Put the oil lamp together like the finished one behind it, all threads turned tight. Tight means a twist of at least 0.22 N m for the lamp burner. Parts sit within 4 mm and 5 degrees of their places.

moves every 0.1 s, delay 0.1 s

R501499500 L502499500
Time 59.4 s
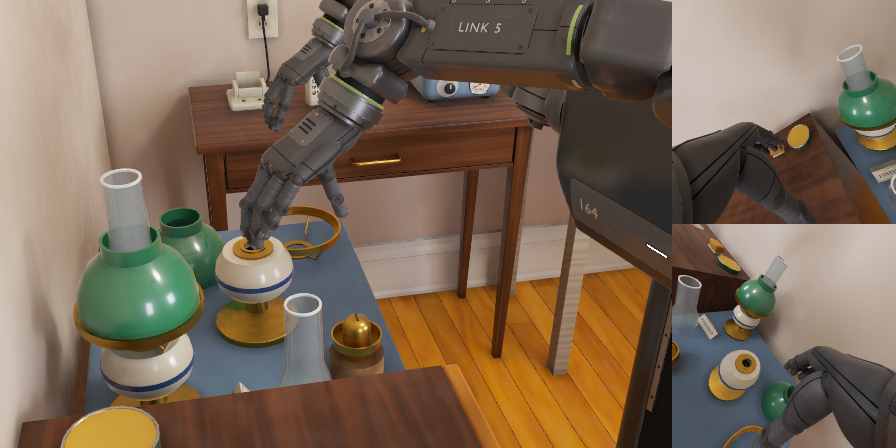C530 R486619543500600500411500455081t513490603i518589604m503590605r489590602l476588586e559608596 L488599430500600500589500545081t513510603i518411604m503410605r489410602l476412586e572549396

B499498499
B497492497
R502499500 B494483494
L501499502 B491474491
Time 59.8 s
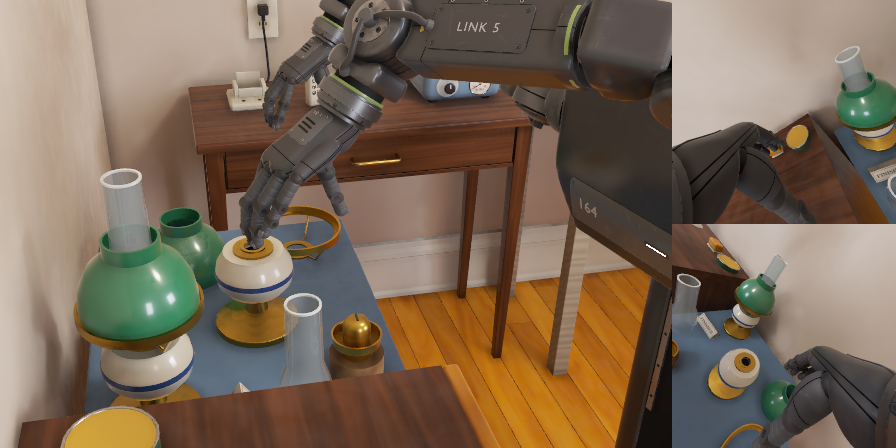C530 R486618544500600500411500455081t513490603i518589604m503590605r489590602l476588586e559608597 L488599431500600500589500545081t513510603i518411604m503410605r489410602l476412586e571549397

B489466487
B486459484
B483453482
B481447481
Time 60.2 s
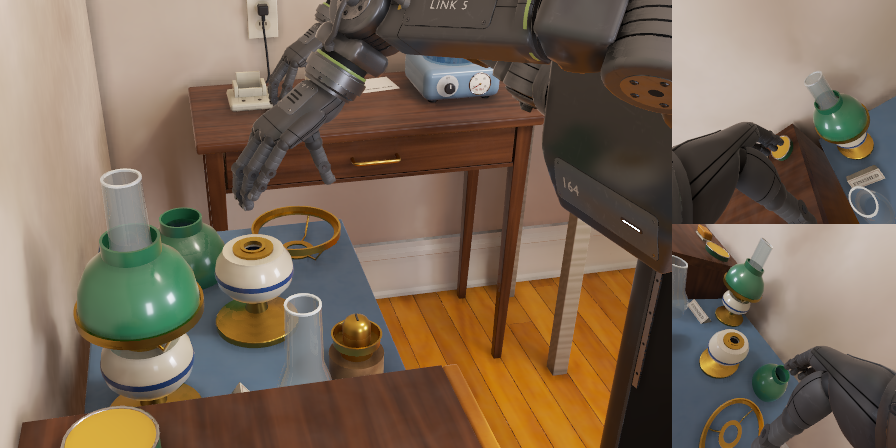C530 R487618566500600500409500459081t513490603i518589604m503590605r489590602l476588586e561608613 L484599452500600500591500541081t513510603i518411604m503410605r489410602l476412586e566549412

B479443479
B478439477
B477437476
B477435475
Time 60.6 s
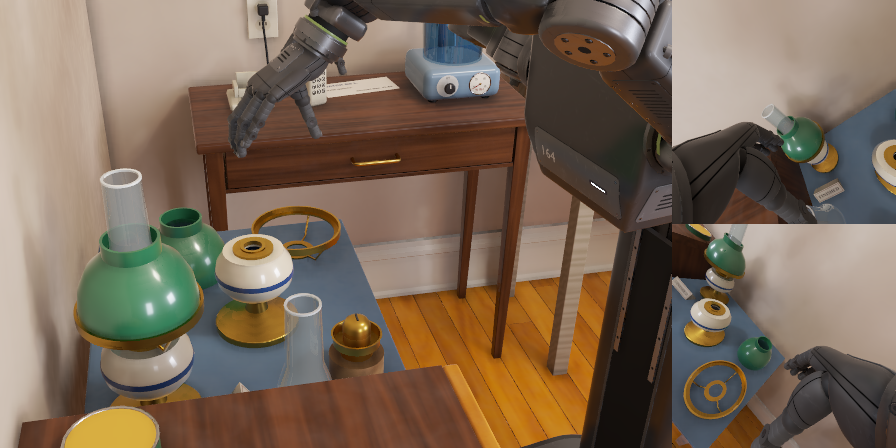C530 R489618599500600500406500465081t513490603i518589604m503590605r489590602l476588586e566608640 L479599486500600500594500535081t513510603i518411604m503410605r489410602l476412586e560549440

B477435475
B477436476
B478439477
B479442478
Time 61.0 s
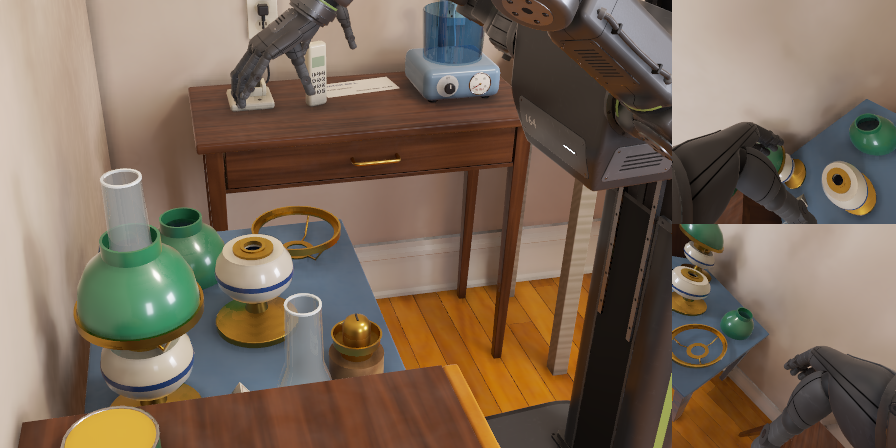C530 R495619635500600500404500471081t513490603i518589604m503590605r489590602l476588586e574608671 L477599523500600500596500529081t513510603i518411604m503410605r489410602l476412586e554549471

B481447480
R501499498 B483453482
B486459485
B488466487
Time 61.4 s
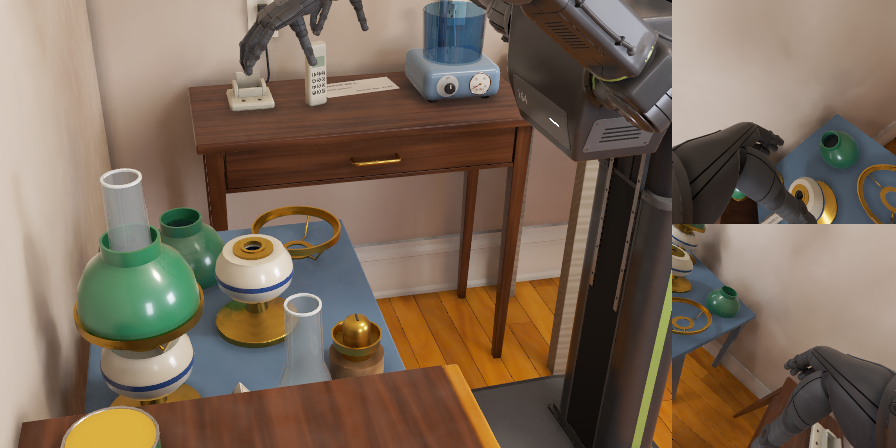C530 R501619664500600500403500477081t513490603i518589604m503590605r489590602l476588586e583608696 L477599553500600500597500523081t513510603i518411604m503410605r489410602l476412586e551549498

B491474491
B494483493
B497491497
hold
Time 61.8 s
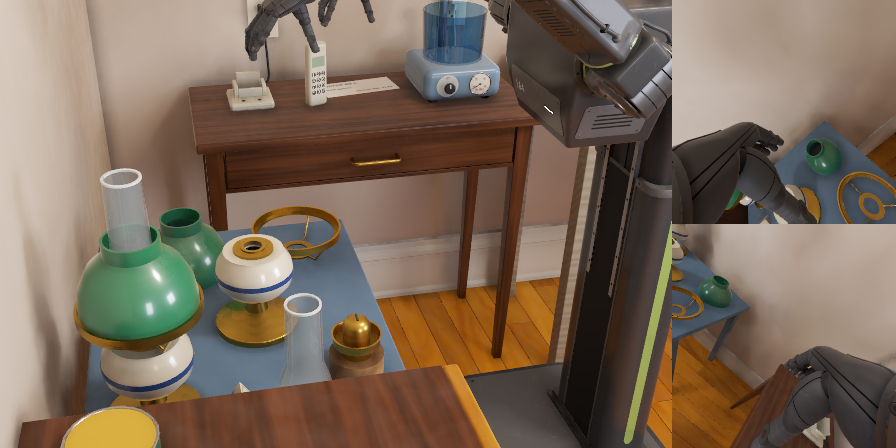C530 R504619677500600500402500479081t513490603i518589604m503590605r489590602l476588586e587608709 L477599567500600500598500521081t513510603i518411604m503410605r489410602l476412586e550549512

hold
hold
hold
hold
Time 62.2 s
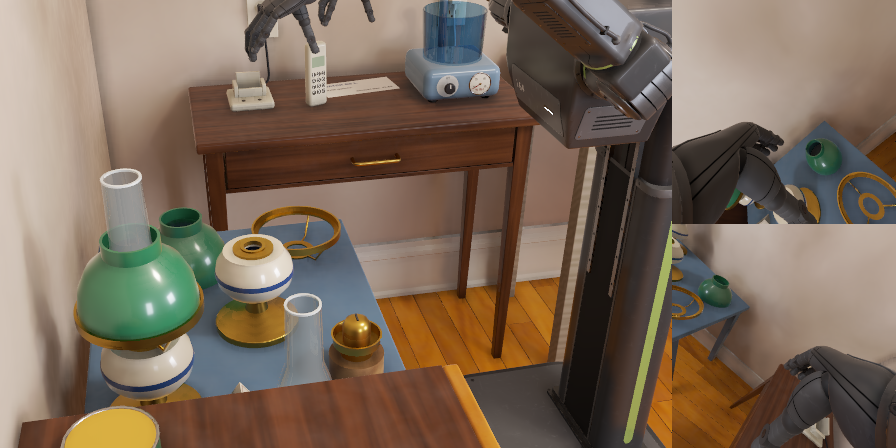C530 R504618676500600500402500479081t513490603i518589604m503590605r489590602l476588586e588608710 L477599566500600500598500521081t513510603i518411604m503410605r489410602l476412586e550549513

hold
hold
hold
hold
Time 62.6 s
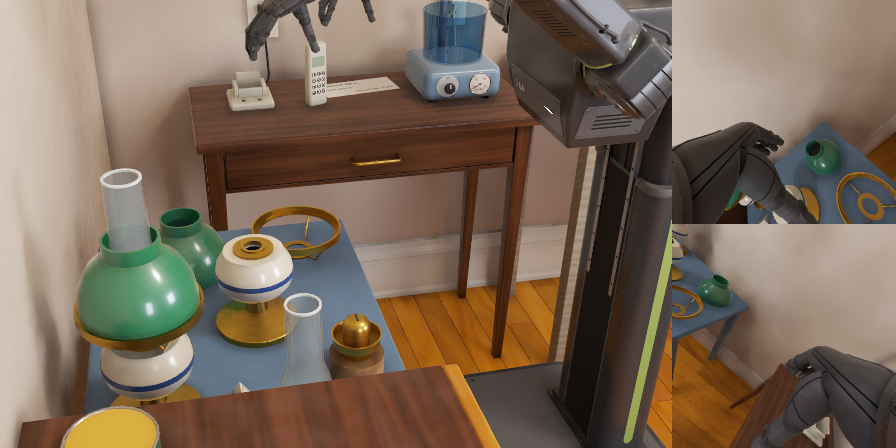C530 R504619677500600500402500479081t513490603i518589604m503590605r489590602l476588586e588608710 L477599567500600500598500521081t513510603i518411604m503410605r489410602l476412586e550549513

Lr500503501
Li501500500m501500500r500520500l501510505
Li502500500r501549484l504536503
Lm502500500r502552462l506553484
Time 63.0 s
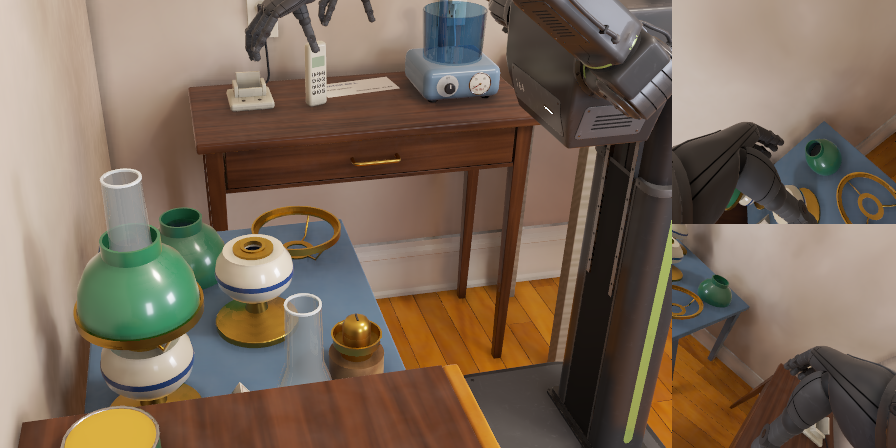C530 R504619677500600500402500479081t513490603i518589604m503590605r489590602l476588586e588608710 L477599567500600500598500521081t513510603i518411604m503410605r489415603l476414587e550549513

Lr502535457l505544462
hold
hold
hold
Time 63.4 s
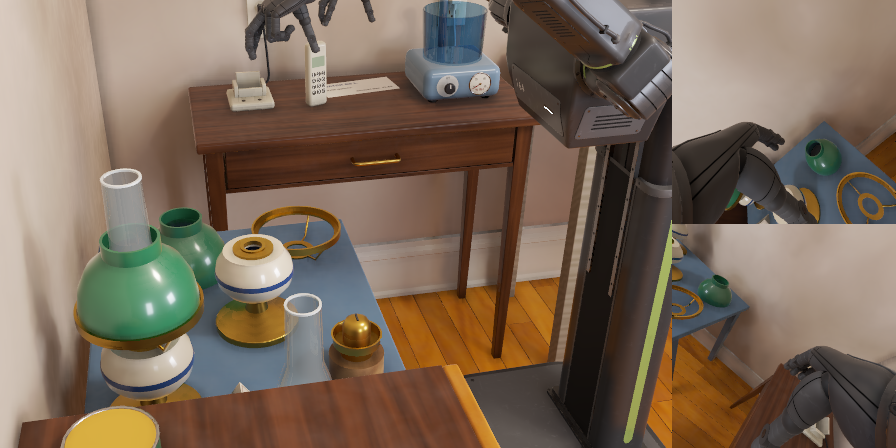C530 R504619677500600500402500479081t513490603i518589604m503590605r489590602l476588586e588608710 L477599567500600500598500521081t513510603i520411604m505410605r491467562l482468558e550549513

L500498499500499500500t500497501i500507501m500504500r500499496l500499496
L499500498501497499500t500491501i500512501m500510500
L495513496501493498500t500489501i500514501m500512500
L492530493502489496500t500488500i500512500m500512500
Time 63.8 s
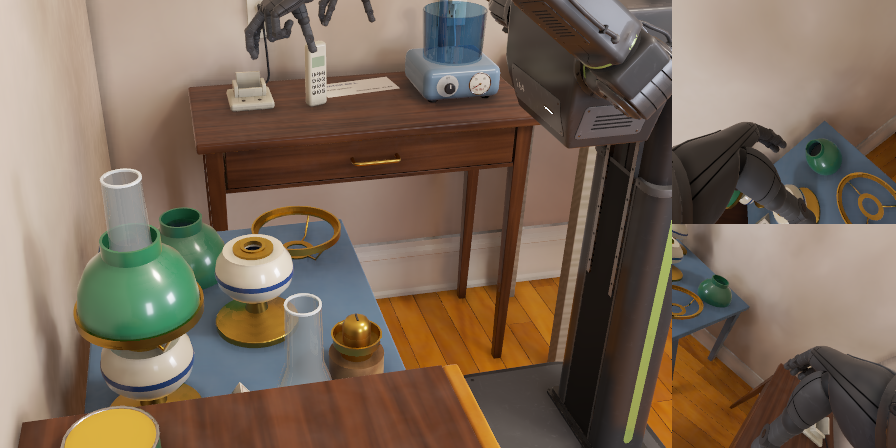C530 R504619677500600500402500479081t513490603i518589604m503590605r489590602l476588586e588608710 L477599567500600500598500522079t513508604i520418605m505414605r492466556l482467551e550549513

L489548491502486496500t500489500i500511500m500512500
L487558491503485495500t500488500i500511500m500512500e480524509
L488564491503485496500t500486500i500512500m500512500e479527511
L489565492503486496500t500488500i500511500m500512500e479530511
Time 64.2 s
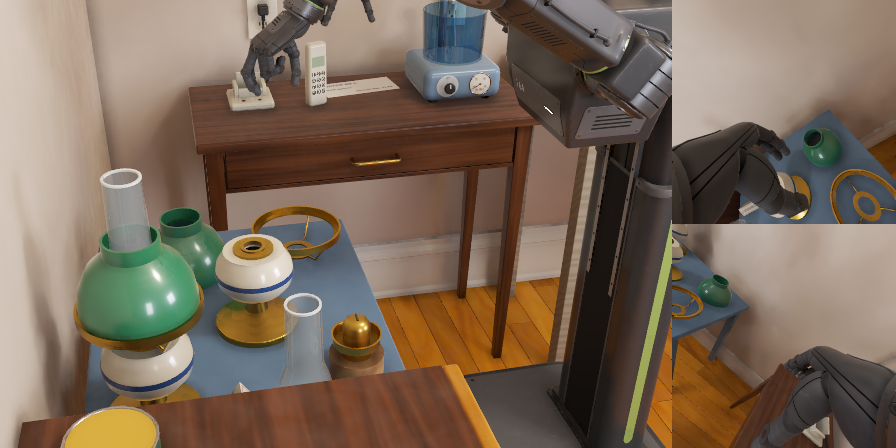C530 R504619677500600500402500479081t513490603i518589604m503590605r489590602l476588586e588608710 L473615564506600504592493538046t513491605i520434606m505432605r492466555l482467550e544555515

L490566492502486496500t500489500i500506500m500508500e479534511
L490565492502487496500t500497500i500504500m500505500
L490566493502488496500t500497500m500503500e479547506
L491567493502489497500t500498499i500503499m500502499
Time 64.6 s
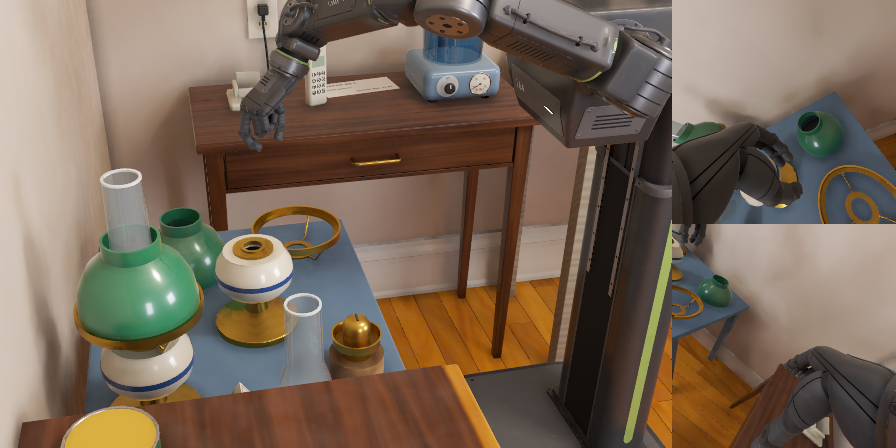C530 R504619677500600500402500479081t513490603i518589604m503590605r489590602l476588586e588608710 L469635562510599507585488551026t513480605i520442606m505441605r492466555l482467550e537566519

L492567493502489497500t501489497i500506498m500506498r500500498l500500498
L493566494502490498500t500499500i500501500m500501500r500499500l501500500e486555507
L494562495502492498500t500494499i500502500m500503500r500500499l500500499
L496556497501494499500t499504501i500496501m500498501r500500501l500500501e493553506
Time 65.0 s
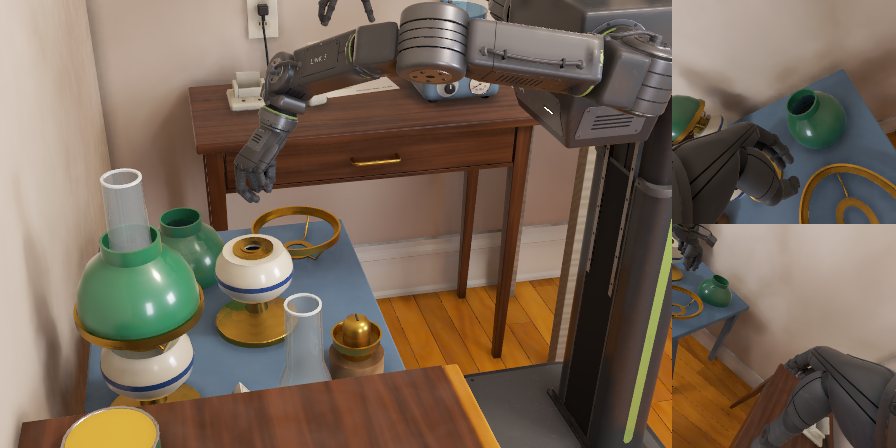C530 R504619677500600500402500479081t513490603i518589604m503590605r489590602l476588586e588608710 L466661560514598511576482562017t513475603i520446605m505445604r492466555l482467550e531583521

L498543497e496543503
L500529498500498500500e499535501
L501515499
L501506499
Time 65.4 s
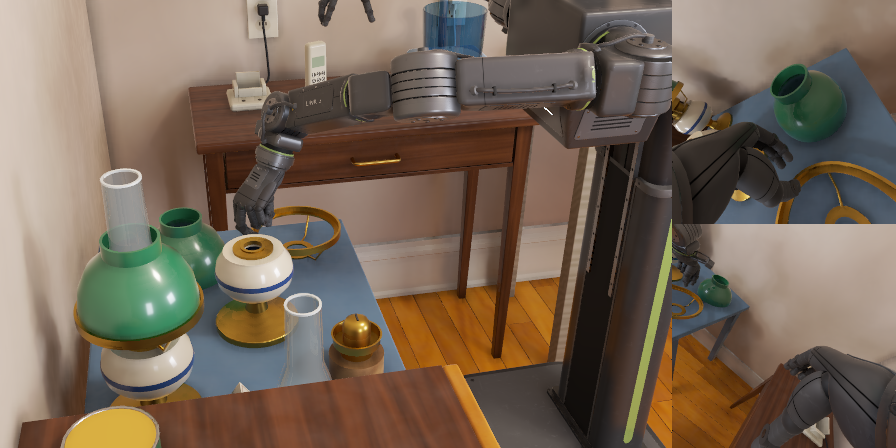C530 R504619677500600500402500479081t513490603i518589604m503590605r489590602l476588586e588608710 L465676560515598513573481565022t512478604i520443605m505444605r492466555l482467550e530599522

hold
hold
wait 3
L502498498
hold
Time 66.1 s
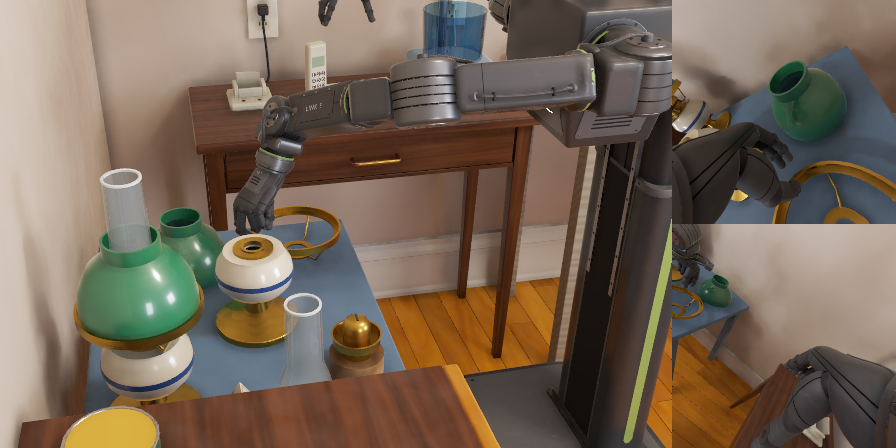C530 R504619677500600500402500479081t513490603i518589604m503590605r489590602l476588586e588608710 L465677560514598513573481565022t512478604i520443605m505444605r492466555l482467550e530601522

hold
hold
hold
L502505500
L502511500t501491498i500505499m500504499r500500499l500500499
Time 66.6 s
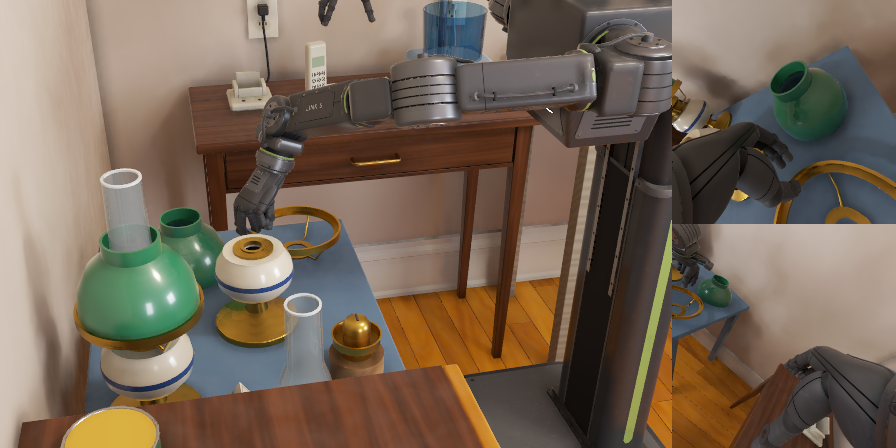C530 R504619677500600500402500479081t513490603i518589604m503590605r489590602l476588586e588608710 L465676559514598513573481565022t512478604i520443605m505444605r492466555l482467550e530601522

L502516501t500499500i500502500m500502500r500500501l501500500
L501516501t501493499i500503499m500503499r500500499
L501512500t502483495i499508498m499508497r500500498l500500498
Lt500501500i500500501m500500501r500500501l500501500
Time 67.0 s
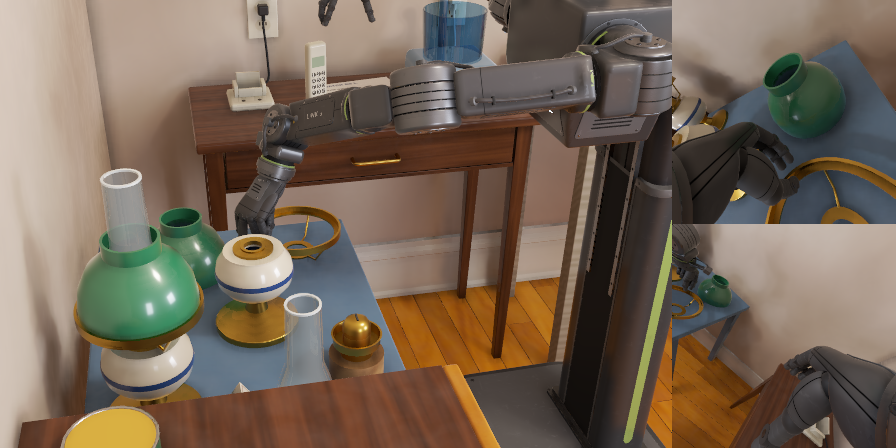C530 R504619677500600500402500479081t513490603i518589604m503590605r489590602l476588586e588608710 L465681560514598513573481565016t513474603i520446605m505446605r492466555l482467550e530604523

Lt500493498i500505499m500504499r500500499l500500499
Lt498511503i501496501m501496502r500500501l500500501
Lt499507502
Lr500500501
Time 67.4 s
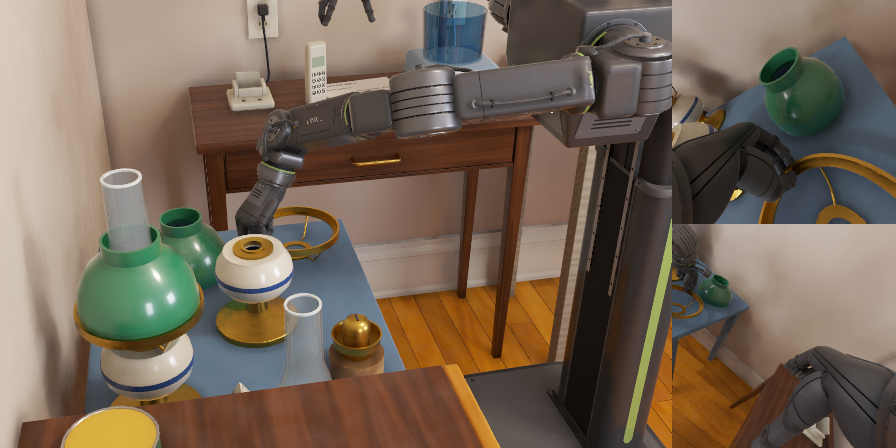C530 R504619677500600500402500479081t513490603i518589604m503590605r489590602l476588586e588608710 L465683560514598513573481565005t513468602i520450604m505450604r492466554l482467549e530605523

L500499499t500503501
L499499498
hold
hold
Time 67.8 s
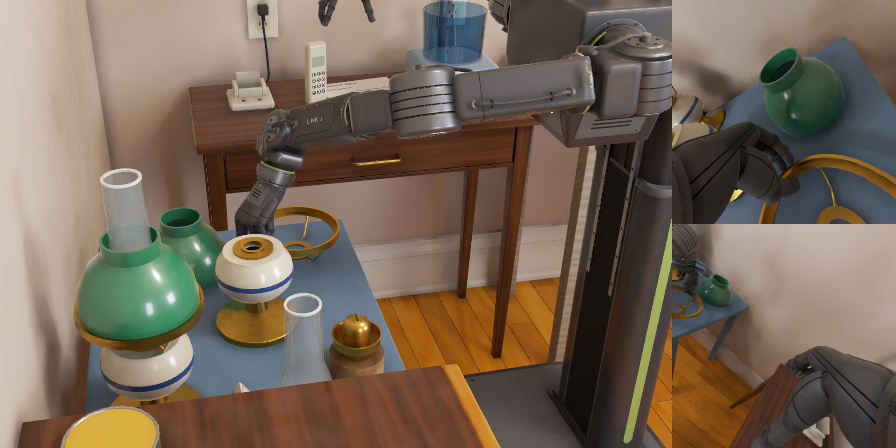C530 R504619677500600500402500479081t513490603i518589604m503590605r489590602l476588586e588608710 L465683560514598513573481565016t512475604i520446605m506447605r492466555l482467550e530605523

hold
Lt500497500i500502500m500503500
Lt500495500i500504500m500505500
Lt500495500i500504500
Lt500495500i500504500m500505500
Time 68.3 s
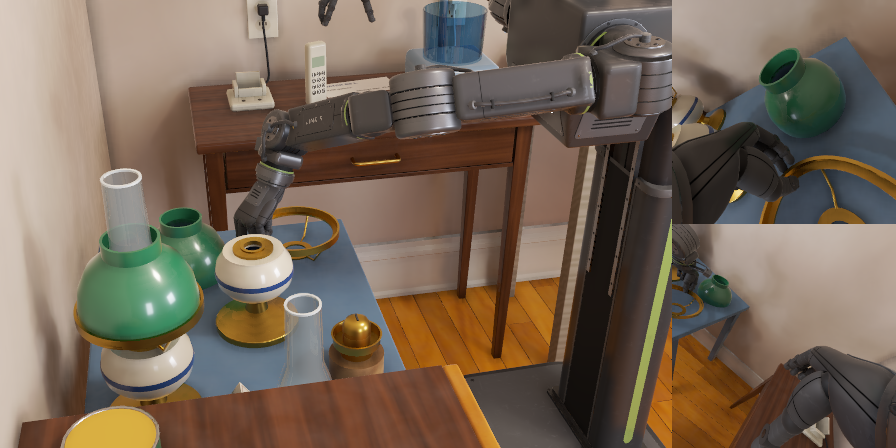C530 R504619677500600500402500479081t513490603i518589604m503590605r489590602l476588586e588608710 L464683559514598513573481565012t512473604i520448605m506449605r492466555l482467550e530605523

Lt500495500i500504500m500505500
Lt500495500i500505500m500505500
Lt500495500i500505500m500505500
Lt500498500i500505500m500501500
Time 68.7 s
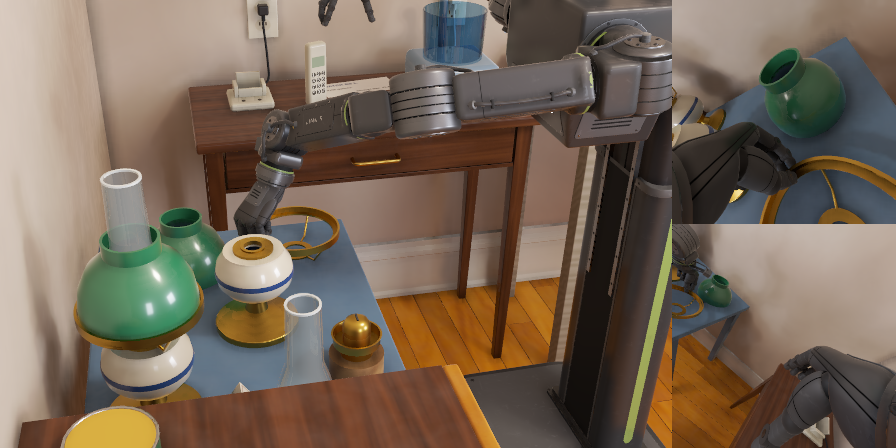C530 R504619677500600500402500479081t513490603i518589604m503590605r489590602l476588586e588608710 L464683559514598513573481565001t513468605i520453605m506454605r492466555l482467550e530605523

Lt501493497i499503499m499503498
Lt502479490i497508496m498509494r500500498l500500499
Lt505467481i496514492m498515490l501500498
Lt505466479i496516491m499516490r500500497
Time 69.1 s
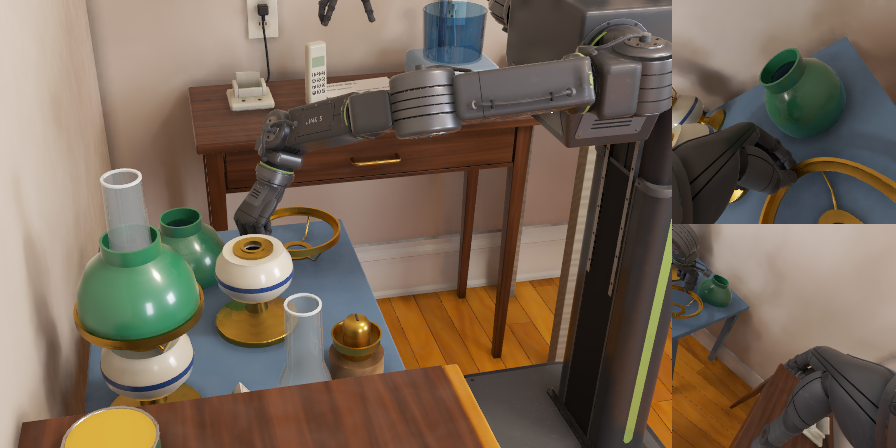C530 R504619677500600500402500479081t513490603i518589604m503590605r489590602l476588586e588608710 L464683559514598513573481565000t512466604i520455605m504456605r492466555l482467549e530605523

L501498499t505467480l501499498
L501493499r500500498l501500498
L501484499r500500498
L501469497i497515493r500500498l500500498
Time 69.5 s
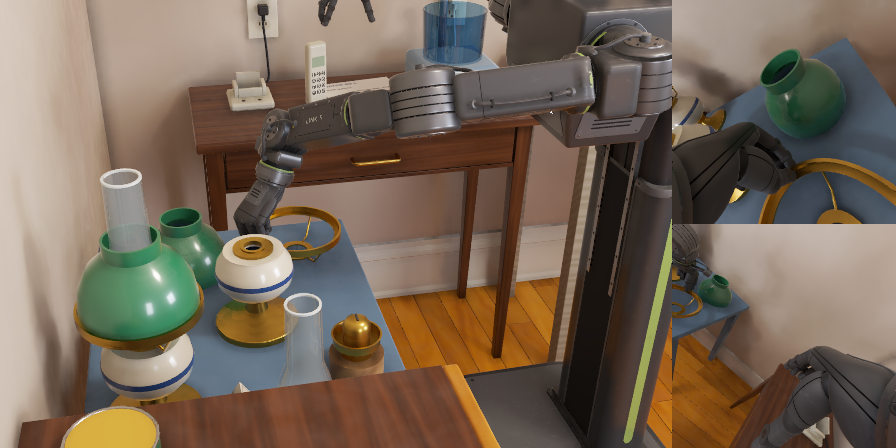C530 R504619677500600500402500479081t513490603i518589604m503590605r489590602l476588586e588608710 L464682559514598513573481565000t513465604i520456604m505456605r492466552l483467547e530605523

L500455494
L499444486r500500498l500500498
L497439477
L495440467t504468480i499517491r500499498l500499498e508464476
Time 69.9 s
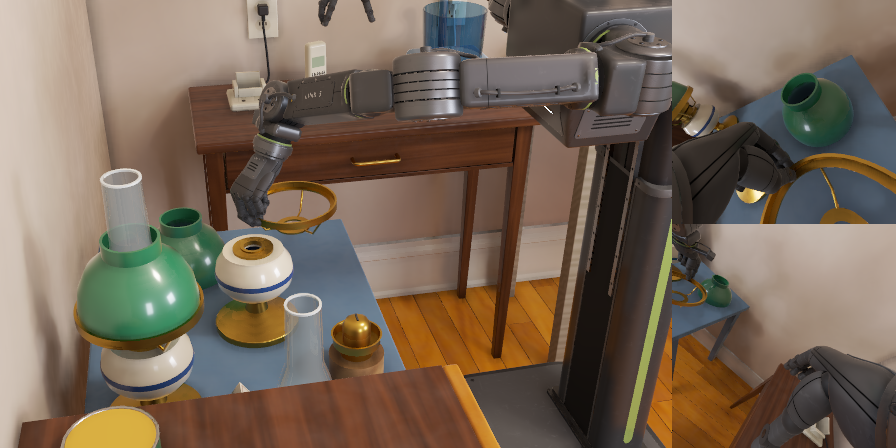C530 R504619677500600500402500479081t513490603i518589604m503590605r489590602l476588586e588608710 L464669558514598513573481565000t513465604i517455605m505457605r492466550l482467545e530598519

L493444459e509464478
L491450452e511469477
L490455447t503468480i497515492r500499499l500499499e511478476
L489461443e511481479
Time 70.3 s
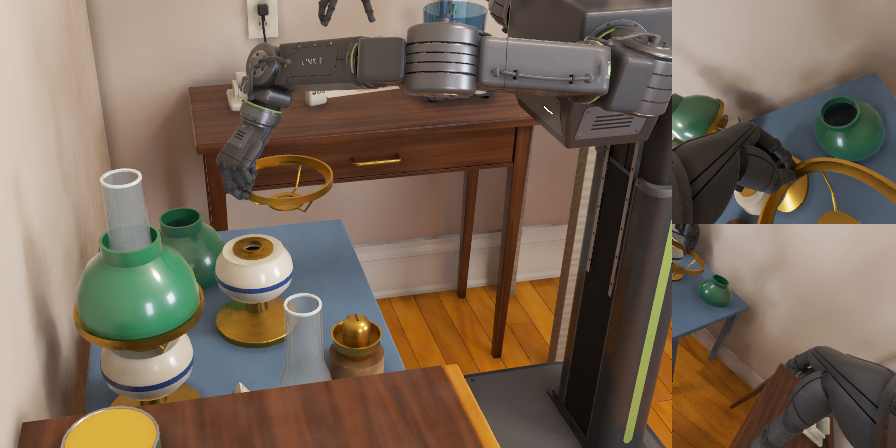C530 R504619677500600500402500479081t513490603i518589604m503590605r489590602l476588586e588608710 L461650545514598513573481565000t513465604i519456605m505456605r492466548l482466543e533585510

L488467440e511484482
L487473437i496513494r499499499e509491484
L487480436e507500485
L488493438e505508487
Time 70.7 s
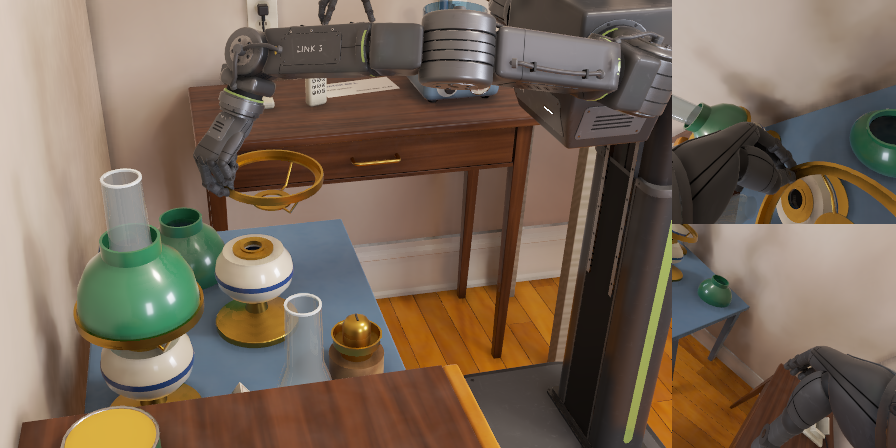C530 R504619677500600500402500479081t513490603i518589604m503590605r489590602l476588586e588608710 L456637523514598513573481565000t511465604i517456604m505456605r492465547l482465543e537580503

L490504445i501516492m499516490
L493513462i502518491
L497515479
L500512493i499516491
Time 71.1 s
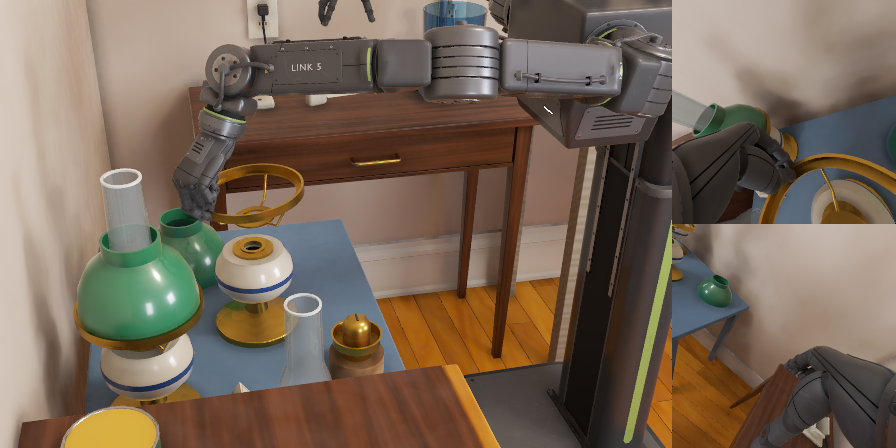C530 R504618677500600500402500479081t513490603i518589604m503590605r489590602l476588586e588608710 L452639506515598513573480565000t513465604i518455605m505457605r491464547l482465543e538583499

hold
hold
Lt502468481i498515493
hold
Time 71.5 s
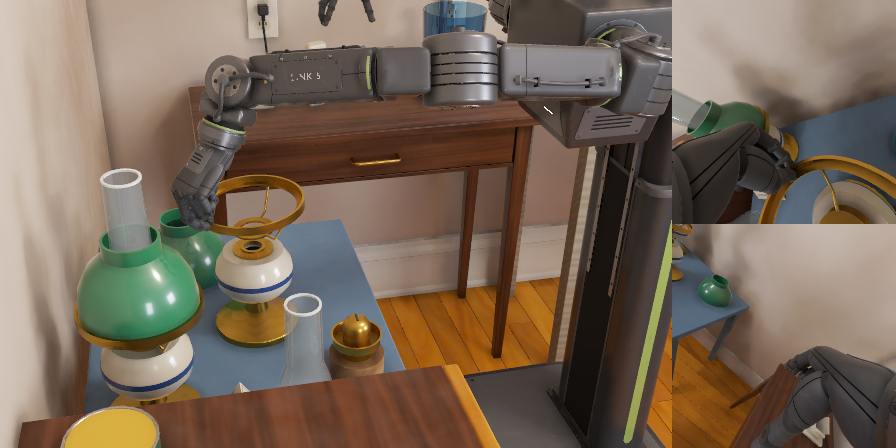C530 R504619677500600500402500479081t513490603i518589604m503590605r489590602l476588586e588608710 L452641505514598513573481565000t513465604i518456604m505457605r491464547l482465543e537585499

hold
L499506497503500500500
L497512496504500499500
L497515496504500499500i497513493
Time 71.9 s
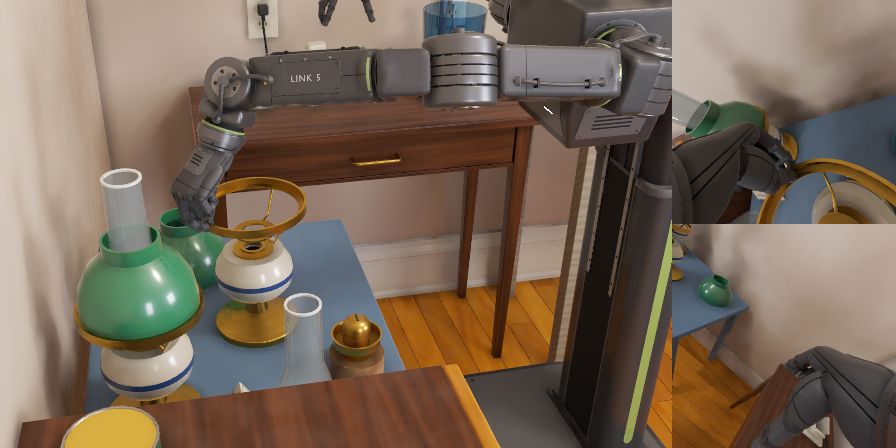C530 R504619677500600500402500479081t513490603i518589604m503590605r489590602l476588586e588608710 L451642505514598514573480565000t513465604i519456605m505457605r491464547l482465543e537585499

L499513497
L501510499
L502508500t503467480i495509496
L502507500
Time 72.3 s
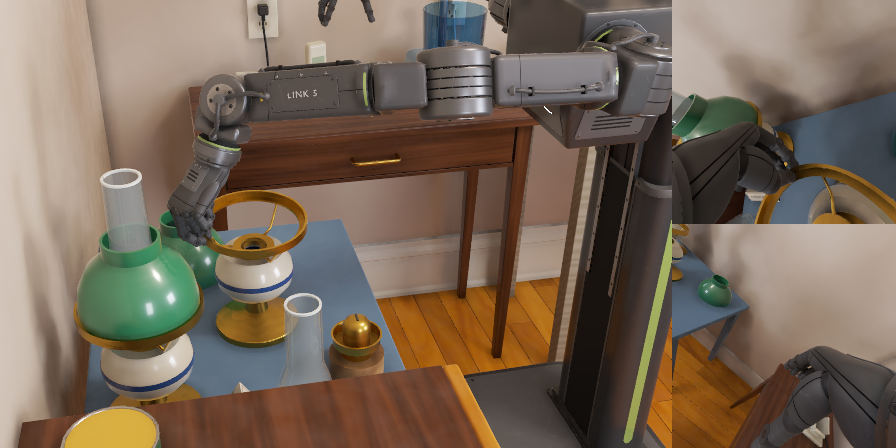C530 R504619677500600500402500479081t513490603i518589604m503590605r489590602l476588586e588608710 L450647504515597516573478564000t511465604i522458604m505456605r491464547l482465543e536589500

L502505500
L501504500t505468480i497513493
L502502500
L503501500
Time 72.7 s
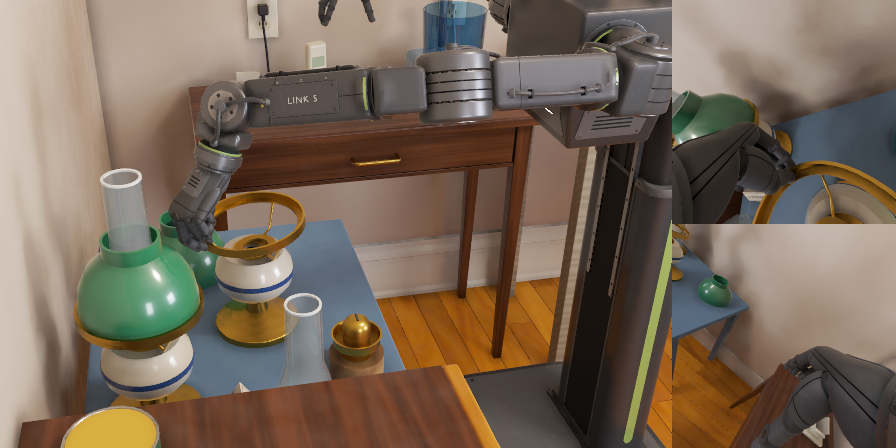C530 R504619677500600500402500479081t513490603i518589604m503590605r489590602l476588586e588608710 L450649504515597516573478564000t510465604i518456605m505456605r491464547l482465543e536590500

L504500501500500501500
L505499502499500502500
L506498503498500503500t505469482i497515493m499518489
L505498503496500504500
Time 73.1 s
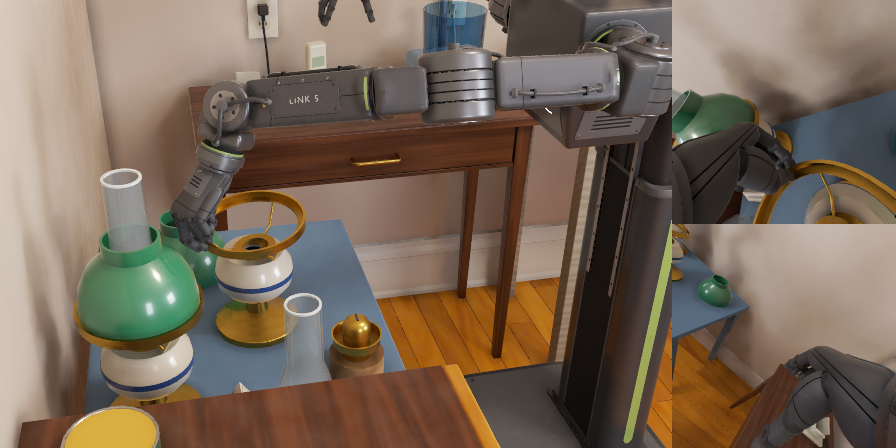C530 R504619677500600500402500479081t513490603i518589604m503590605r489590602l476588586e588608710 L451649504514598516573479565000t511464603i519455605m505455605r491464547l482465543e537590499

L505498503496500504500
L504498502497500503500
L503499501498500502500
hold
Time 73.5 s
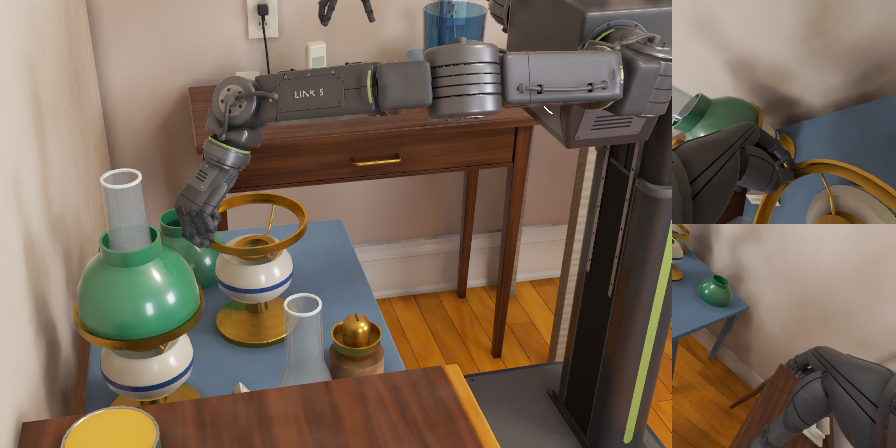C530 R504619677500600500402500479081t513490603i518589604m503590605r489590602l476588586e588608710 L451647505509599512574485565000t511464604i519455605m505455605r491464547l482465543e538587496

hold
hold
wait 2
L502496500
L502492500
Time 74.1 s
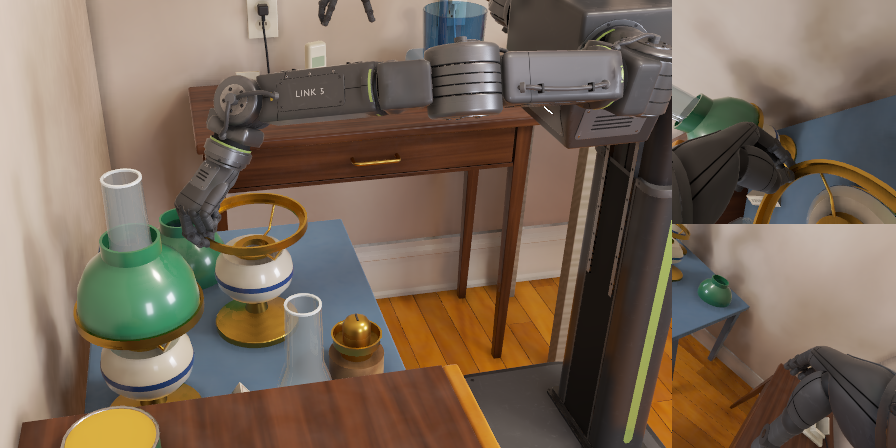C530 R504619677500600500402500479081t513490603i518589604m503590605r489590602l476588586e588608710 L451647505509599511574486565000t511464604i519455605m505455605r491464547l482465543e538587496

L502492500e501494502
hold
hold
hold
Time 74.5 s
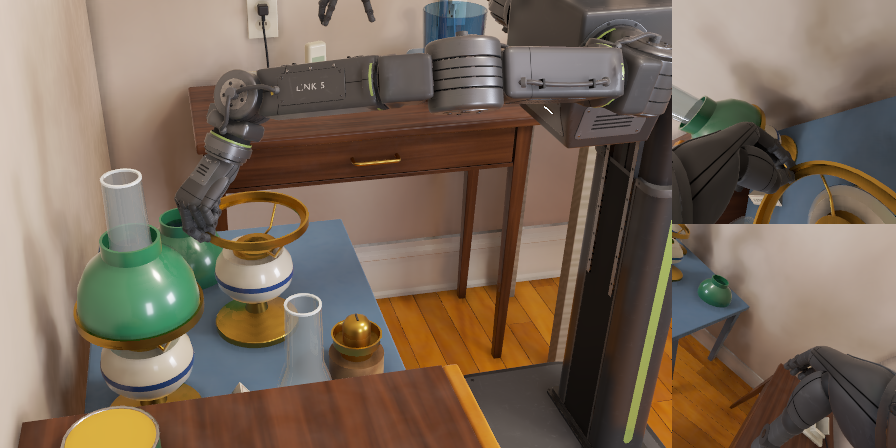C530 R504619677500600500402500479081t513490603i518589604m503590605r489590602l476588586e588608710 L452646505509599511574486565000t511465604i519456605m505456605r491464547l482465543e538586496

hold
L496500500503500497500
L492501501506500494500
L492504501506500495500
L496506501504500497500
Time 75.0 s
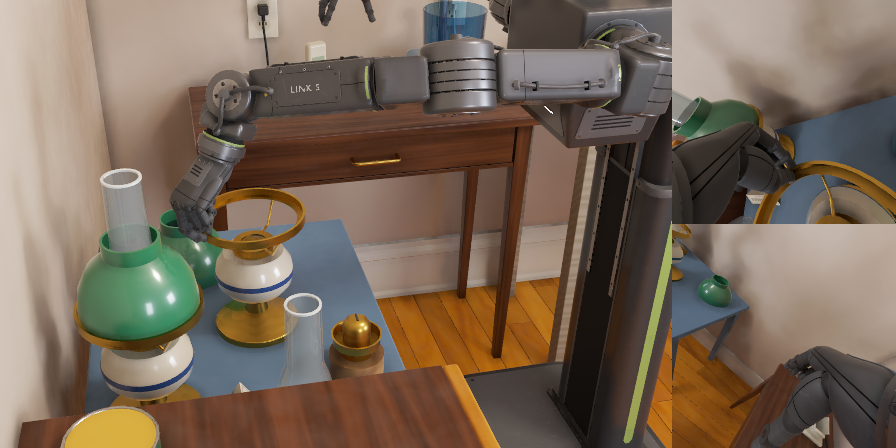C530 R504618677500600500402500479081t513490603i518589604m503590605r489590602l476588586e588608710 L450646505513598515574481565000t511465604i519456605m505456605r491464547l482465543e537587499

L500506500
L502505499
hold
L502502500
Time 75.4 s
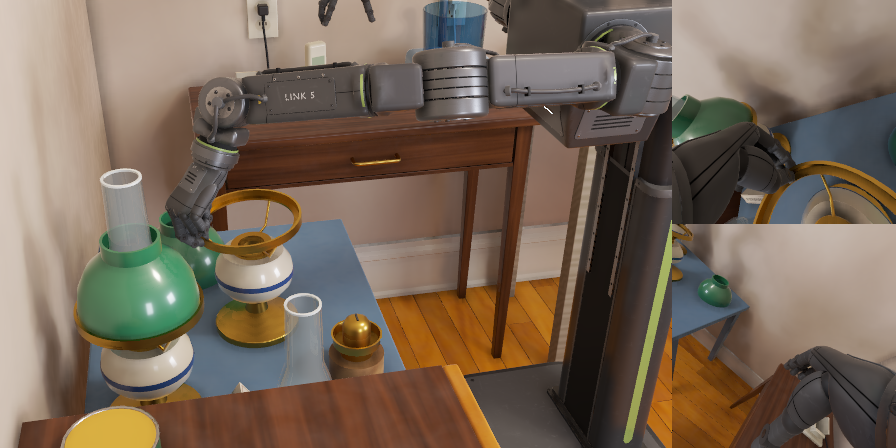C530 R504619677500600500402500479081t513490603i518589604m503590605r489590602l476588586e588608710 L449648506514598517573478564000t511465604i519456605m505456605r491464547l482465543e535590502

L503501501
L504500502499500501500
L505498502498500502500
L505497501498500503500
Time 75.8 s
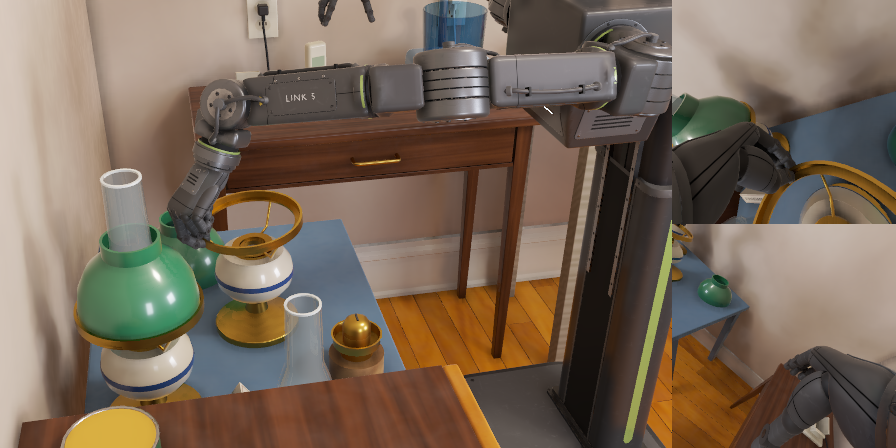C530 R504619677500600500402500479081t513490603i518589604m503590605r489590602l476588586e588608710 L449649506514598516573479564000t511465604i519456605m505456605r491464547l482465543e535590501

L505497501497500504500
L504496501497500504500
L503497501497500504500
L502497500
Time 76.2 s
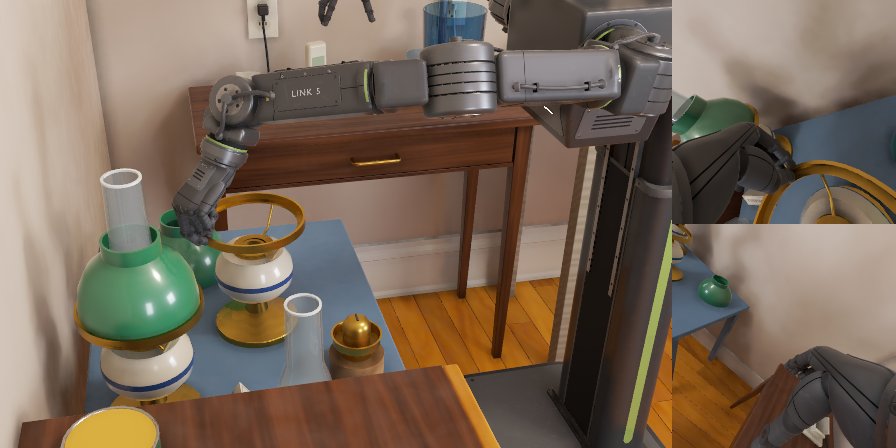C530 R504619677500600500402500479081t513490603i518589604m503590605r489590602l476588586e588608710 L450648507509599512574485565000t511465604i519456605m505456605r491464547l482465543e537588498

L501499500499500501500
L501499499t506468481
hold
hold
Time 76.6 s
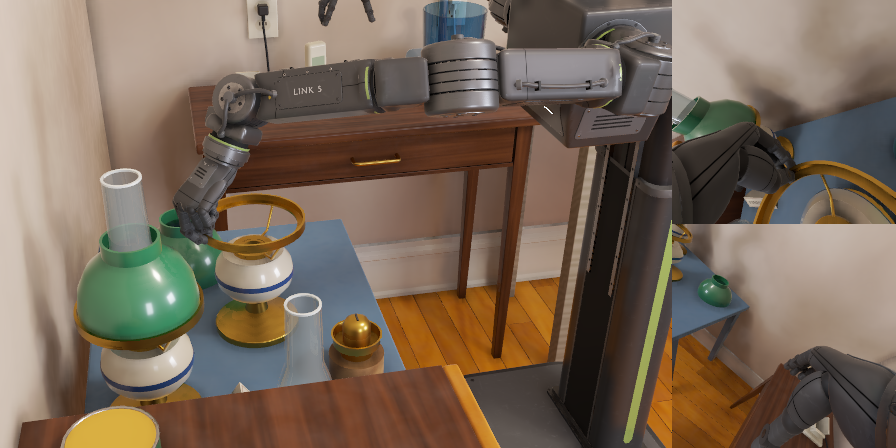C530 R504619677500600500402500479081t513490603i518589604m503590605r489590602l476588586e588608710 L450647507508599511574487565000t511465604i519456605m505456605r491464547l482465543e537587498

hold
Lt502483493i499508497m500509495
L502498500t499500500i500501500m500501500
Lt500501500i500499500m500499500
L502497499t500501500i500498500m499498500
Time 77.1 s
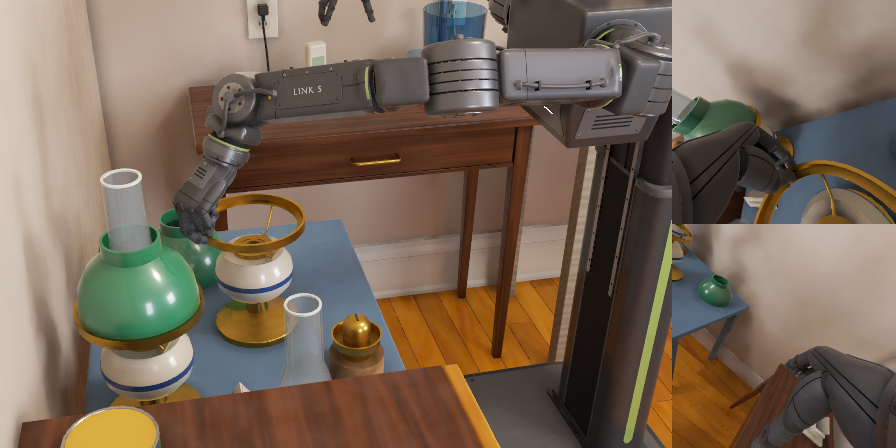C530 R504619677500600500402500479081t513490603i518589604m503590605r489590602l476588586e588608710 L450647507508599511574487565000t511466604i519456605m506456605r491464547l482465543e537587498

L502492499t500501499i500497499m500498499
L506485498500501501500t500501499i500497500m500497500
L518477494499502501500t501509499i500491500m500492500r500500502l500501503
L533474488498504502500t501514500i500486501m500487500r500501503e527472467
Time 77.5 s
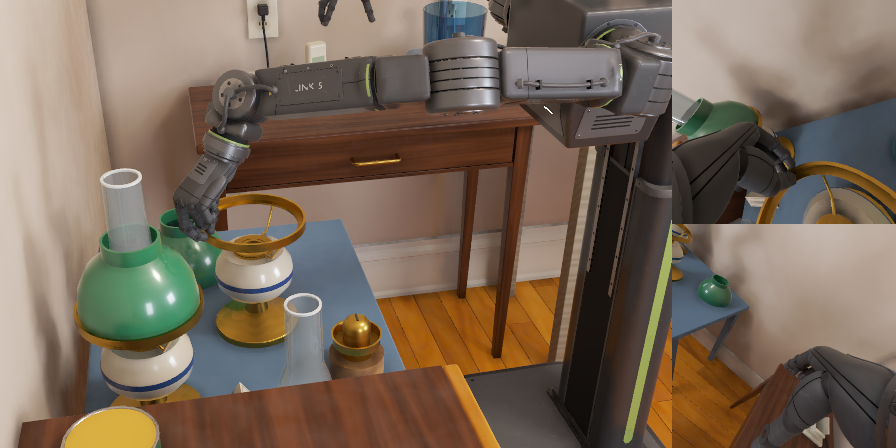C530 R504619677500600500402500479081t513490603i518589604m503590605r489590602l476588586e588608710 L451645507508599511575487565002t511468604i519453604m505453605r491464547l482465543e538586497

L549480482498506502500t501518500i500482500m500483500r500502506l500502505e539471455
L561491479497508503500t501518500i500481500m500481500l500500503e547477450
L567505478497509502500t501519500i501481500m500481500r500500503l500500503e552488449
L567515479497509502500t501519500i501481500m500481500r500500502e553503451
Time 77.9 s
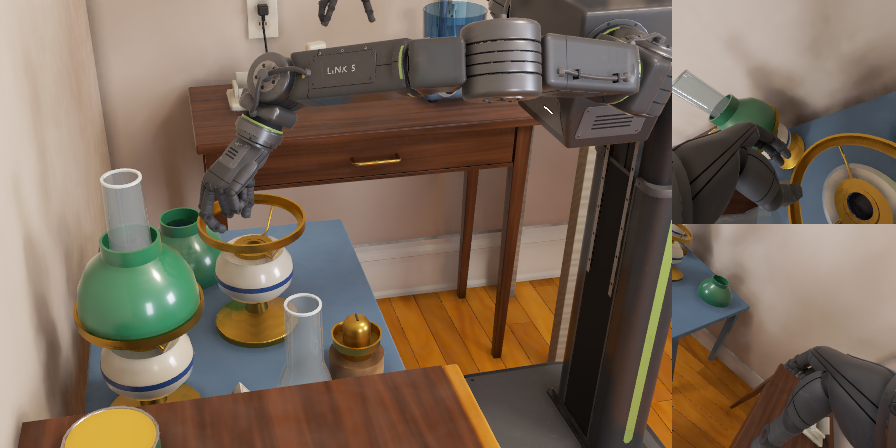C530 R504619677500600500402500479081t513490603i518589604m503590605r489590602l476588586e588608710 L464638502505600508579491561037t512485604i519435605m505436605r491466552l481467547e550577483

L565523479498509502500t500518500i500482499m500482500r500500502e553516454
L563529480498508502500t500514499m500486500l501500501e552524459
L560535481498508502500e553531463
L556541483497507502500i500499500r500500501e549533470
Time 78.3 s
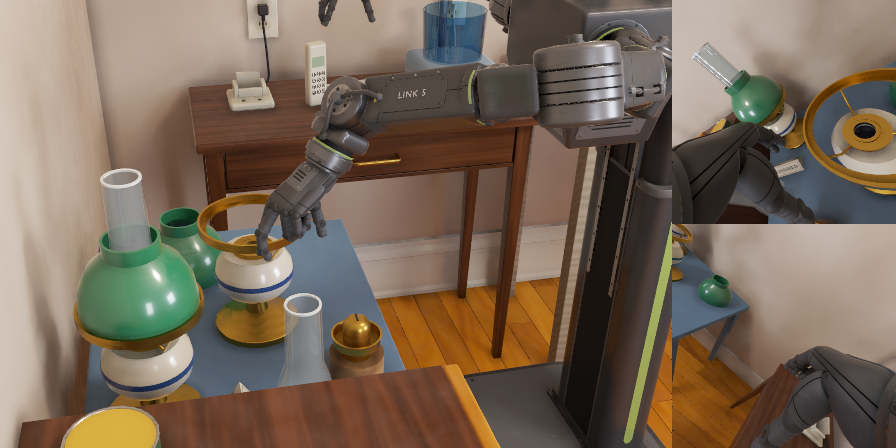C530 R504619677500600500402500479081t513490603i518589604m503590605r489590602l476588586e588608710 L486645494502600504585496552081t512507604i520412605m505414605r491466555l481466549e568579466

L547546486498506501500l500501501e538536479
L536547489498504501500e528533486
L523540493499503500500
L512529496
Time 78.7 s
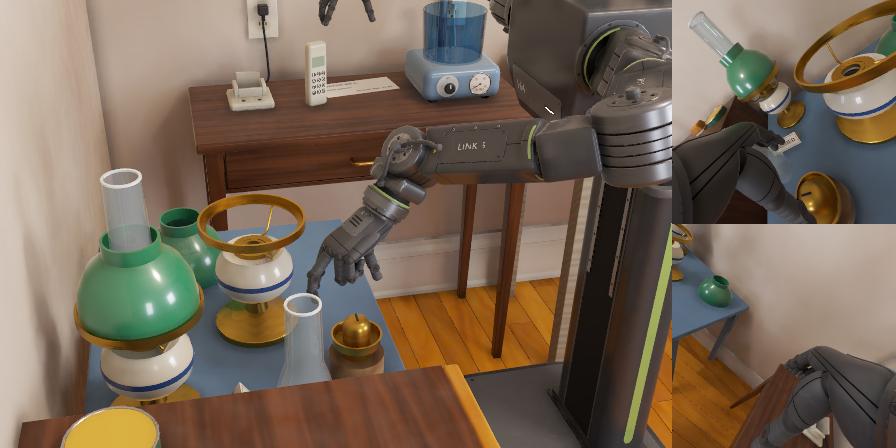C530 R504618677500600500402500479081t513490603i518589604m503590605r489590602l476588586e588608710 L502660489500600501589500546081t513510603i520411604m505410605r491466555l482467550e582591458

L505516498
hold
hold
hold
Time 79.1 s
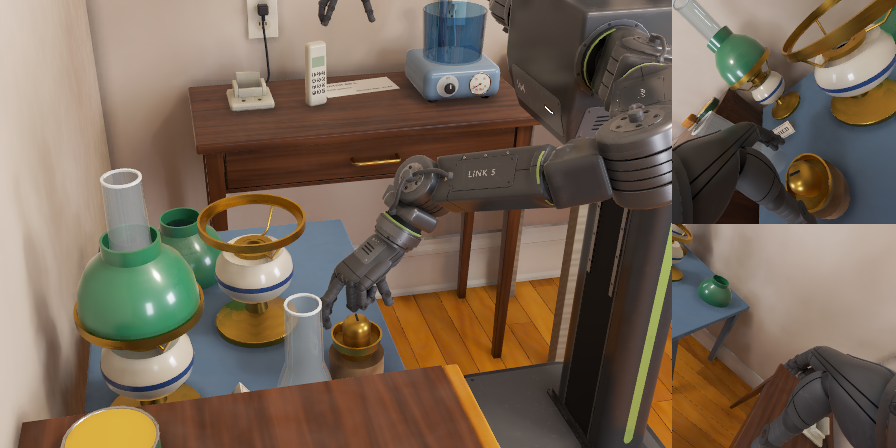C530 R504619677500600500402500479081t513490603i518589604m503590605r489590602l476588586e588608710 L505667487500600500589500545081t513511603i520411605m505410605r491466555l482467550e584595457

L501504500t500498501i500503501m500503500
L501510500t500495502
L501520501t500483503i500508502m500509501r500500498l501500498
L500526501t500496501i500501500m500502500r501500500l501500500
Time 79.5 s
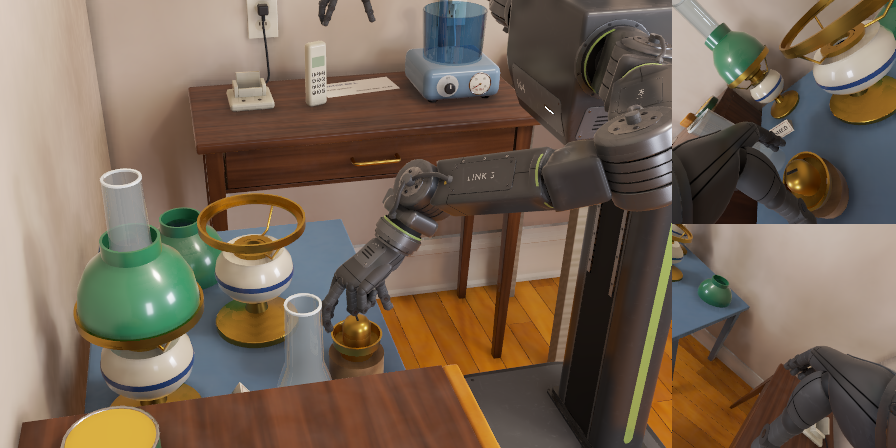C530 R504618677500600500402500479081t513490603i518589604m503590605r489590602l476588586e588608710 L505670487500600500589500545081t513507604i520415606m505413605r491466555l482467550e583596457

L500525501t500503499i500498499r500500501
L501519500m500497499r500500501l500500501
L501511500t500505499
hold
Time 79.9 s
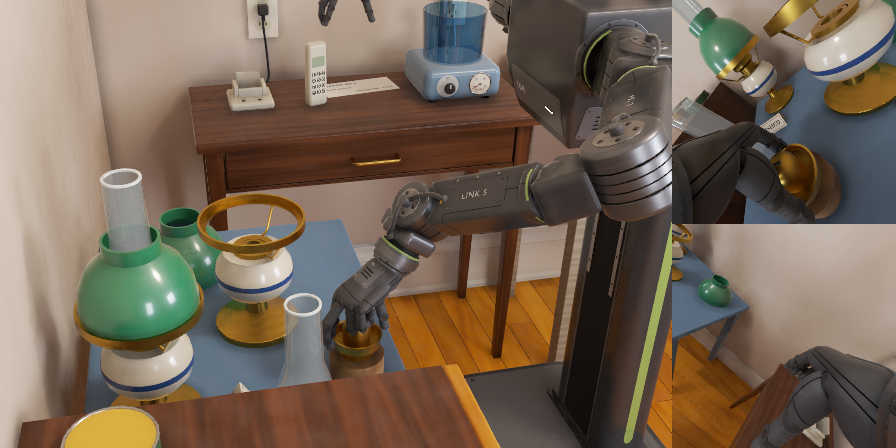C530 R504619677500600500402500479081t513490603i518589604m503590605r489590602l476588586e588608710 L505678488500600500589500545078t513506604i519418606m505414605r492466556l482467550e581599458

L501501500i501496498
Li501495498
Li501496498
Lt500496500i500498499m500504500
Lt500494500i500501499m500506500
Li500500499
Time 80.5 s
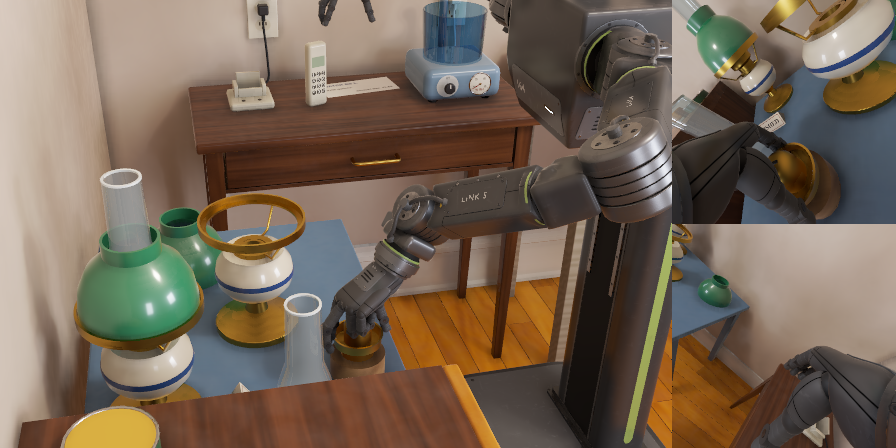C530 R504618677500600500402500479081t513490603i518589604m503590605r489590602l476588586e588608710 L505678488500600500589500545078t513507604i520417606m505414605r492466556l482467550e580599458

Lt500495500i500496499m500506500
Lt500500501i500493498m500506500
Lt500501500
Lm500505500
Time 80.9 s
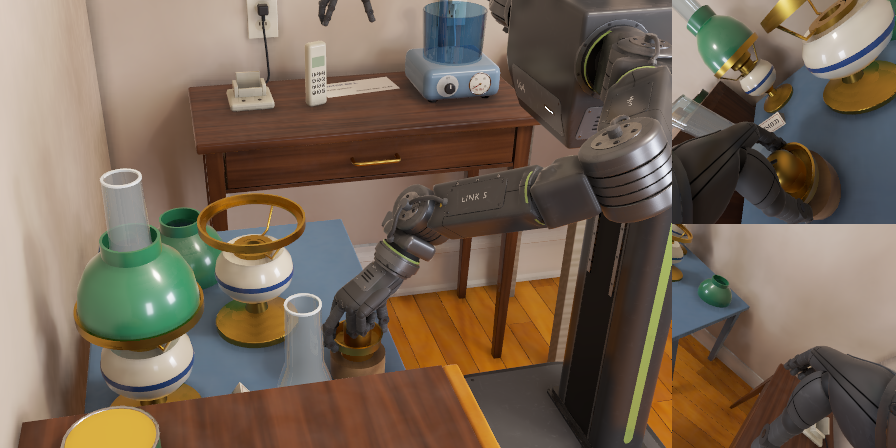C530 R504618677500600500402500479081t513490603i518589604m503590605r489590602l476588586e588608710 L505678488500600500589500545070t513502604i520418606m505421605r492466556l482467550e580599458

Lt500492500i500501500m500502500
Lt500484501i500505501m500505500r500500498l500500498
Lt501478501i500508502m500507500l501500498
L501499500t500482500m500510499r500500497
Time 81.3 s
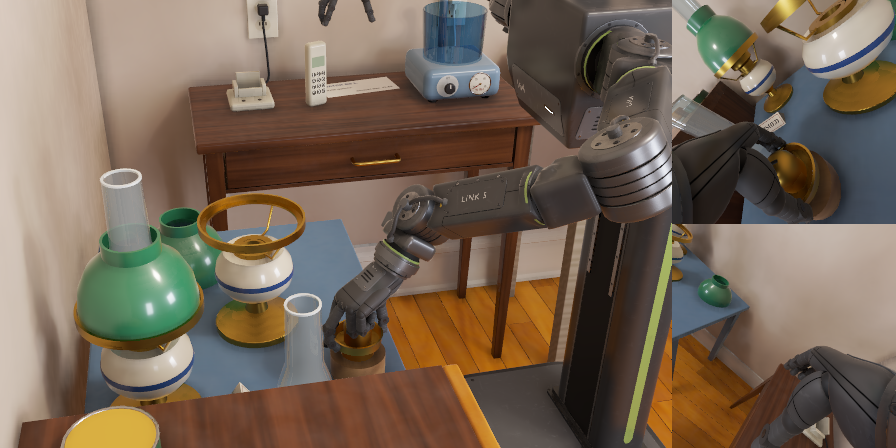C530 R504618677500600500402500479081t513490603i518589604m503590605r489590602l476588586e588608710 L505678488500600500589500545067t513500604i519418606m505423605r492466555l482467550e580599458

L501494500t500483500i500506501m500512499l501499498
L501487500m500513499r500500498
L500472501r500500498l500500498e506488499
L498459502r500500498l500500498e507482498
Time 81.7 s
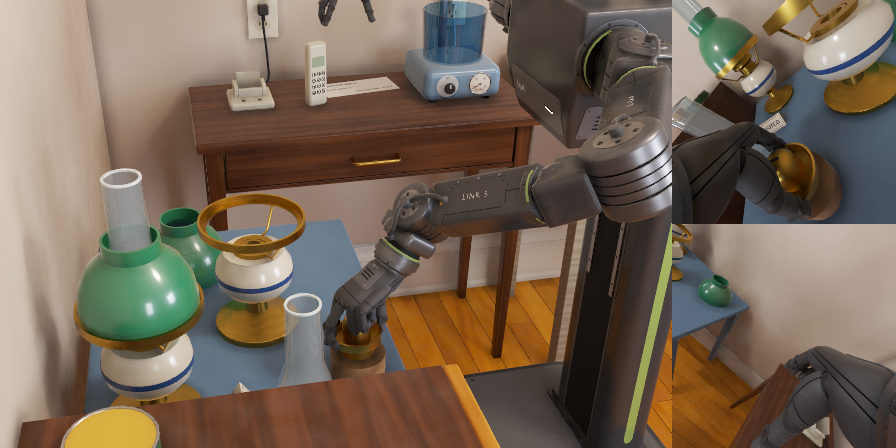C530 R504619677500600500402500479081t513490603i518589604m503590605r489590602l476588586e588608710 L505677488500600500589500545064t513498605i520419607m505424605r492466552l483467547e581599458

L495446504
L491440507t501482500i500503500m500511498r500500498l500500498
L487438510
L483439514e488475507
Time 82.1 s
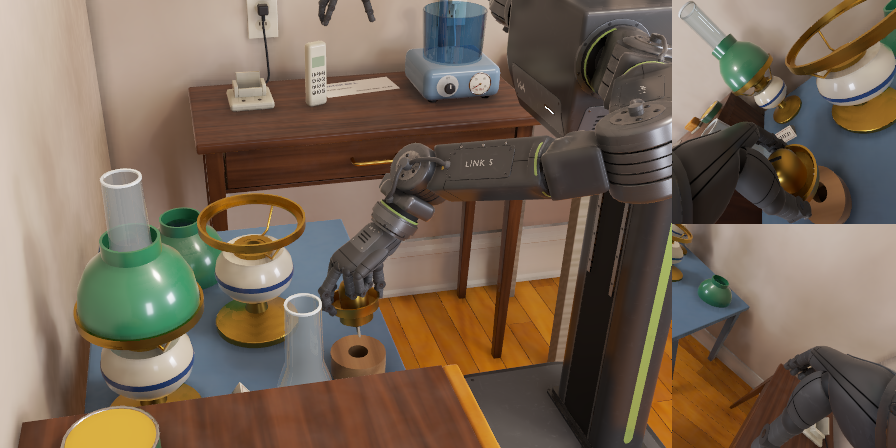C530 R504618677500600500402500479081t513490603i518589604m503590605r489590602l476588586e588607710 L504663489500600500589500545064t513499605i520420607m505424606r492466551l482467545e583593457

L477441518r500499498l500499499e480473511
L473444521e474472515
L468449525e467474520
L464454528e463475524
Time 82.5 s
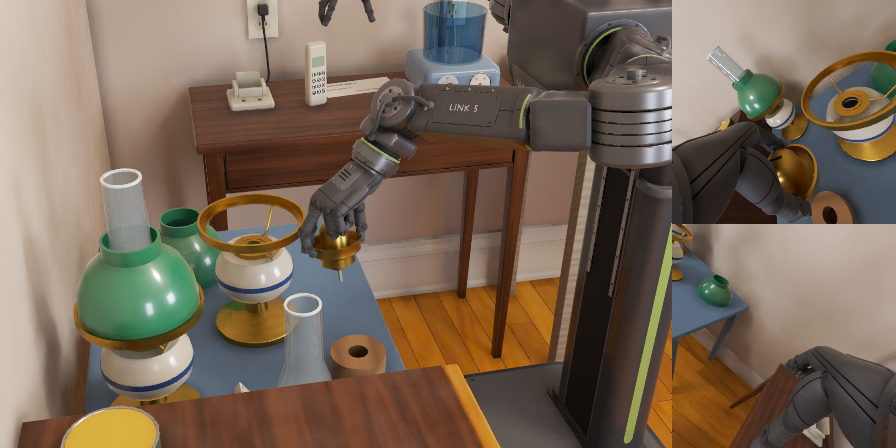C530 R504619677500600500402500479081t513490603i518589604m503590605r489590602l476588586e588608710 L497643494500600500589500545064t513499605i520420607m505424605r492466549l482466544e578584460

L459462532e458472531
L456469535t500482500i499503500r500499499l500499499e456472537
L453482537e454480541
L453497537e455493541
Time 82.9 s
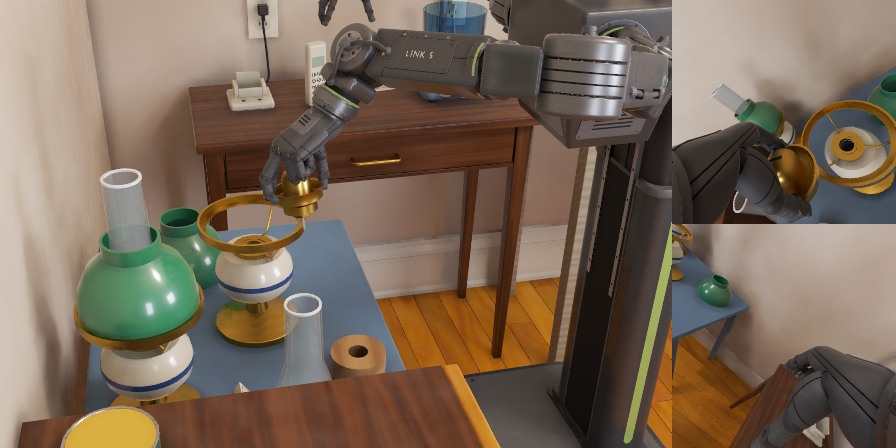C530 R504618677500600500402500479081t513490603i518589604m503590605r489590602l476588586e588608710 L482627505501600500589499545064t513499605i520420607m505424605r492465548l482466543e564575470

L460520531e460507535
L471539522e468516526
L485550511e478526513
L495551504e486529504
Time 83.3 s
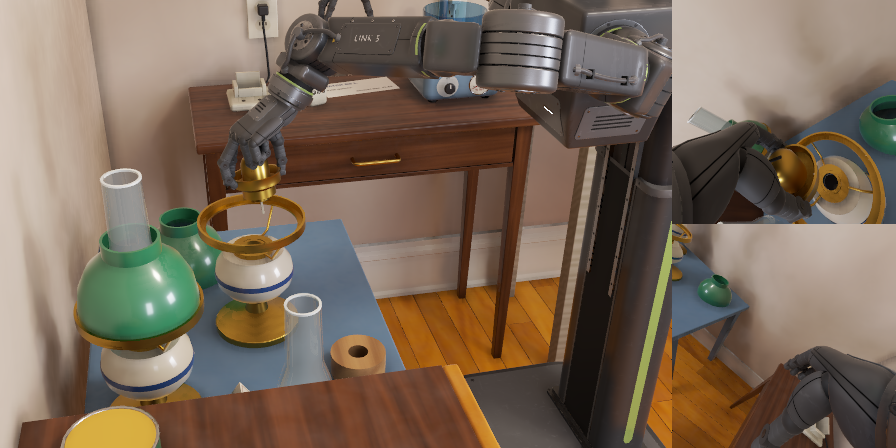C530 R504619677500600500402500479081t513490603i518589604m503590605r489590602l476588586e588608710 L468630517501600500589499545064t513499605i519420607m505424605r492465547l482465543e551574483

L500542500
L502529499
L501515499
L502507499
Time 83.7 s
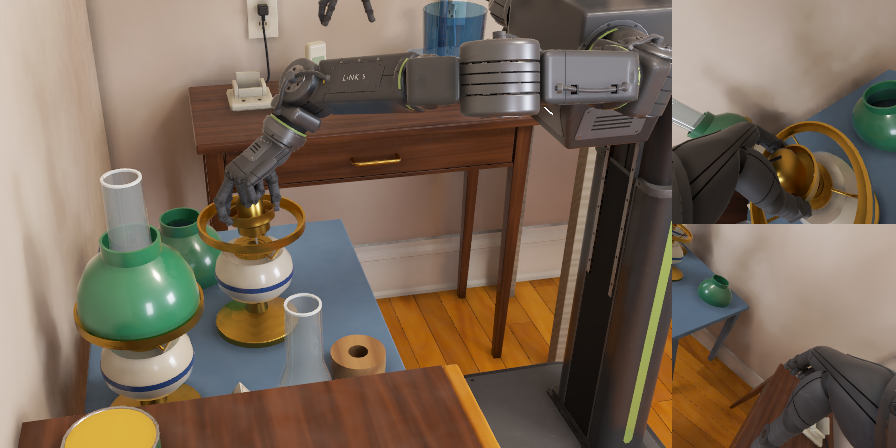C530 R504618677500600500402500479081t513490603i518589604m503590605r489590602l476588586e588608710 L466644518500600500589500545064t513499605i519420607m505424605r492465547l482465543e547582484

hold
hold
hold
hold
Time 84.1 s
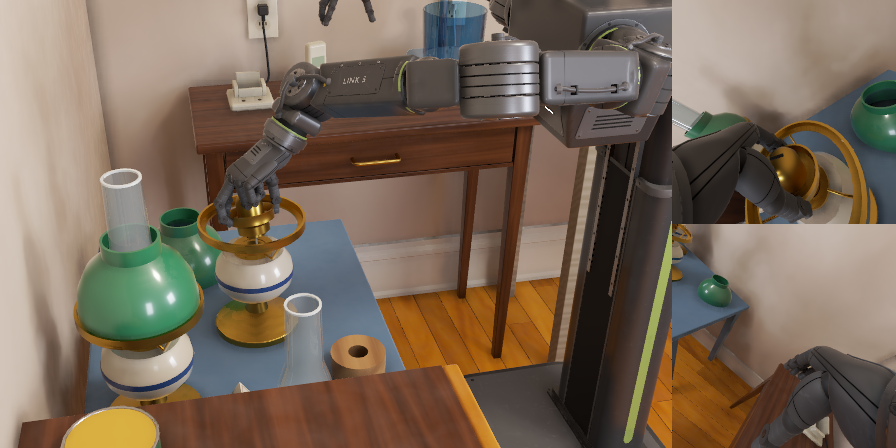C530 R504619677500600500402500479081t513490603i518589604m503590605r489590602l476588586e588608710 L466646519499600500590501545064t513499605i519420607m505425605r492465547l482465543e547583484

hold
L503509493505500505500t498481500r499499500
L503512490510500509500
L504514490510500509500
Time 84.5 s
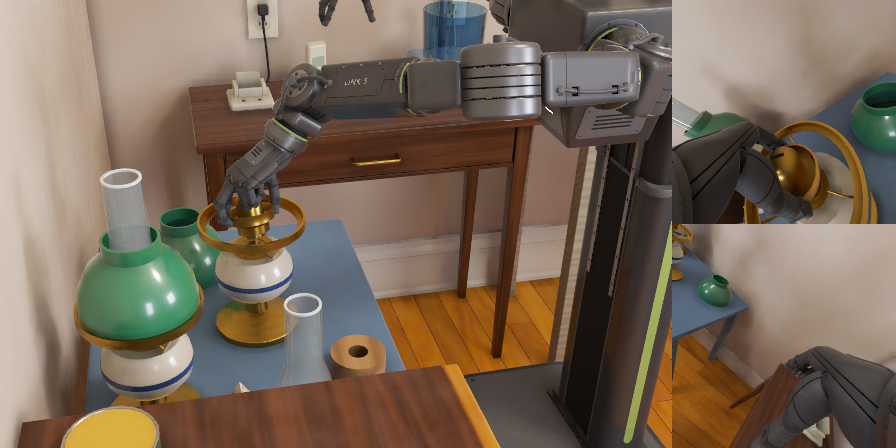C530 R504619677500600500402500479081t513490603i518589604m503590605r489590602l476588586e588608710 L466646519498600501590501545065t514499605i519420607m505425605r492465547l482465543e547583484

L503513493i500504501m500509500
L503511497t499484500i500507501
L503509500t500488500i500508501m500510499
L503509500
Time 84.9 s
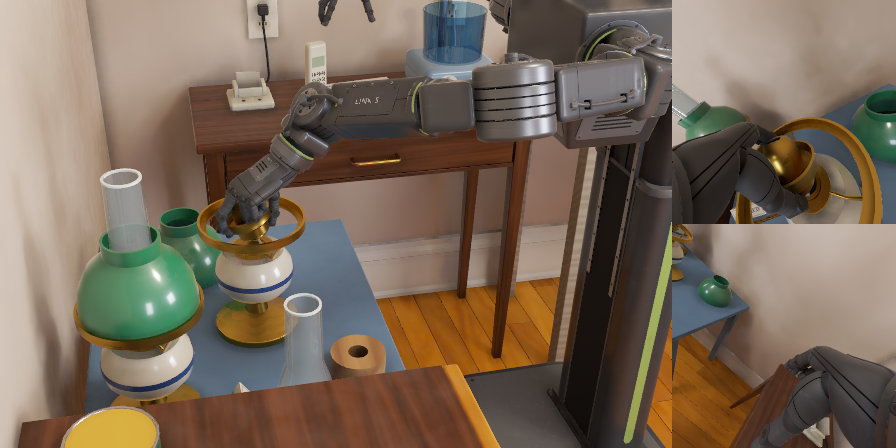C530 R504618677500600500402500479081t513490603i518589604m503590605r489590602l476588586e588608710 L466649516490599510589504545060t512494605i520418606m505426605r491464547l482465543e551587479

L502510499
L502512499
L502512500t501486499i499505501m500507499
hold
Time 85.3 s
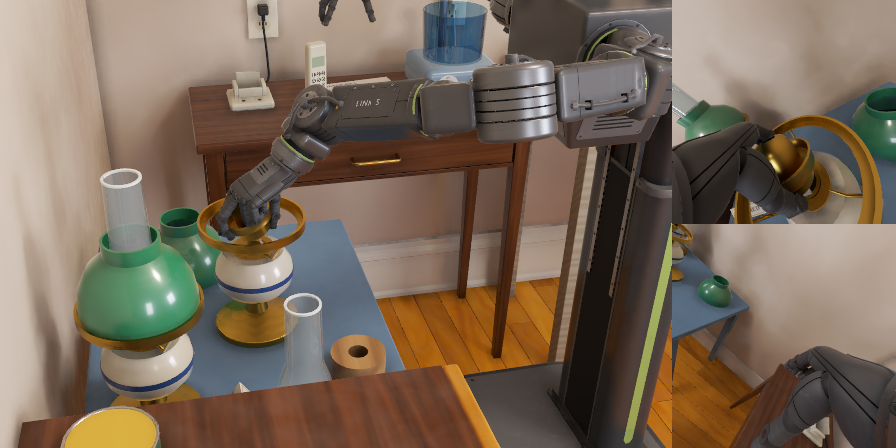C530 R504619677500600500402500479081t513490603i518589604m503590605r489590602l476588586e588608710 L466651516490599509589504545058t512494605i520419606m505428605r491464547l482465542e550587479

hold
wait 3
L502503501
L502500501
L502498501
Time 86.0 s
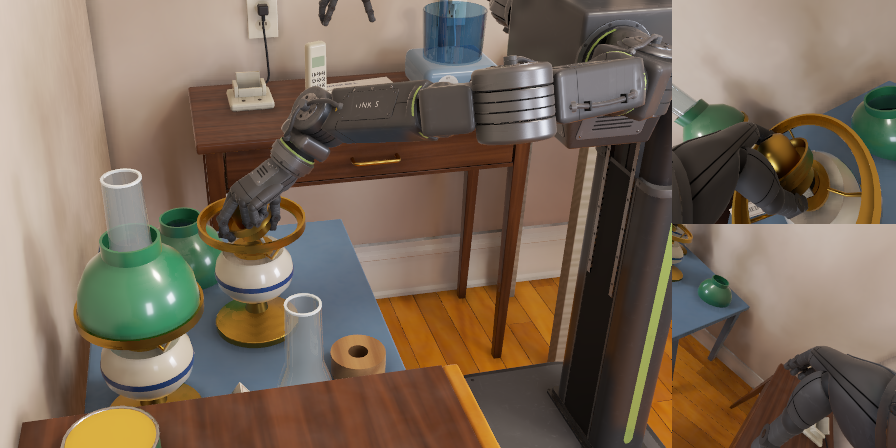C530 R504618677500600500402500479081t513490603i518589604m503590605r489590602l476588586e588608710 L466651516491599509589504545058t512493605i519418606m505428605r491463547l482465542e550588479

L501496500500500501500
L501495499499500505500
L502495499497499510500e504499496
L503496500495499515500e505500495
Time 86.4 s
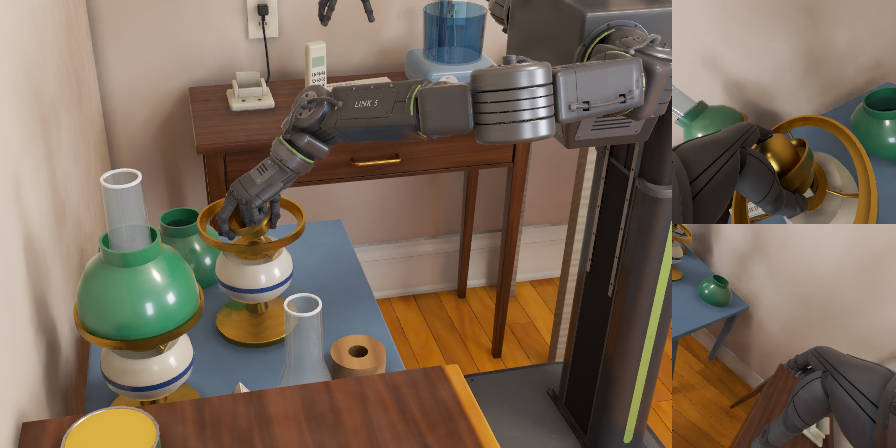C530 R504619677500600500402500479081t513490603i518589604m503590605r489590602l476588586e588608710 L466650517490599509589505545058t512494605i519418606m505428605r491464547l482465542e551587478

L503496501494500518500
L503497501494500519500
L503498501494500520500i501506502
L503499501495500519500
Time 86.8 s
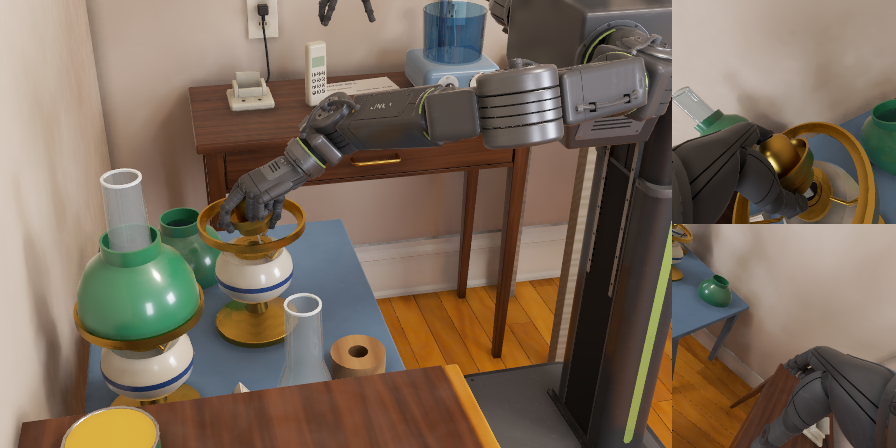C530 R504619677500600500402500479081t513490603i518589604m503590605r489590602l476588586e588608710 L466649517471596503586525544058t512494605i519418606m505428605r491464547l482465542e552588476

L502499501495500517500
L502499500497500511500
Lt501485500m500503500
hold
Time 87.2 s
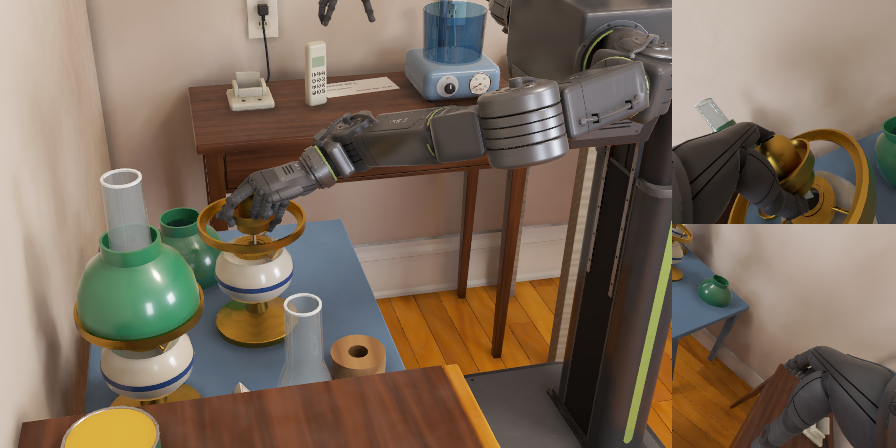C530 R504618677500600500402500479081t513490603i518589604m503590605r489590602l476588586e588608710 L466648517452588498579544542060t511495604i521417606m505429605r491464547l482465542e553593475

hold
hold
L500500499501500500500
L500501498502500500500
L500503498t503484500
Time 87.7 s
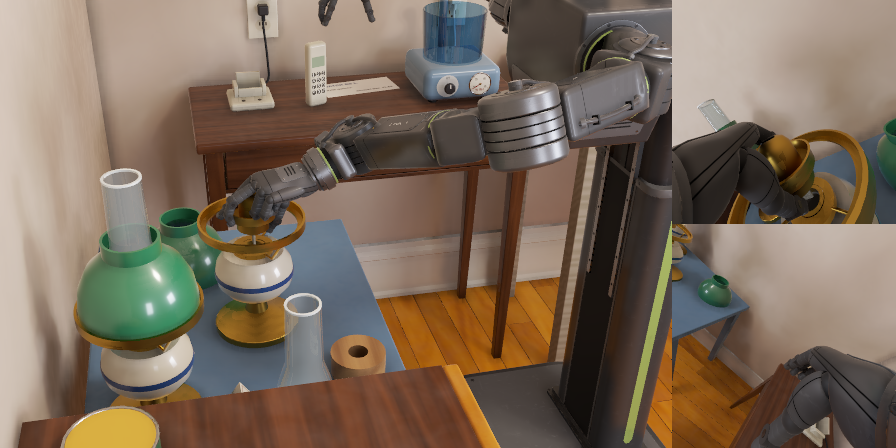C530 R504619677500600500402500479081t513490603i518589604m503590605r489590602l476588586e588608710 L466648517451587498579545542060t511495605i521417606m505428605r491464547l482465542e553594475

L501506499
L501508499
L501509500e497501503
Re500499500 L501508499e498502502
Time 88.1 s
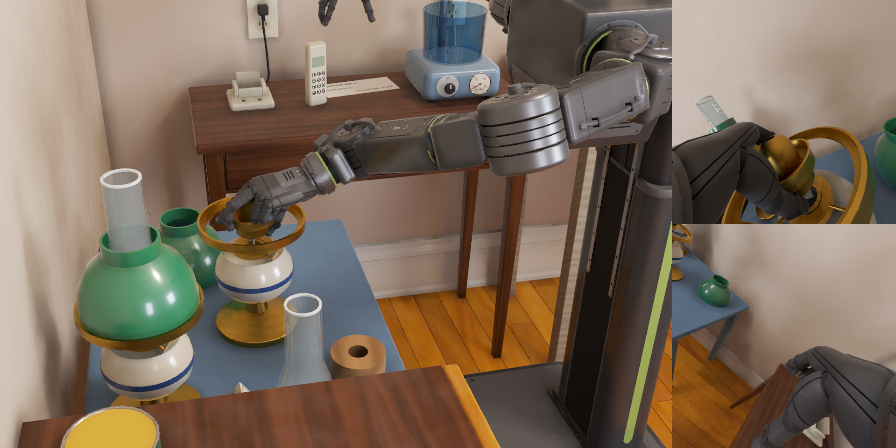C530 R504619677500600500402500479081t513490603i518589604m503590605r489590602l476588586e588608710 L465650517452587499579544543060t512495605i521417606m505428605r491464547l482465542e553595475

L501506499
L501503499
hold
Li499506501
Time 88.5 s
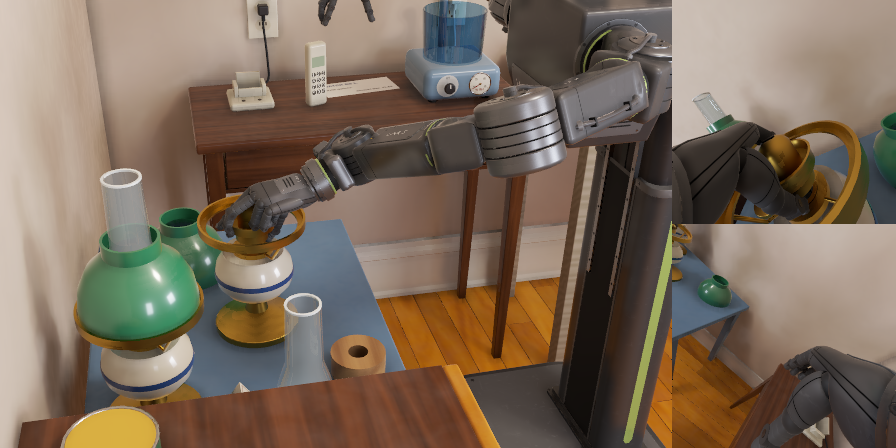C530 R504618677500600500402500479081t513490603i518589604m503590605r489590602l476588586e588608710 L465653517451587499579544543060t512495605i521417606m505428605r491464547l482465542e553596475

hold
hold
Lt501493501i500503501m500502500
L501500499t500501500i501499500m500501500
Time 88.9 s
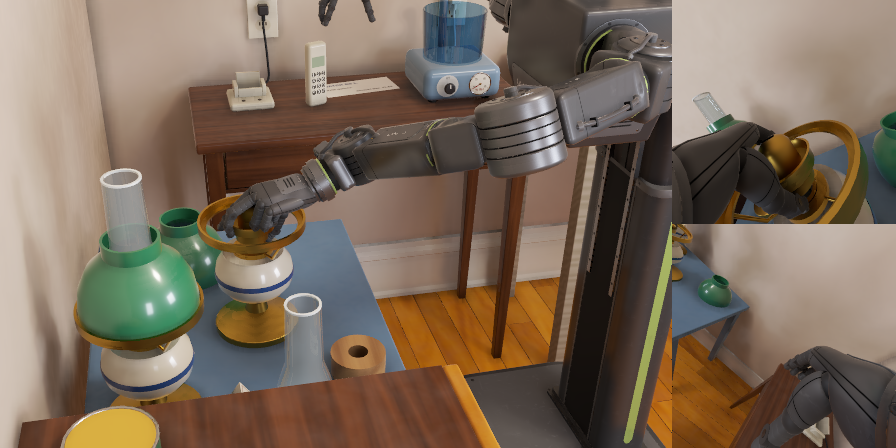C530 R504619677500600500402500479081t513490603i518589604m503590605r489590602l476588586e588608710 L465653517452588499579544543059t512494605i520418606m505428605r491464547l482465542e553596475

L501499499t500502500i501499500m500499500
Lt500502500i501500500m500499500
Lt500502500i500501500m500497500
L501499500t500503500m500497500
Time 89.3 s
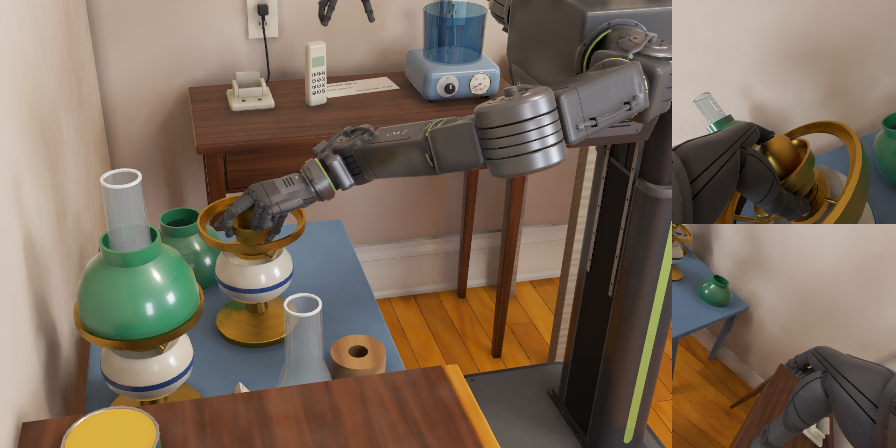C530 R504619677500600500402500479081t513490603i518589604m503590605r489590602l476588586e588608710 L465652517452588499579544543063t512497605i521415606m505427605r491464547l482465542e553596475

Lt500511499i499499500m500487500r500502502l500501503
L501499500t501515498i499496499m500485500r500501502
L502499500500500497500t501516496i499494498r500502505l501502505
L502499500500500493500r500500504l500500503
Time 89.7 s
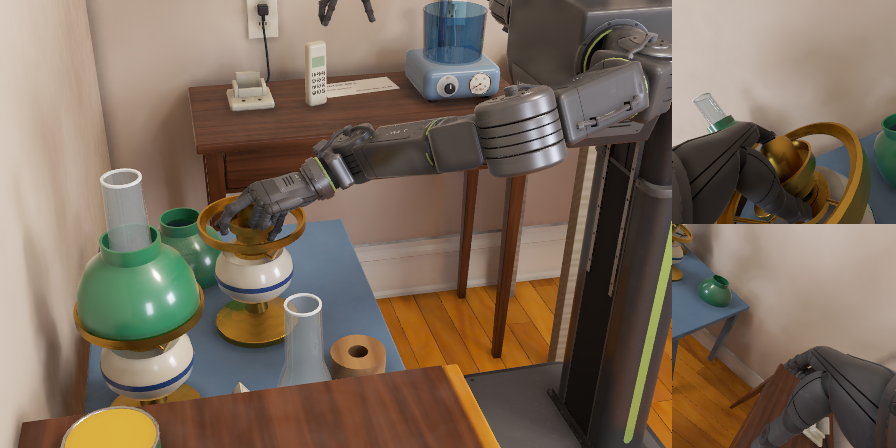C530 R504619677500600500402500479081t513490603i518589604m503590605r489590602l476588586e588608710 L465652517452587499579544543075t512503605i520415606m505416606r491465549l481466544e553595475

L501497500500500487500t500502499i500498499l500500503
L500496501501500483500t500497501r500500502l500500501
L500495502501499480500r500500502l500500501e491479512
L500495502501499479500t500498501
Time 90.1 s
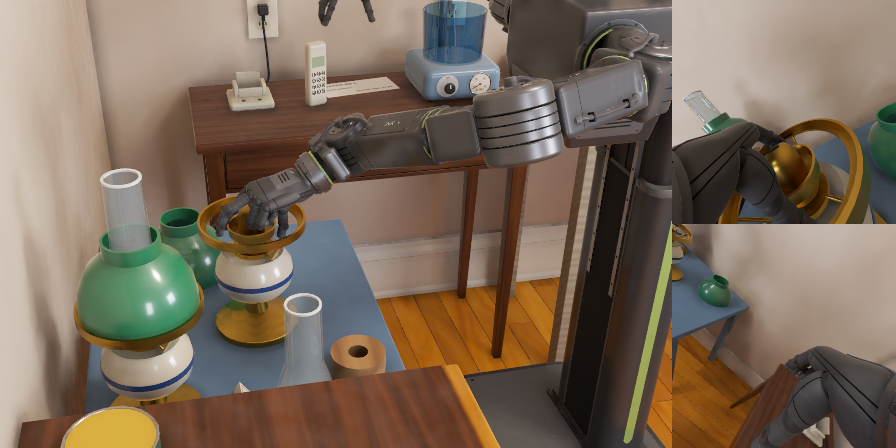C530 R504619677500600500402500479081t513490603i518589604m503590605r489590602l476588586e588608710 L466652517460592499583536543081t513514602i520412605m505410605r491465553l481466548e552592476

L500495501501499479500l501500501
L500496501501499480500r500500501
L500497501501499482500
L500498500501500486500
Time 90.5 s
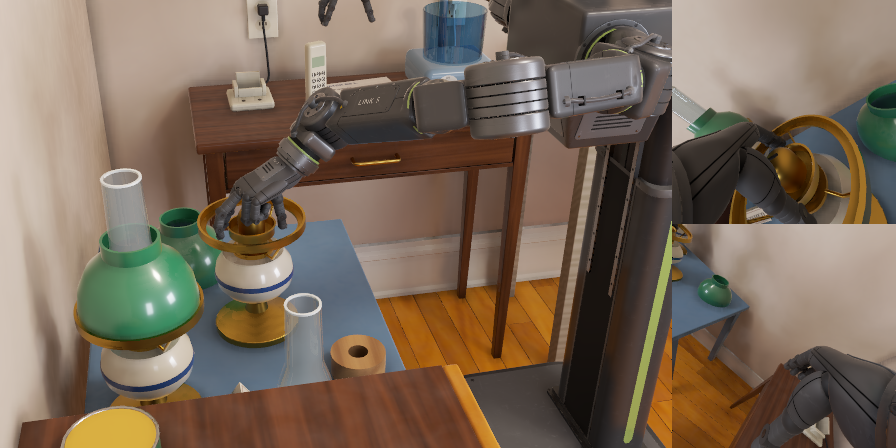C530 R504619677500600500402500479081t513490603i518589604m503590605r489590602l476588586e588608710 L466651518487599500589512544081t513511603i520414605m505410605r491465554l482466549e548586481

L500499500501500491500r500501501l500501501
hold
hold
hold
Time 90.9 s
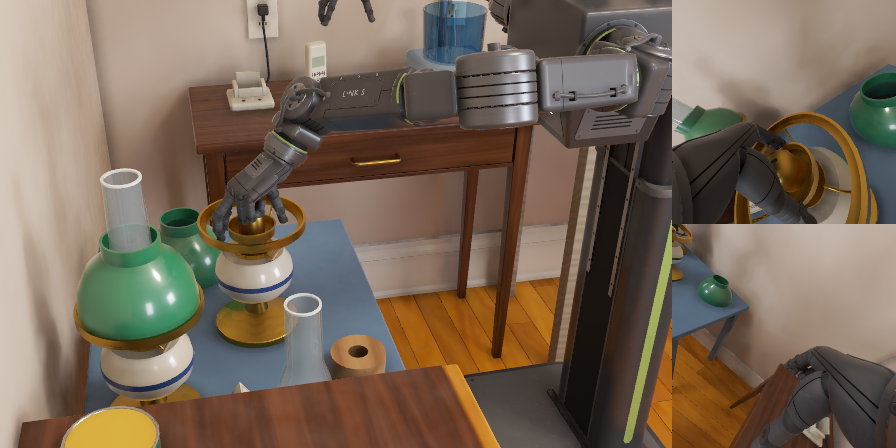C530 R504619677500600500402500479081t513490603i518589604m503590605r489590602l476588586e588608710 L466651518500600500590500544081t513511603i520414605m505410605r491466555l482467550e546585484

hold
hold
hold
L502500499
hold
hold
L501500499
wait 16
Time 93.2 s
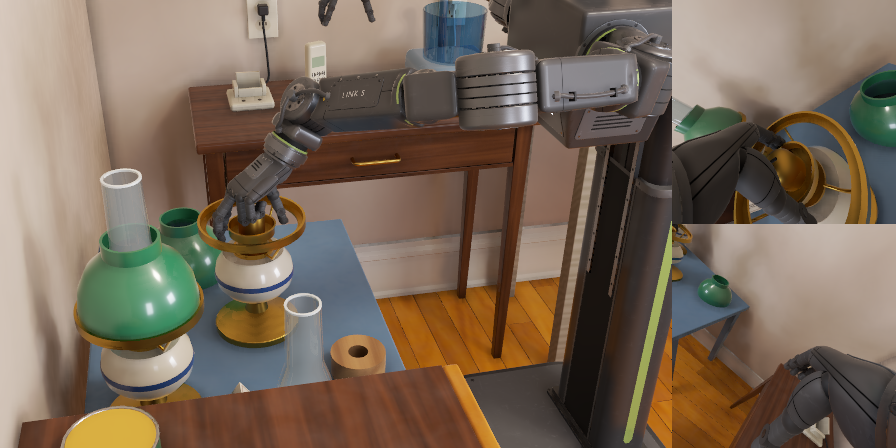C530 R504619677500600500402500479081t513490603i518589604m503590605r489590602l476588586e588608710 L466651518500600500589500545081t513511603i520413605m505410605r491466556l482467550e546586484

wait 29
Lt500490502i500505501m500505500
Li500505501
Lt500491501i500504500
Lt500495500i500496499m500505500
Lt500501500m500505500
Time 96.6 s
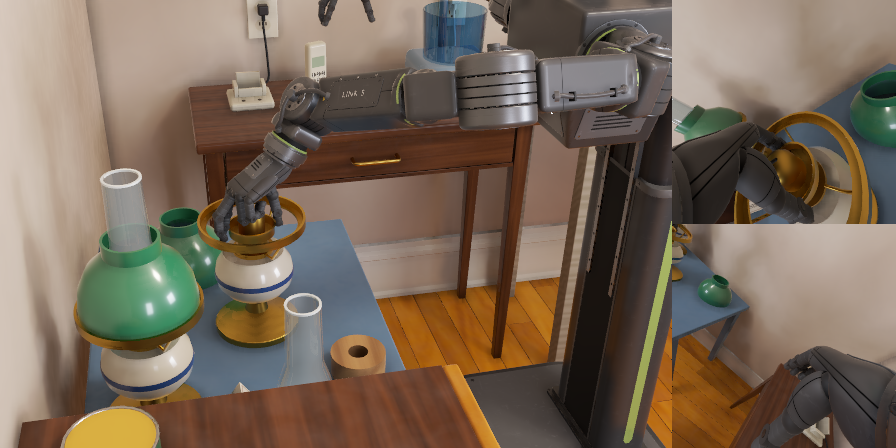C530 R504619677500600500402500479081t513490603i518589604m503590605r489590602l476588586e588608710 L466651518500600500589500545074t513502605i520417606m505415605r491466556l482467550e546586484

hold
Lm500505500
Lm500505500
Lm500505500
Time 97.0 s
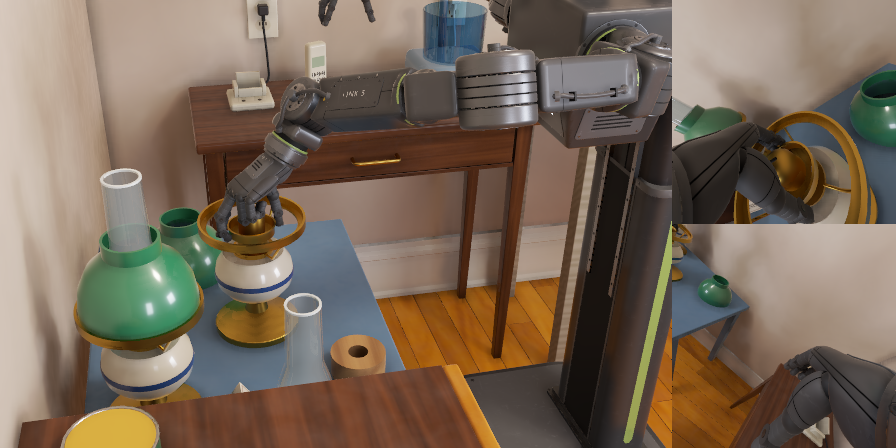C530 R504619677500600500402500479081t513490603i518589604m503590605r489590602l476588586e588608710 L466651518500600500589500545075t513503605i520413605m505420605r491466556l482467550e546586484

Lm500505500
Lt500497501i500501501m500501500
Lt500490501i500505501m500504499r500500498l500500499
Lt500483501i500508502m500508499l501500498
Lt500482501i499508502m500509499r500500497
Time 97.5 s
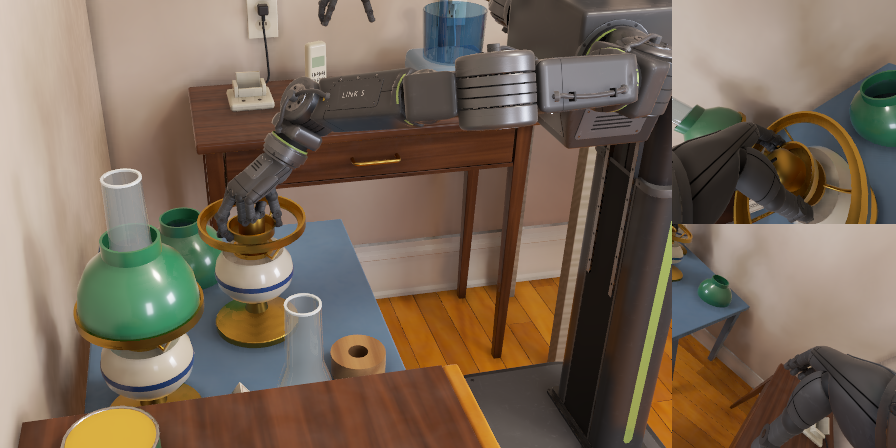C530 R504619677500600500402500479081t513490603i518589604m503590605r489590602l476588586e588608710 L466651518500600500589500545068t513501605i520416606m505423605r491466555l482467550e546586484

Lt500484500i499507501m500511499l501499498
L500500499t500484500m500512499r500500498l501500498
L500501499500503500500r500500498
L500501499500511500500i500504501r500500498l500500498
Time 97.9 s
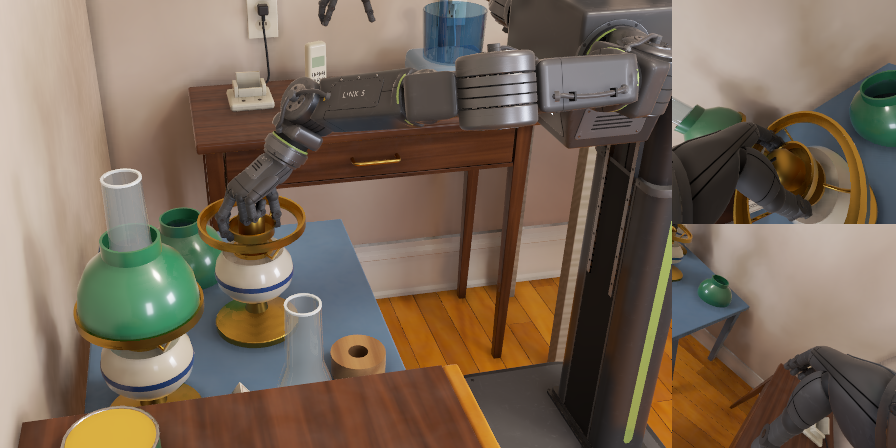C530 R504619677500600500402500479081t513490603i518589604m503590605r489590602l476588586e588608710 L466651518500600500590500545064t513499605i519420606m505424605r491466552l483467547e546586484

L500501499500518500500t500483500i500503501r500500498l500500498e506499493
L500501499500522500500
L500501499500523500500r500500498l500499498
L500501499500524499500
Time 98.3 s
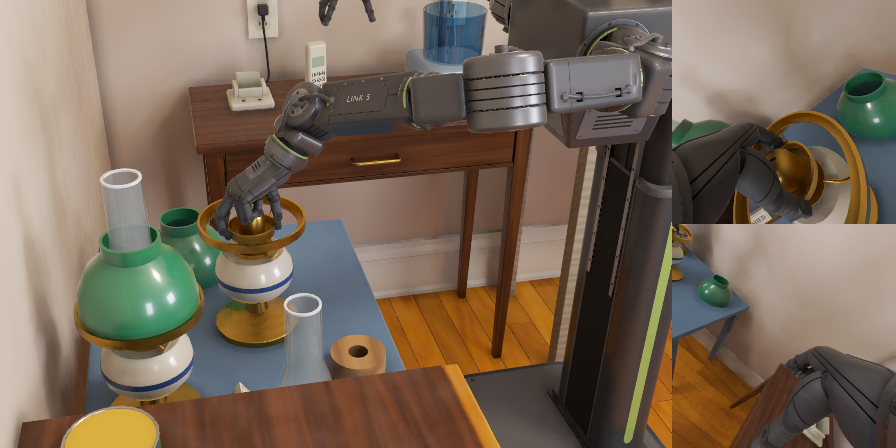C530 R504618677500600500402500479081t513490603i518589604m503590605r489590602l476588586e588608710 L466651518500600500597500526065t513499605i520419607m505424605r492467550l482467545e548585482

L500501499500521499500
Lr500499499l500499499
hold
hold
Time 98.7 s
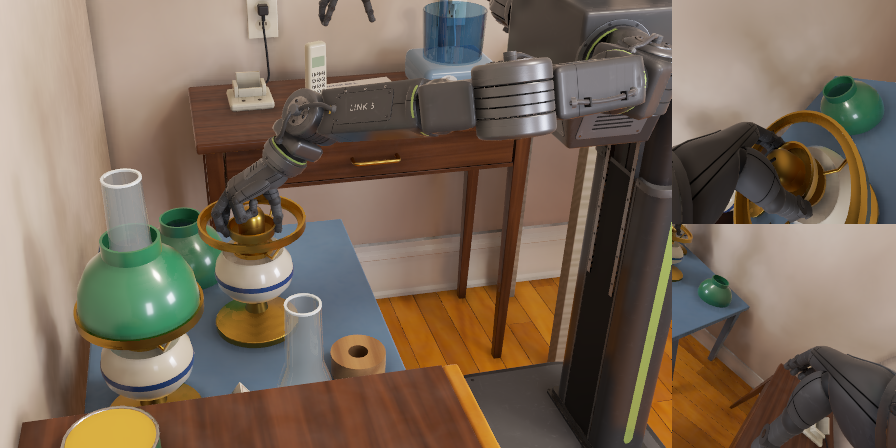C530 R504618677500600500402500479081t513490603i518589604m503590605r489590602l476588586e588608710 L466651518500600499600500505065t513499605i520419607m505425605r492466549l482466544e550586479

hold
L501500499t499491501i500502501m500506500
Lt500499500i500501500m500501500
L501499499t500501500i500499500m500499500
L501498499500500501500t500501500i500499500m500498500
L501495499500500508500t500501500i500498499m500498500
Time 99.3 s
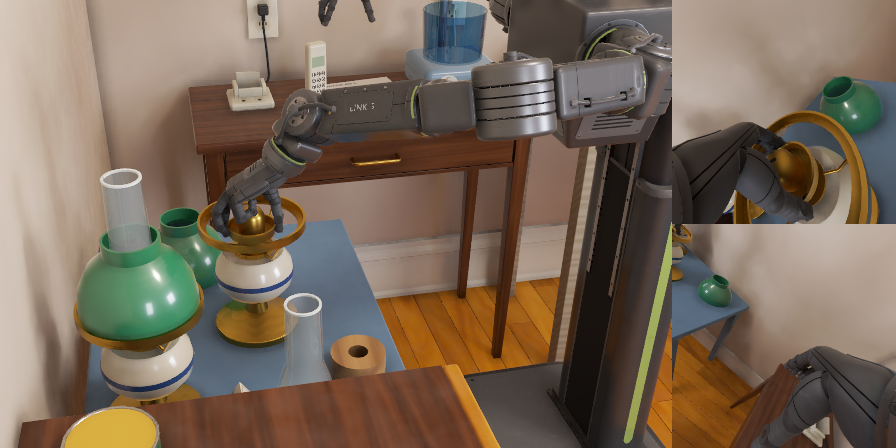C530 R504619677500600500402500479081t513490603i518589604m503590605r489590602l476588586e588608710 L466651518500600499600500505067t513501605i520419607m505424605r492466548l482465543e550587479

L500492499499500516500t500501501i500499500m500497500
L500490500499501522500t500507499i500497499m500489500r500500502l500501502
L500490500499501524500t499508498i500494498m500488500r500500503l500501503
L500491500499501524500t499506498i500494498l500501502
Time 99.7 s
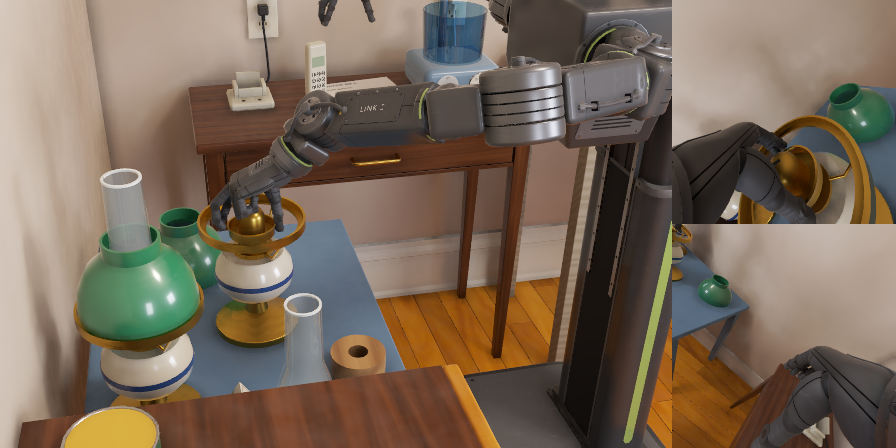C530 R504619677500600500402500479081t513490603i518589604m503590605r489590602l476588586e588608710 L465649518486599499599514505076t514507604i520418606m505420605r492466549l482466544e553588476

L500492498499500523500t499504498l501501504e513518487
L497494486499499517500t499500500r500500502
L492497474500497509500i500496499
L482499469500496503500t499496501r500500502
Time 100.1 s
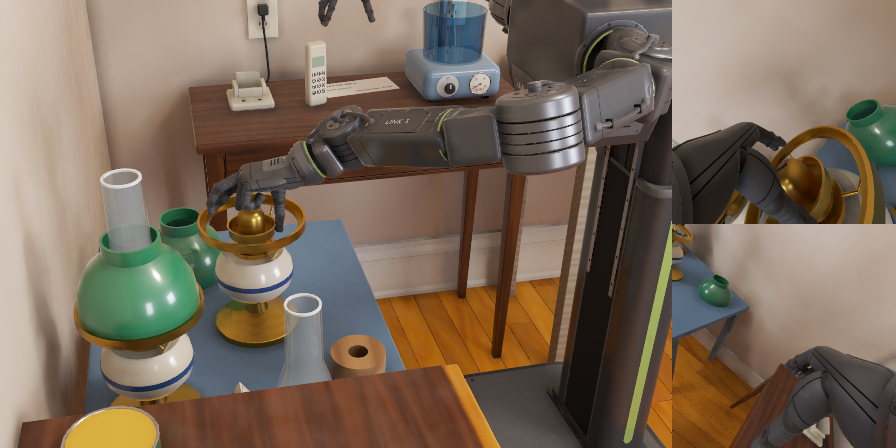C530 R504619677500600500402500479081t513490603i518589604m503590605r489590602l476588586e588608710 L464646517460592498592540504081t514514602i520414605m505410605r492466552l482467548e558593471

L473500473500496501500t499493502r500500502l500500501
L465500486500496500500t500492503l500500501
L463500499500496500500t502493503r500500502l500500501e474499523
L467499514500496500500t503495502
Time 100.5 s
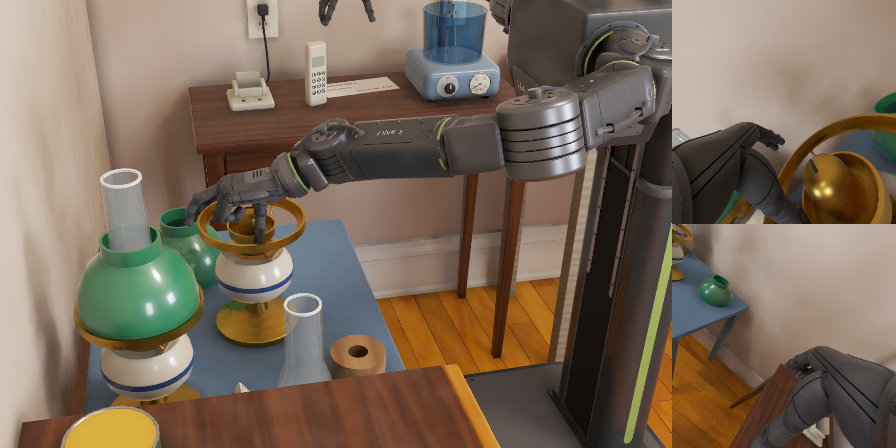C530 R504618676500600500402500479081t513490603i518589604m503590605r489590602l476588586e587608710 L456646507458591496590542508081t510512602i520411604m505410605r492466554l482467549e556595472

L474499526500496501500t504496501
L487499534500496501500t505498501
L499500537500496501500t505501500
L513500534500496500500t505503499e490499512
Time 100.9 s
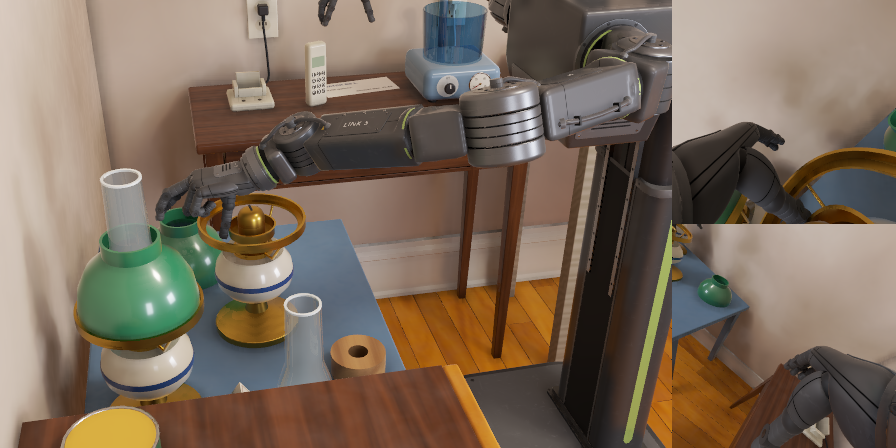C530 R504619677500600500402500479081t513490603i518589604m503590605r489590602l476588586e588608710 L446646513458591495590542512081t510506604i520411604m505410605r492466555l482467550e547595481

L524500528500496500500t503505498
L534500517500496500500t502507498
L539500504500496500500t500508498
L538500489500496500500t497507498
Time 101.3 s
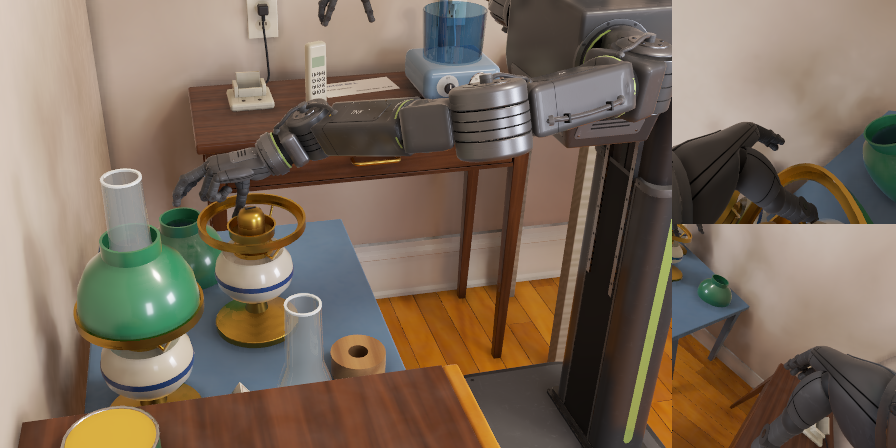C530 R504619677500600500402500479081t513490603i518589604m503590605r489590602l476588586e588608710 L452646525459591492589542516081t518505604i520411604m505410605r492466555l482467550e546595483

L533500477500496500500
L522500466500496499500t494502498e522496479
L510500461500496499500t493499499
L495500460500496500500t494497500
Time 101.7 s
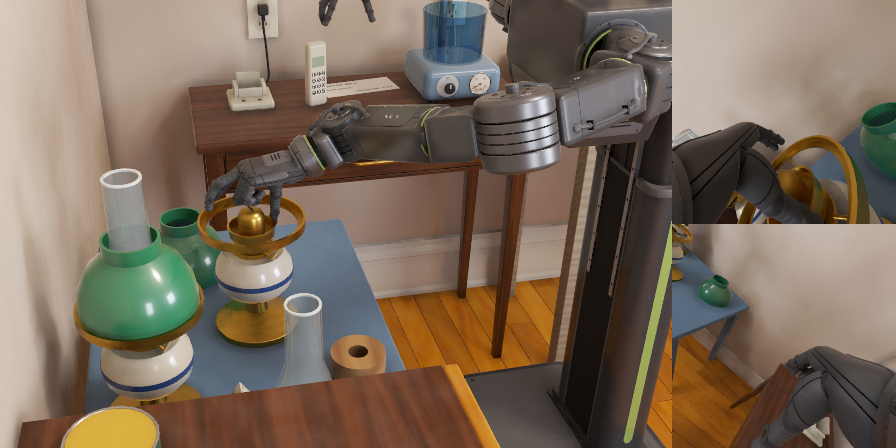C530 R504619677500600500402500479081t513490603i518589604m503590605r489590602l476588586e588608710 L462646521458590491588543520081t518513602i520411604m505410605r492466555l482467550e553595475

L482499464500496500500t496494502
L471500474500496500500t499492503
L465499485500496500500t501491503e481501517
L464500501499496500500t500493502e474502525
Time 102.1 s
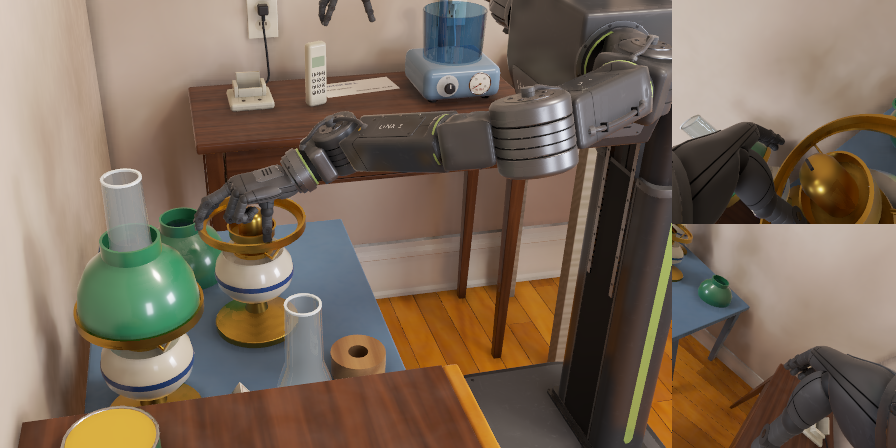C530 R504618677500600500402500479081t513490603i518589604m503590605r489590602l476588586e587608710 L461646508460591489587542524081t510514600i520411604m505410605r492466555l482467550e555595473

L468499514499496501500t507496501e472501529
L477500526500496501500t504500501
L487499533500496501500t504504501
L501499536500496500500t501505500
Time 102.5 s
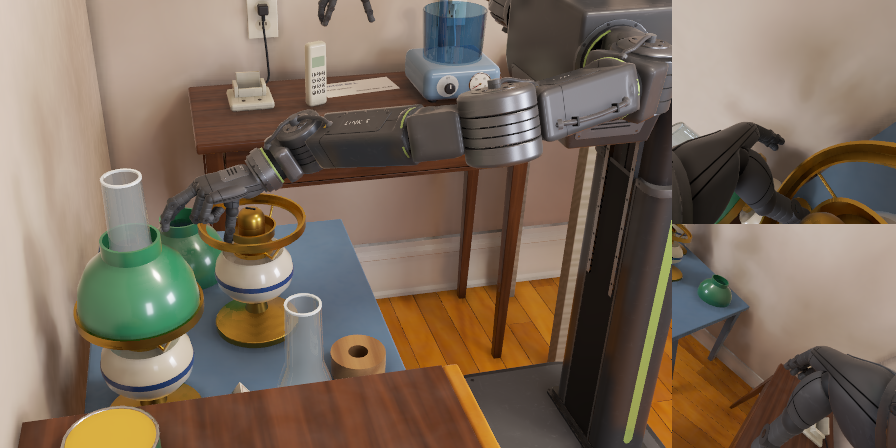C530 R504619677500600500402500479081t513490603i518589604m503590605r489590602l476588586e588608710 L448647509460591486586542529081t512505603i520411604m505410605r492466555l482467550e547595482

L513500536500496500500t502506498
L526500528500496500500t502507497e497496505
Re498499500 L535500517500496500500t500509496
L540500501500496500500t498509497
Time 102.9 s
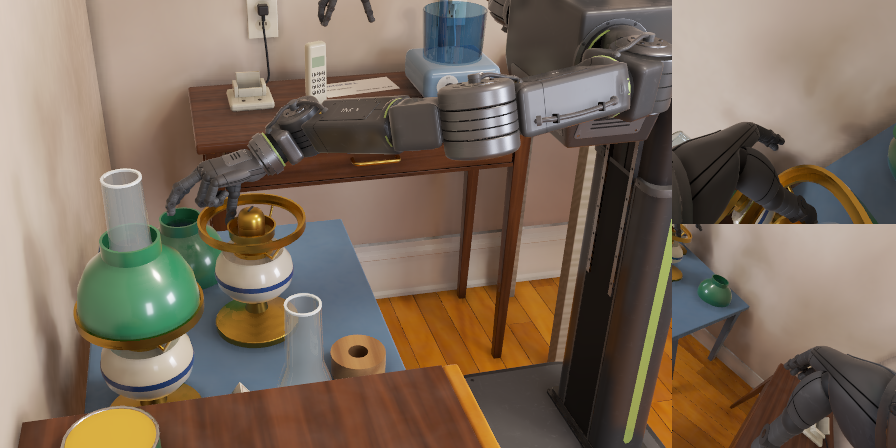C530 R504619677500600500402500479081t513490603i518589604m503590605r489590602l476588586e588608710 L450647521461591484585542533081t517506604i520411604m505410605r492466555l482467550e543596487

L538499488500496500500t495507497
L532500475500496500500
L522500467500497500500
L508500461500497499500t495497501
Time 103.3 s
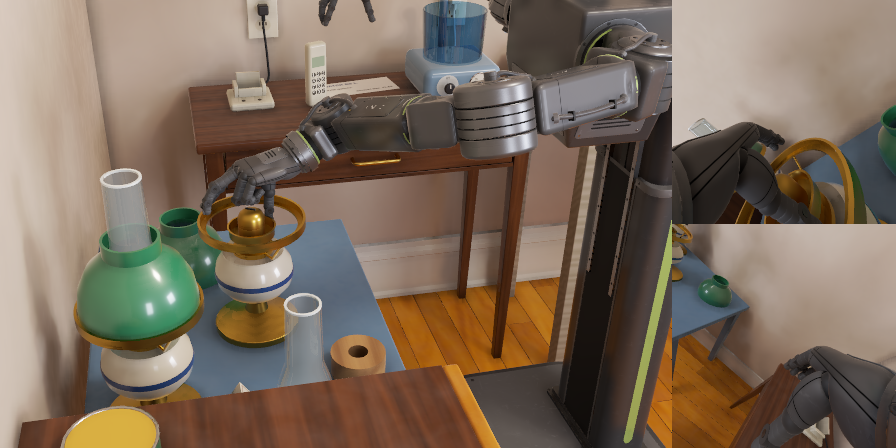C530 R504618677500600500402500479081t513490603i518589604m503590605r489590602l476588586e588608710 L462646519461590482583543537081t517517600i520411604m505410605r492466555l482467550e547594481

L497501462500497499500t499495502
L494500472t497493503
L496500485t502492504
Lt500492504
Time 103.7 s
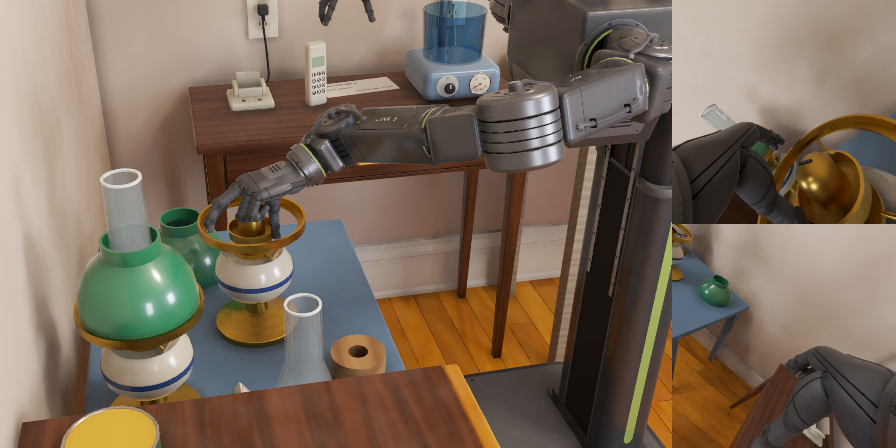C530 R504618677500600500402500479081t513490603i518589604m503590605r489590602l476588586e588608710 L464647508462591481582542540081t512517599i520411604m505410605r492466555l482467550e553594475

Lt504494503
Lt504495502
Lt504496501
Lt505496501
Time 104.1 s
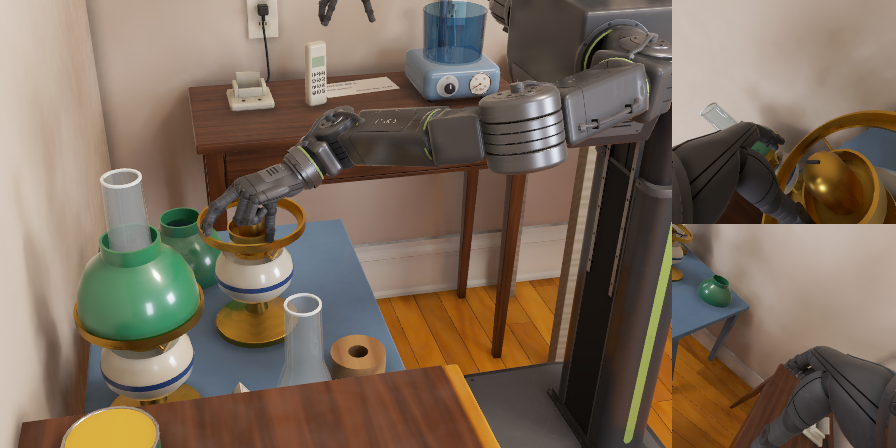C530 R504618677500600500402500479081t513490603i518589604m503590605r489590602l476588586e588608710 L463647506463591481582542540081t512511603i520411604m505410605r492466555l482467550e553594475

hold
hold
Lt504498500
hold
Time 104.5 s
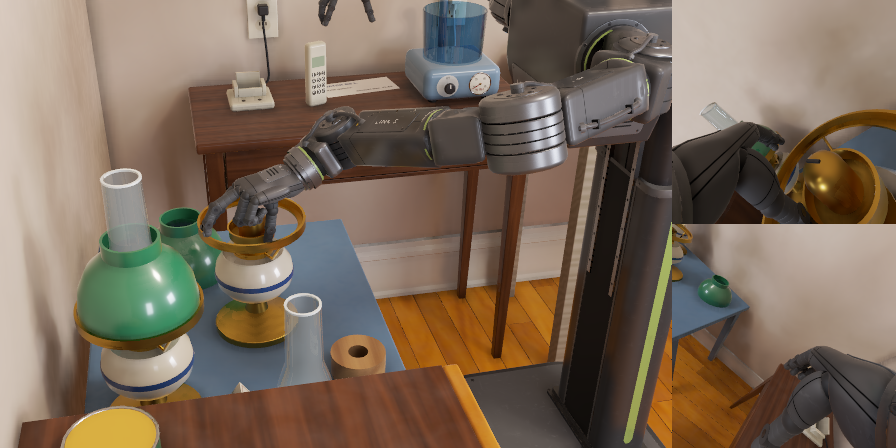C530 R504618677500600500402500479081t513490603i518589604m503590605r489590602l476588586e588608710 L463647506463591481582542540081t512509603i520411604m505410605r492466555l482467550e553594475

hold
Lt505499500
hold
hold
Lt504499500
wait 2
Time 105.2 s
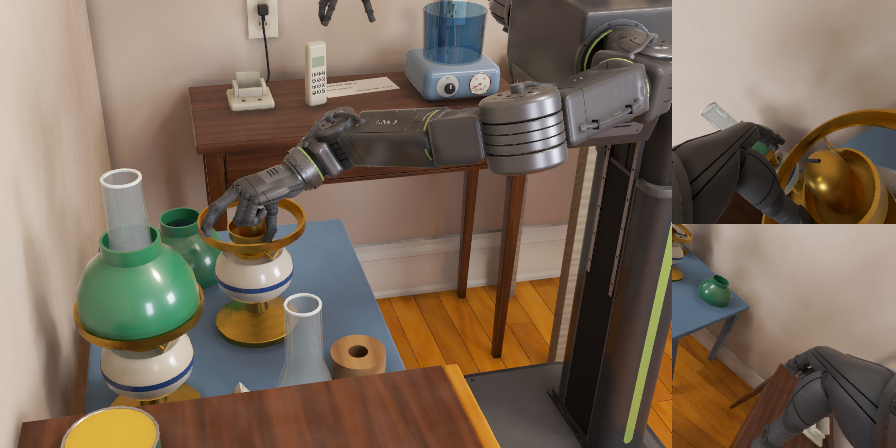C530 R504618677500600500402500479081t513490603i518589604m503590605r489590602l476588586e588608710 L463647506463591481582542540081t513508603i520411604m505410605r492466555l482467550e553594475

Lt504499500
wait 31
L489499495
L477499491
L467499494e483502517
L464499503e477502524
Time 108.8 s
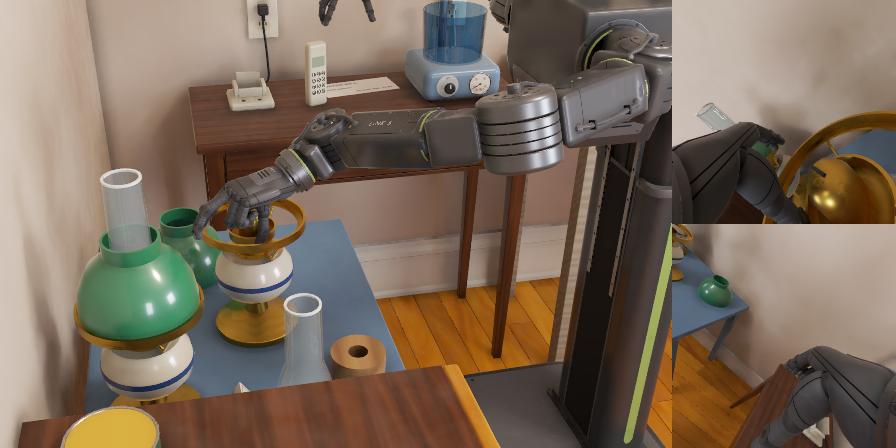C530 R504618677500600500402500479081t513490603i518589604m503590605r489590602l476588586e588608710 L458647504463591481582542540081t511508602i520411604m505410605r492466555l482467550e552595476

L467499516500499501500e476501528
L474499527
L486499534
L498499537
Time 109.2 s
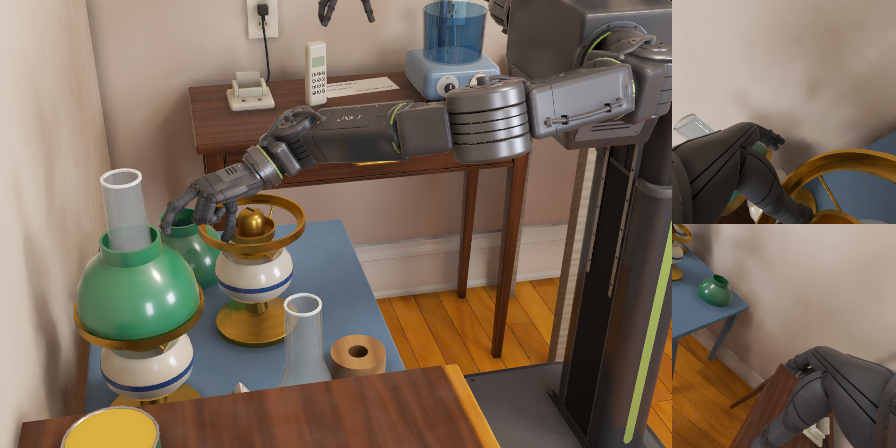C530 R504619677500600500402500479081t513490603i518589604m503590605r489590602l476588586e588608710 L448647507463591481582542540081t513504603i520411604m505410605r492466555l482467550e545595484

L511499535
L522500530
L532500519t499503499e504495494
L537500508
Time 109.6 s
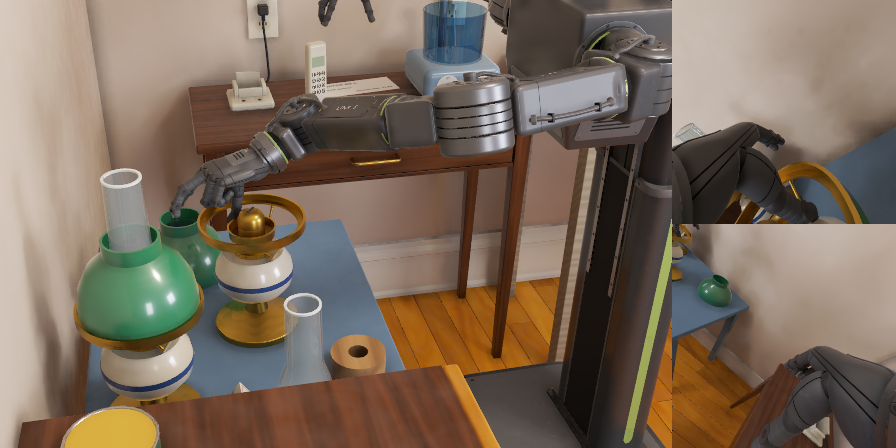C530 R504619677500600500402500479081t513490603i518589604m503590605r489590602l476588586e588608710 L450647519462591481581542540081t518504603i520411604m505410605r492466555l482467550e541596489

L537499493t497503499
L533500481t495502500
L524500470t494500500
L513500463t493498501e522498476
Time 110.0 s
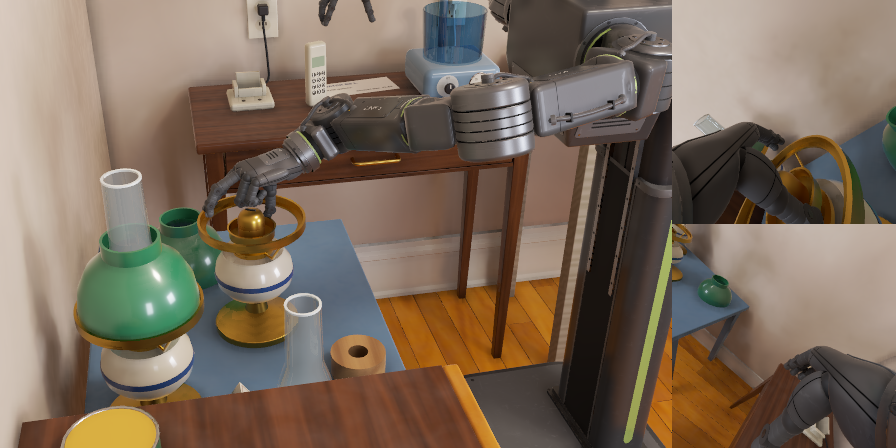C530 R504619677500600500402500479081t513490603i518589604m503590605r489590602l476588586e588607710 L463647519462590481581543541081t520510602i520411604m505410605r492466555l482467550e546595483

L499500461t492495501e517496483
L490500465t493494501
L500500485
L515499509501500499500t500495501
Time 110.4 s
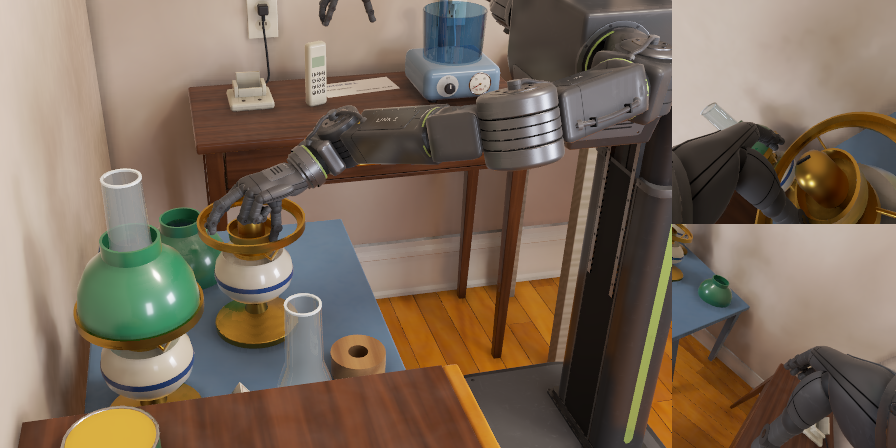C530 R504619677500600500402500479081t513490603i518589604m503590605r489590602l476588586e587608710 L463647507463591481581542540081t510509602i520411604m505410605r492466555l482467550e552594476

L517500524504500493500t502498501
L508502527507500486500t502501501
R502499500 L497505522509500481500t502504501
L492507516511500479500e484494517
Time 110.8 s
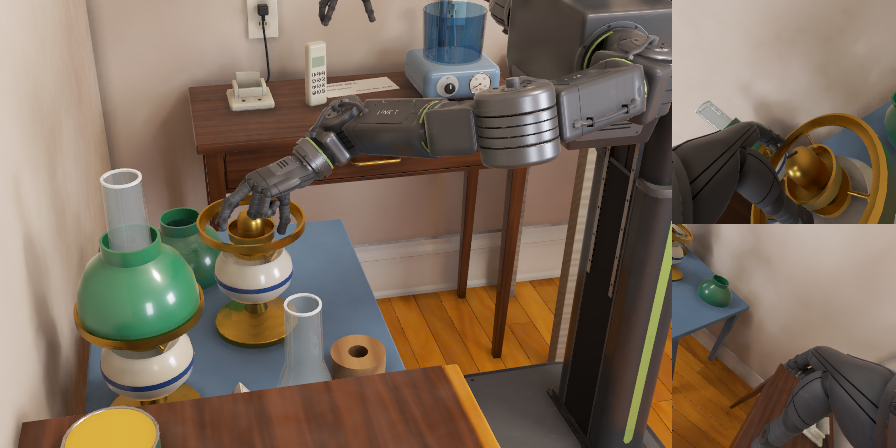C530 R504618677500600500402500479081t513490603i518589604m503590605r489590602l476588586e588608710 L467648514472595485585532542081t512507603i520411604m505410605r492466555l482467550e552593476

L494507509512500478500t501503500e488493514
L497505504512500480500
L500503501508500486500
hold
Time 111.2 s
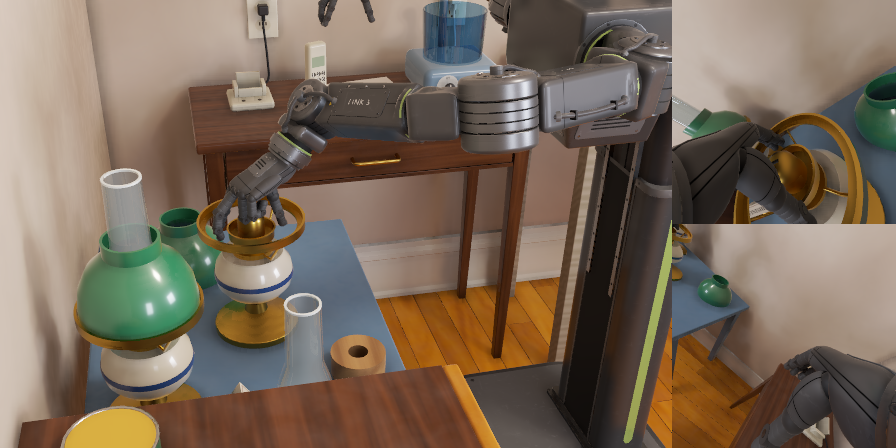C530 R504619677500600500402500479081t513490603i518589604m503590605r489590602l476588586e588608710 L466651518494600496589507545081t513511603i520411604m505410605r492466555l482467550e547591482

hold
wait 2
Lt500495501i500507501m500505500
hold
Lt500494501i500506501m500505500
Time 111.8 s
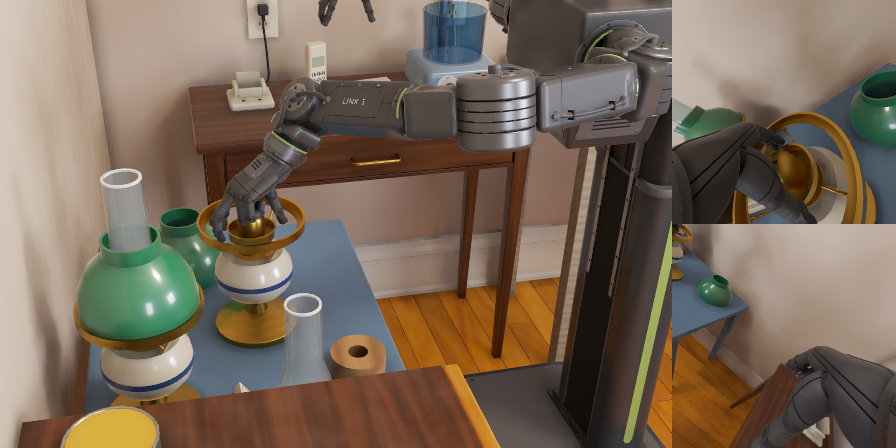C530 R504619677500600500402500479081t513490603i518589604m503590605r489590602l476588586e588608710 L466651518500600500589500545081t513510603i520412605m505411605r492466555l482467550e546591482

Li500505500m500505500
Li500505500m500505500
Lm500505500
Li500498500m500505500
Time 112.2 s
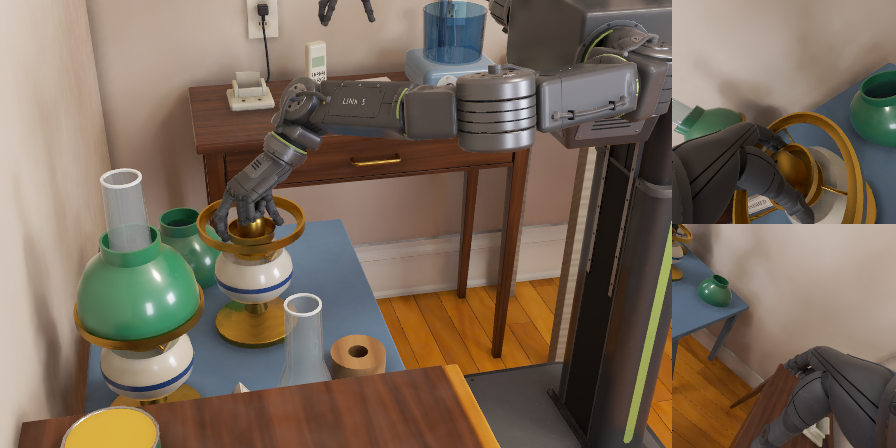C530 R504619677500600500402500479081t513490603i518589604m503590605r489590602l476588586e588608710 L466651518500600500589500545073t513505604i520420605m505418605r492466555l482467550e546592482

Lm500505500
Lt500498499m500505500
Lt500496500m501500500
Lt500495500
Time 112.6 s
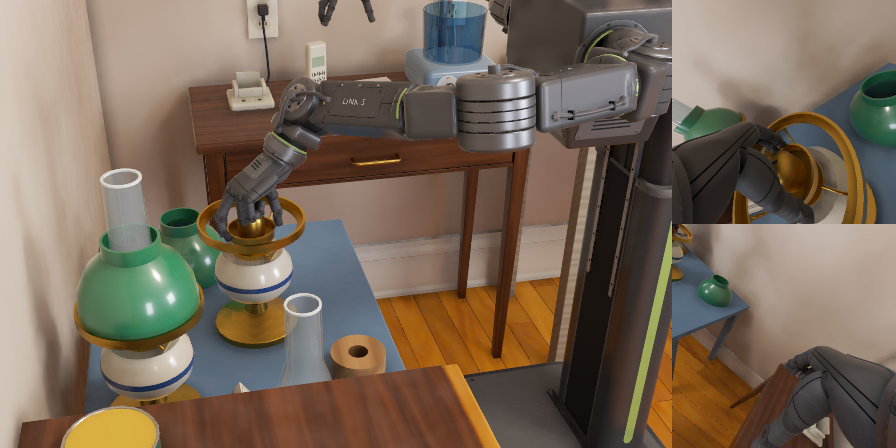C530 R504619677500600500402500479081t513490603i518589604m503590605r489590602l476588586e588608710 L466651518500600500589500545071t513504605i520418605m505422605r492466555l482467550e546592482

Lt500495500
Lt500499500m500501500
Lt500488501i500507501m499508500r500500499l500500499
Lt501475499i499513501m499515498r500500497l500500498
Lt502465496i499518501m500519497l501500498
L501501499500503500500i499516501l501500498
L501503499500509500500t502465495i499516500m500519497r500500498l501499498
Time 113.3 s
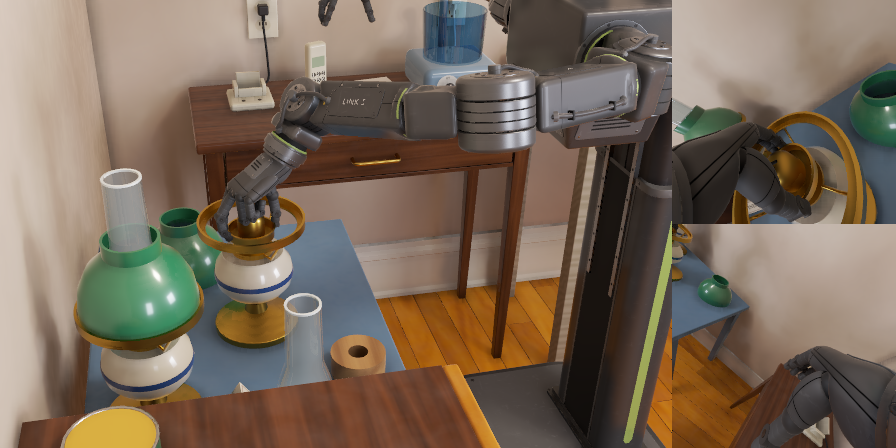C530 R504619677500600500402500479081t513490603i518589604m503590605r489590602l476588586e588608710 L466651518500600500589500545063t513498605i519421606m505423605r492466554l482467549e546592482

L501504499500515500500r500500498
L501505499500520500500r500500498l500500498
L501506498500521500500i500516500r500500498l500500498
L501505498500521499500
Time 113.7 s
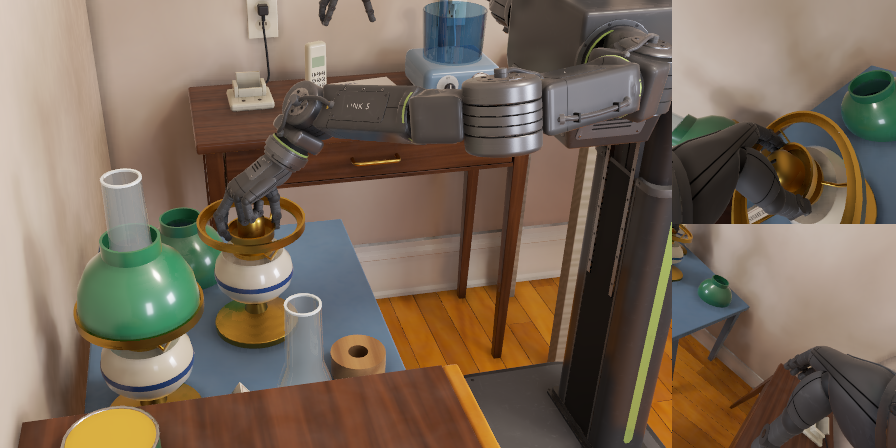C530 R504618677500600500402500479081t513490603i518589604m503590605r489590602l476588586e588608710 L466652518500600499595501532062t514497605i519422606m505423605r492466551l483466546e548592480

L502505499501519499500t500466495m500518498r500500498l500500498
L501504499501518499500
L502504499501518499500
L502504499500518499500r500499499l500499499e504500496
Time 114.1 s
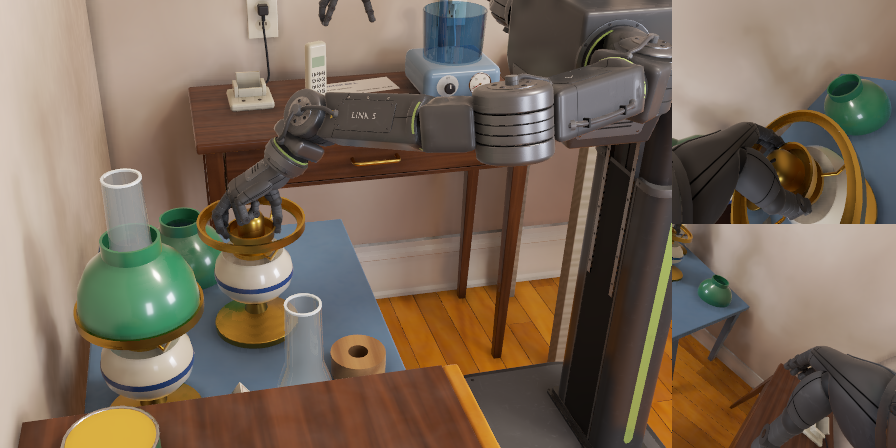C530 R504619677500600500402500479081t513490603i518589604m503590605r489590602l476588586e588608710 L466652518499600499600501509061t514497605i519423605m505423605r492466549l482467544e551593477

L502504499500518499500
L501504499500518499500
L501503499501516499500
L502503499501513499500t497467495r499499499l500499500
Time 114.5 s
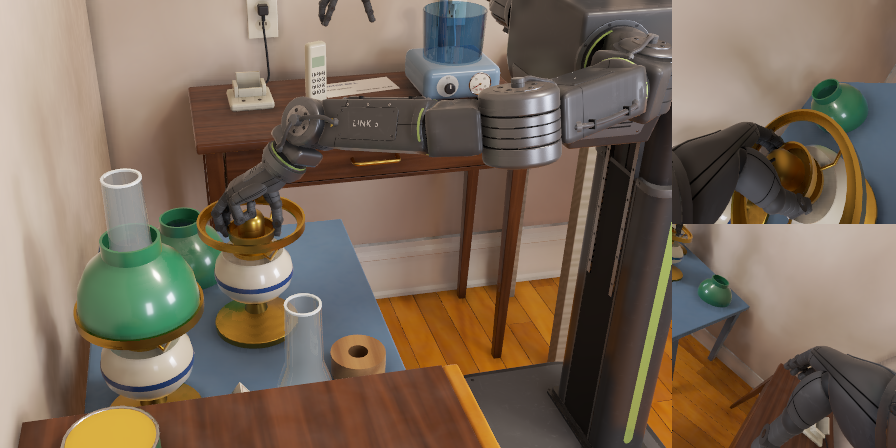C530 R504619677500600500402500479081t513490603i518589604m503590605r489590602l476588586e588608710 L466652518499600499599500489061t515497605i519422605m505423605r492465548l482466543e552593476

L502503499500509500500
L502503500500508500500
L502503500500507499500
L502503499500507499500t495467495
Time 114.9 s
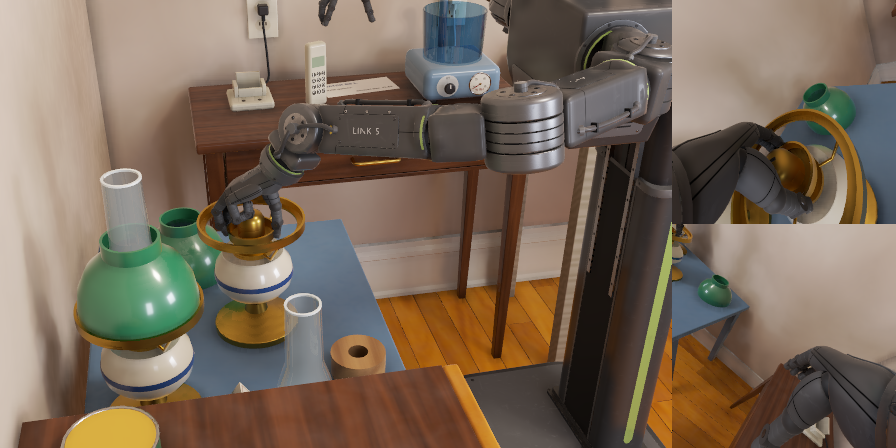C530 R504619677500600500402500479081t513490603i518589604m503590605r489590602l476588586e588608710 L466652518499600500597501477061t516496605i519422605m504424605r491464547l482465543e553594475

L501503499500507499500
L501503499500507500500t493468495
L501500499500500500500
hold
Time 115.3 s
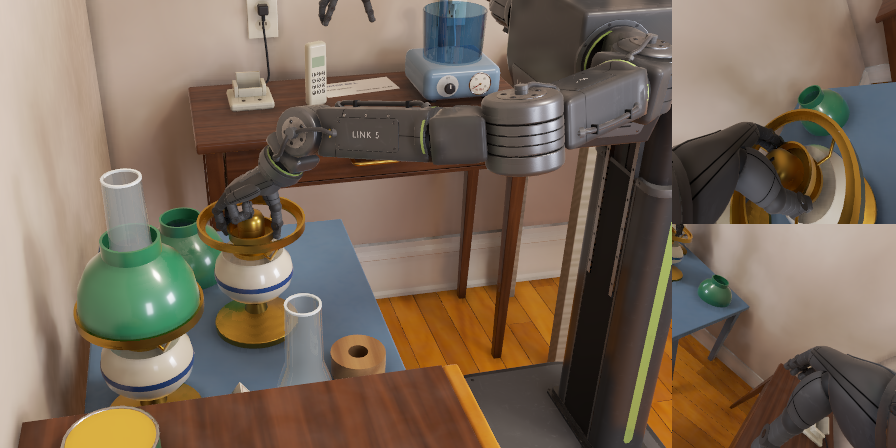C530 R504619677500600500402500479081t513490603i518589604m503590605r489590602l476588586e588608710 L466652518499600499595501470060t516496605i520422605m504424605r491464547l482465543e553595475

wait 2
Lt493468494m502518497
Lt497471496i499514500m501517498
L501500499t496487500i499506501m501508500
L502499499t500501500i500499500m499500500
Lm500499500
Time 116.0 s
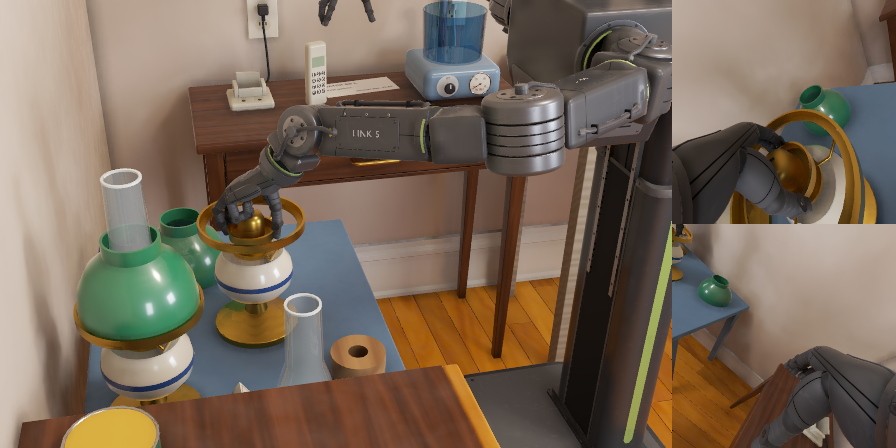C530 R504619677500600500402500479081t513490603i518589604m503590605r489590602l476588586e588608710 L466652518499600499596501473062t515497605i521422606m504423605r491464547l482465543e553595475

Lt500501500i500499500m500498500
Lt499501500i500499500m500498500
Lt499503500i500497500m500496500
L502499500t499510499i499493500m501491500r500500501l501502502
Lt498509499i499493499m501493500r500502505l500501502
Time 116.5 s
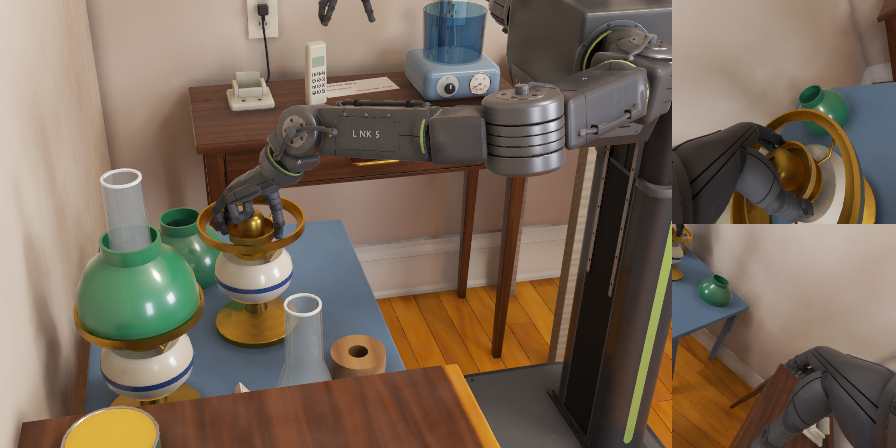C530 R504619677500600500402500479081t513490603i518589604m503590605r489590602l476588586e588608710 L467652518499600499596500472070t515500605i521418605m504419605r491464547l482465543e553595474

L501495500i499495499r500501504l500502505
L501491499i500499500m501499500l500501504
L501482499r500500502l500500502
L502473500l501500501
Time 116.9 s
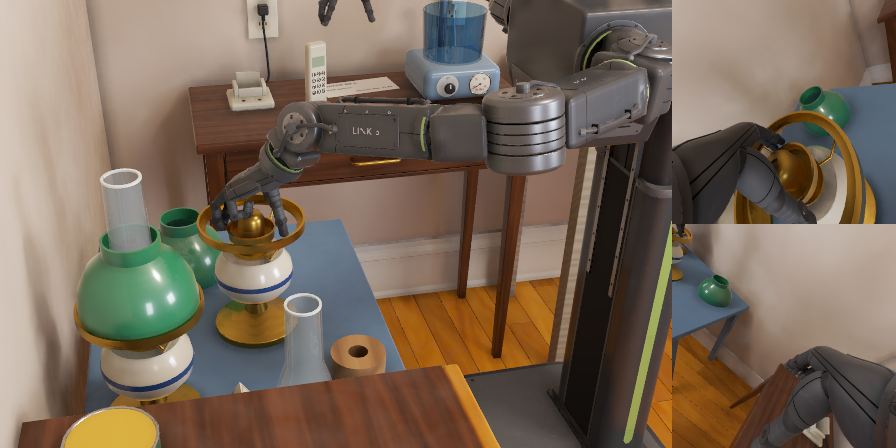C530 R504619677500600500402500479081t513490603i518589604m503590605r489590602l476588586e588608710 L467651518499600499596500472081t513508604i520412604m505413605r491466551l482467547e554594474

L501471500r500500502l501500501
L501476500i500501500l501501502
L501486499r500500502l500500501
Ll500500501
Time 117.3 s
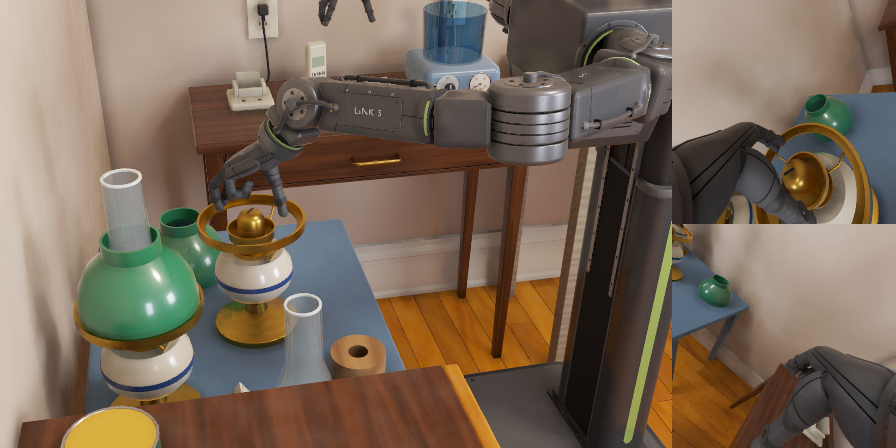C530 R504619677500600500402500479081t513490603i518589604m503590605r489590602l476588586e588608710 L467642518499600499596500472081t513508604i520413605m505413605r491466553l482467549e554591474

L501497499l500500501
Lr500500501
hold
Lt500498501i500501501m500501500
L502496498t500494501i500506501m500505500
L503491495
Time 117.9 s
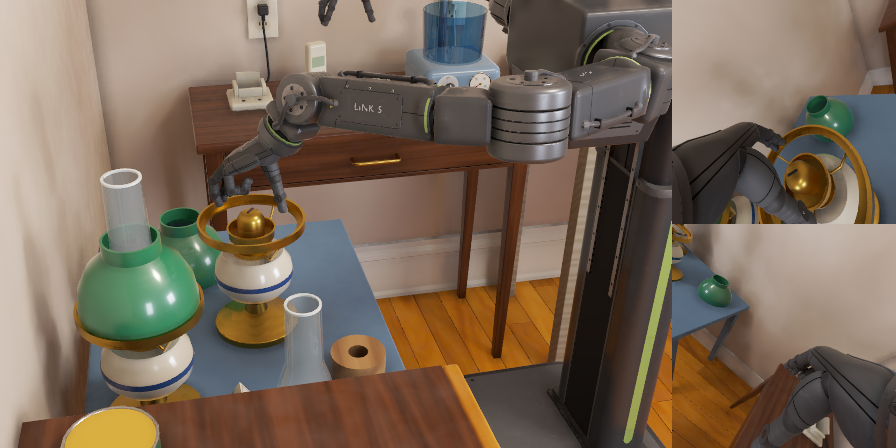C530 R504619677500600500402500479081t513490603i518589604m503590605r489590602l476588586e588608710 L467641518499600499596500472081t513508604i520413605m505413605r491466555l482467550e554590474

L506485485500502500500t500495500i500505500m500505500
L511481473500504500500t500494501i500501500e516493488
L516482458500506500500t500501500i500499500m500501500
L520484448500508500500t500501500i500500499m500501500
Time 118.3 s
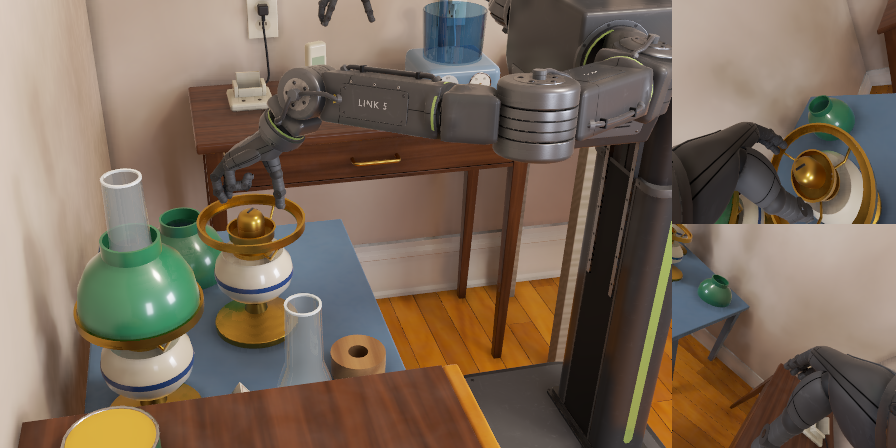C530 R504619677500600500402500479081t513490603i518589604m503590605r489590602l476588586e588608710 L468637514500600499595500470070t513501605i520419606m505418605r491466555l482467550e557589472

L522488441501509500500
L523492439501509500500
L523495438500509500500
L523498439500509499500i500500501e525507487
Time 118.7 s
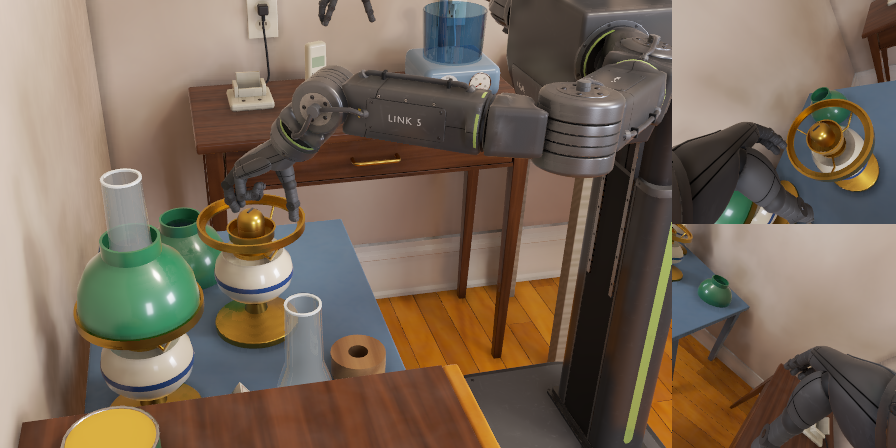C530 R504619677500600500402500479081t513490603i518589604m503590605r489590602l476588586e588608710 L474632495499600500592501461070t513502605i520420605m505419605r491466555l482467550e567591465

L523501439500509499500e521506490
L523503440500509500500e516505492
L522509444500508500500
L519512449499507500500
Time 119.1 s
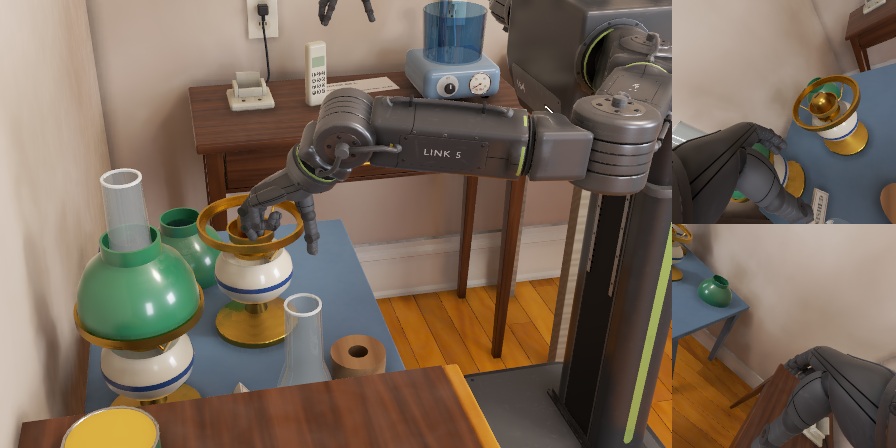C530 R504619677500600500402500479081t513490603i518589604m503590605r489590602l476588586e588608710 L482632474500600501587501451071t513502605i520419606m505419605r491466555l482467550e575593460

L514515463499506500500
L509515477
L505511490
hold
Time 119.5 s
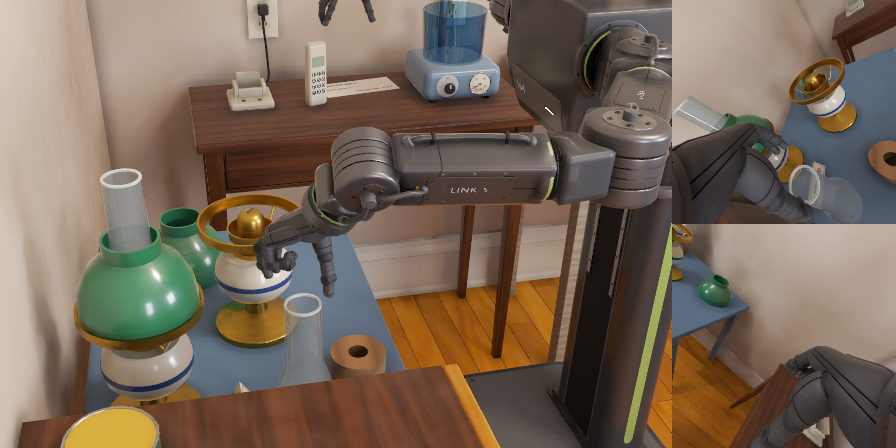C530 R504618677500600500402500479081t513490603i518589604m503590605r489590602l476588586e588608710 L487637460499600500583501445070t513502605i520420606m505419605r491466555l482467550e577596459

hold
L501500500
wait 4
L501499501
L501499502
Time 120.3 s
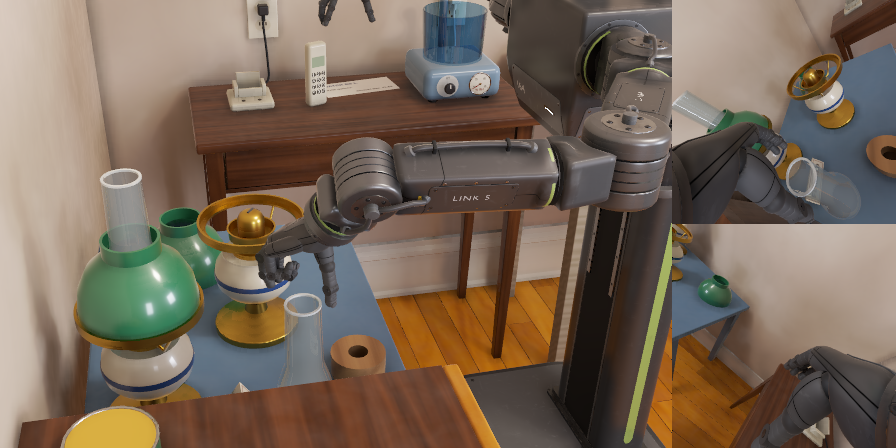C530 R504618677500600500402500479081t513490603i518589604m503590605r489590602l476588586e588608710 L487639459500600500583500445070t513502605i520420606m505419605r491466555l482467550e578597459

hold
L501499501
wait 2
L501504500t500497500i500502500m500504500
L501510500t500496500i500503500m500505500
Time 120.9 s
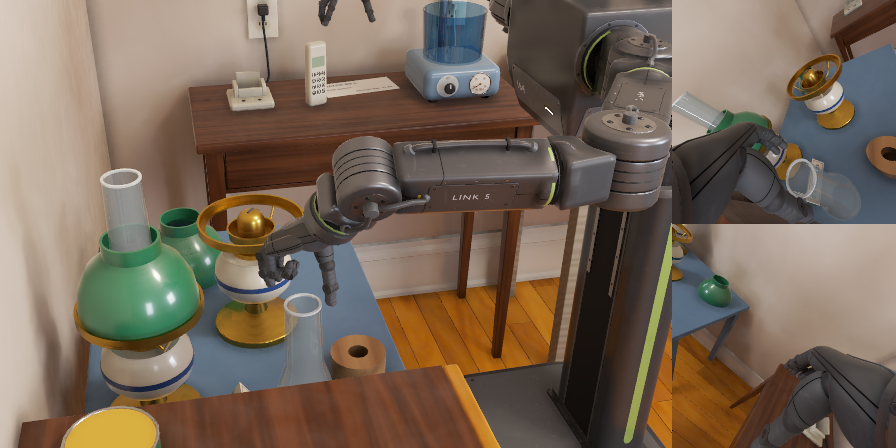C530 R504618677500600500402500479081t513490603i518589604m503590605r489590602l476588586e588608710 L487639459500600500583500445070t513502605i520420606m505419605r491466555l482467550e578597459

L501520500i500503500m500505500
L501527500t500497500i500503500m500504500
L501526500t500497500i500503500
L502520500t500497500i500503500
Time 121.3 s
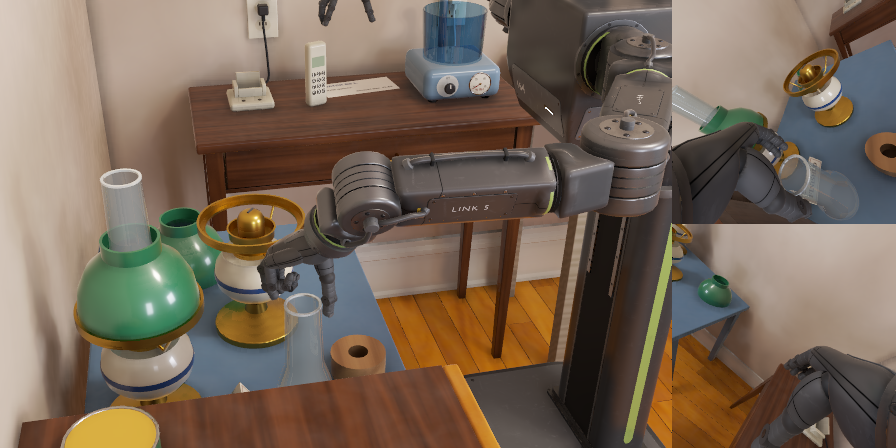C530 R504618677500600500402500479081t513490603i518589604m503590605r489590602l476588586e588608710 L487644459500600500583500445062t513498605i520423606m505425605r491466555l482467550e578599459

L502511500t500497500i500501500m500502500
Lt500486499i500506500m500508499r500500498l500499498
Lt500499500i500499500m500501500r500501500l501500500
Lt500490500i500506500m500504500r500500499l501500499
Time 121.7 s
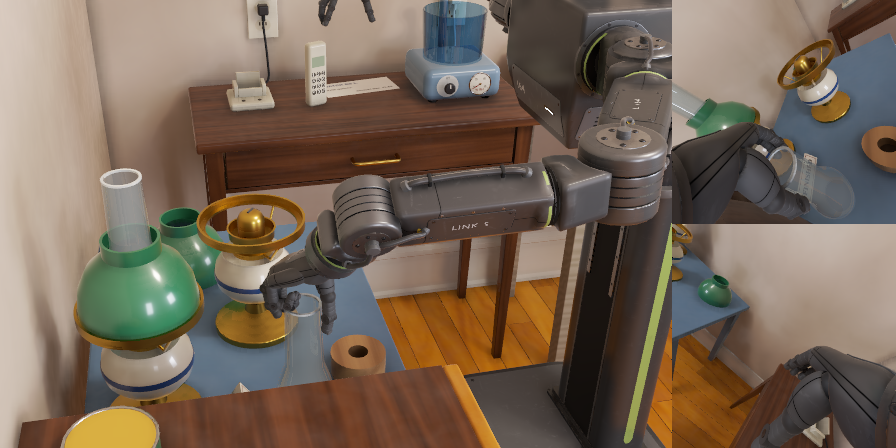C530 R504618677500600500402500479081t513490603i518589604m503590605r489590602l476588586e588608710 L487650459500600500583500445057t513495605i520425606m505427605r491466555l482467550e578601459

Lt500506500i500499500m500496501r500500501l500500501
Lt500499500i500501500m500503501r500500501
Lt500497499i500503499m500505500
Lt500496500i500503500m500505500
Lt500496500i500504500m500506500
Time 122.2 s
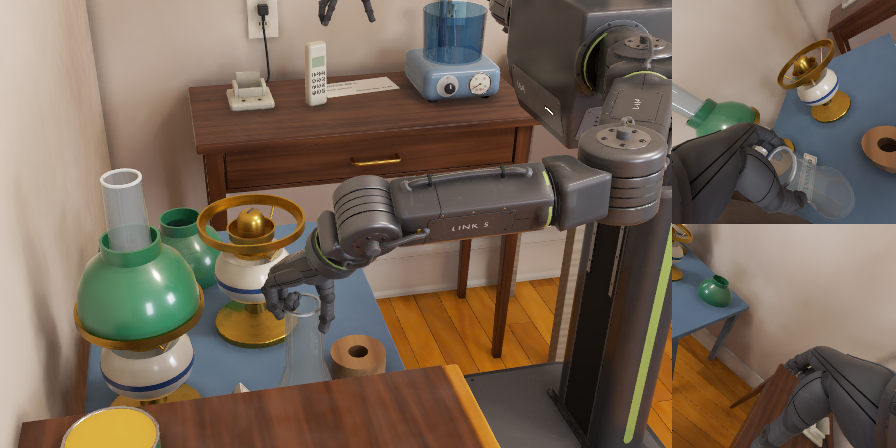C530 R504618677500600500402500479081t513490603i518589604m503590605r489590602l476588586e588608710 L487650459500600500583500445047t513490605i520429606m505431606r492466555l482467550e578601459

Lt500501500i500505500m500501500
hold
Li500505500
Lt500495500i500501500m500503499
Lt500490499i500502500m500505499r500500498l501500498
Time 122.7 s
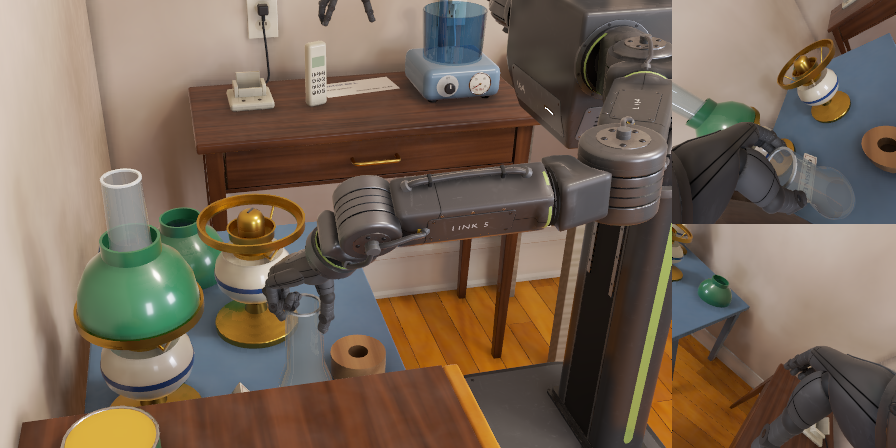C530 R504618677500600500402500479081t513490603i518589604m503590605r489590602l476588586e588608710 L487650459500600500583500445043t513490605i520434605m505434606r492466555l482467550e578601459

Lt501485498i499504499m500507498
L501498500t501487498r500500497
L501493500t501487498i499507499m500508498l501500498
L501484501r500500498
Re499500500 L500468502t500490499i500506500m500507499r500500498l500500498e498486501
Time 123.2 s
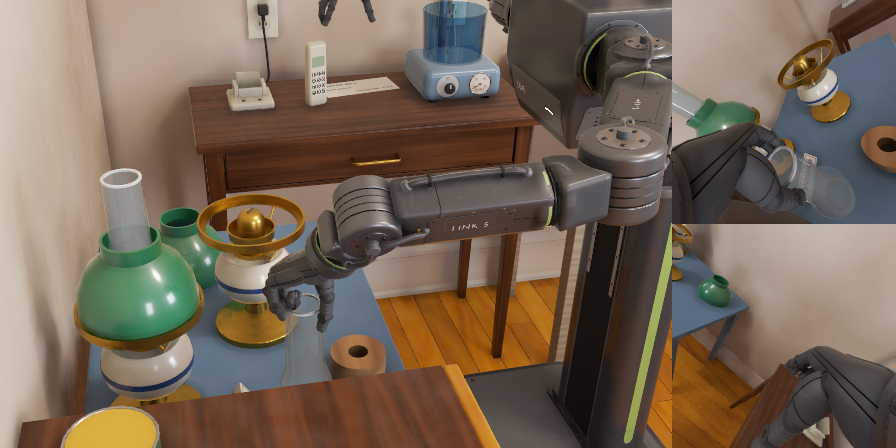C530 R504618677500600500402500479081t513490603i518589604m503590605r489590602l476588586e588608710 L487650459500600500583500445040t513487604i520434605m505435605r492466553l482467548e578601459

L499453504500499500500t500491499i500504499m500505499r500500498l500500498
L497440509501497500500i500505499r500500498
L496435515501494499500t501489499m500506499r500500498l500500498
L493434523500491499500t501487498i499506499r500500498
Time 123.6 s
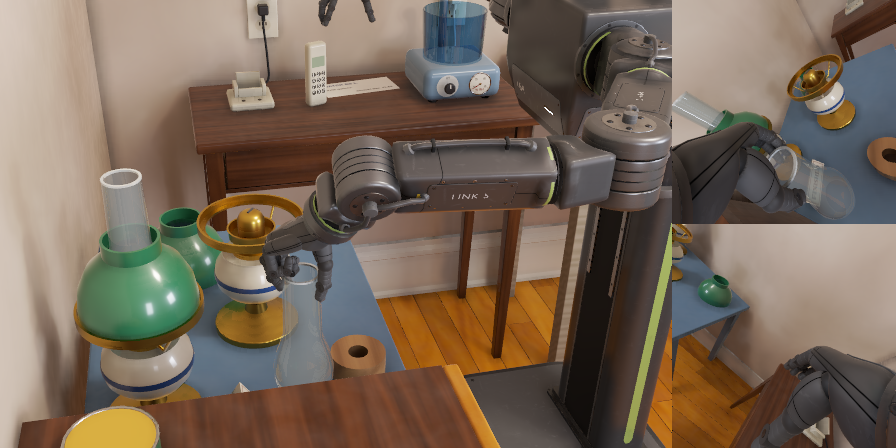C530 R504618677500600500402500479081t513490603i518589604m503590605r489590602l476588586e588608710 L487636460500600500584500446041t513488604i520435605m505435605r492466550l482467546e578596459

L490437530500489500500m500507498r500499498l500499498e492473506
L487441537500486500500e490471509
L485446542500484500500
L483452548500481500500r500499499l500499499
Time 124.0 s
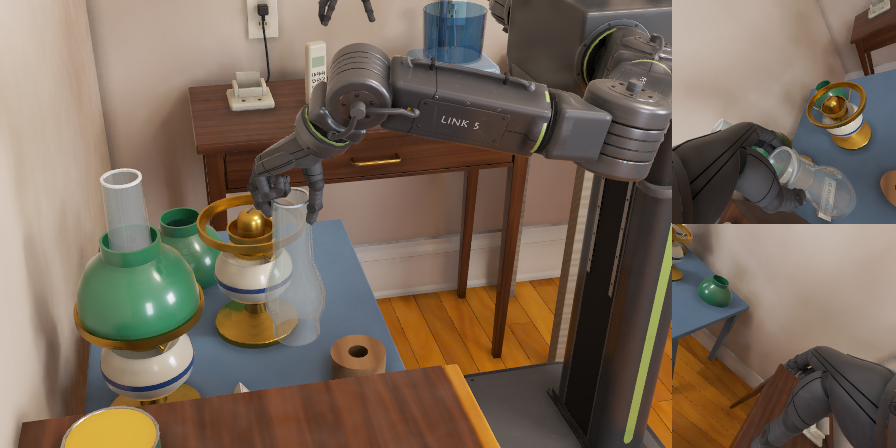C530 R504618677500600500402500479081t513490603i518589604m503590605r489590602l476588586e588608710 L483614469500600500590500456040t513488604i520435605m505436605r492466548l482466544e575587461

L481457553500480500500
L480463557500478500500
L479469559500477500500
L479476561500476501500r499499499e472471530
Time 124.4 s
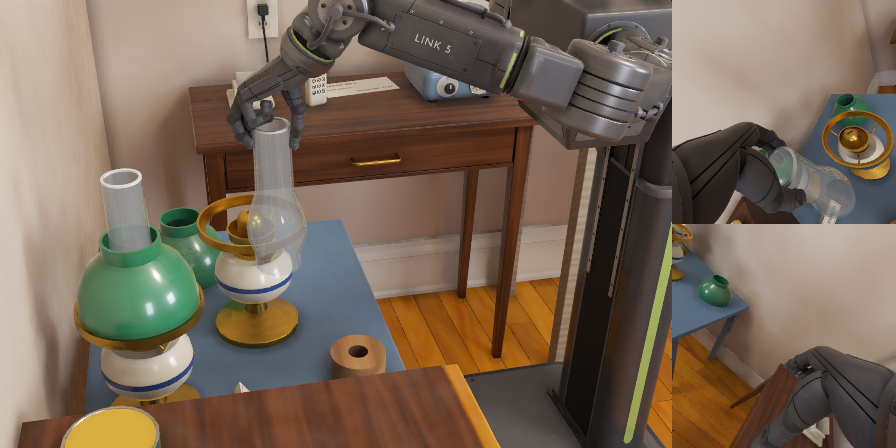C530 R504618677500600500402500479081t513490603i518589604m503590605r489590602l476588586e588608710 L477599487501600500598499478040t513488604i520435605m505436605r492465547l482465543e569578467

L479484562500476501500e472468535
L480495558500477501500e473469538
L482504552501480501500e474477537
L487512536501486500500
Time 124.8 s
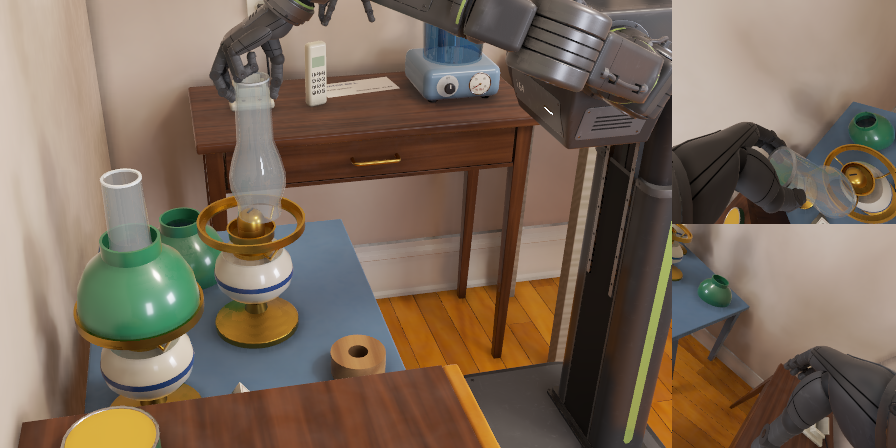C530 R504618677500600500402500479081t513490603i518589604m503590605r489590602l476588586e588608710 L470593505501600500600499503040t513488604i520435605m505436605r491464547l482465543e559567478

L493514521501492500500
L498511507500496500500
hold
hold
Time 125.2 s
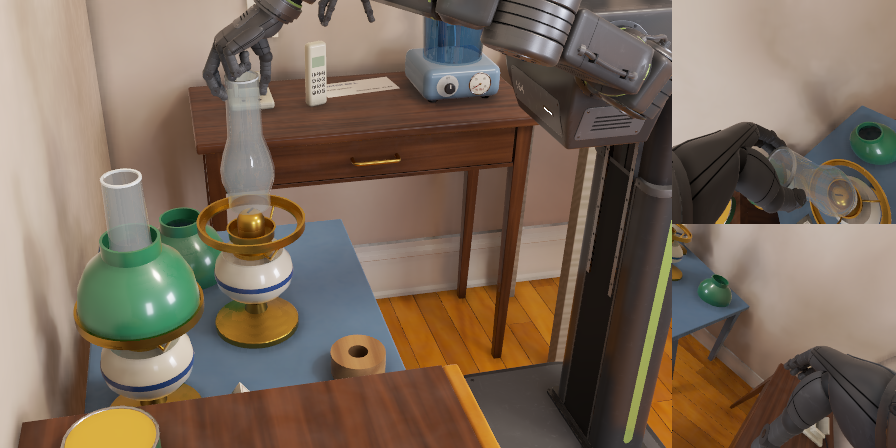C530 R504619677500600500402500479081t513490603i518589604m503590605r489590602l476588586e588608710 L466598518501600500598499519040t513488604i520435605m505436605r491464547l482465543e554565485

hold
hold
L502505499
L502511499499500501500
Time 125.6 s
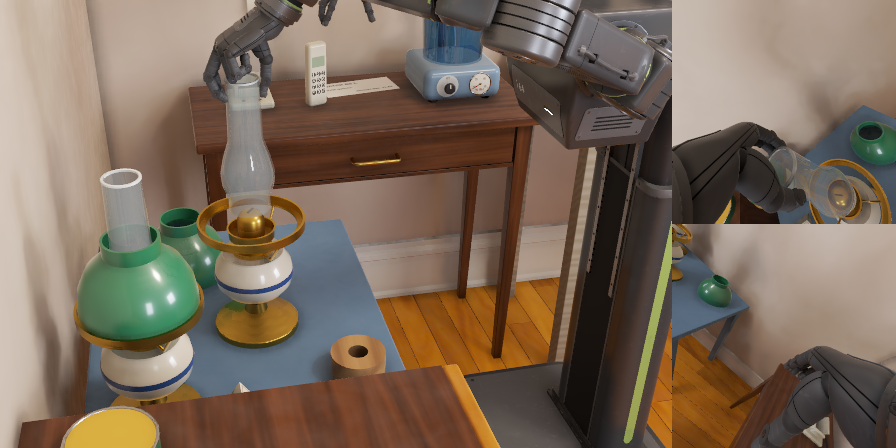C530 R504619677500600500402500479081t513490603i518589604m503590605r489590602l476588586e588608710 L466598518501600500598499520040t513488604i520435605m505436605r491464547l482465543e554565485

L503517498
L502519499
L502518499
L501515500
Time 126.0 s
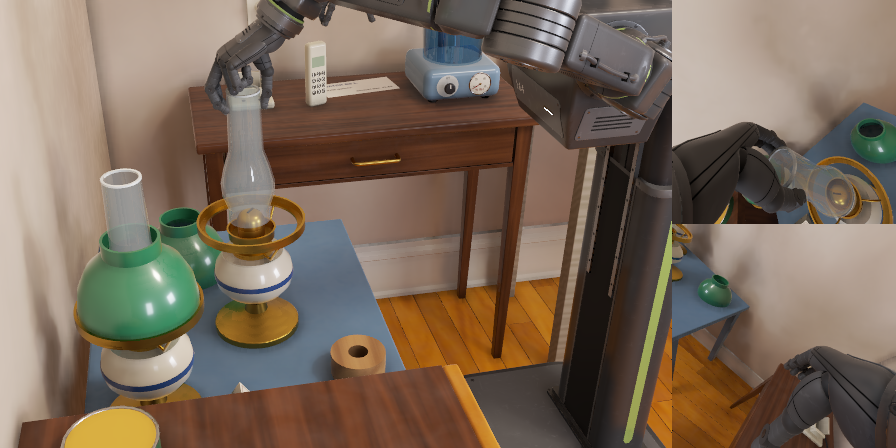C530 R504619677500600500402500479081t513490603i518589604m503590605r489590602l476588586e588608710 L466603517500600499598500520040t513488604i520435605m505436605r491464547l482465543e554567483

L501512499
L502509499
L502505499
Lt499487498
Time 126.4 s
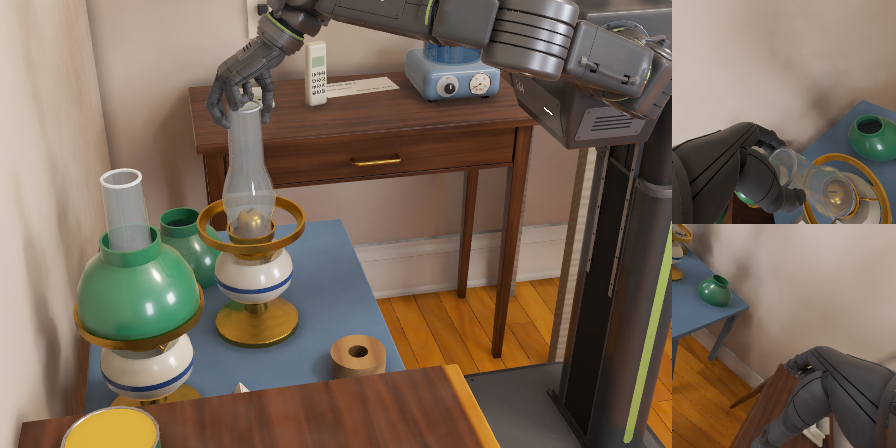C530 R504619677500600500402500479081t513490603i518589604m503590605r489590602l476588586e588608710 L466608518500600499598500520040t513488604i520435605m505436605r491464547l482465543e554569483

hold
hold
hold
hold
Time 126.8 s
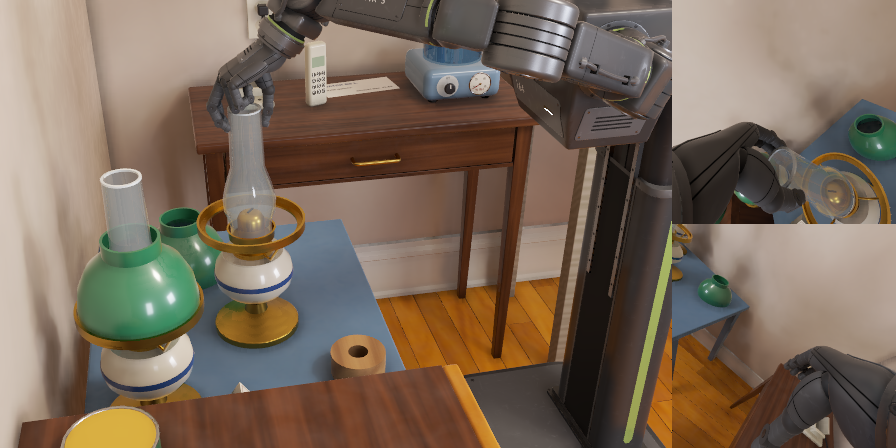C530 R504619677500600500402500479081t513490603i518589604m503590605r489590602l476588586e588608710 L466609518500600499598500520040t512488604i520435605m505436605r491464547l482465543e554569482

hold
L502499498
hold
Lt501487499
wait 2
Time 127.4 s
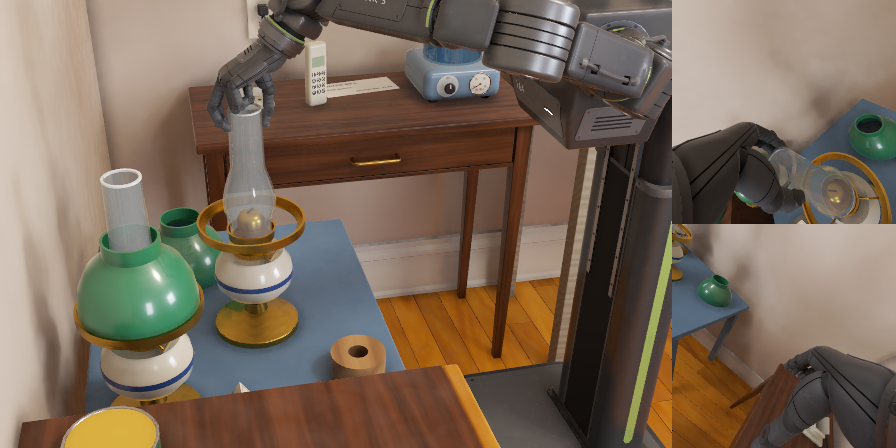C530 R504619677500600500402500479081t513490603i518589604m503590605r489590602l476588586e588608710 L466609517500600499598500520040t512488604i520435605m505436605r491464547l482465543e554569482

Lt501493499i500503500m500503499
L501498499t500500499i500499500m500500501
Lt500501500m500499500
L502497499t500502500i500498500m500498500
L502492500t500502500i500498500m500498499
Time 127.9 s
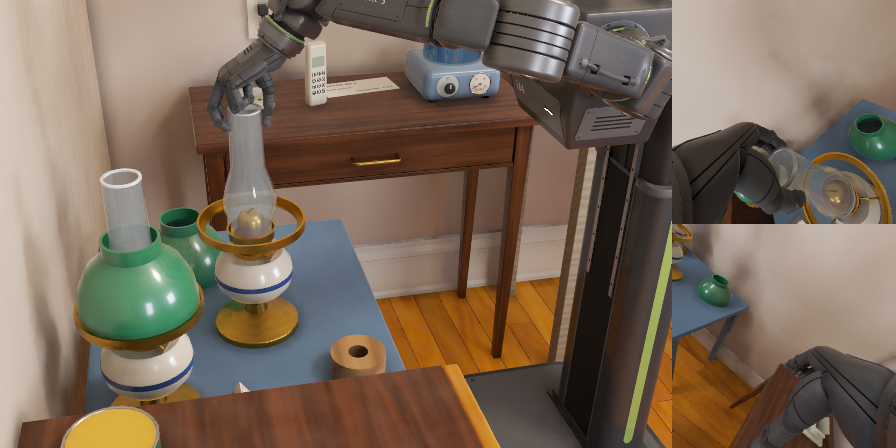C530 R504619677500600500402500479081t513490603i518589604m503590605r489590602l476588586e588608710 L466608517500600499598500520043t512489604i520434605m505434606r491464547l482465543e554569482

L502484501t500502500i500497500m500497500
L502471505502498501500t500507500i500492500m500491500r500501503l500501503e500487508
L502462511504496503500t500512500i500487500m500486500e501483510
L502465521508493505500t500516499i500483500m500483500r500501506l501501505e500484511
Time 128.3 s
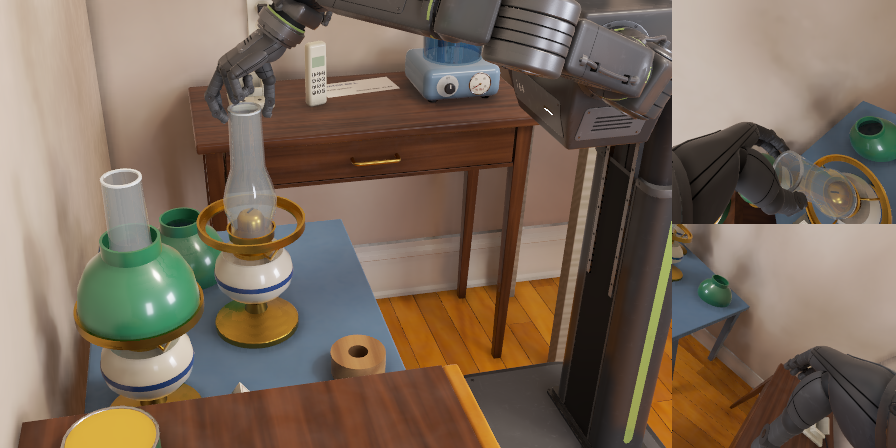C530 R504619677500600500402500479081t513490603i518589604m503590605r489590602l476588586e588608710 L466604518500600499598500520049t512492605i520430605m505431605r491464547l482465543e554567483

L501476529511490508500t500514499i500488500m500485500r500501503
L499493535514488510500l500500503
L496506537515487511500i500497499r500500502
L493519536516486511500
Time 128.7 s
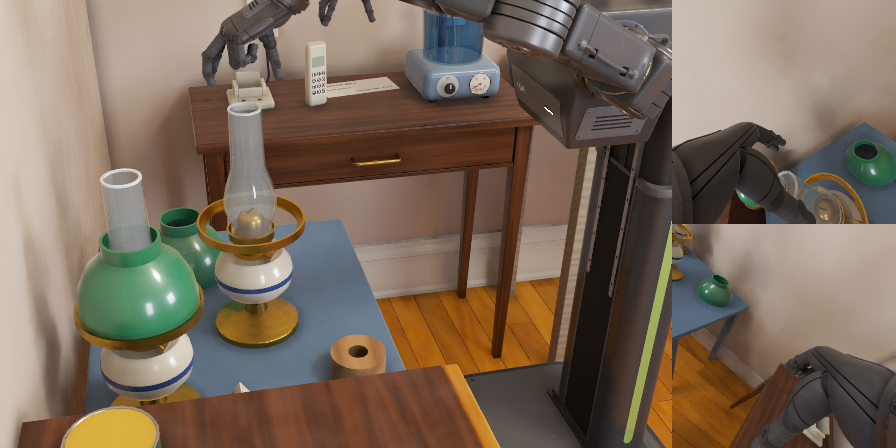C530 R504619677500600500402500479081t513490603i518589604m503590605r489590602l476588586e588608710 L466595525493599508596504529081t512508604i520413605m505413606r491466552l482466548e554563486

L490527534517486511500m500499500l501500501
L487534532517486511500r500500502e485514508
L485538530517486512500e482517511
L482543527517486512500l500501501e479522513
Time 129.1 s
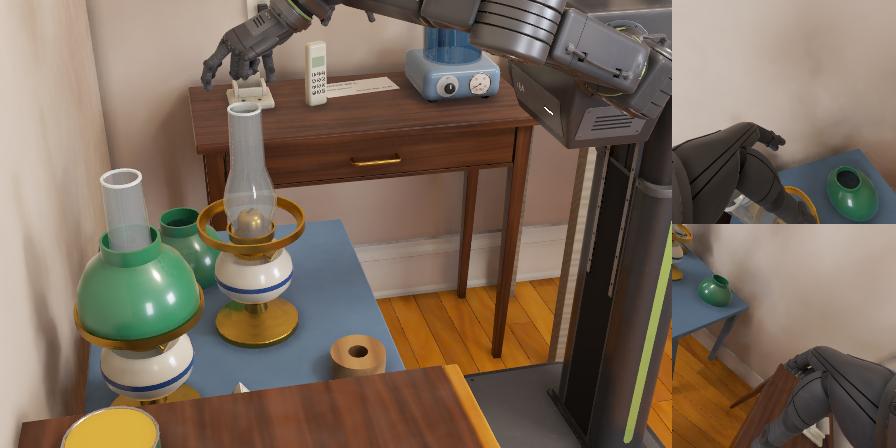C530 R504619677500600500402500479081t513490603i518589604m503590605r489590602l476588586e588608710 L462602540476594526588509548081t512510603i520413605m505410605r491466554l482466549e550566488

L479546525517486512500e477529514
L475550521517486512500e474537517
L472554519517485511500e474542520
L470558516517485511500e475547523
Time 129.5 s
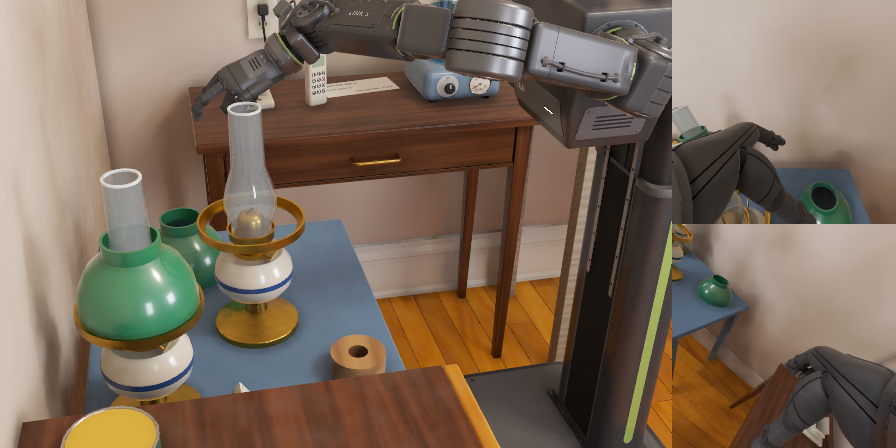C530 R504619677500600500402500479081t513490603i518589604m503590605r489590602l476588586e588608710 L454618549459583538577509563081t512510603i520413605m505410605r491466555l482467550e543575493

L469560514516486511500e476552527
L468561510515487511500
L468561508513488510500e485568530
Re499500500 L472560505511490509500e492574528
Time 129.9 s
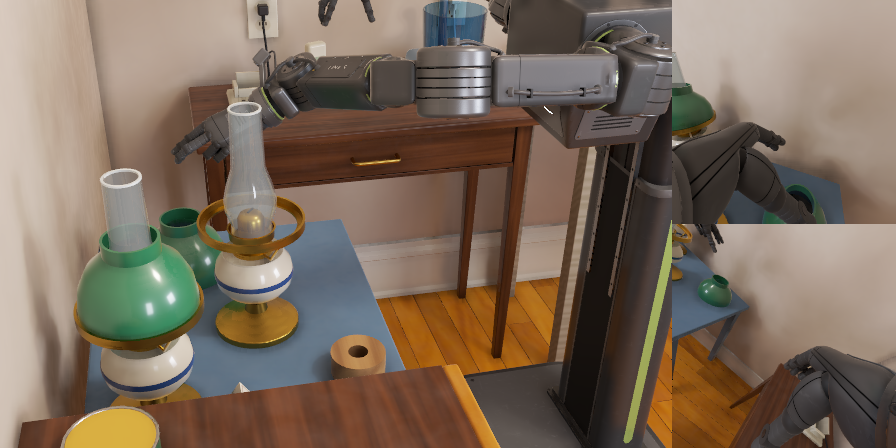C530 R504619677500600500402500479081t513490603i518589604m503590605r489590602l476588586e588608710 L443637555443569545565504576081t512510603i520413605m505410605r491466555l482467550e535591502

L478557502509491507500e498573528
L486546499506494505500e503559522
L493532498e505541516
L498517497
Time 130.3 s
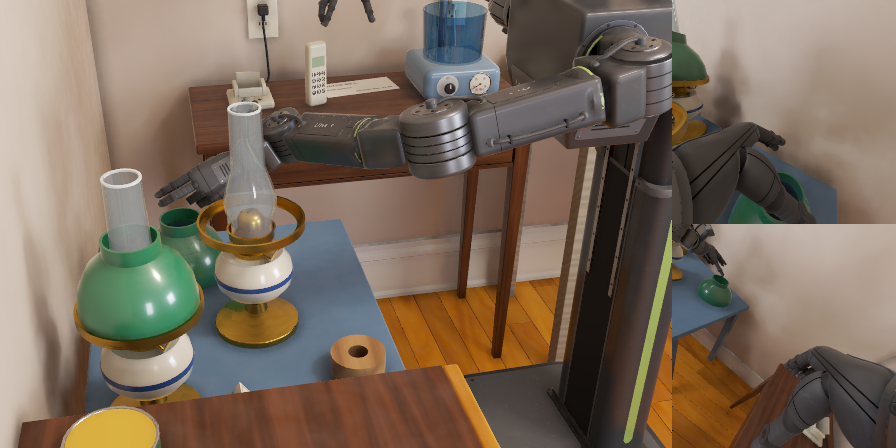C530 R504619677500600500402500479081t513490603i518589604m503590605r489590602l476588586e588608710 L434657558433559546557500582081t512510603i520413605m505410605r491466555l482467550e533615511

hold
hold
L501500499
hold
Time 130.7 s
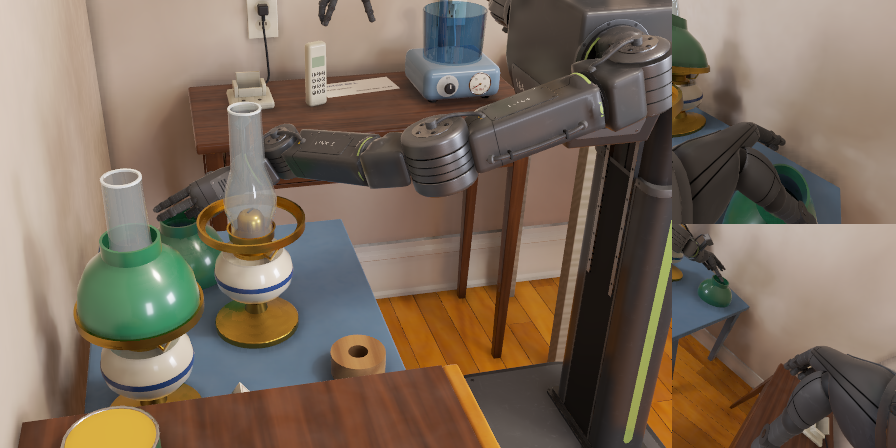C530 R504619677500600500402500479081t513490603i518589604m503590605r489590602l476588586e588608710 L433661557432557546556500583081t512510603i520413605m505410605r491466555l482467550e534620513

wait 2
L501503499t500498501i500501500m500503500
L501508499
L501518499m500502500
L501524499e504521511
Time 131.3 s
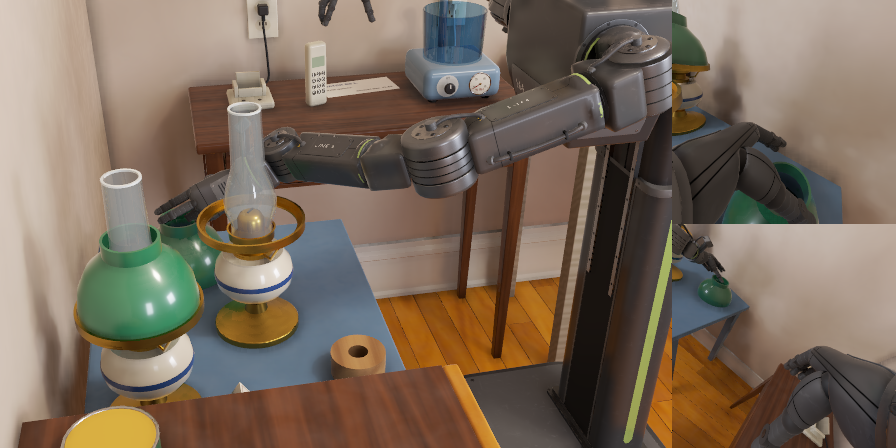C530 R504619677500600500402500479081t513490603i518589604m503590605r489590602l476588586e588608710 L433663557432557546556500583081t512509604i520416606m505413605r491466555l482467550e535621513

L501524499i500496499
L501518499
L501509499
hold
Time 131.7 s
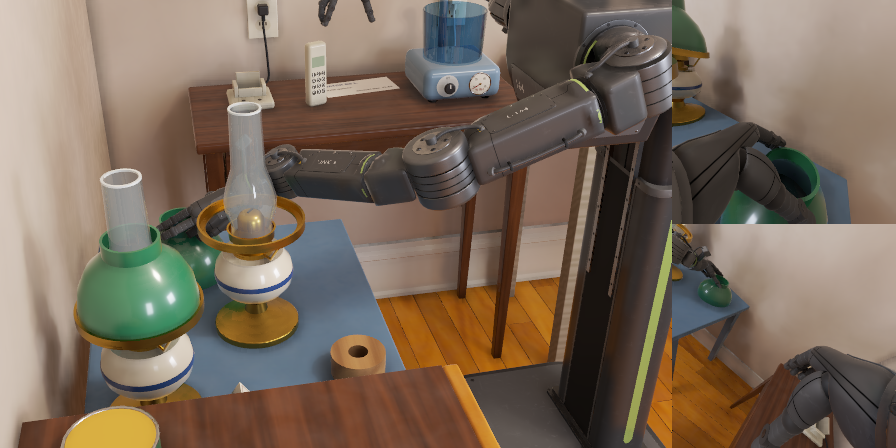C530 R504619677500600500402500479081t513490603i518589604m503590605r489590602l476588586e588608710 L432671557432558546556500583081t512508604i520414605m505413605r491466555l482467550e536627516

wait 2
Lt500496501i500502501m500502500
Lt500494501i500505501m500504500
Lt500494500i500504500m500505500
Li500503500m500505500
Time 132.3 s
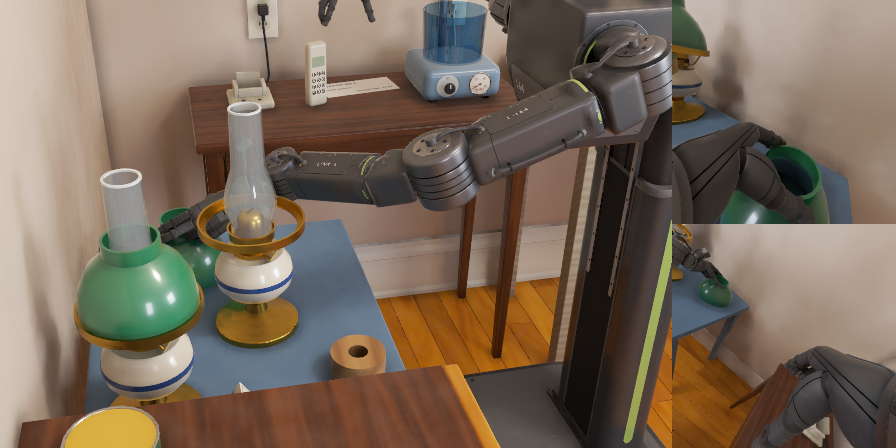C530 R504619677500600500402500479081t513490603i518589604m503590605r489590602l476588586e588608710 L432671557432558546556500583075t512504605i520417606m505415605r491466555l482467550e536627517

Lt500497500i500503500m500505500
Lt500501500i500504500m500505500
Lm500505500
Lt500499500i500498500m501500500
Lt500488501i500501500m500503500r500500499l501500499
Lt501478501i500507501m500506500r500500497l501500498
L501498499t501474499i499511501m500511499
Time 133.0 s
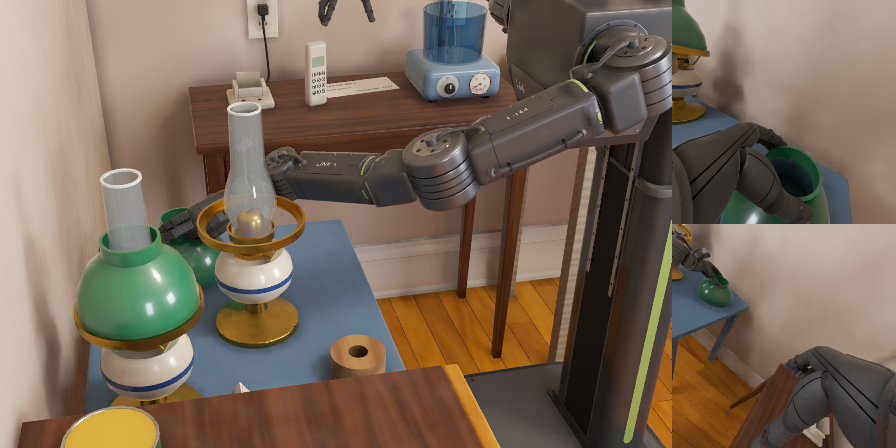C530 R504619677500600500402500479081t513490603i518589604m503590605r489590602l476588586e588608710 L432671557432558546556500583069t513502605i520419606m505421605r491466555l482467550e536627516

L501493499t501477499m500512499l501500498
L501484499i499511501m500513499r500500498l501500498
L501467499r500500498
L502451499t502478499r500500498l500500498e495478486
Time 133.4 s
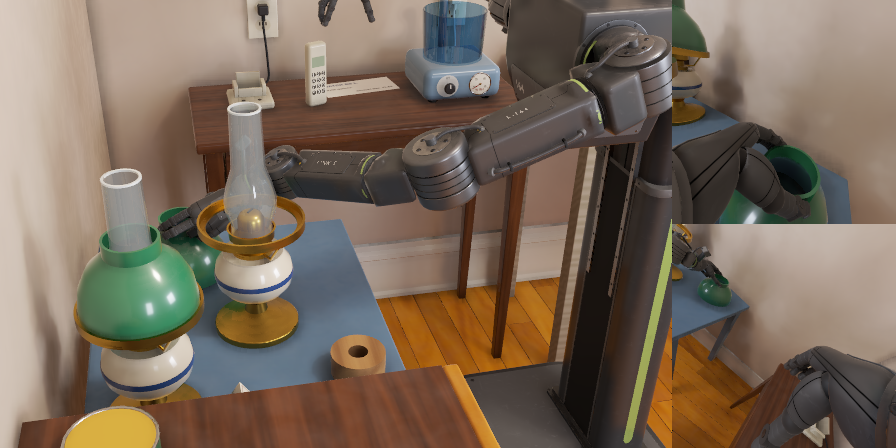C530 R504619677500600500402500479081t513490603i518589604m503590605r489590602l476588586e588608710 L432670557432558546556500583065t512498605i519420606m505420605r491466552l482467548e536627516

L502438499i500511501r500500498l500500498e494470484
L502431499e494466485
L502428499r500499498l500499498e494465488
L502427499e495465491
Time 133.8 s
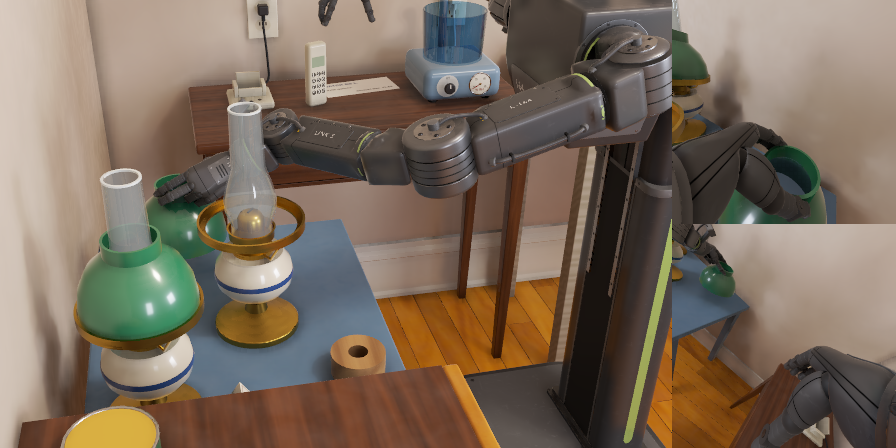C530 R504619677500600500402500479081t513490603i518589604m503590605r489590602l476588586e588608710 L432651557432558545555500583065t512498605i520420606m505420605r492466550l482467545e534618510

L503427498e497465492
L504427496e499464492
L507428493501501501500t503478499r500499499l500499499e500463490
L509428490
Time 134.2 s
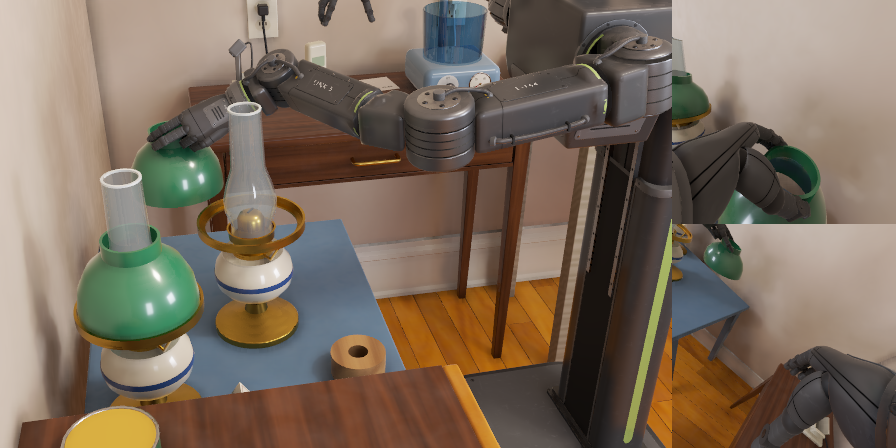C530 R504619677500600500402500479081t513490603i518589604m503590605r489590602l476588586e588608710 L433627556432558545556500583065t512498605i520420606m505420605r492465549l482466544e533606507

L512429486500502500500
L515431483500503500500
L519433479500504500500e511470480
L523436475500505501500e515469476
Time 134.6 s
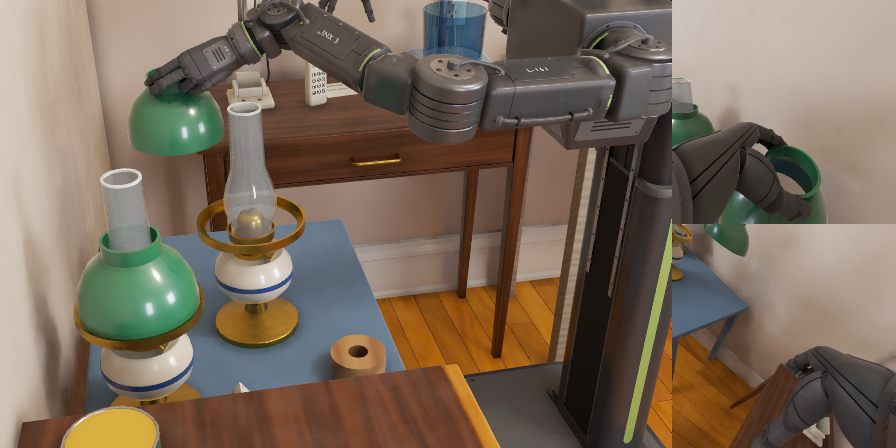C530 R504619677500600500402500479081t513490603i518589604m503590605r489590602l476588586e588608710 L436603552433557547557500582065t513498605i520420606m505421605r492465548l482465543e535594502

L527440470500506501500
L531446464500506500500
L536454459500507500500
L540464454500508500500
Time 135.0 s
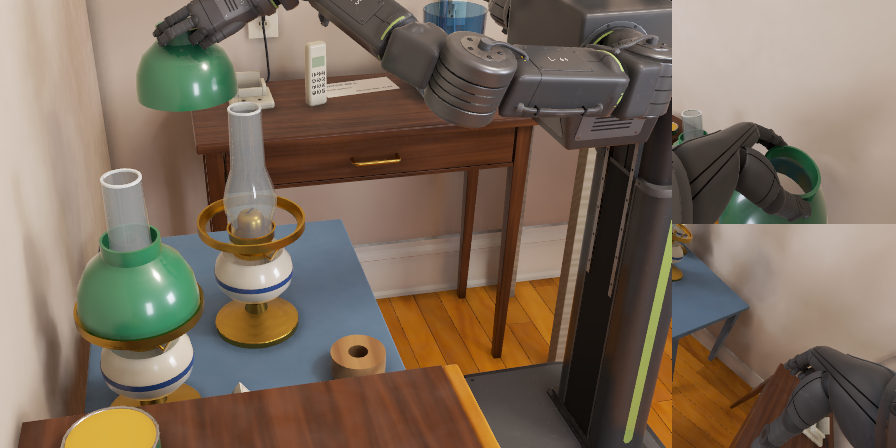C530 R504619677500600500402500479081t513490603i518589604m503590605r489590602l476588586e588608710 L444582543436557551562500578065t513499605i520420606m505421605r492465548l482465543e541585492

L543480450500509500500e537502454
L544497449501509500500e543510452
L539520454500509500500
L533538462500507500500
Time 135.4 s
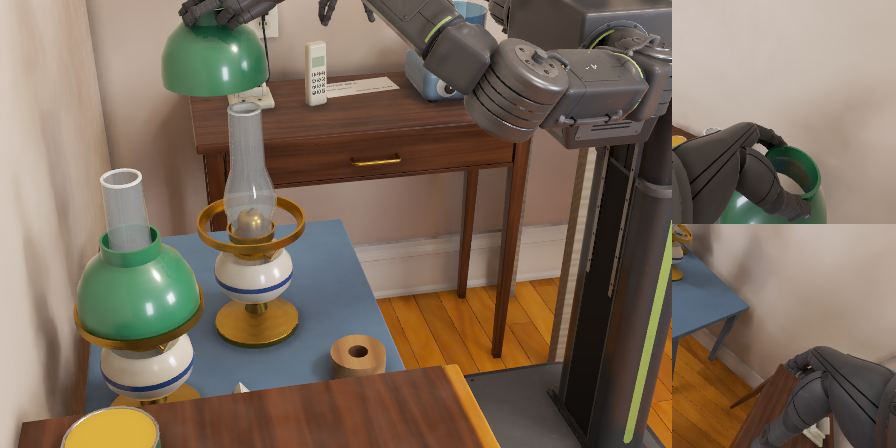C530 R504618677500600500402500479081t513490603i518589604m503590605r489590602l476588586e588608710 L458574527441557557569500572065t513499605i520420606m505421605r492465548l482465543e553584477

L522555474500505500500
L514565485
L507570493500502499500e519531488
L503571498500501499500e514529492
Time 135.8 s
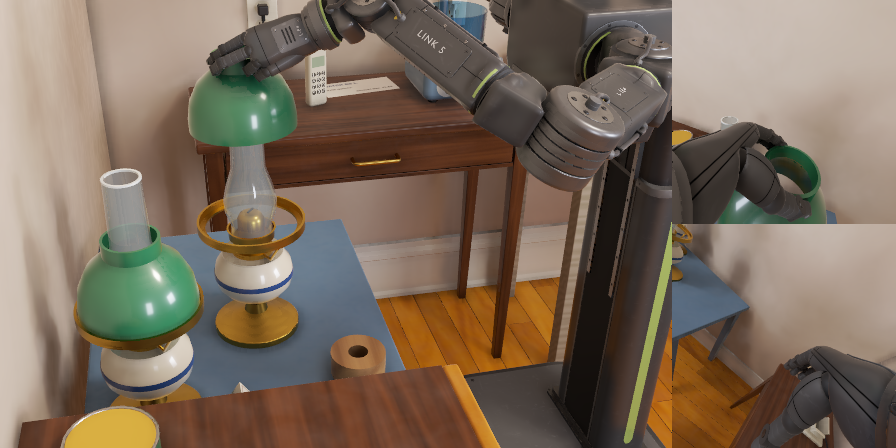C530 R504618677500600500402500479081t513490603i518589604m503590605r489590602l476588586e588608710 L466589517444556561574500567065t513498605i520421606m505421605r492465548l482465543e565595465

L502567500e509526496
L502561500e507525498
L502547500e505519499
L502532500
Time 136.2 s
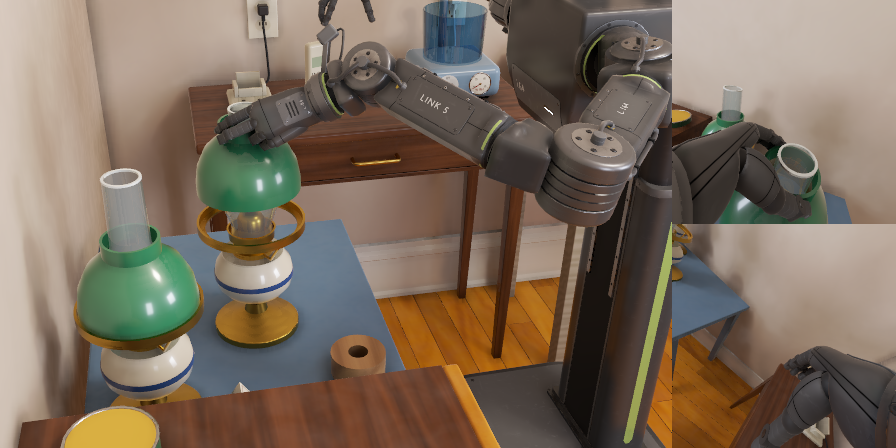C530 R504619677500600500402500479081t513490603i518589604m503590605r489590602l476588586e588608710 L467613516445557561575500567065t513498605i520421606m505421605r492465548l482465543e570604463

L502516500
L502506500
hold
hold
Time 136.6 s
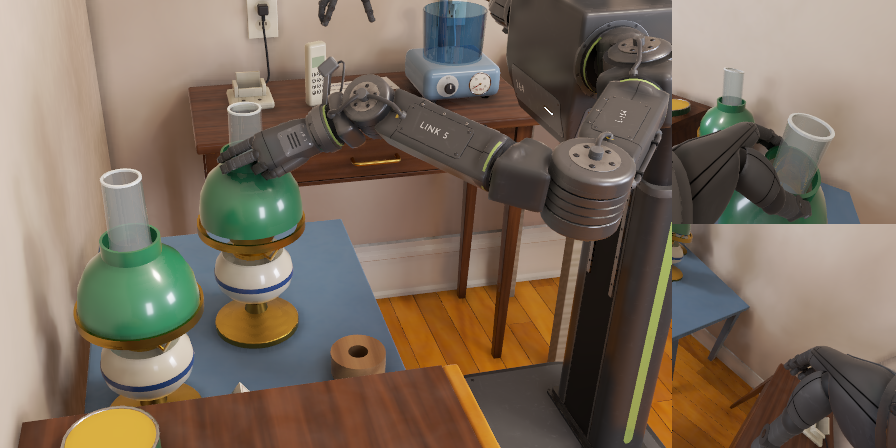C530 R504619677500600500402500479081t513490603i518589604m503590605r489590602l476588586e588608710 L467621516445557561575500567065t513498605i520421606m505421605r492465548l482465543e571608463

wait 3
L501498500
hold
hold
L501500501501500501500
L501502502501500502500
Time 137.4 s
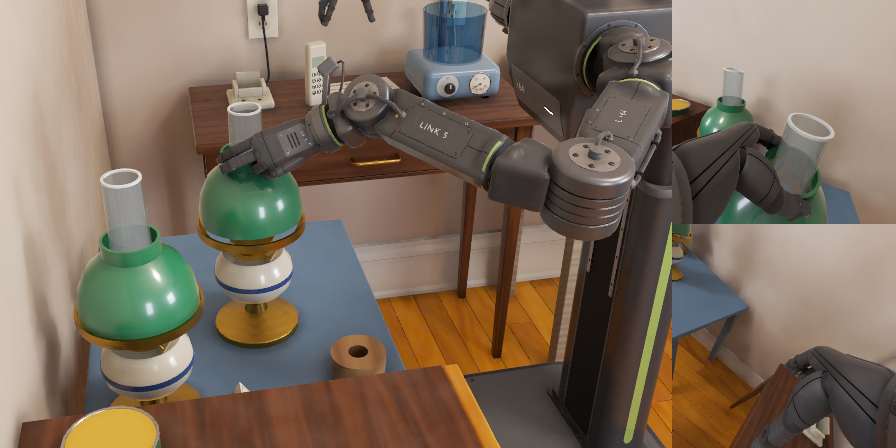C530 R504619677500600500402500479081t513490603i518589604m503590605r489590602l476588586e588608710 L467621517445557561575500567065t513498605i520421606m505421605r492465548l482465543e570608463

L501505502
L501506501
L501507500
L502507499
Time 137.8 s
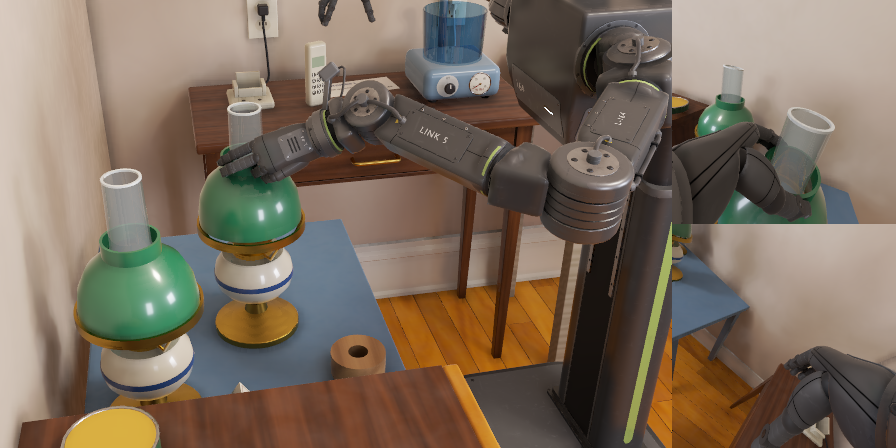C530 R504619677500600500402500479081t513490603i518589604m503590605r489590602l476588586e588608710 L467623517445556562575500567065t513498605i520421606m505421605r492465548l482465543e570609463

L502507499
L502506499
hold
hold
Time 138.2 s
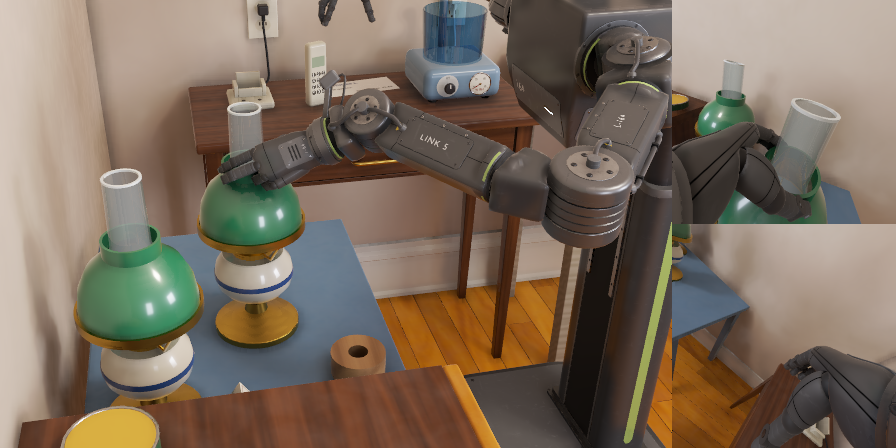C530 R504619677500600500402500479081t513490603i518589604m503590605r489590602l476588586e588608710 L467626517444556562575500567065t513498605i520421606m505421605r492465548l482465543e571610463

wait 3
Lt501489501i499506501m500506500
L501499500t499500500i499500500m500501500
Lt500501500i500499500m500499500
L501498499t500501500i500498500m500498500
L505497496t500501500i500498500m500497500
L509496491t501502500i500497500m500497500
L516495483t501509499i500494499m500492500r500501502l500500502
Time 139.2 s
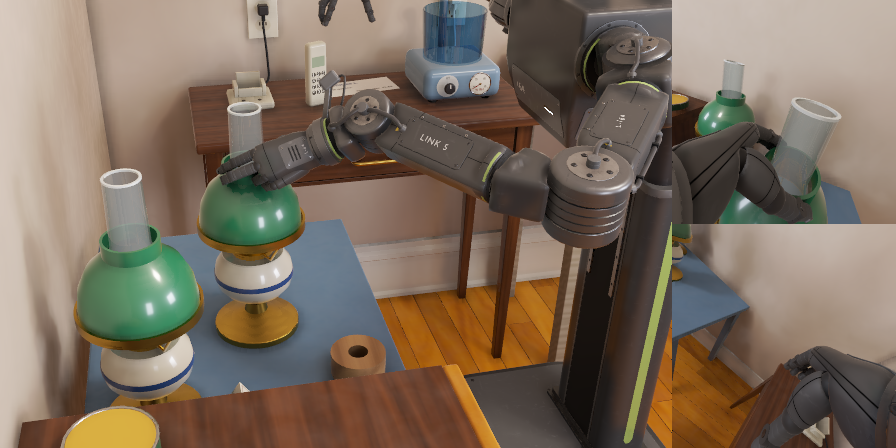C530 R504619677500600500402500479081t513490603i518589604m503590605r489590602l476588586e588608710 L467626517444556562575500567071t512501605i520418606m505418606r492465548l482465543e571610463

L523492476i500494499r500503503l500501503
L530488469t500506499r500501505l500502505
L535484464
L535481463r500500502l500500502
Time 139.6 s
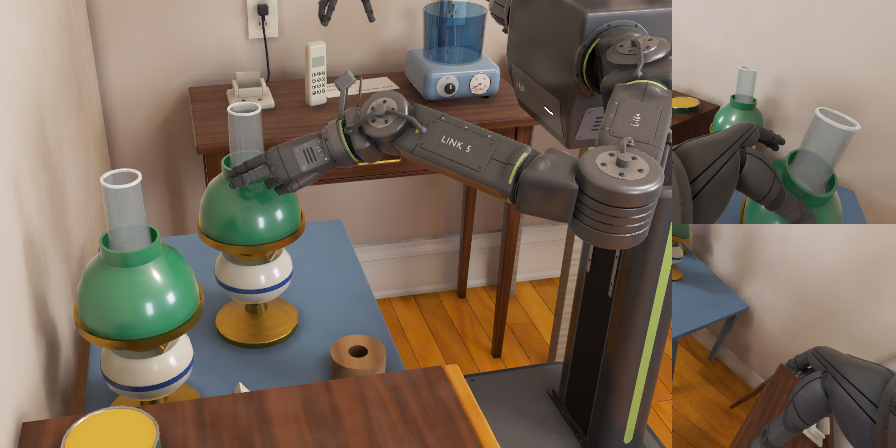C530 R504619677500600500402500479081t513490603i518589604m503590605r489590602l476588586e588608710 L472624511444556562574500567081t513509604i520412605m505411606r492466550l482466545e580608459

L533481465r500500502l501500501
L526484473l501500501
L518489482r500500502
L509494491l500500502
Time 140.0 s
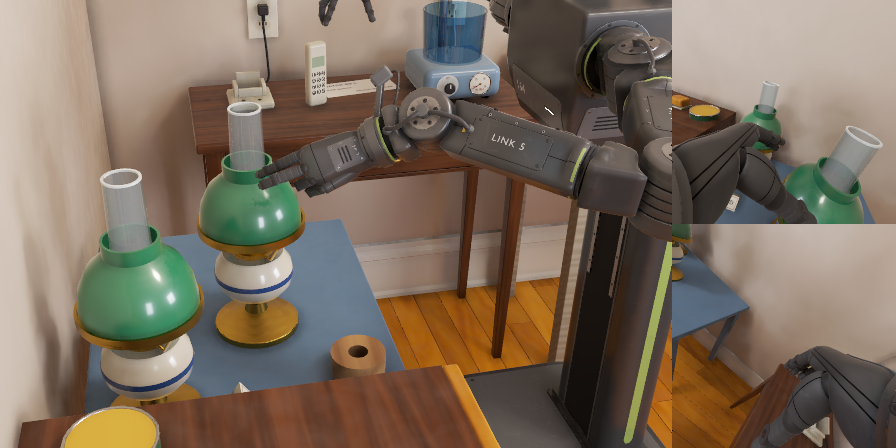C530 R504618677500600500402500479081t513490603i518589604m503590605r489590602l476588586e588608710 L484617498444555562574501567081t513510603i520412605m505411606r492466554l482467548e594604455

L504497496
Lr500500501
hold
hold
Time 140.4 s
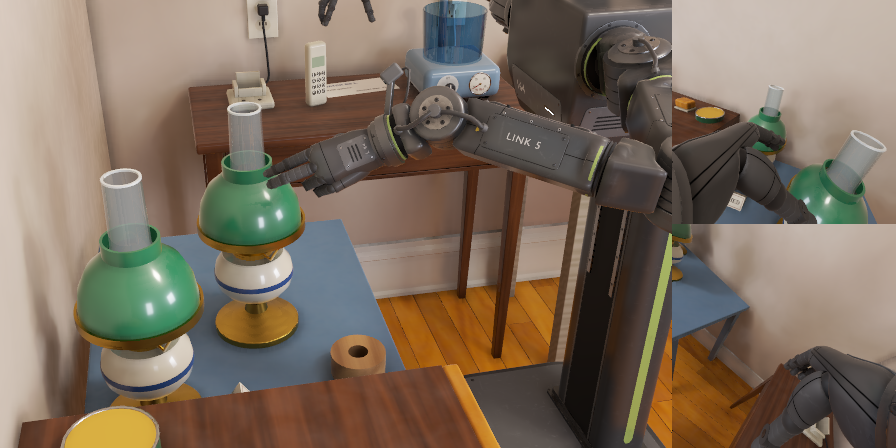C530 R504619677500600500402500479081t513490603i518589604m503590605r489590602l476588586e588608710 L486616495444556562575500567081t513510603i520412605m505411606r492466555l482467550e597603454

hold
hold
hold
hold
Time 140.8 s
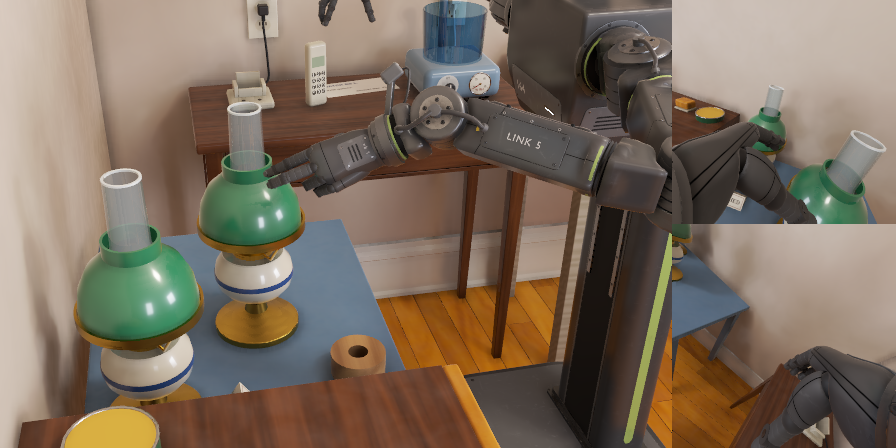C530 R504618677500600500402500479081t513490603i518589604m503590605r489590602l476588586e588608710 L486616495444556562575500567081t513510603i520412605m505411606r492466555l482467550e597603454

hold
hold
hold
hold
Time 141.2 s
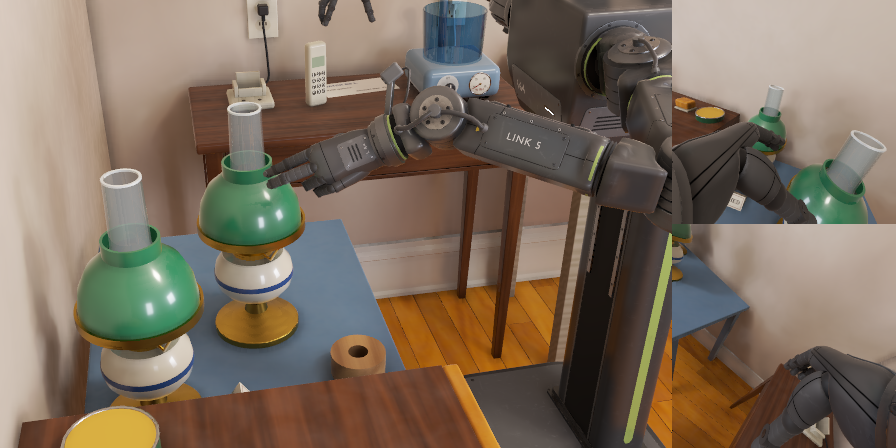C530 R504619677500600500402500479081t513490603i518589604m503590605r489590602l476588586e588608710 L486616495444556562575500567081t513510603i520412605m505411606r492466555l482467550e597603454

done
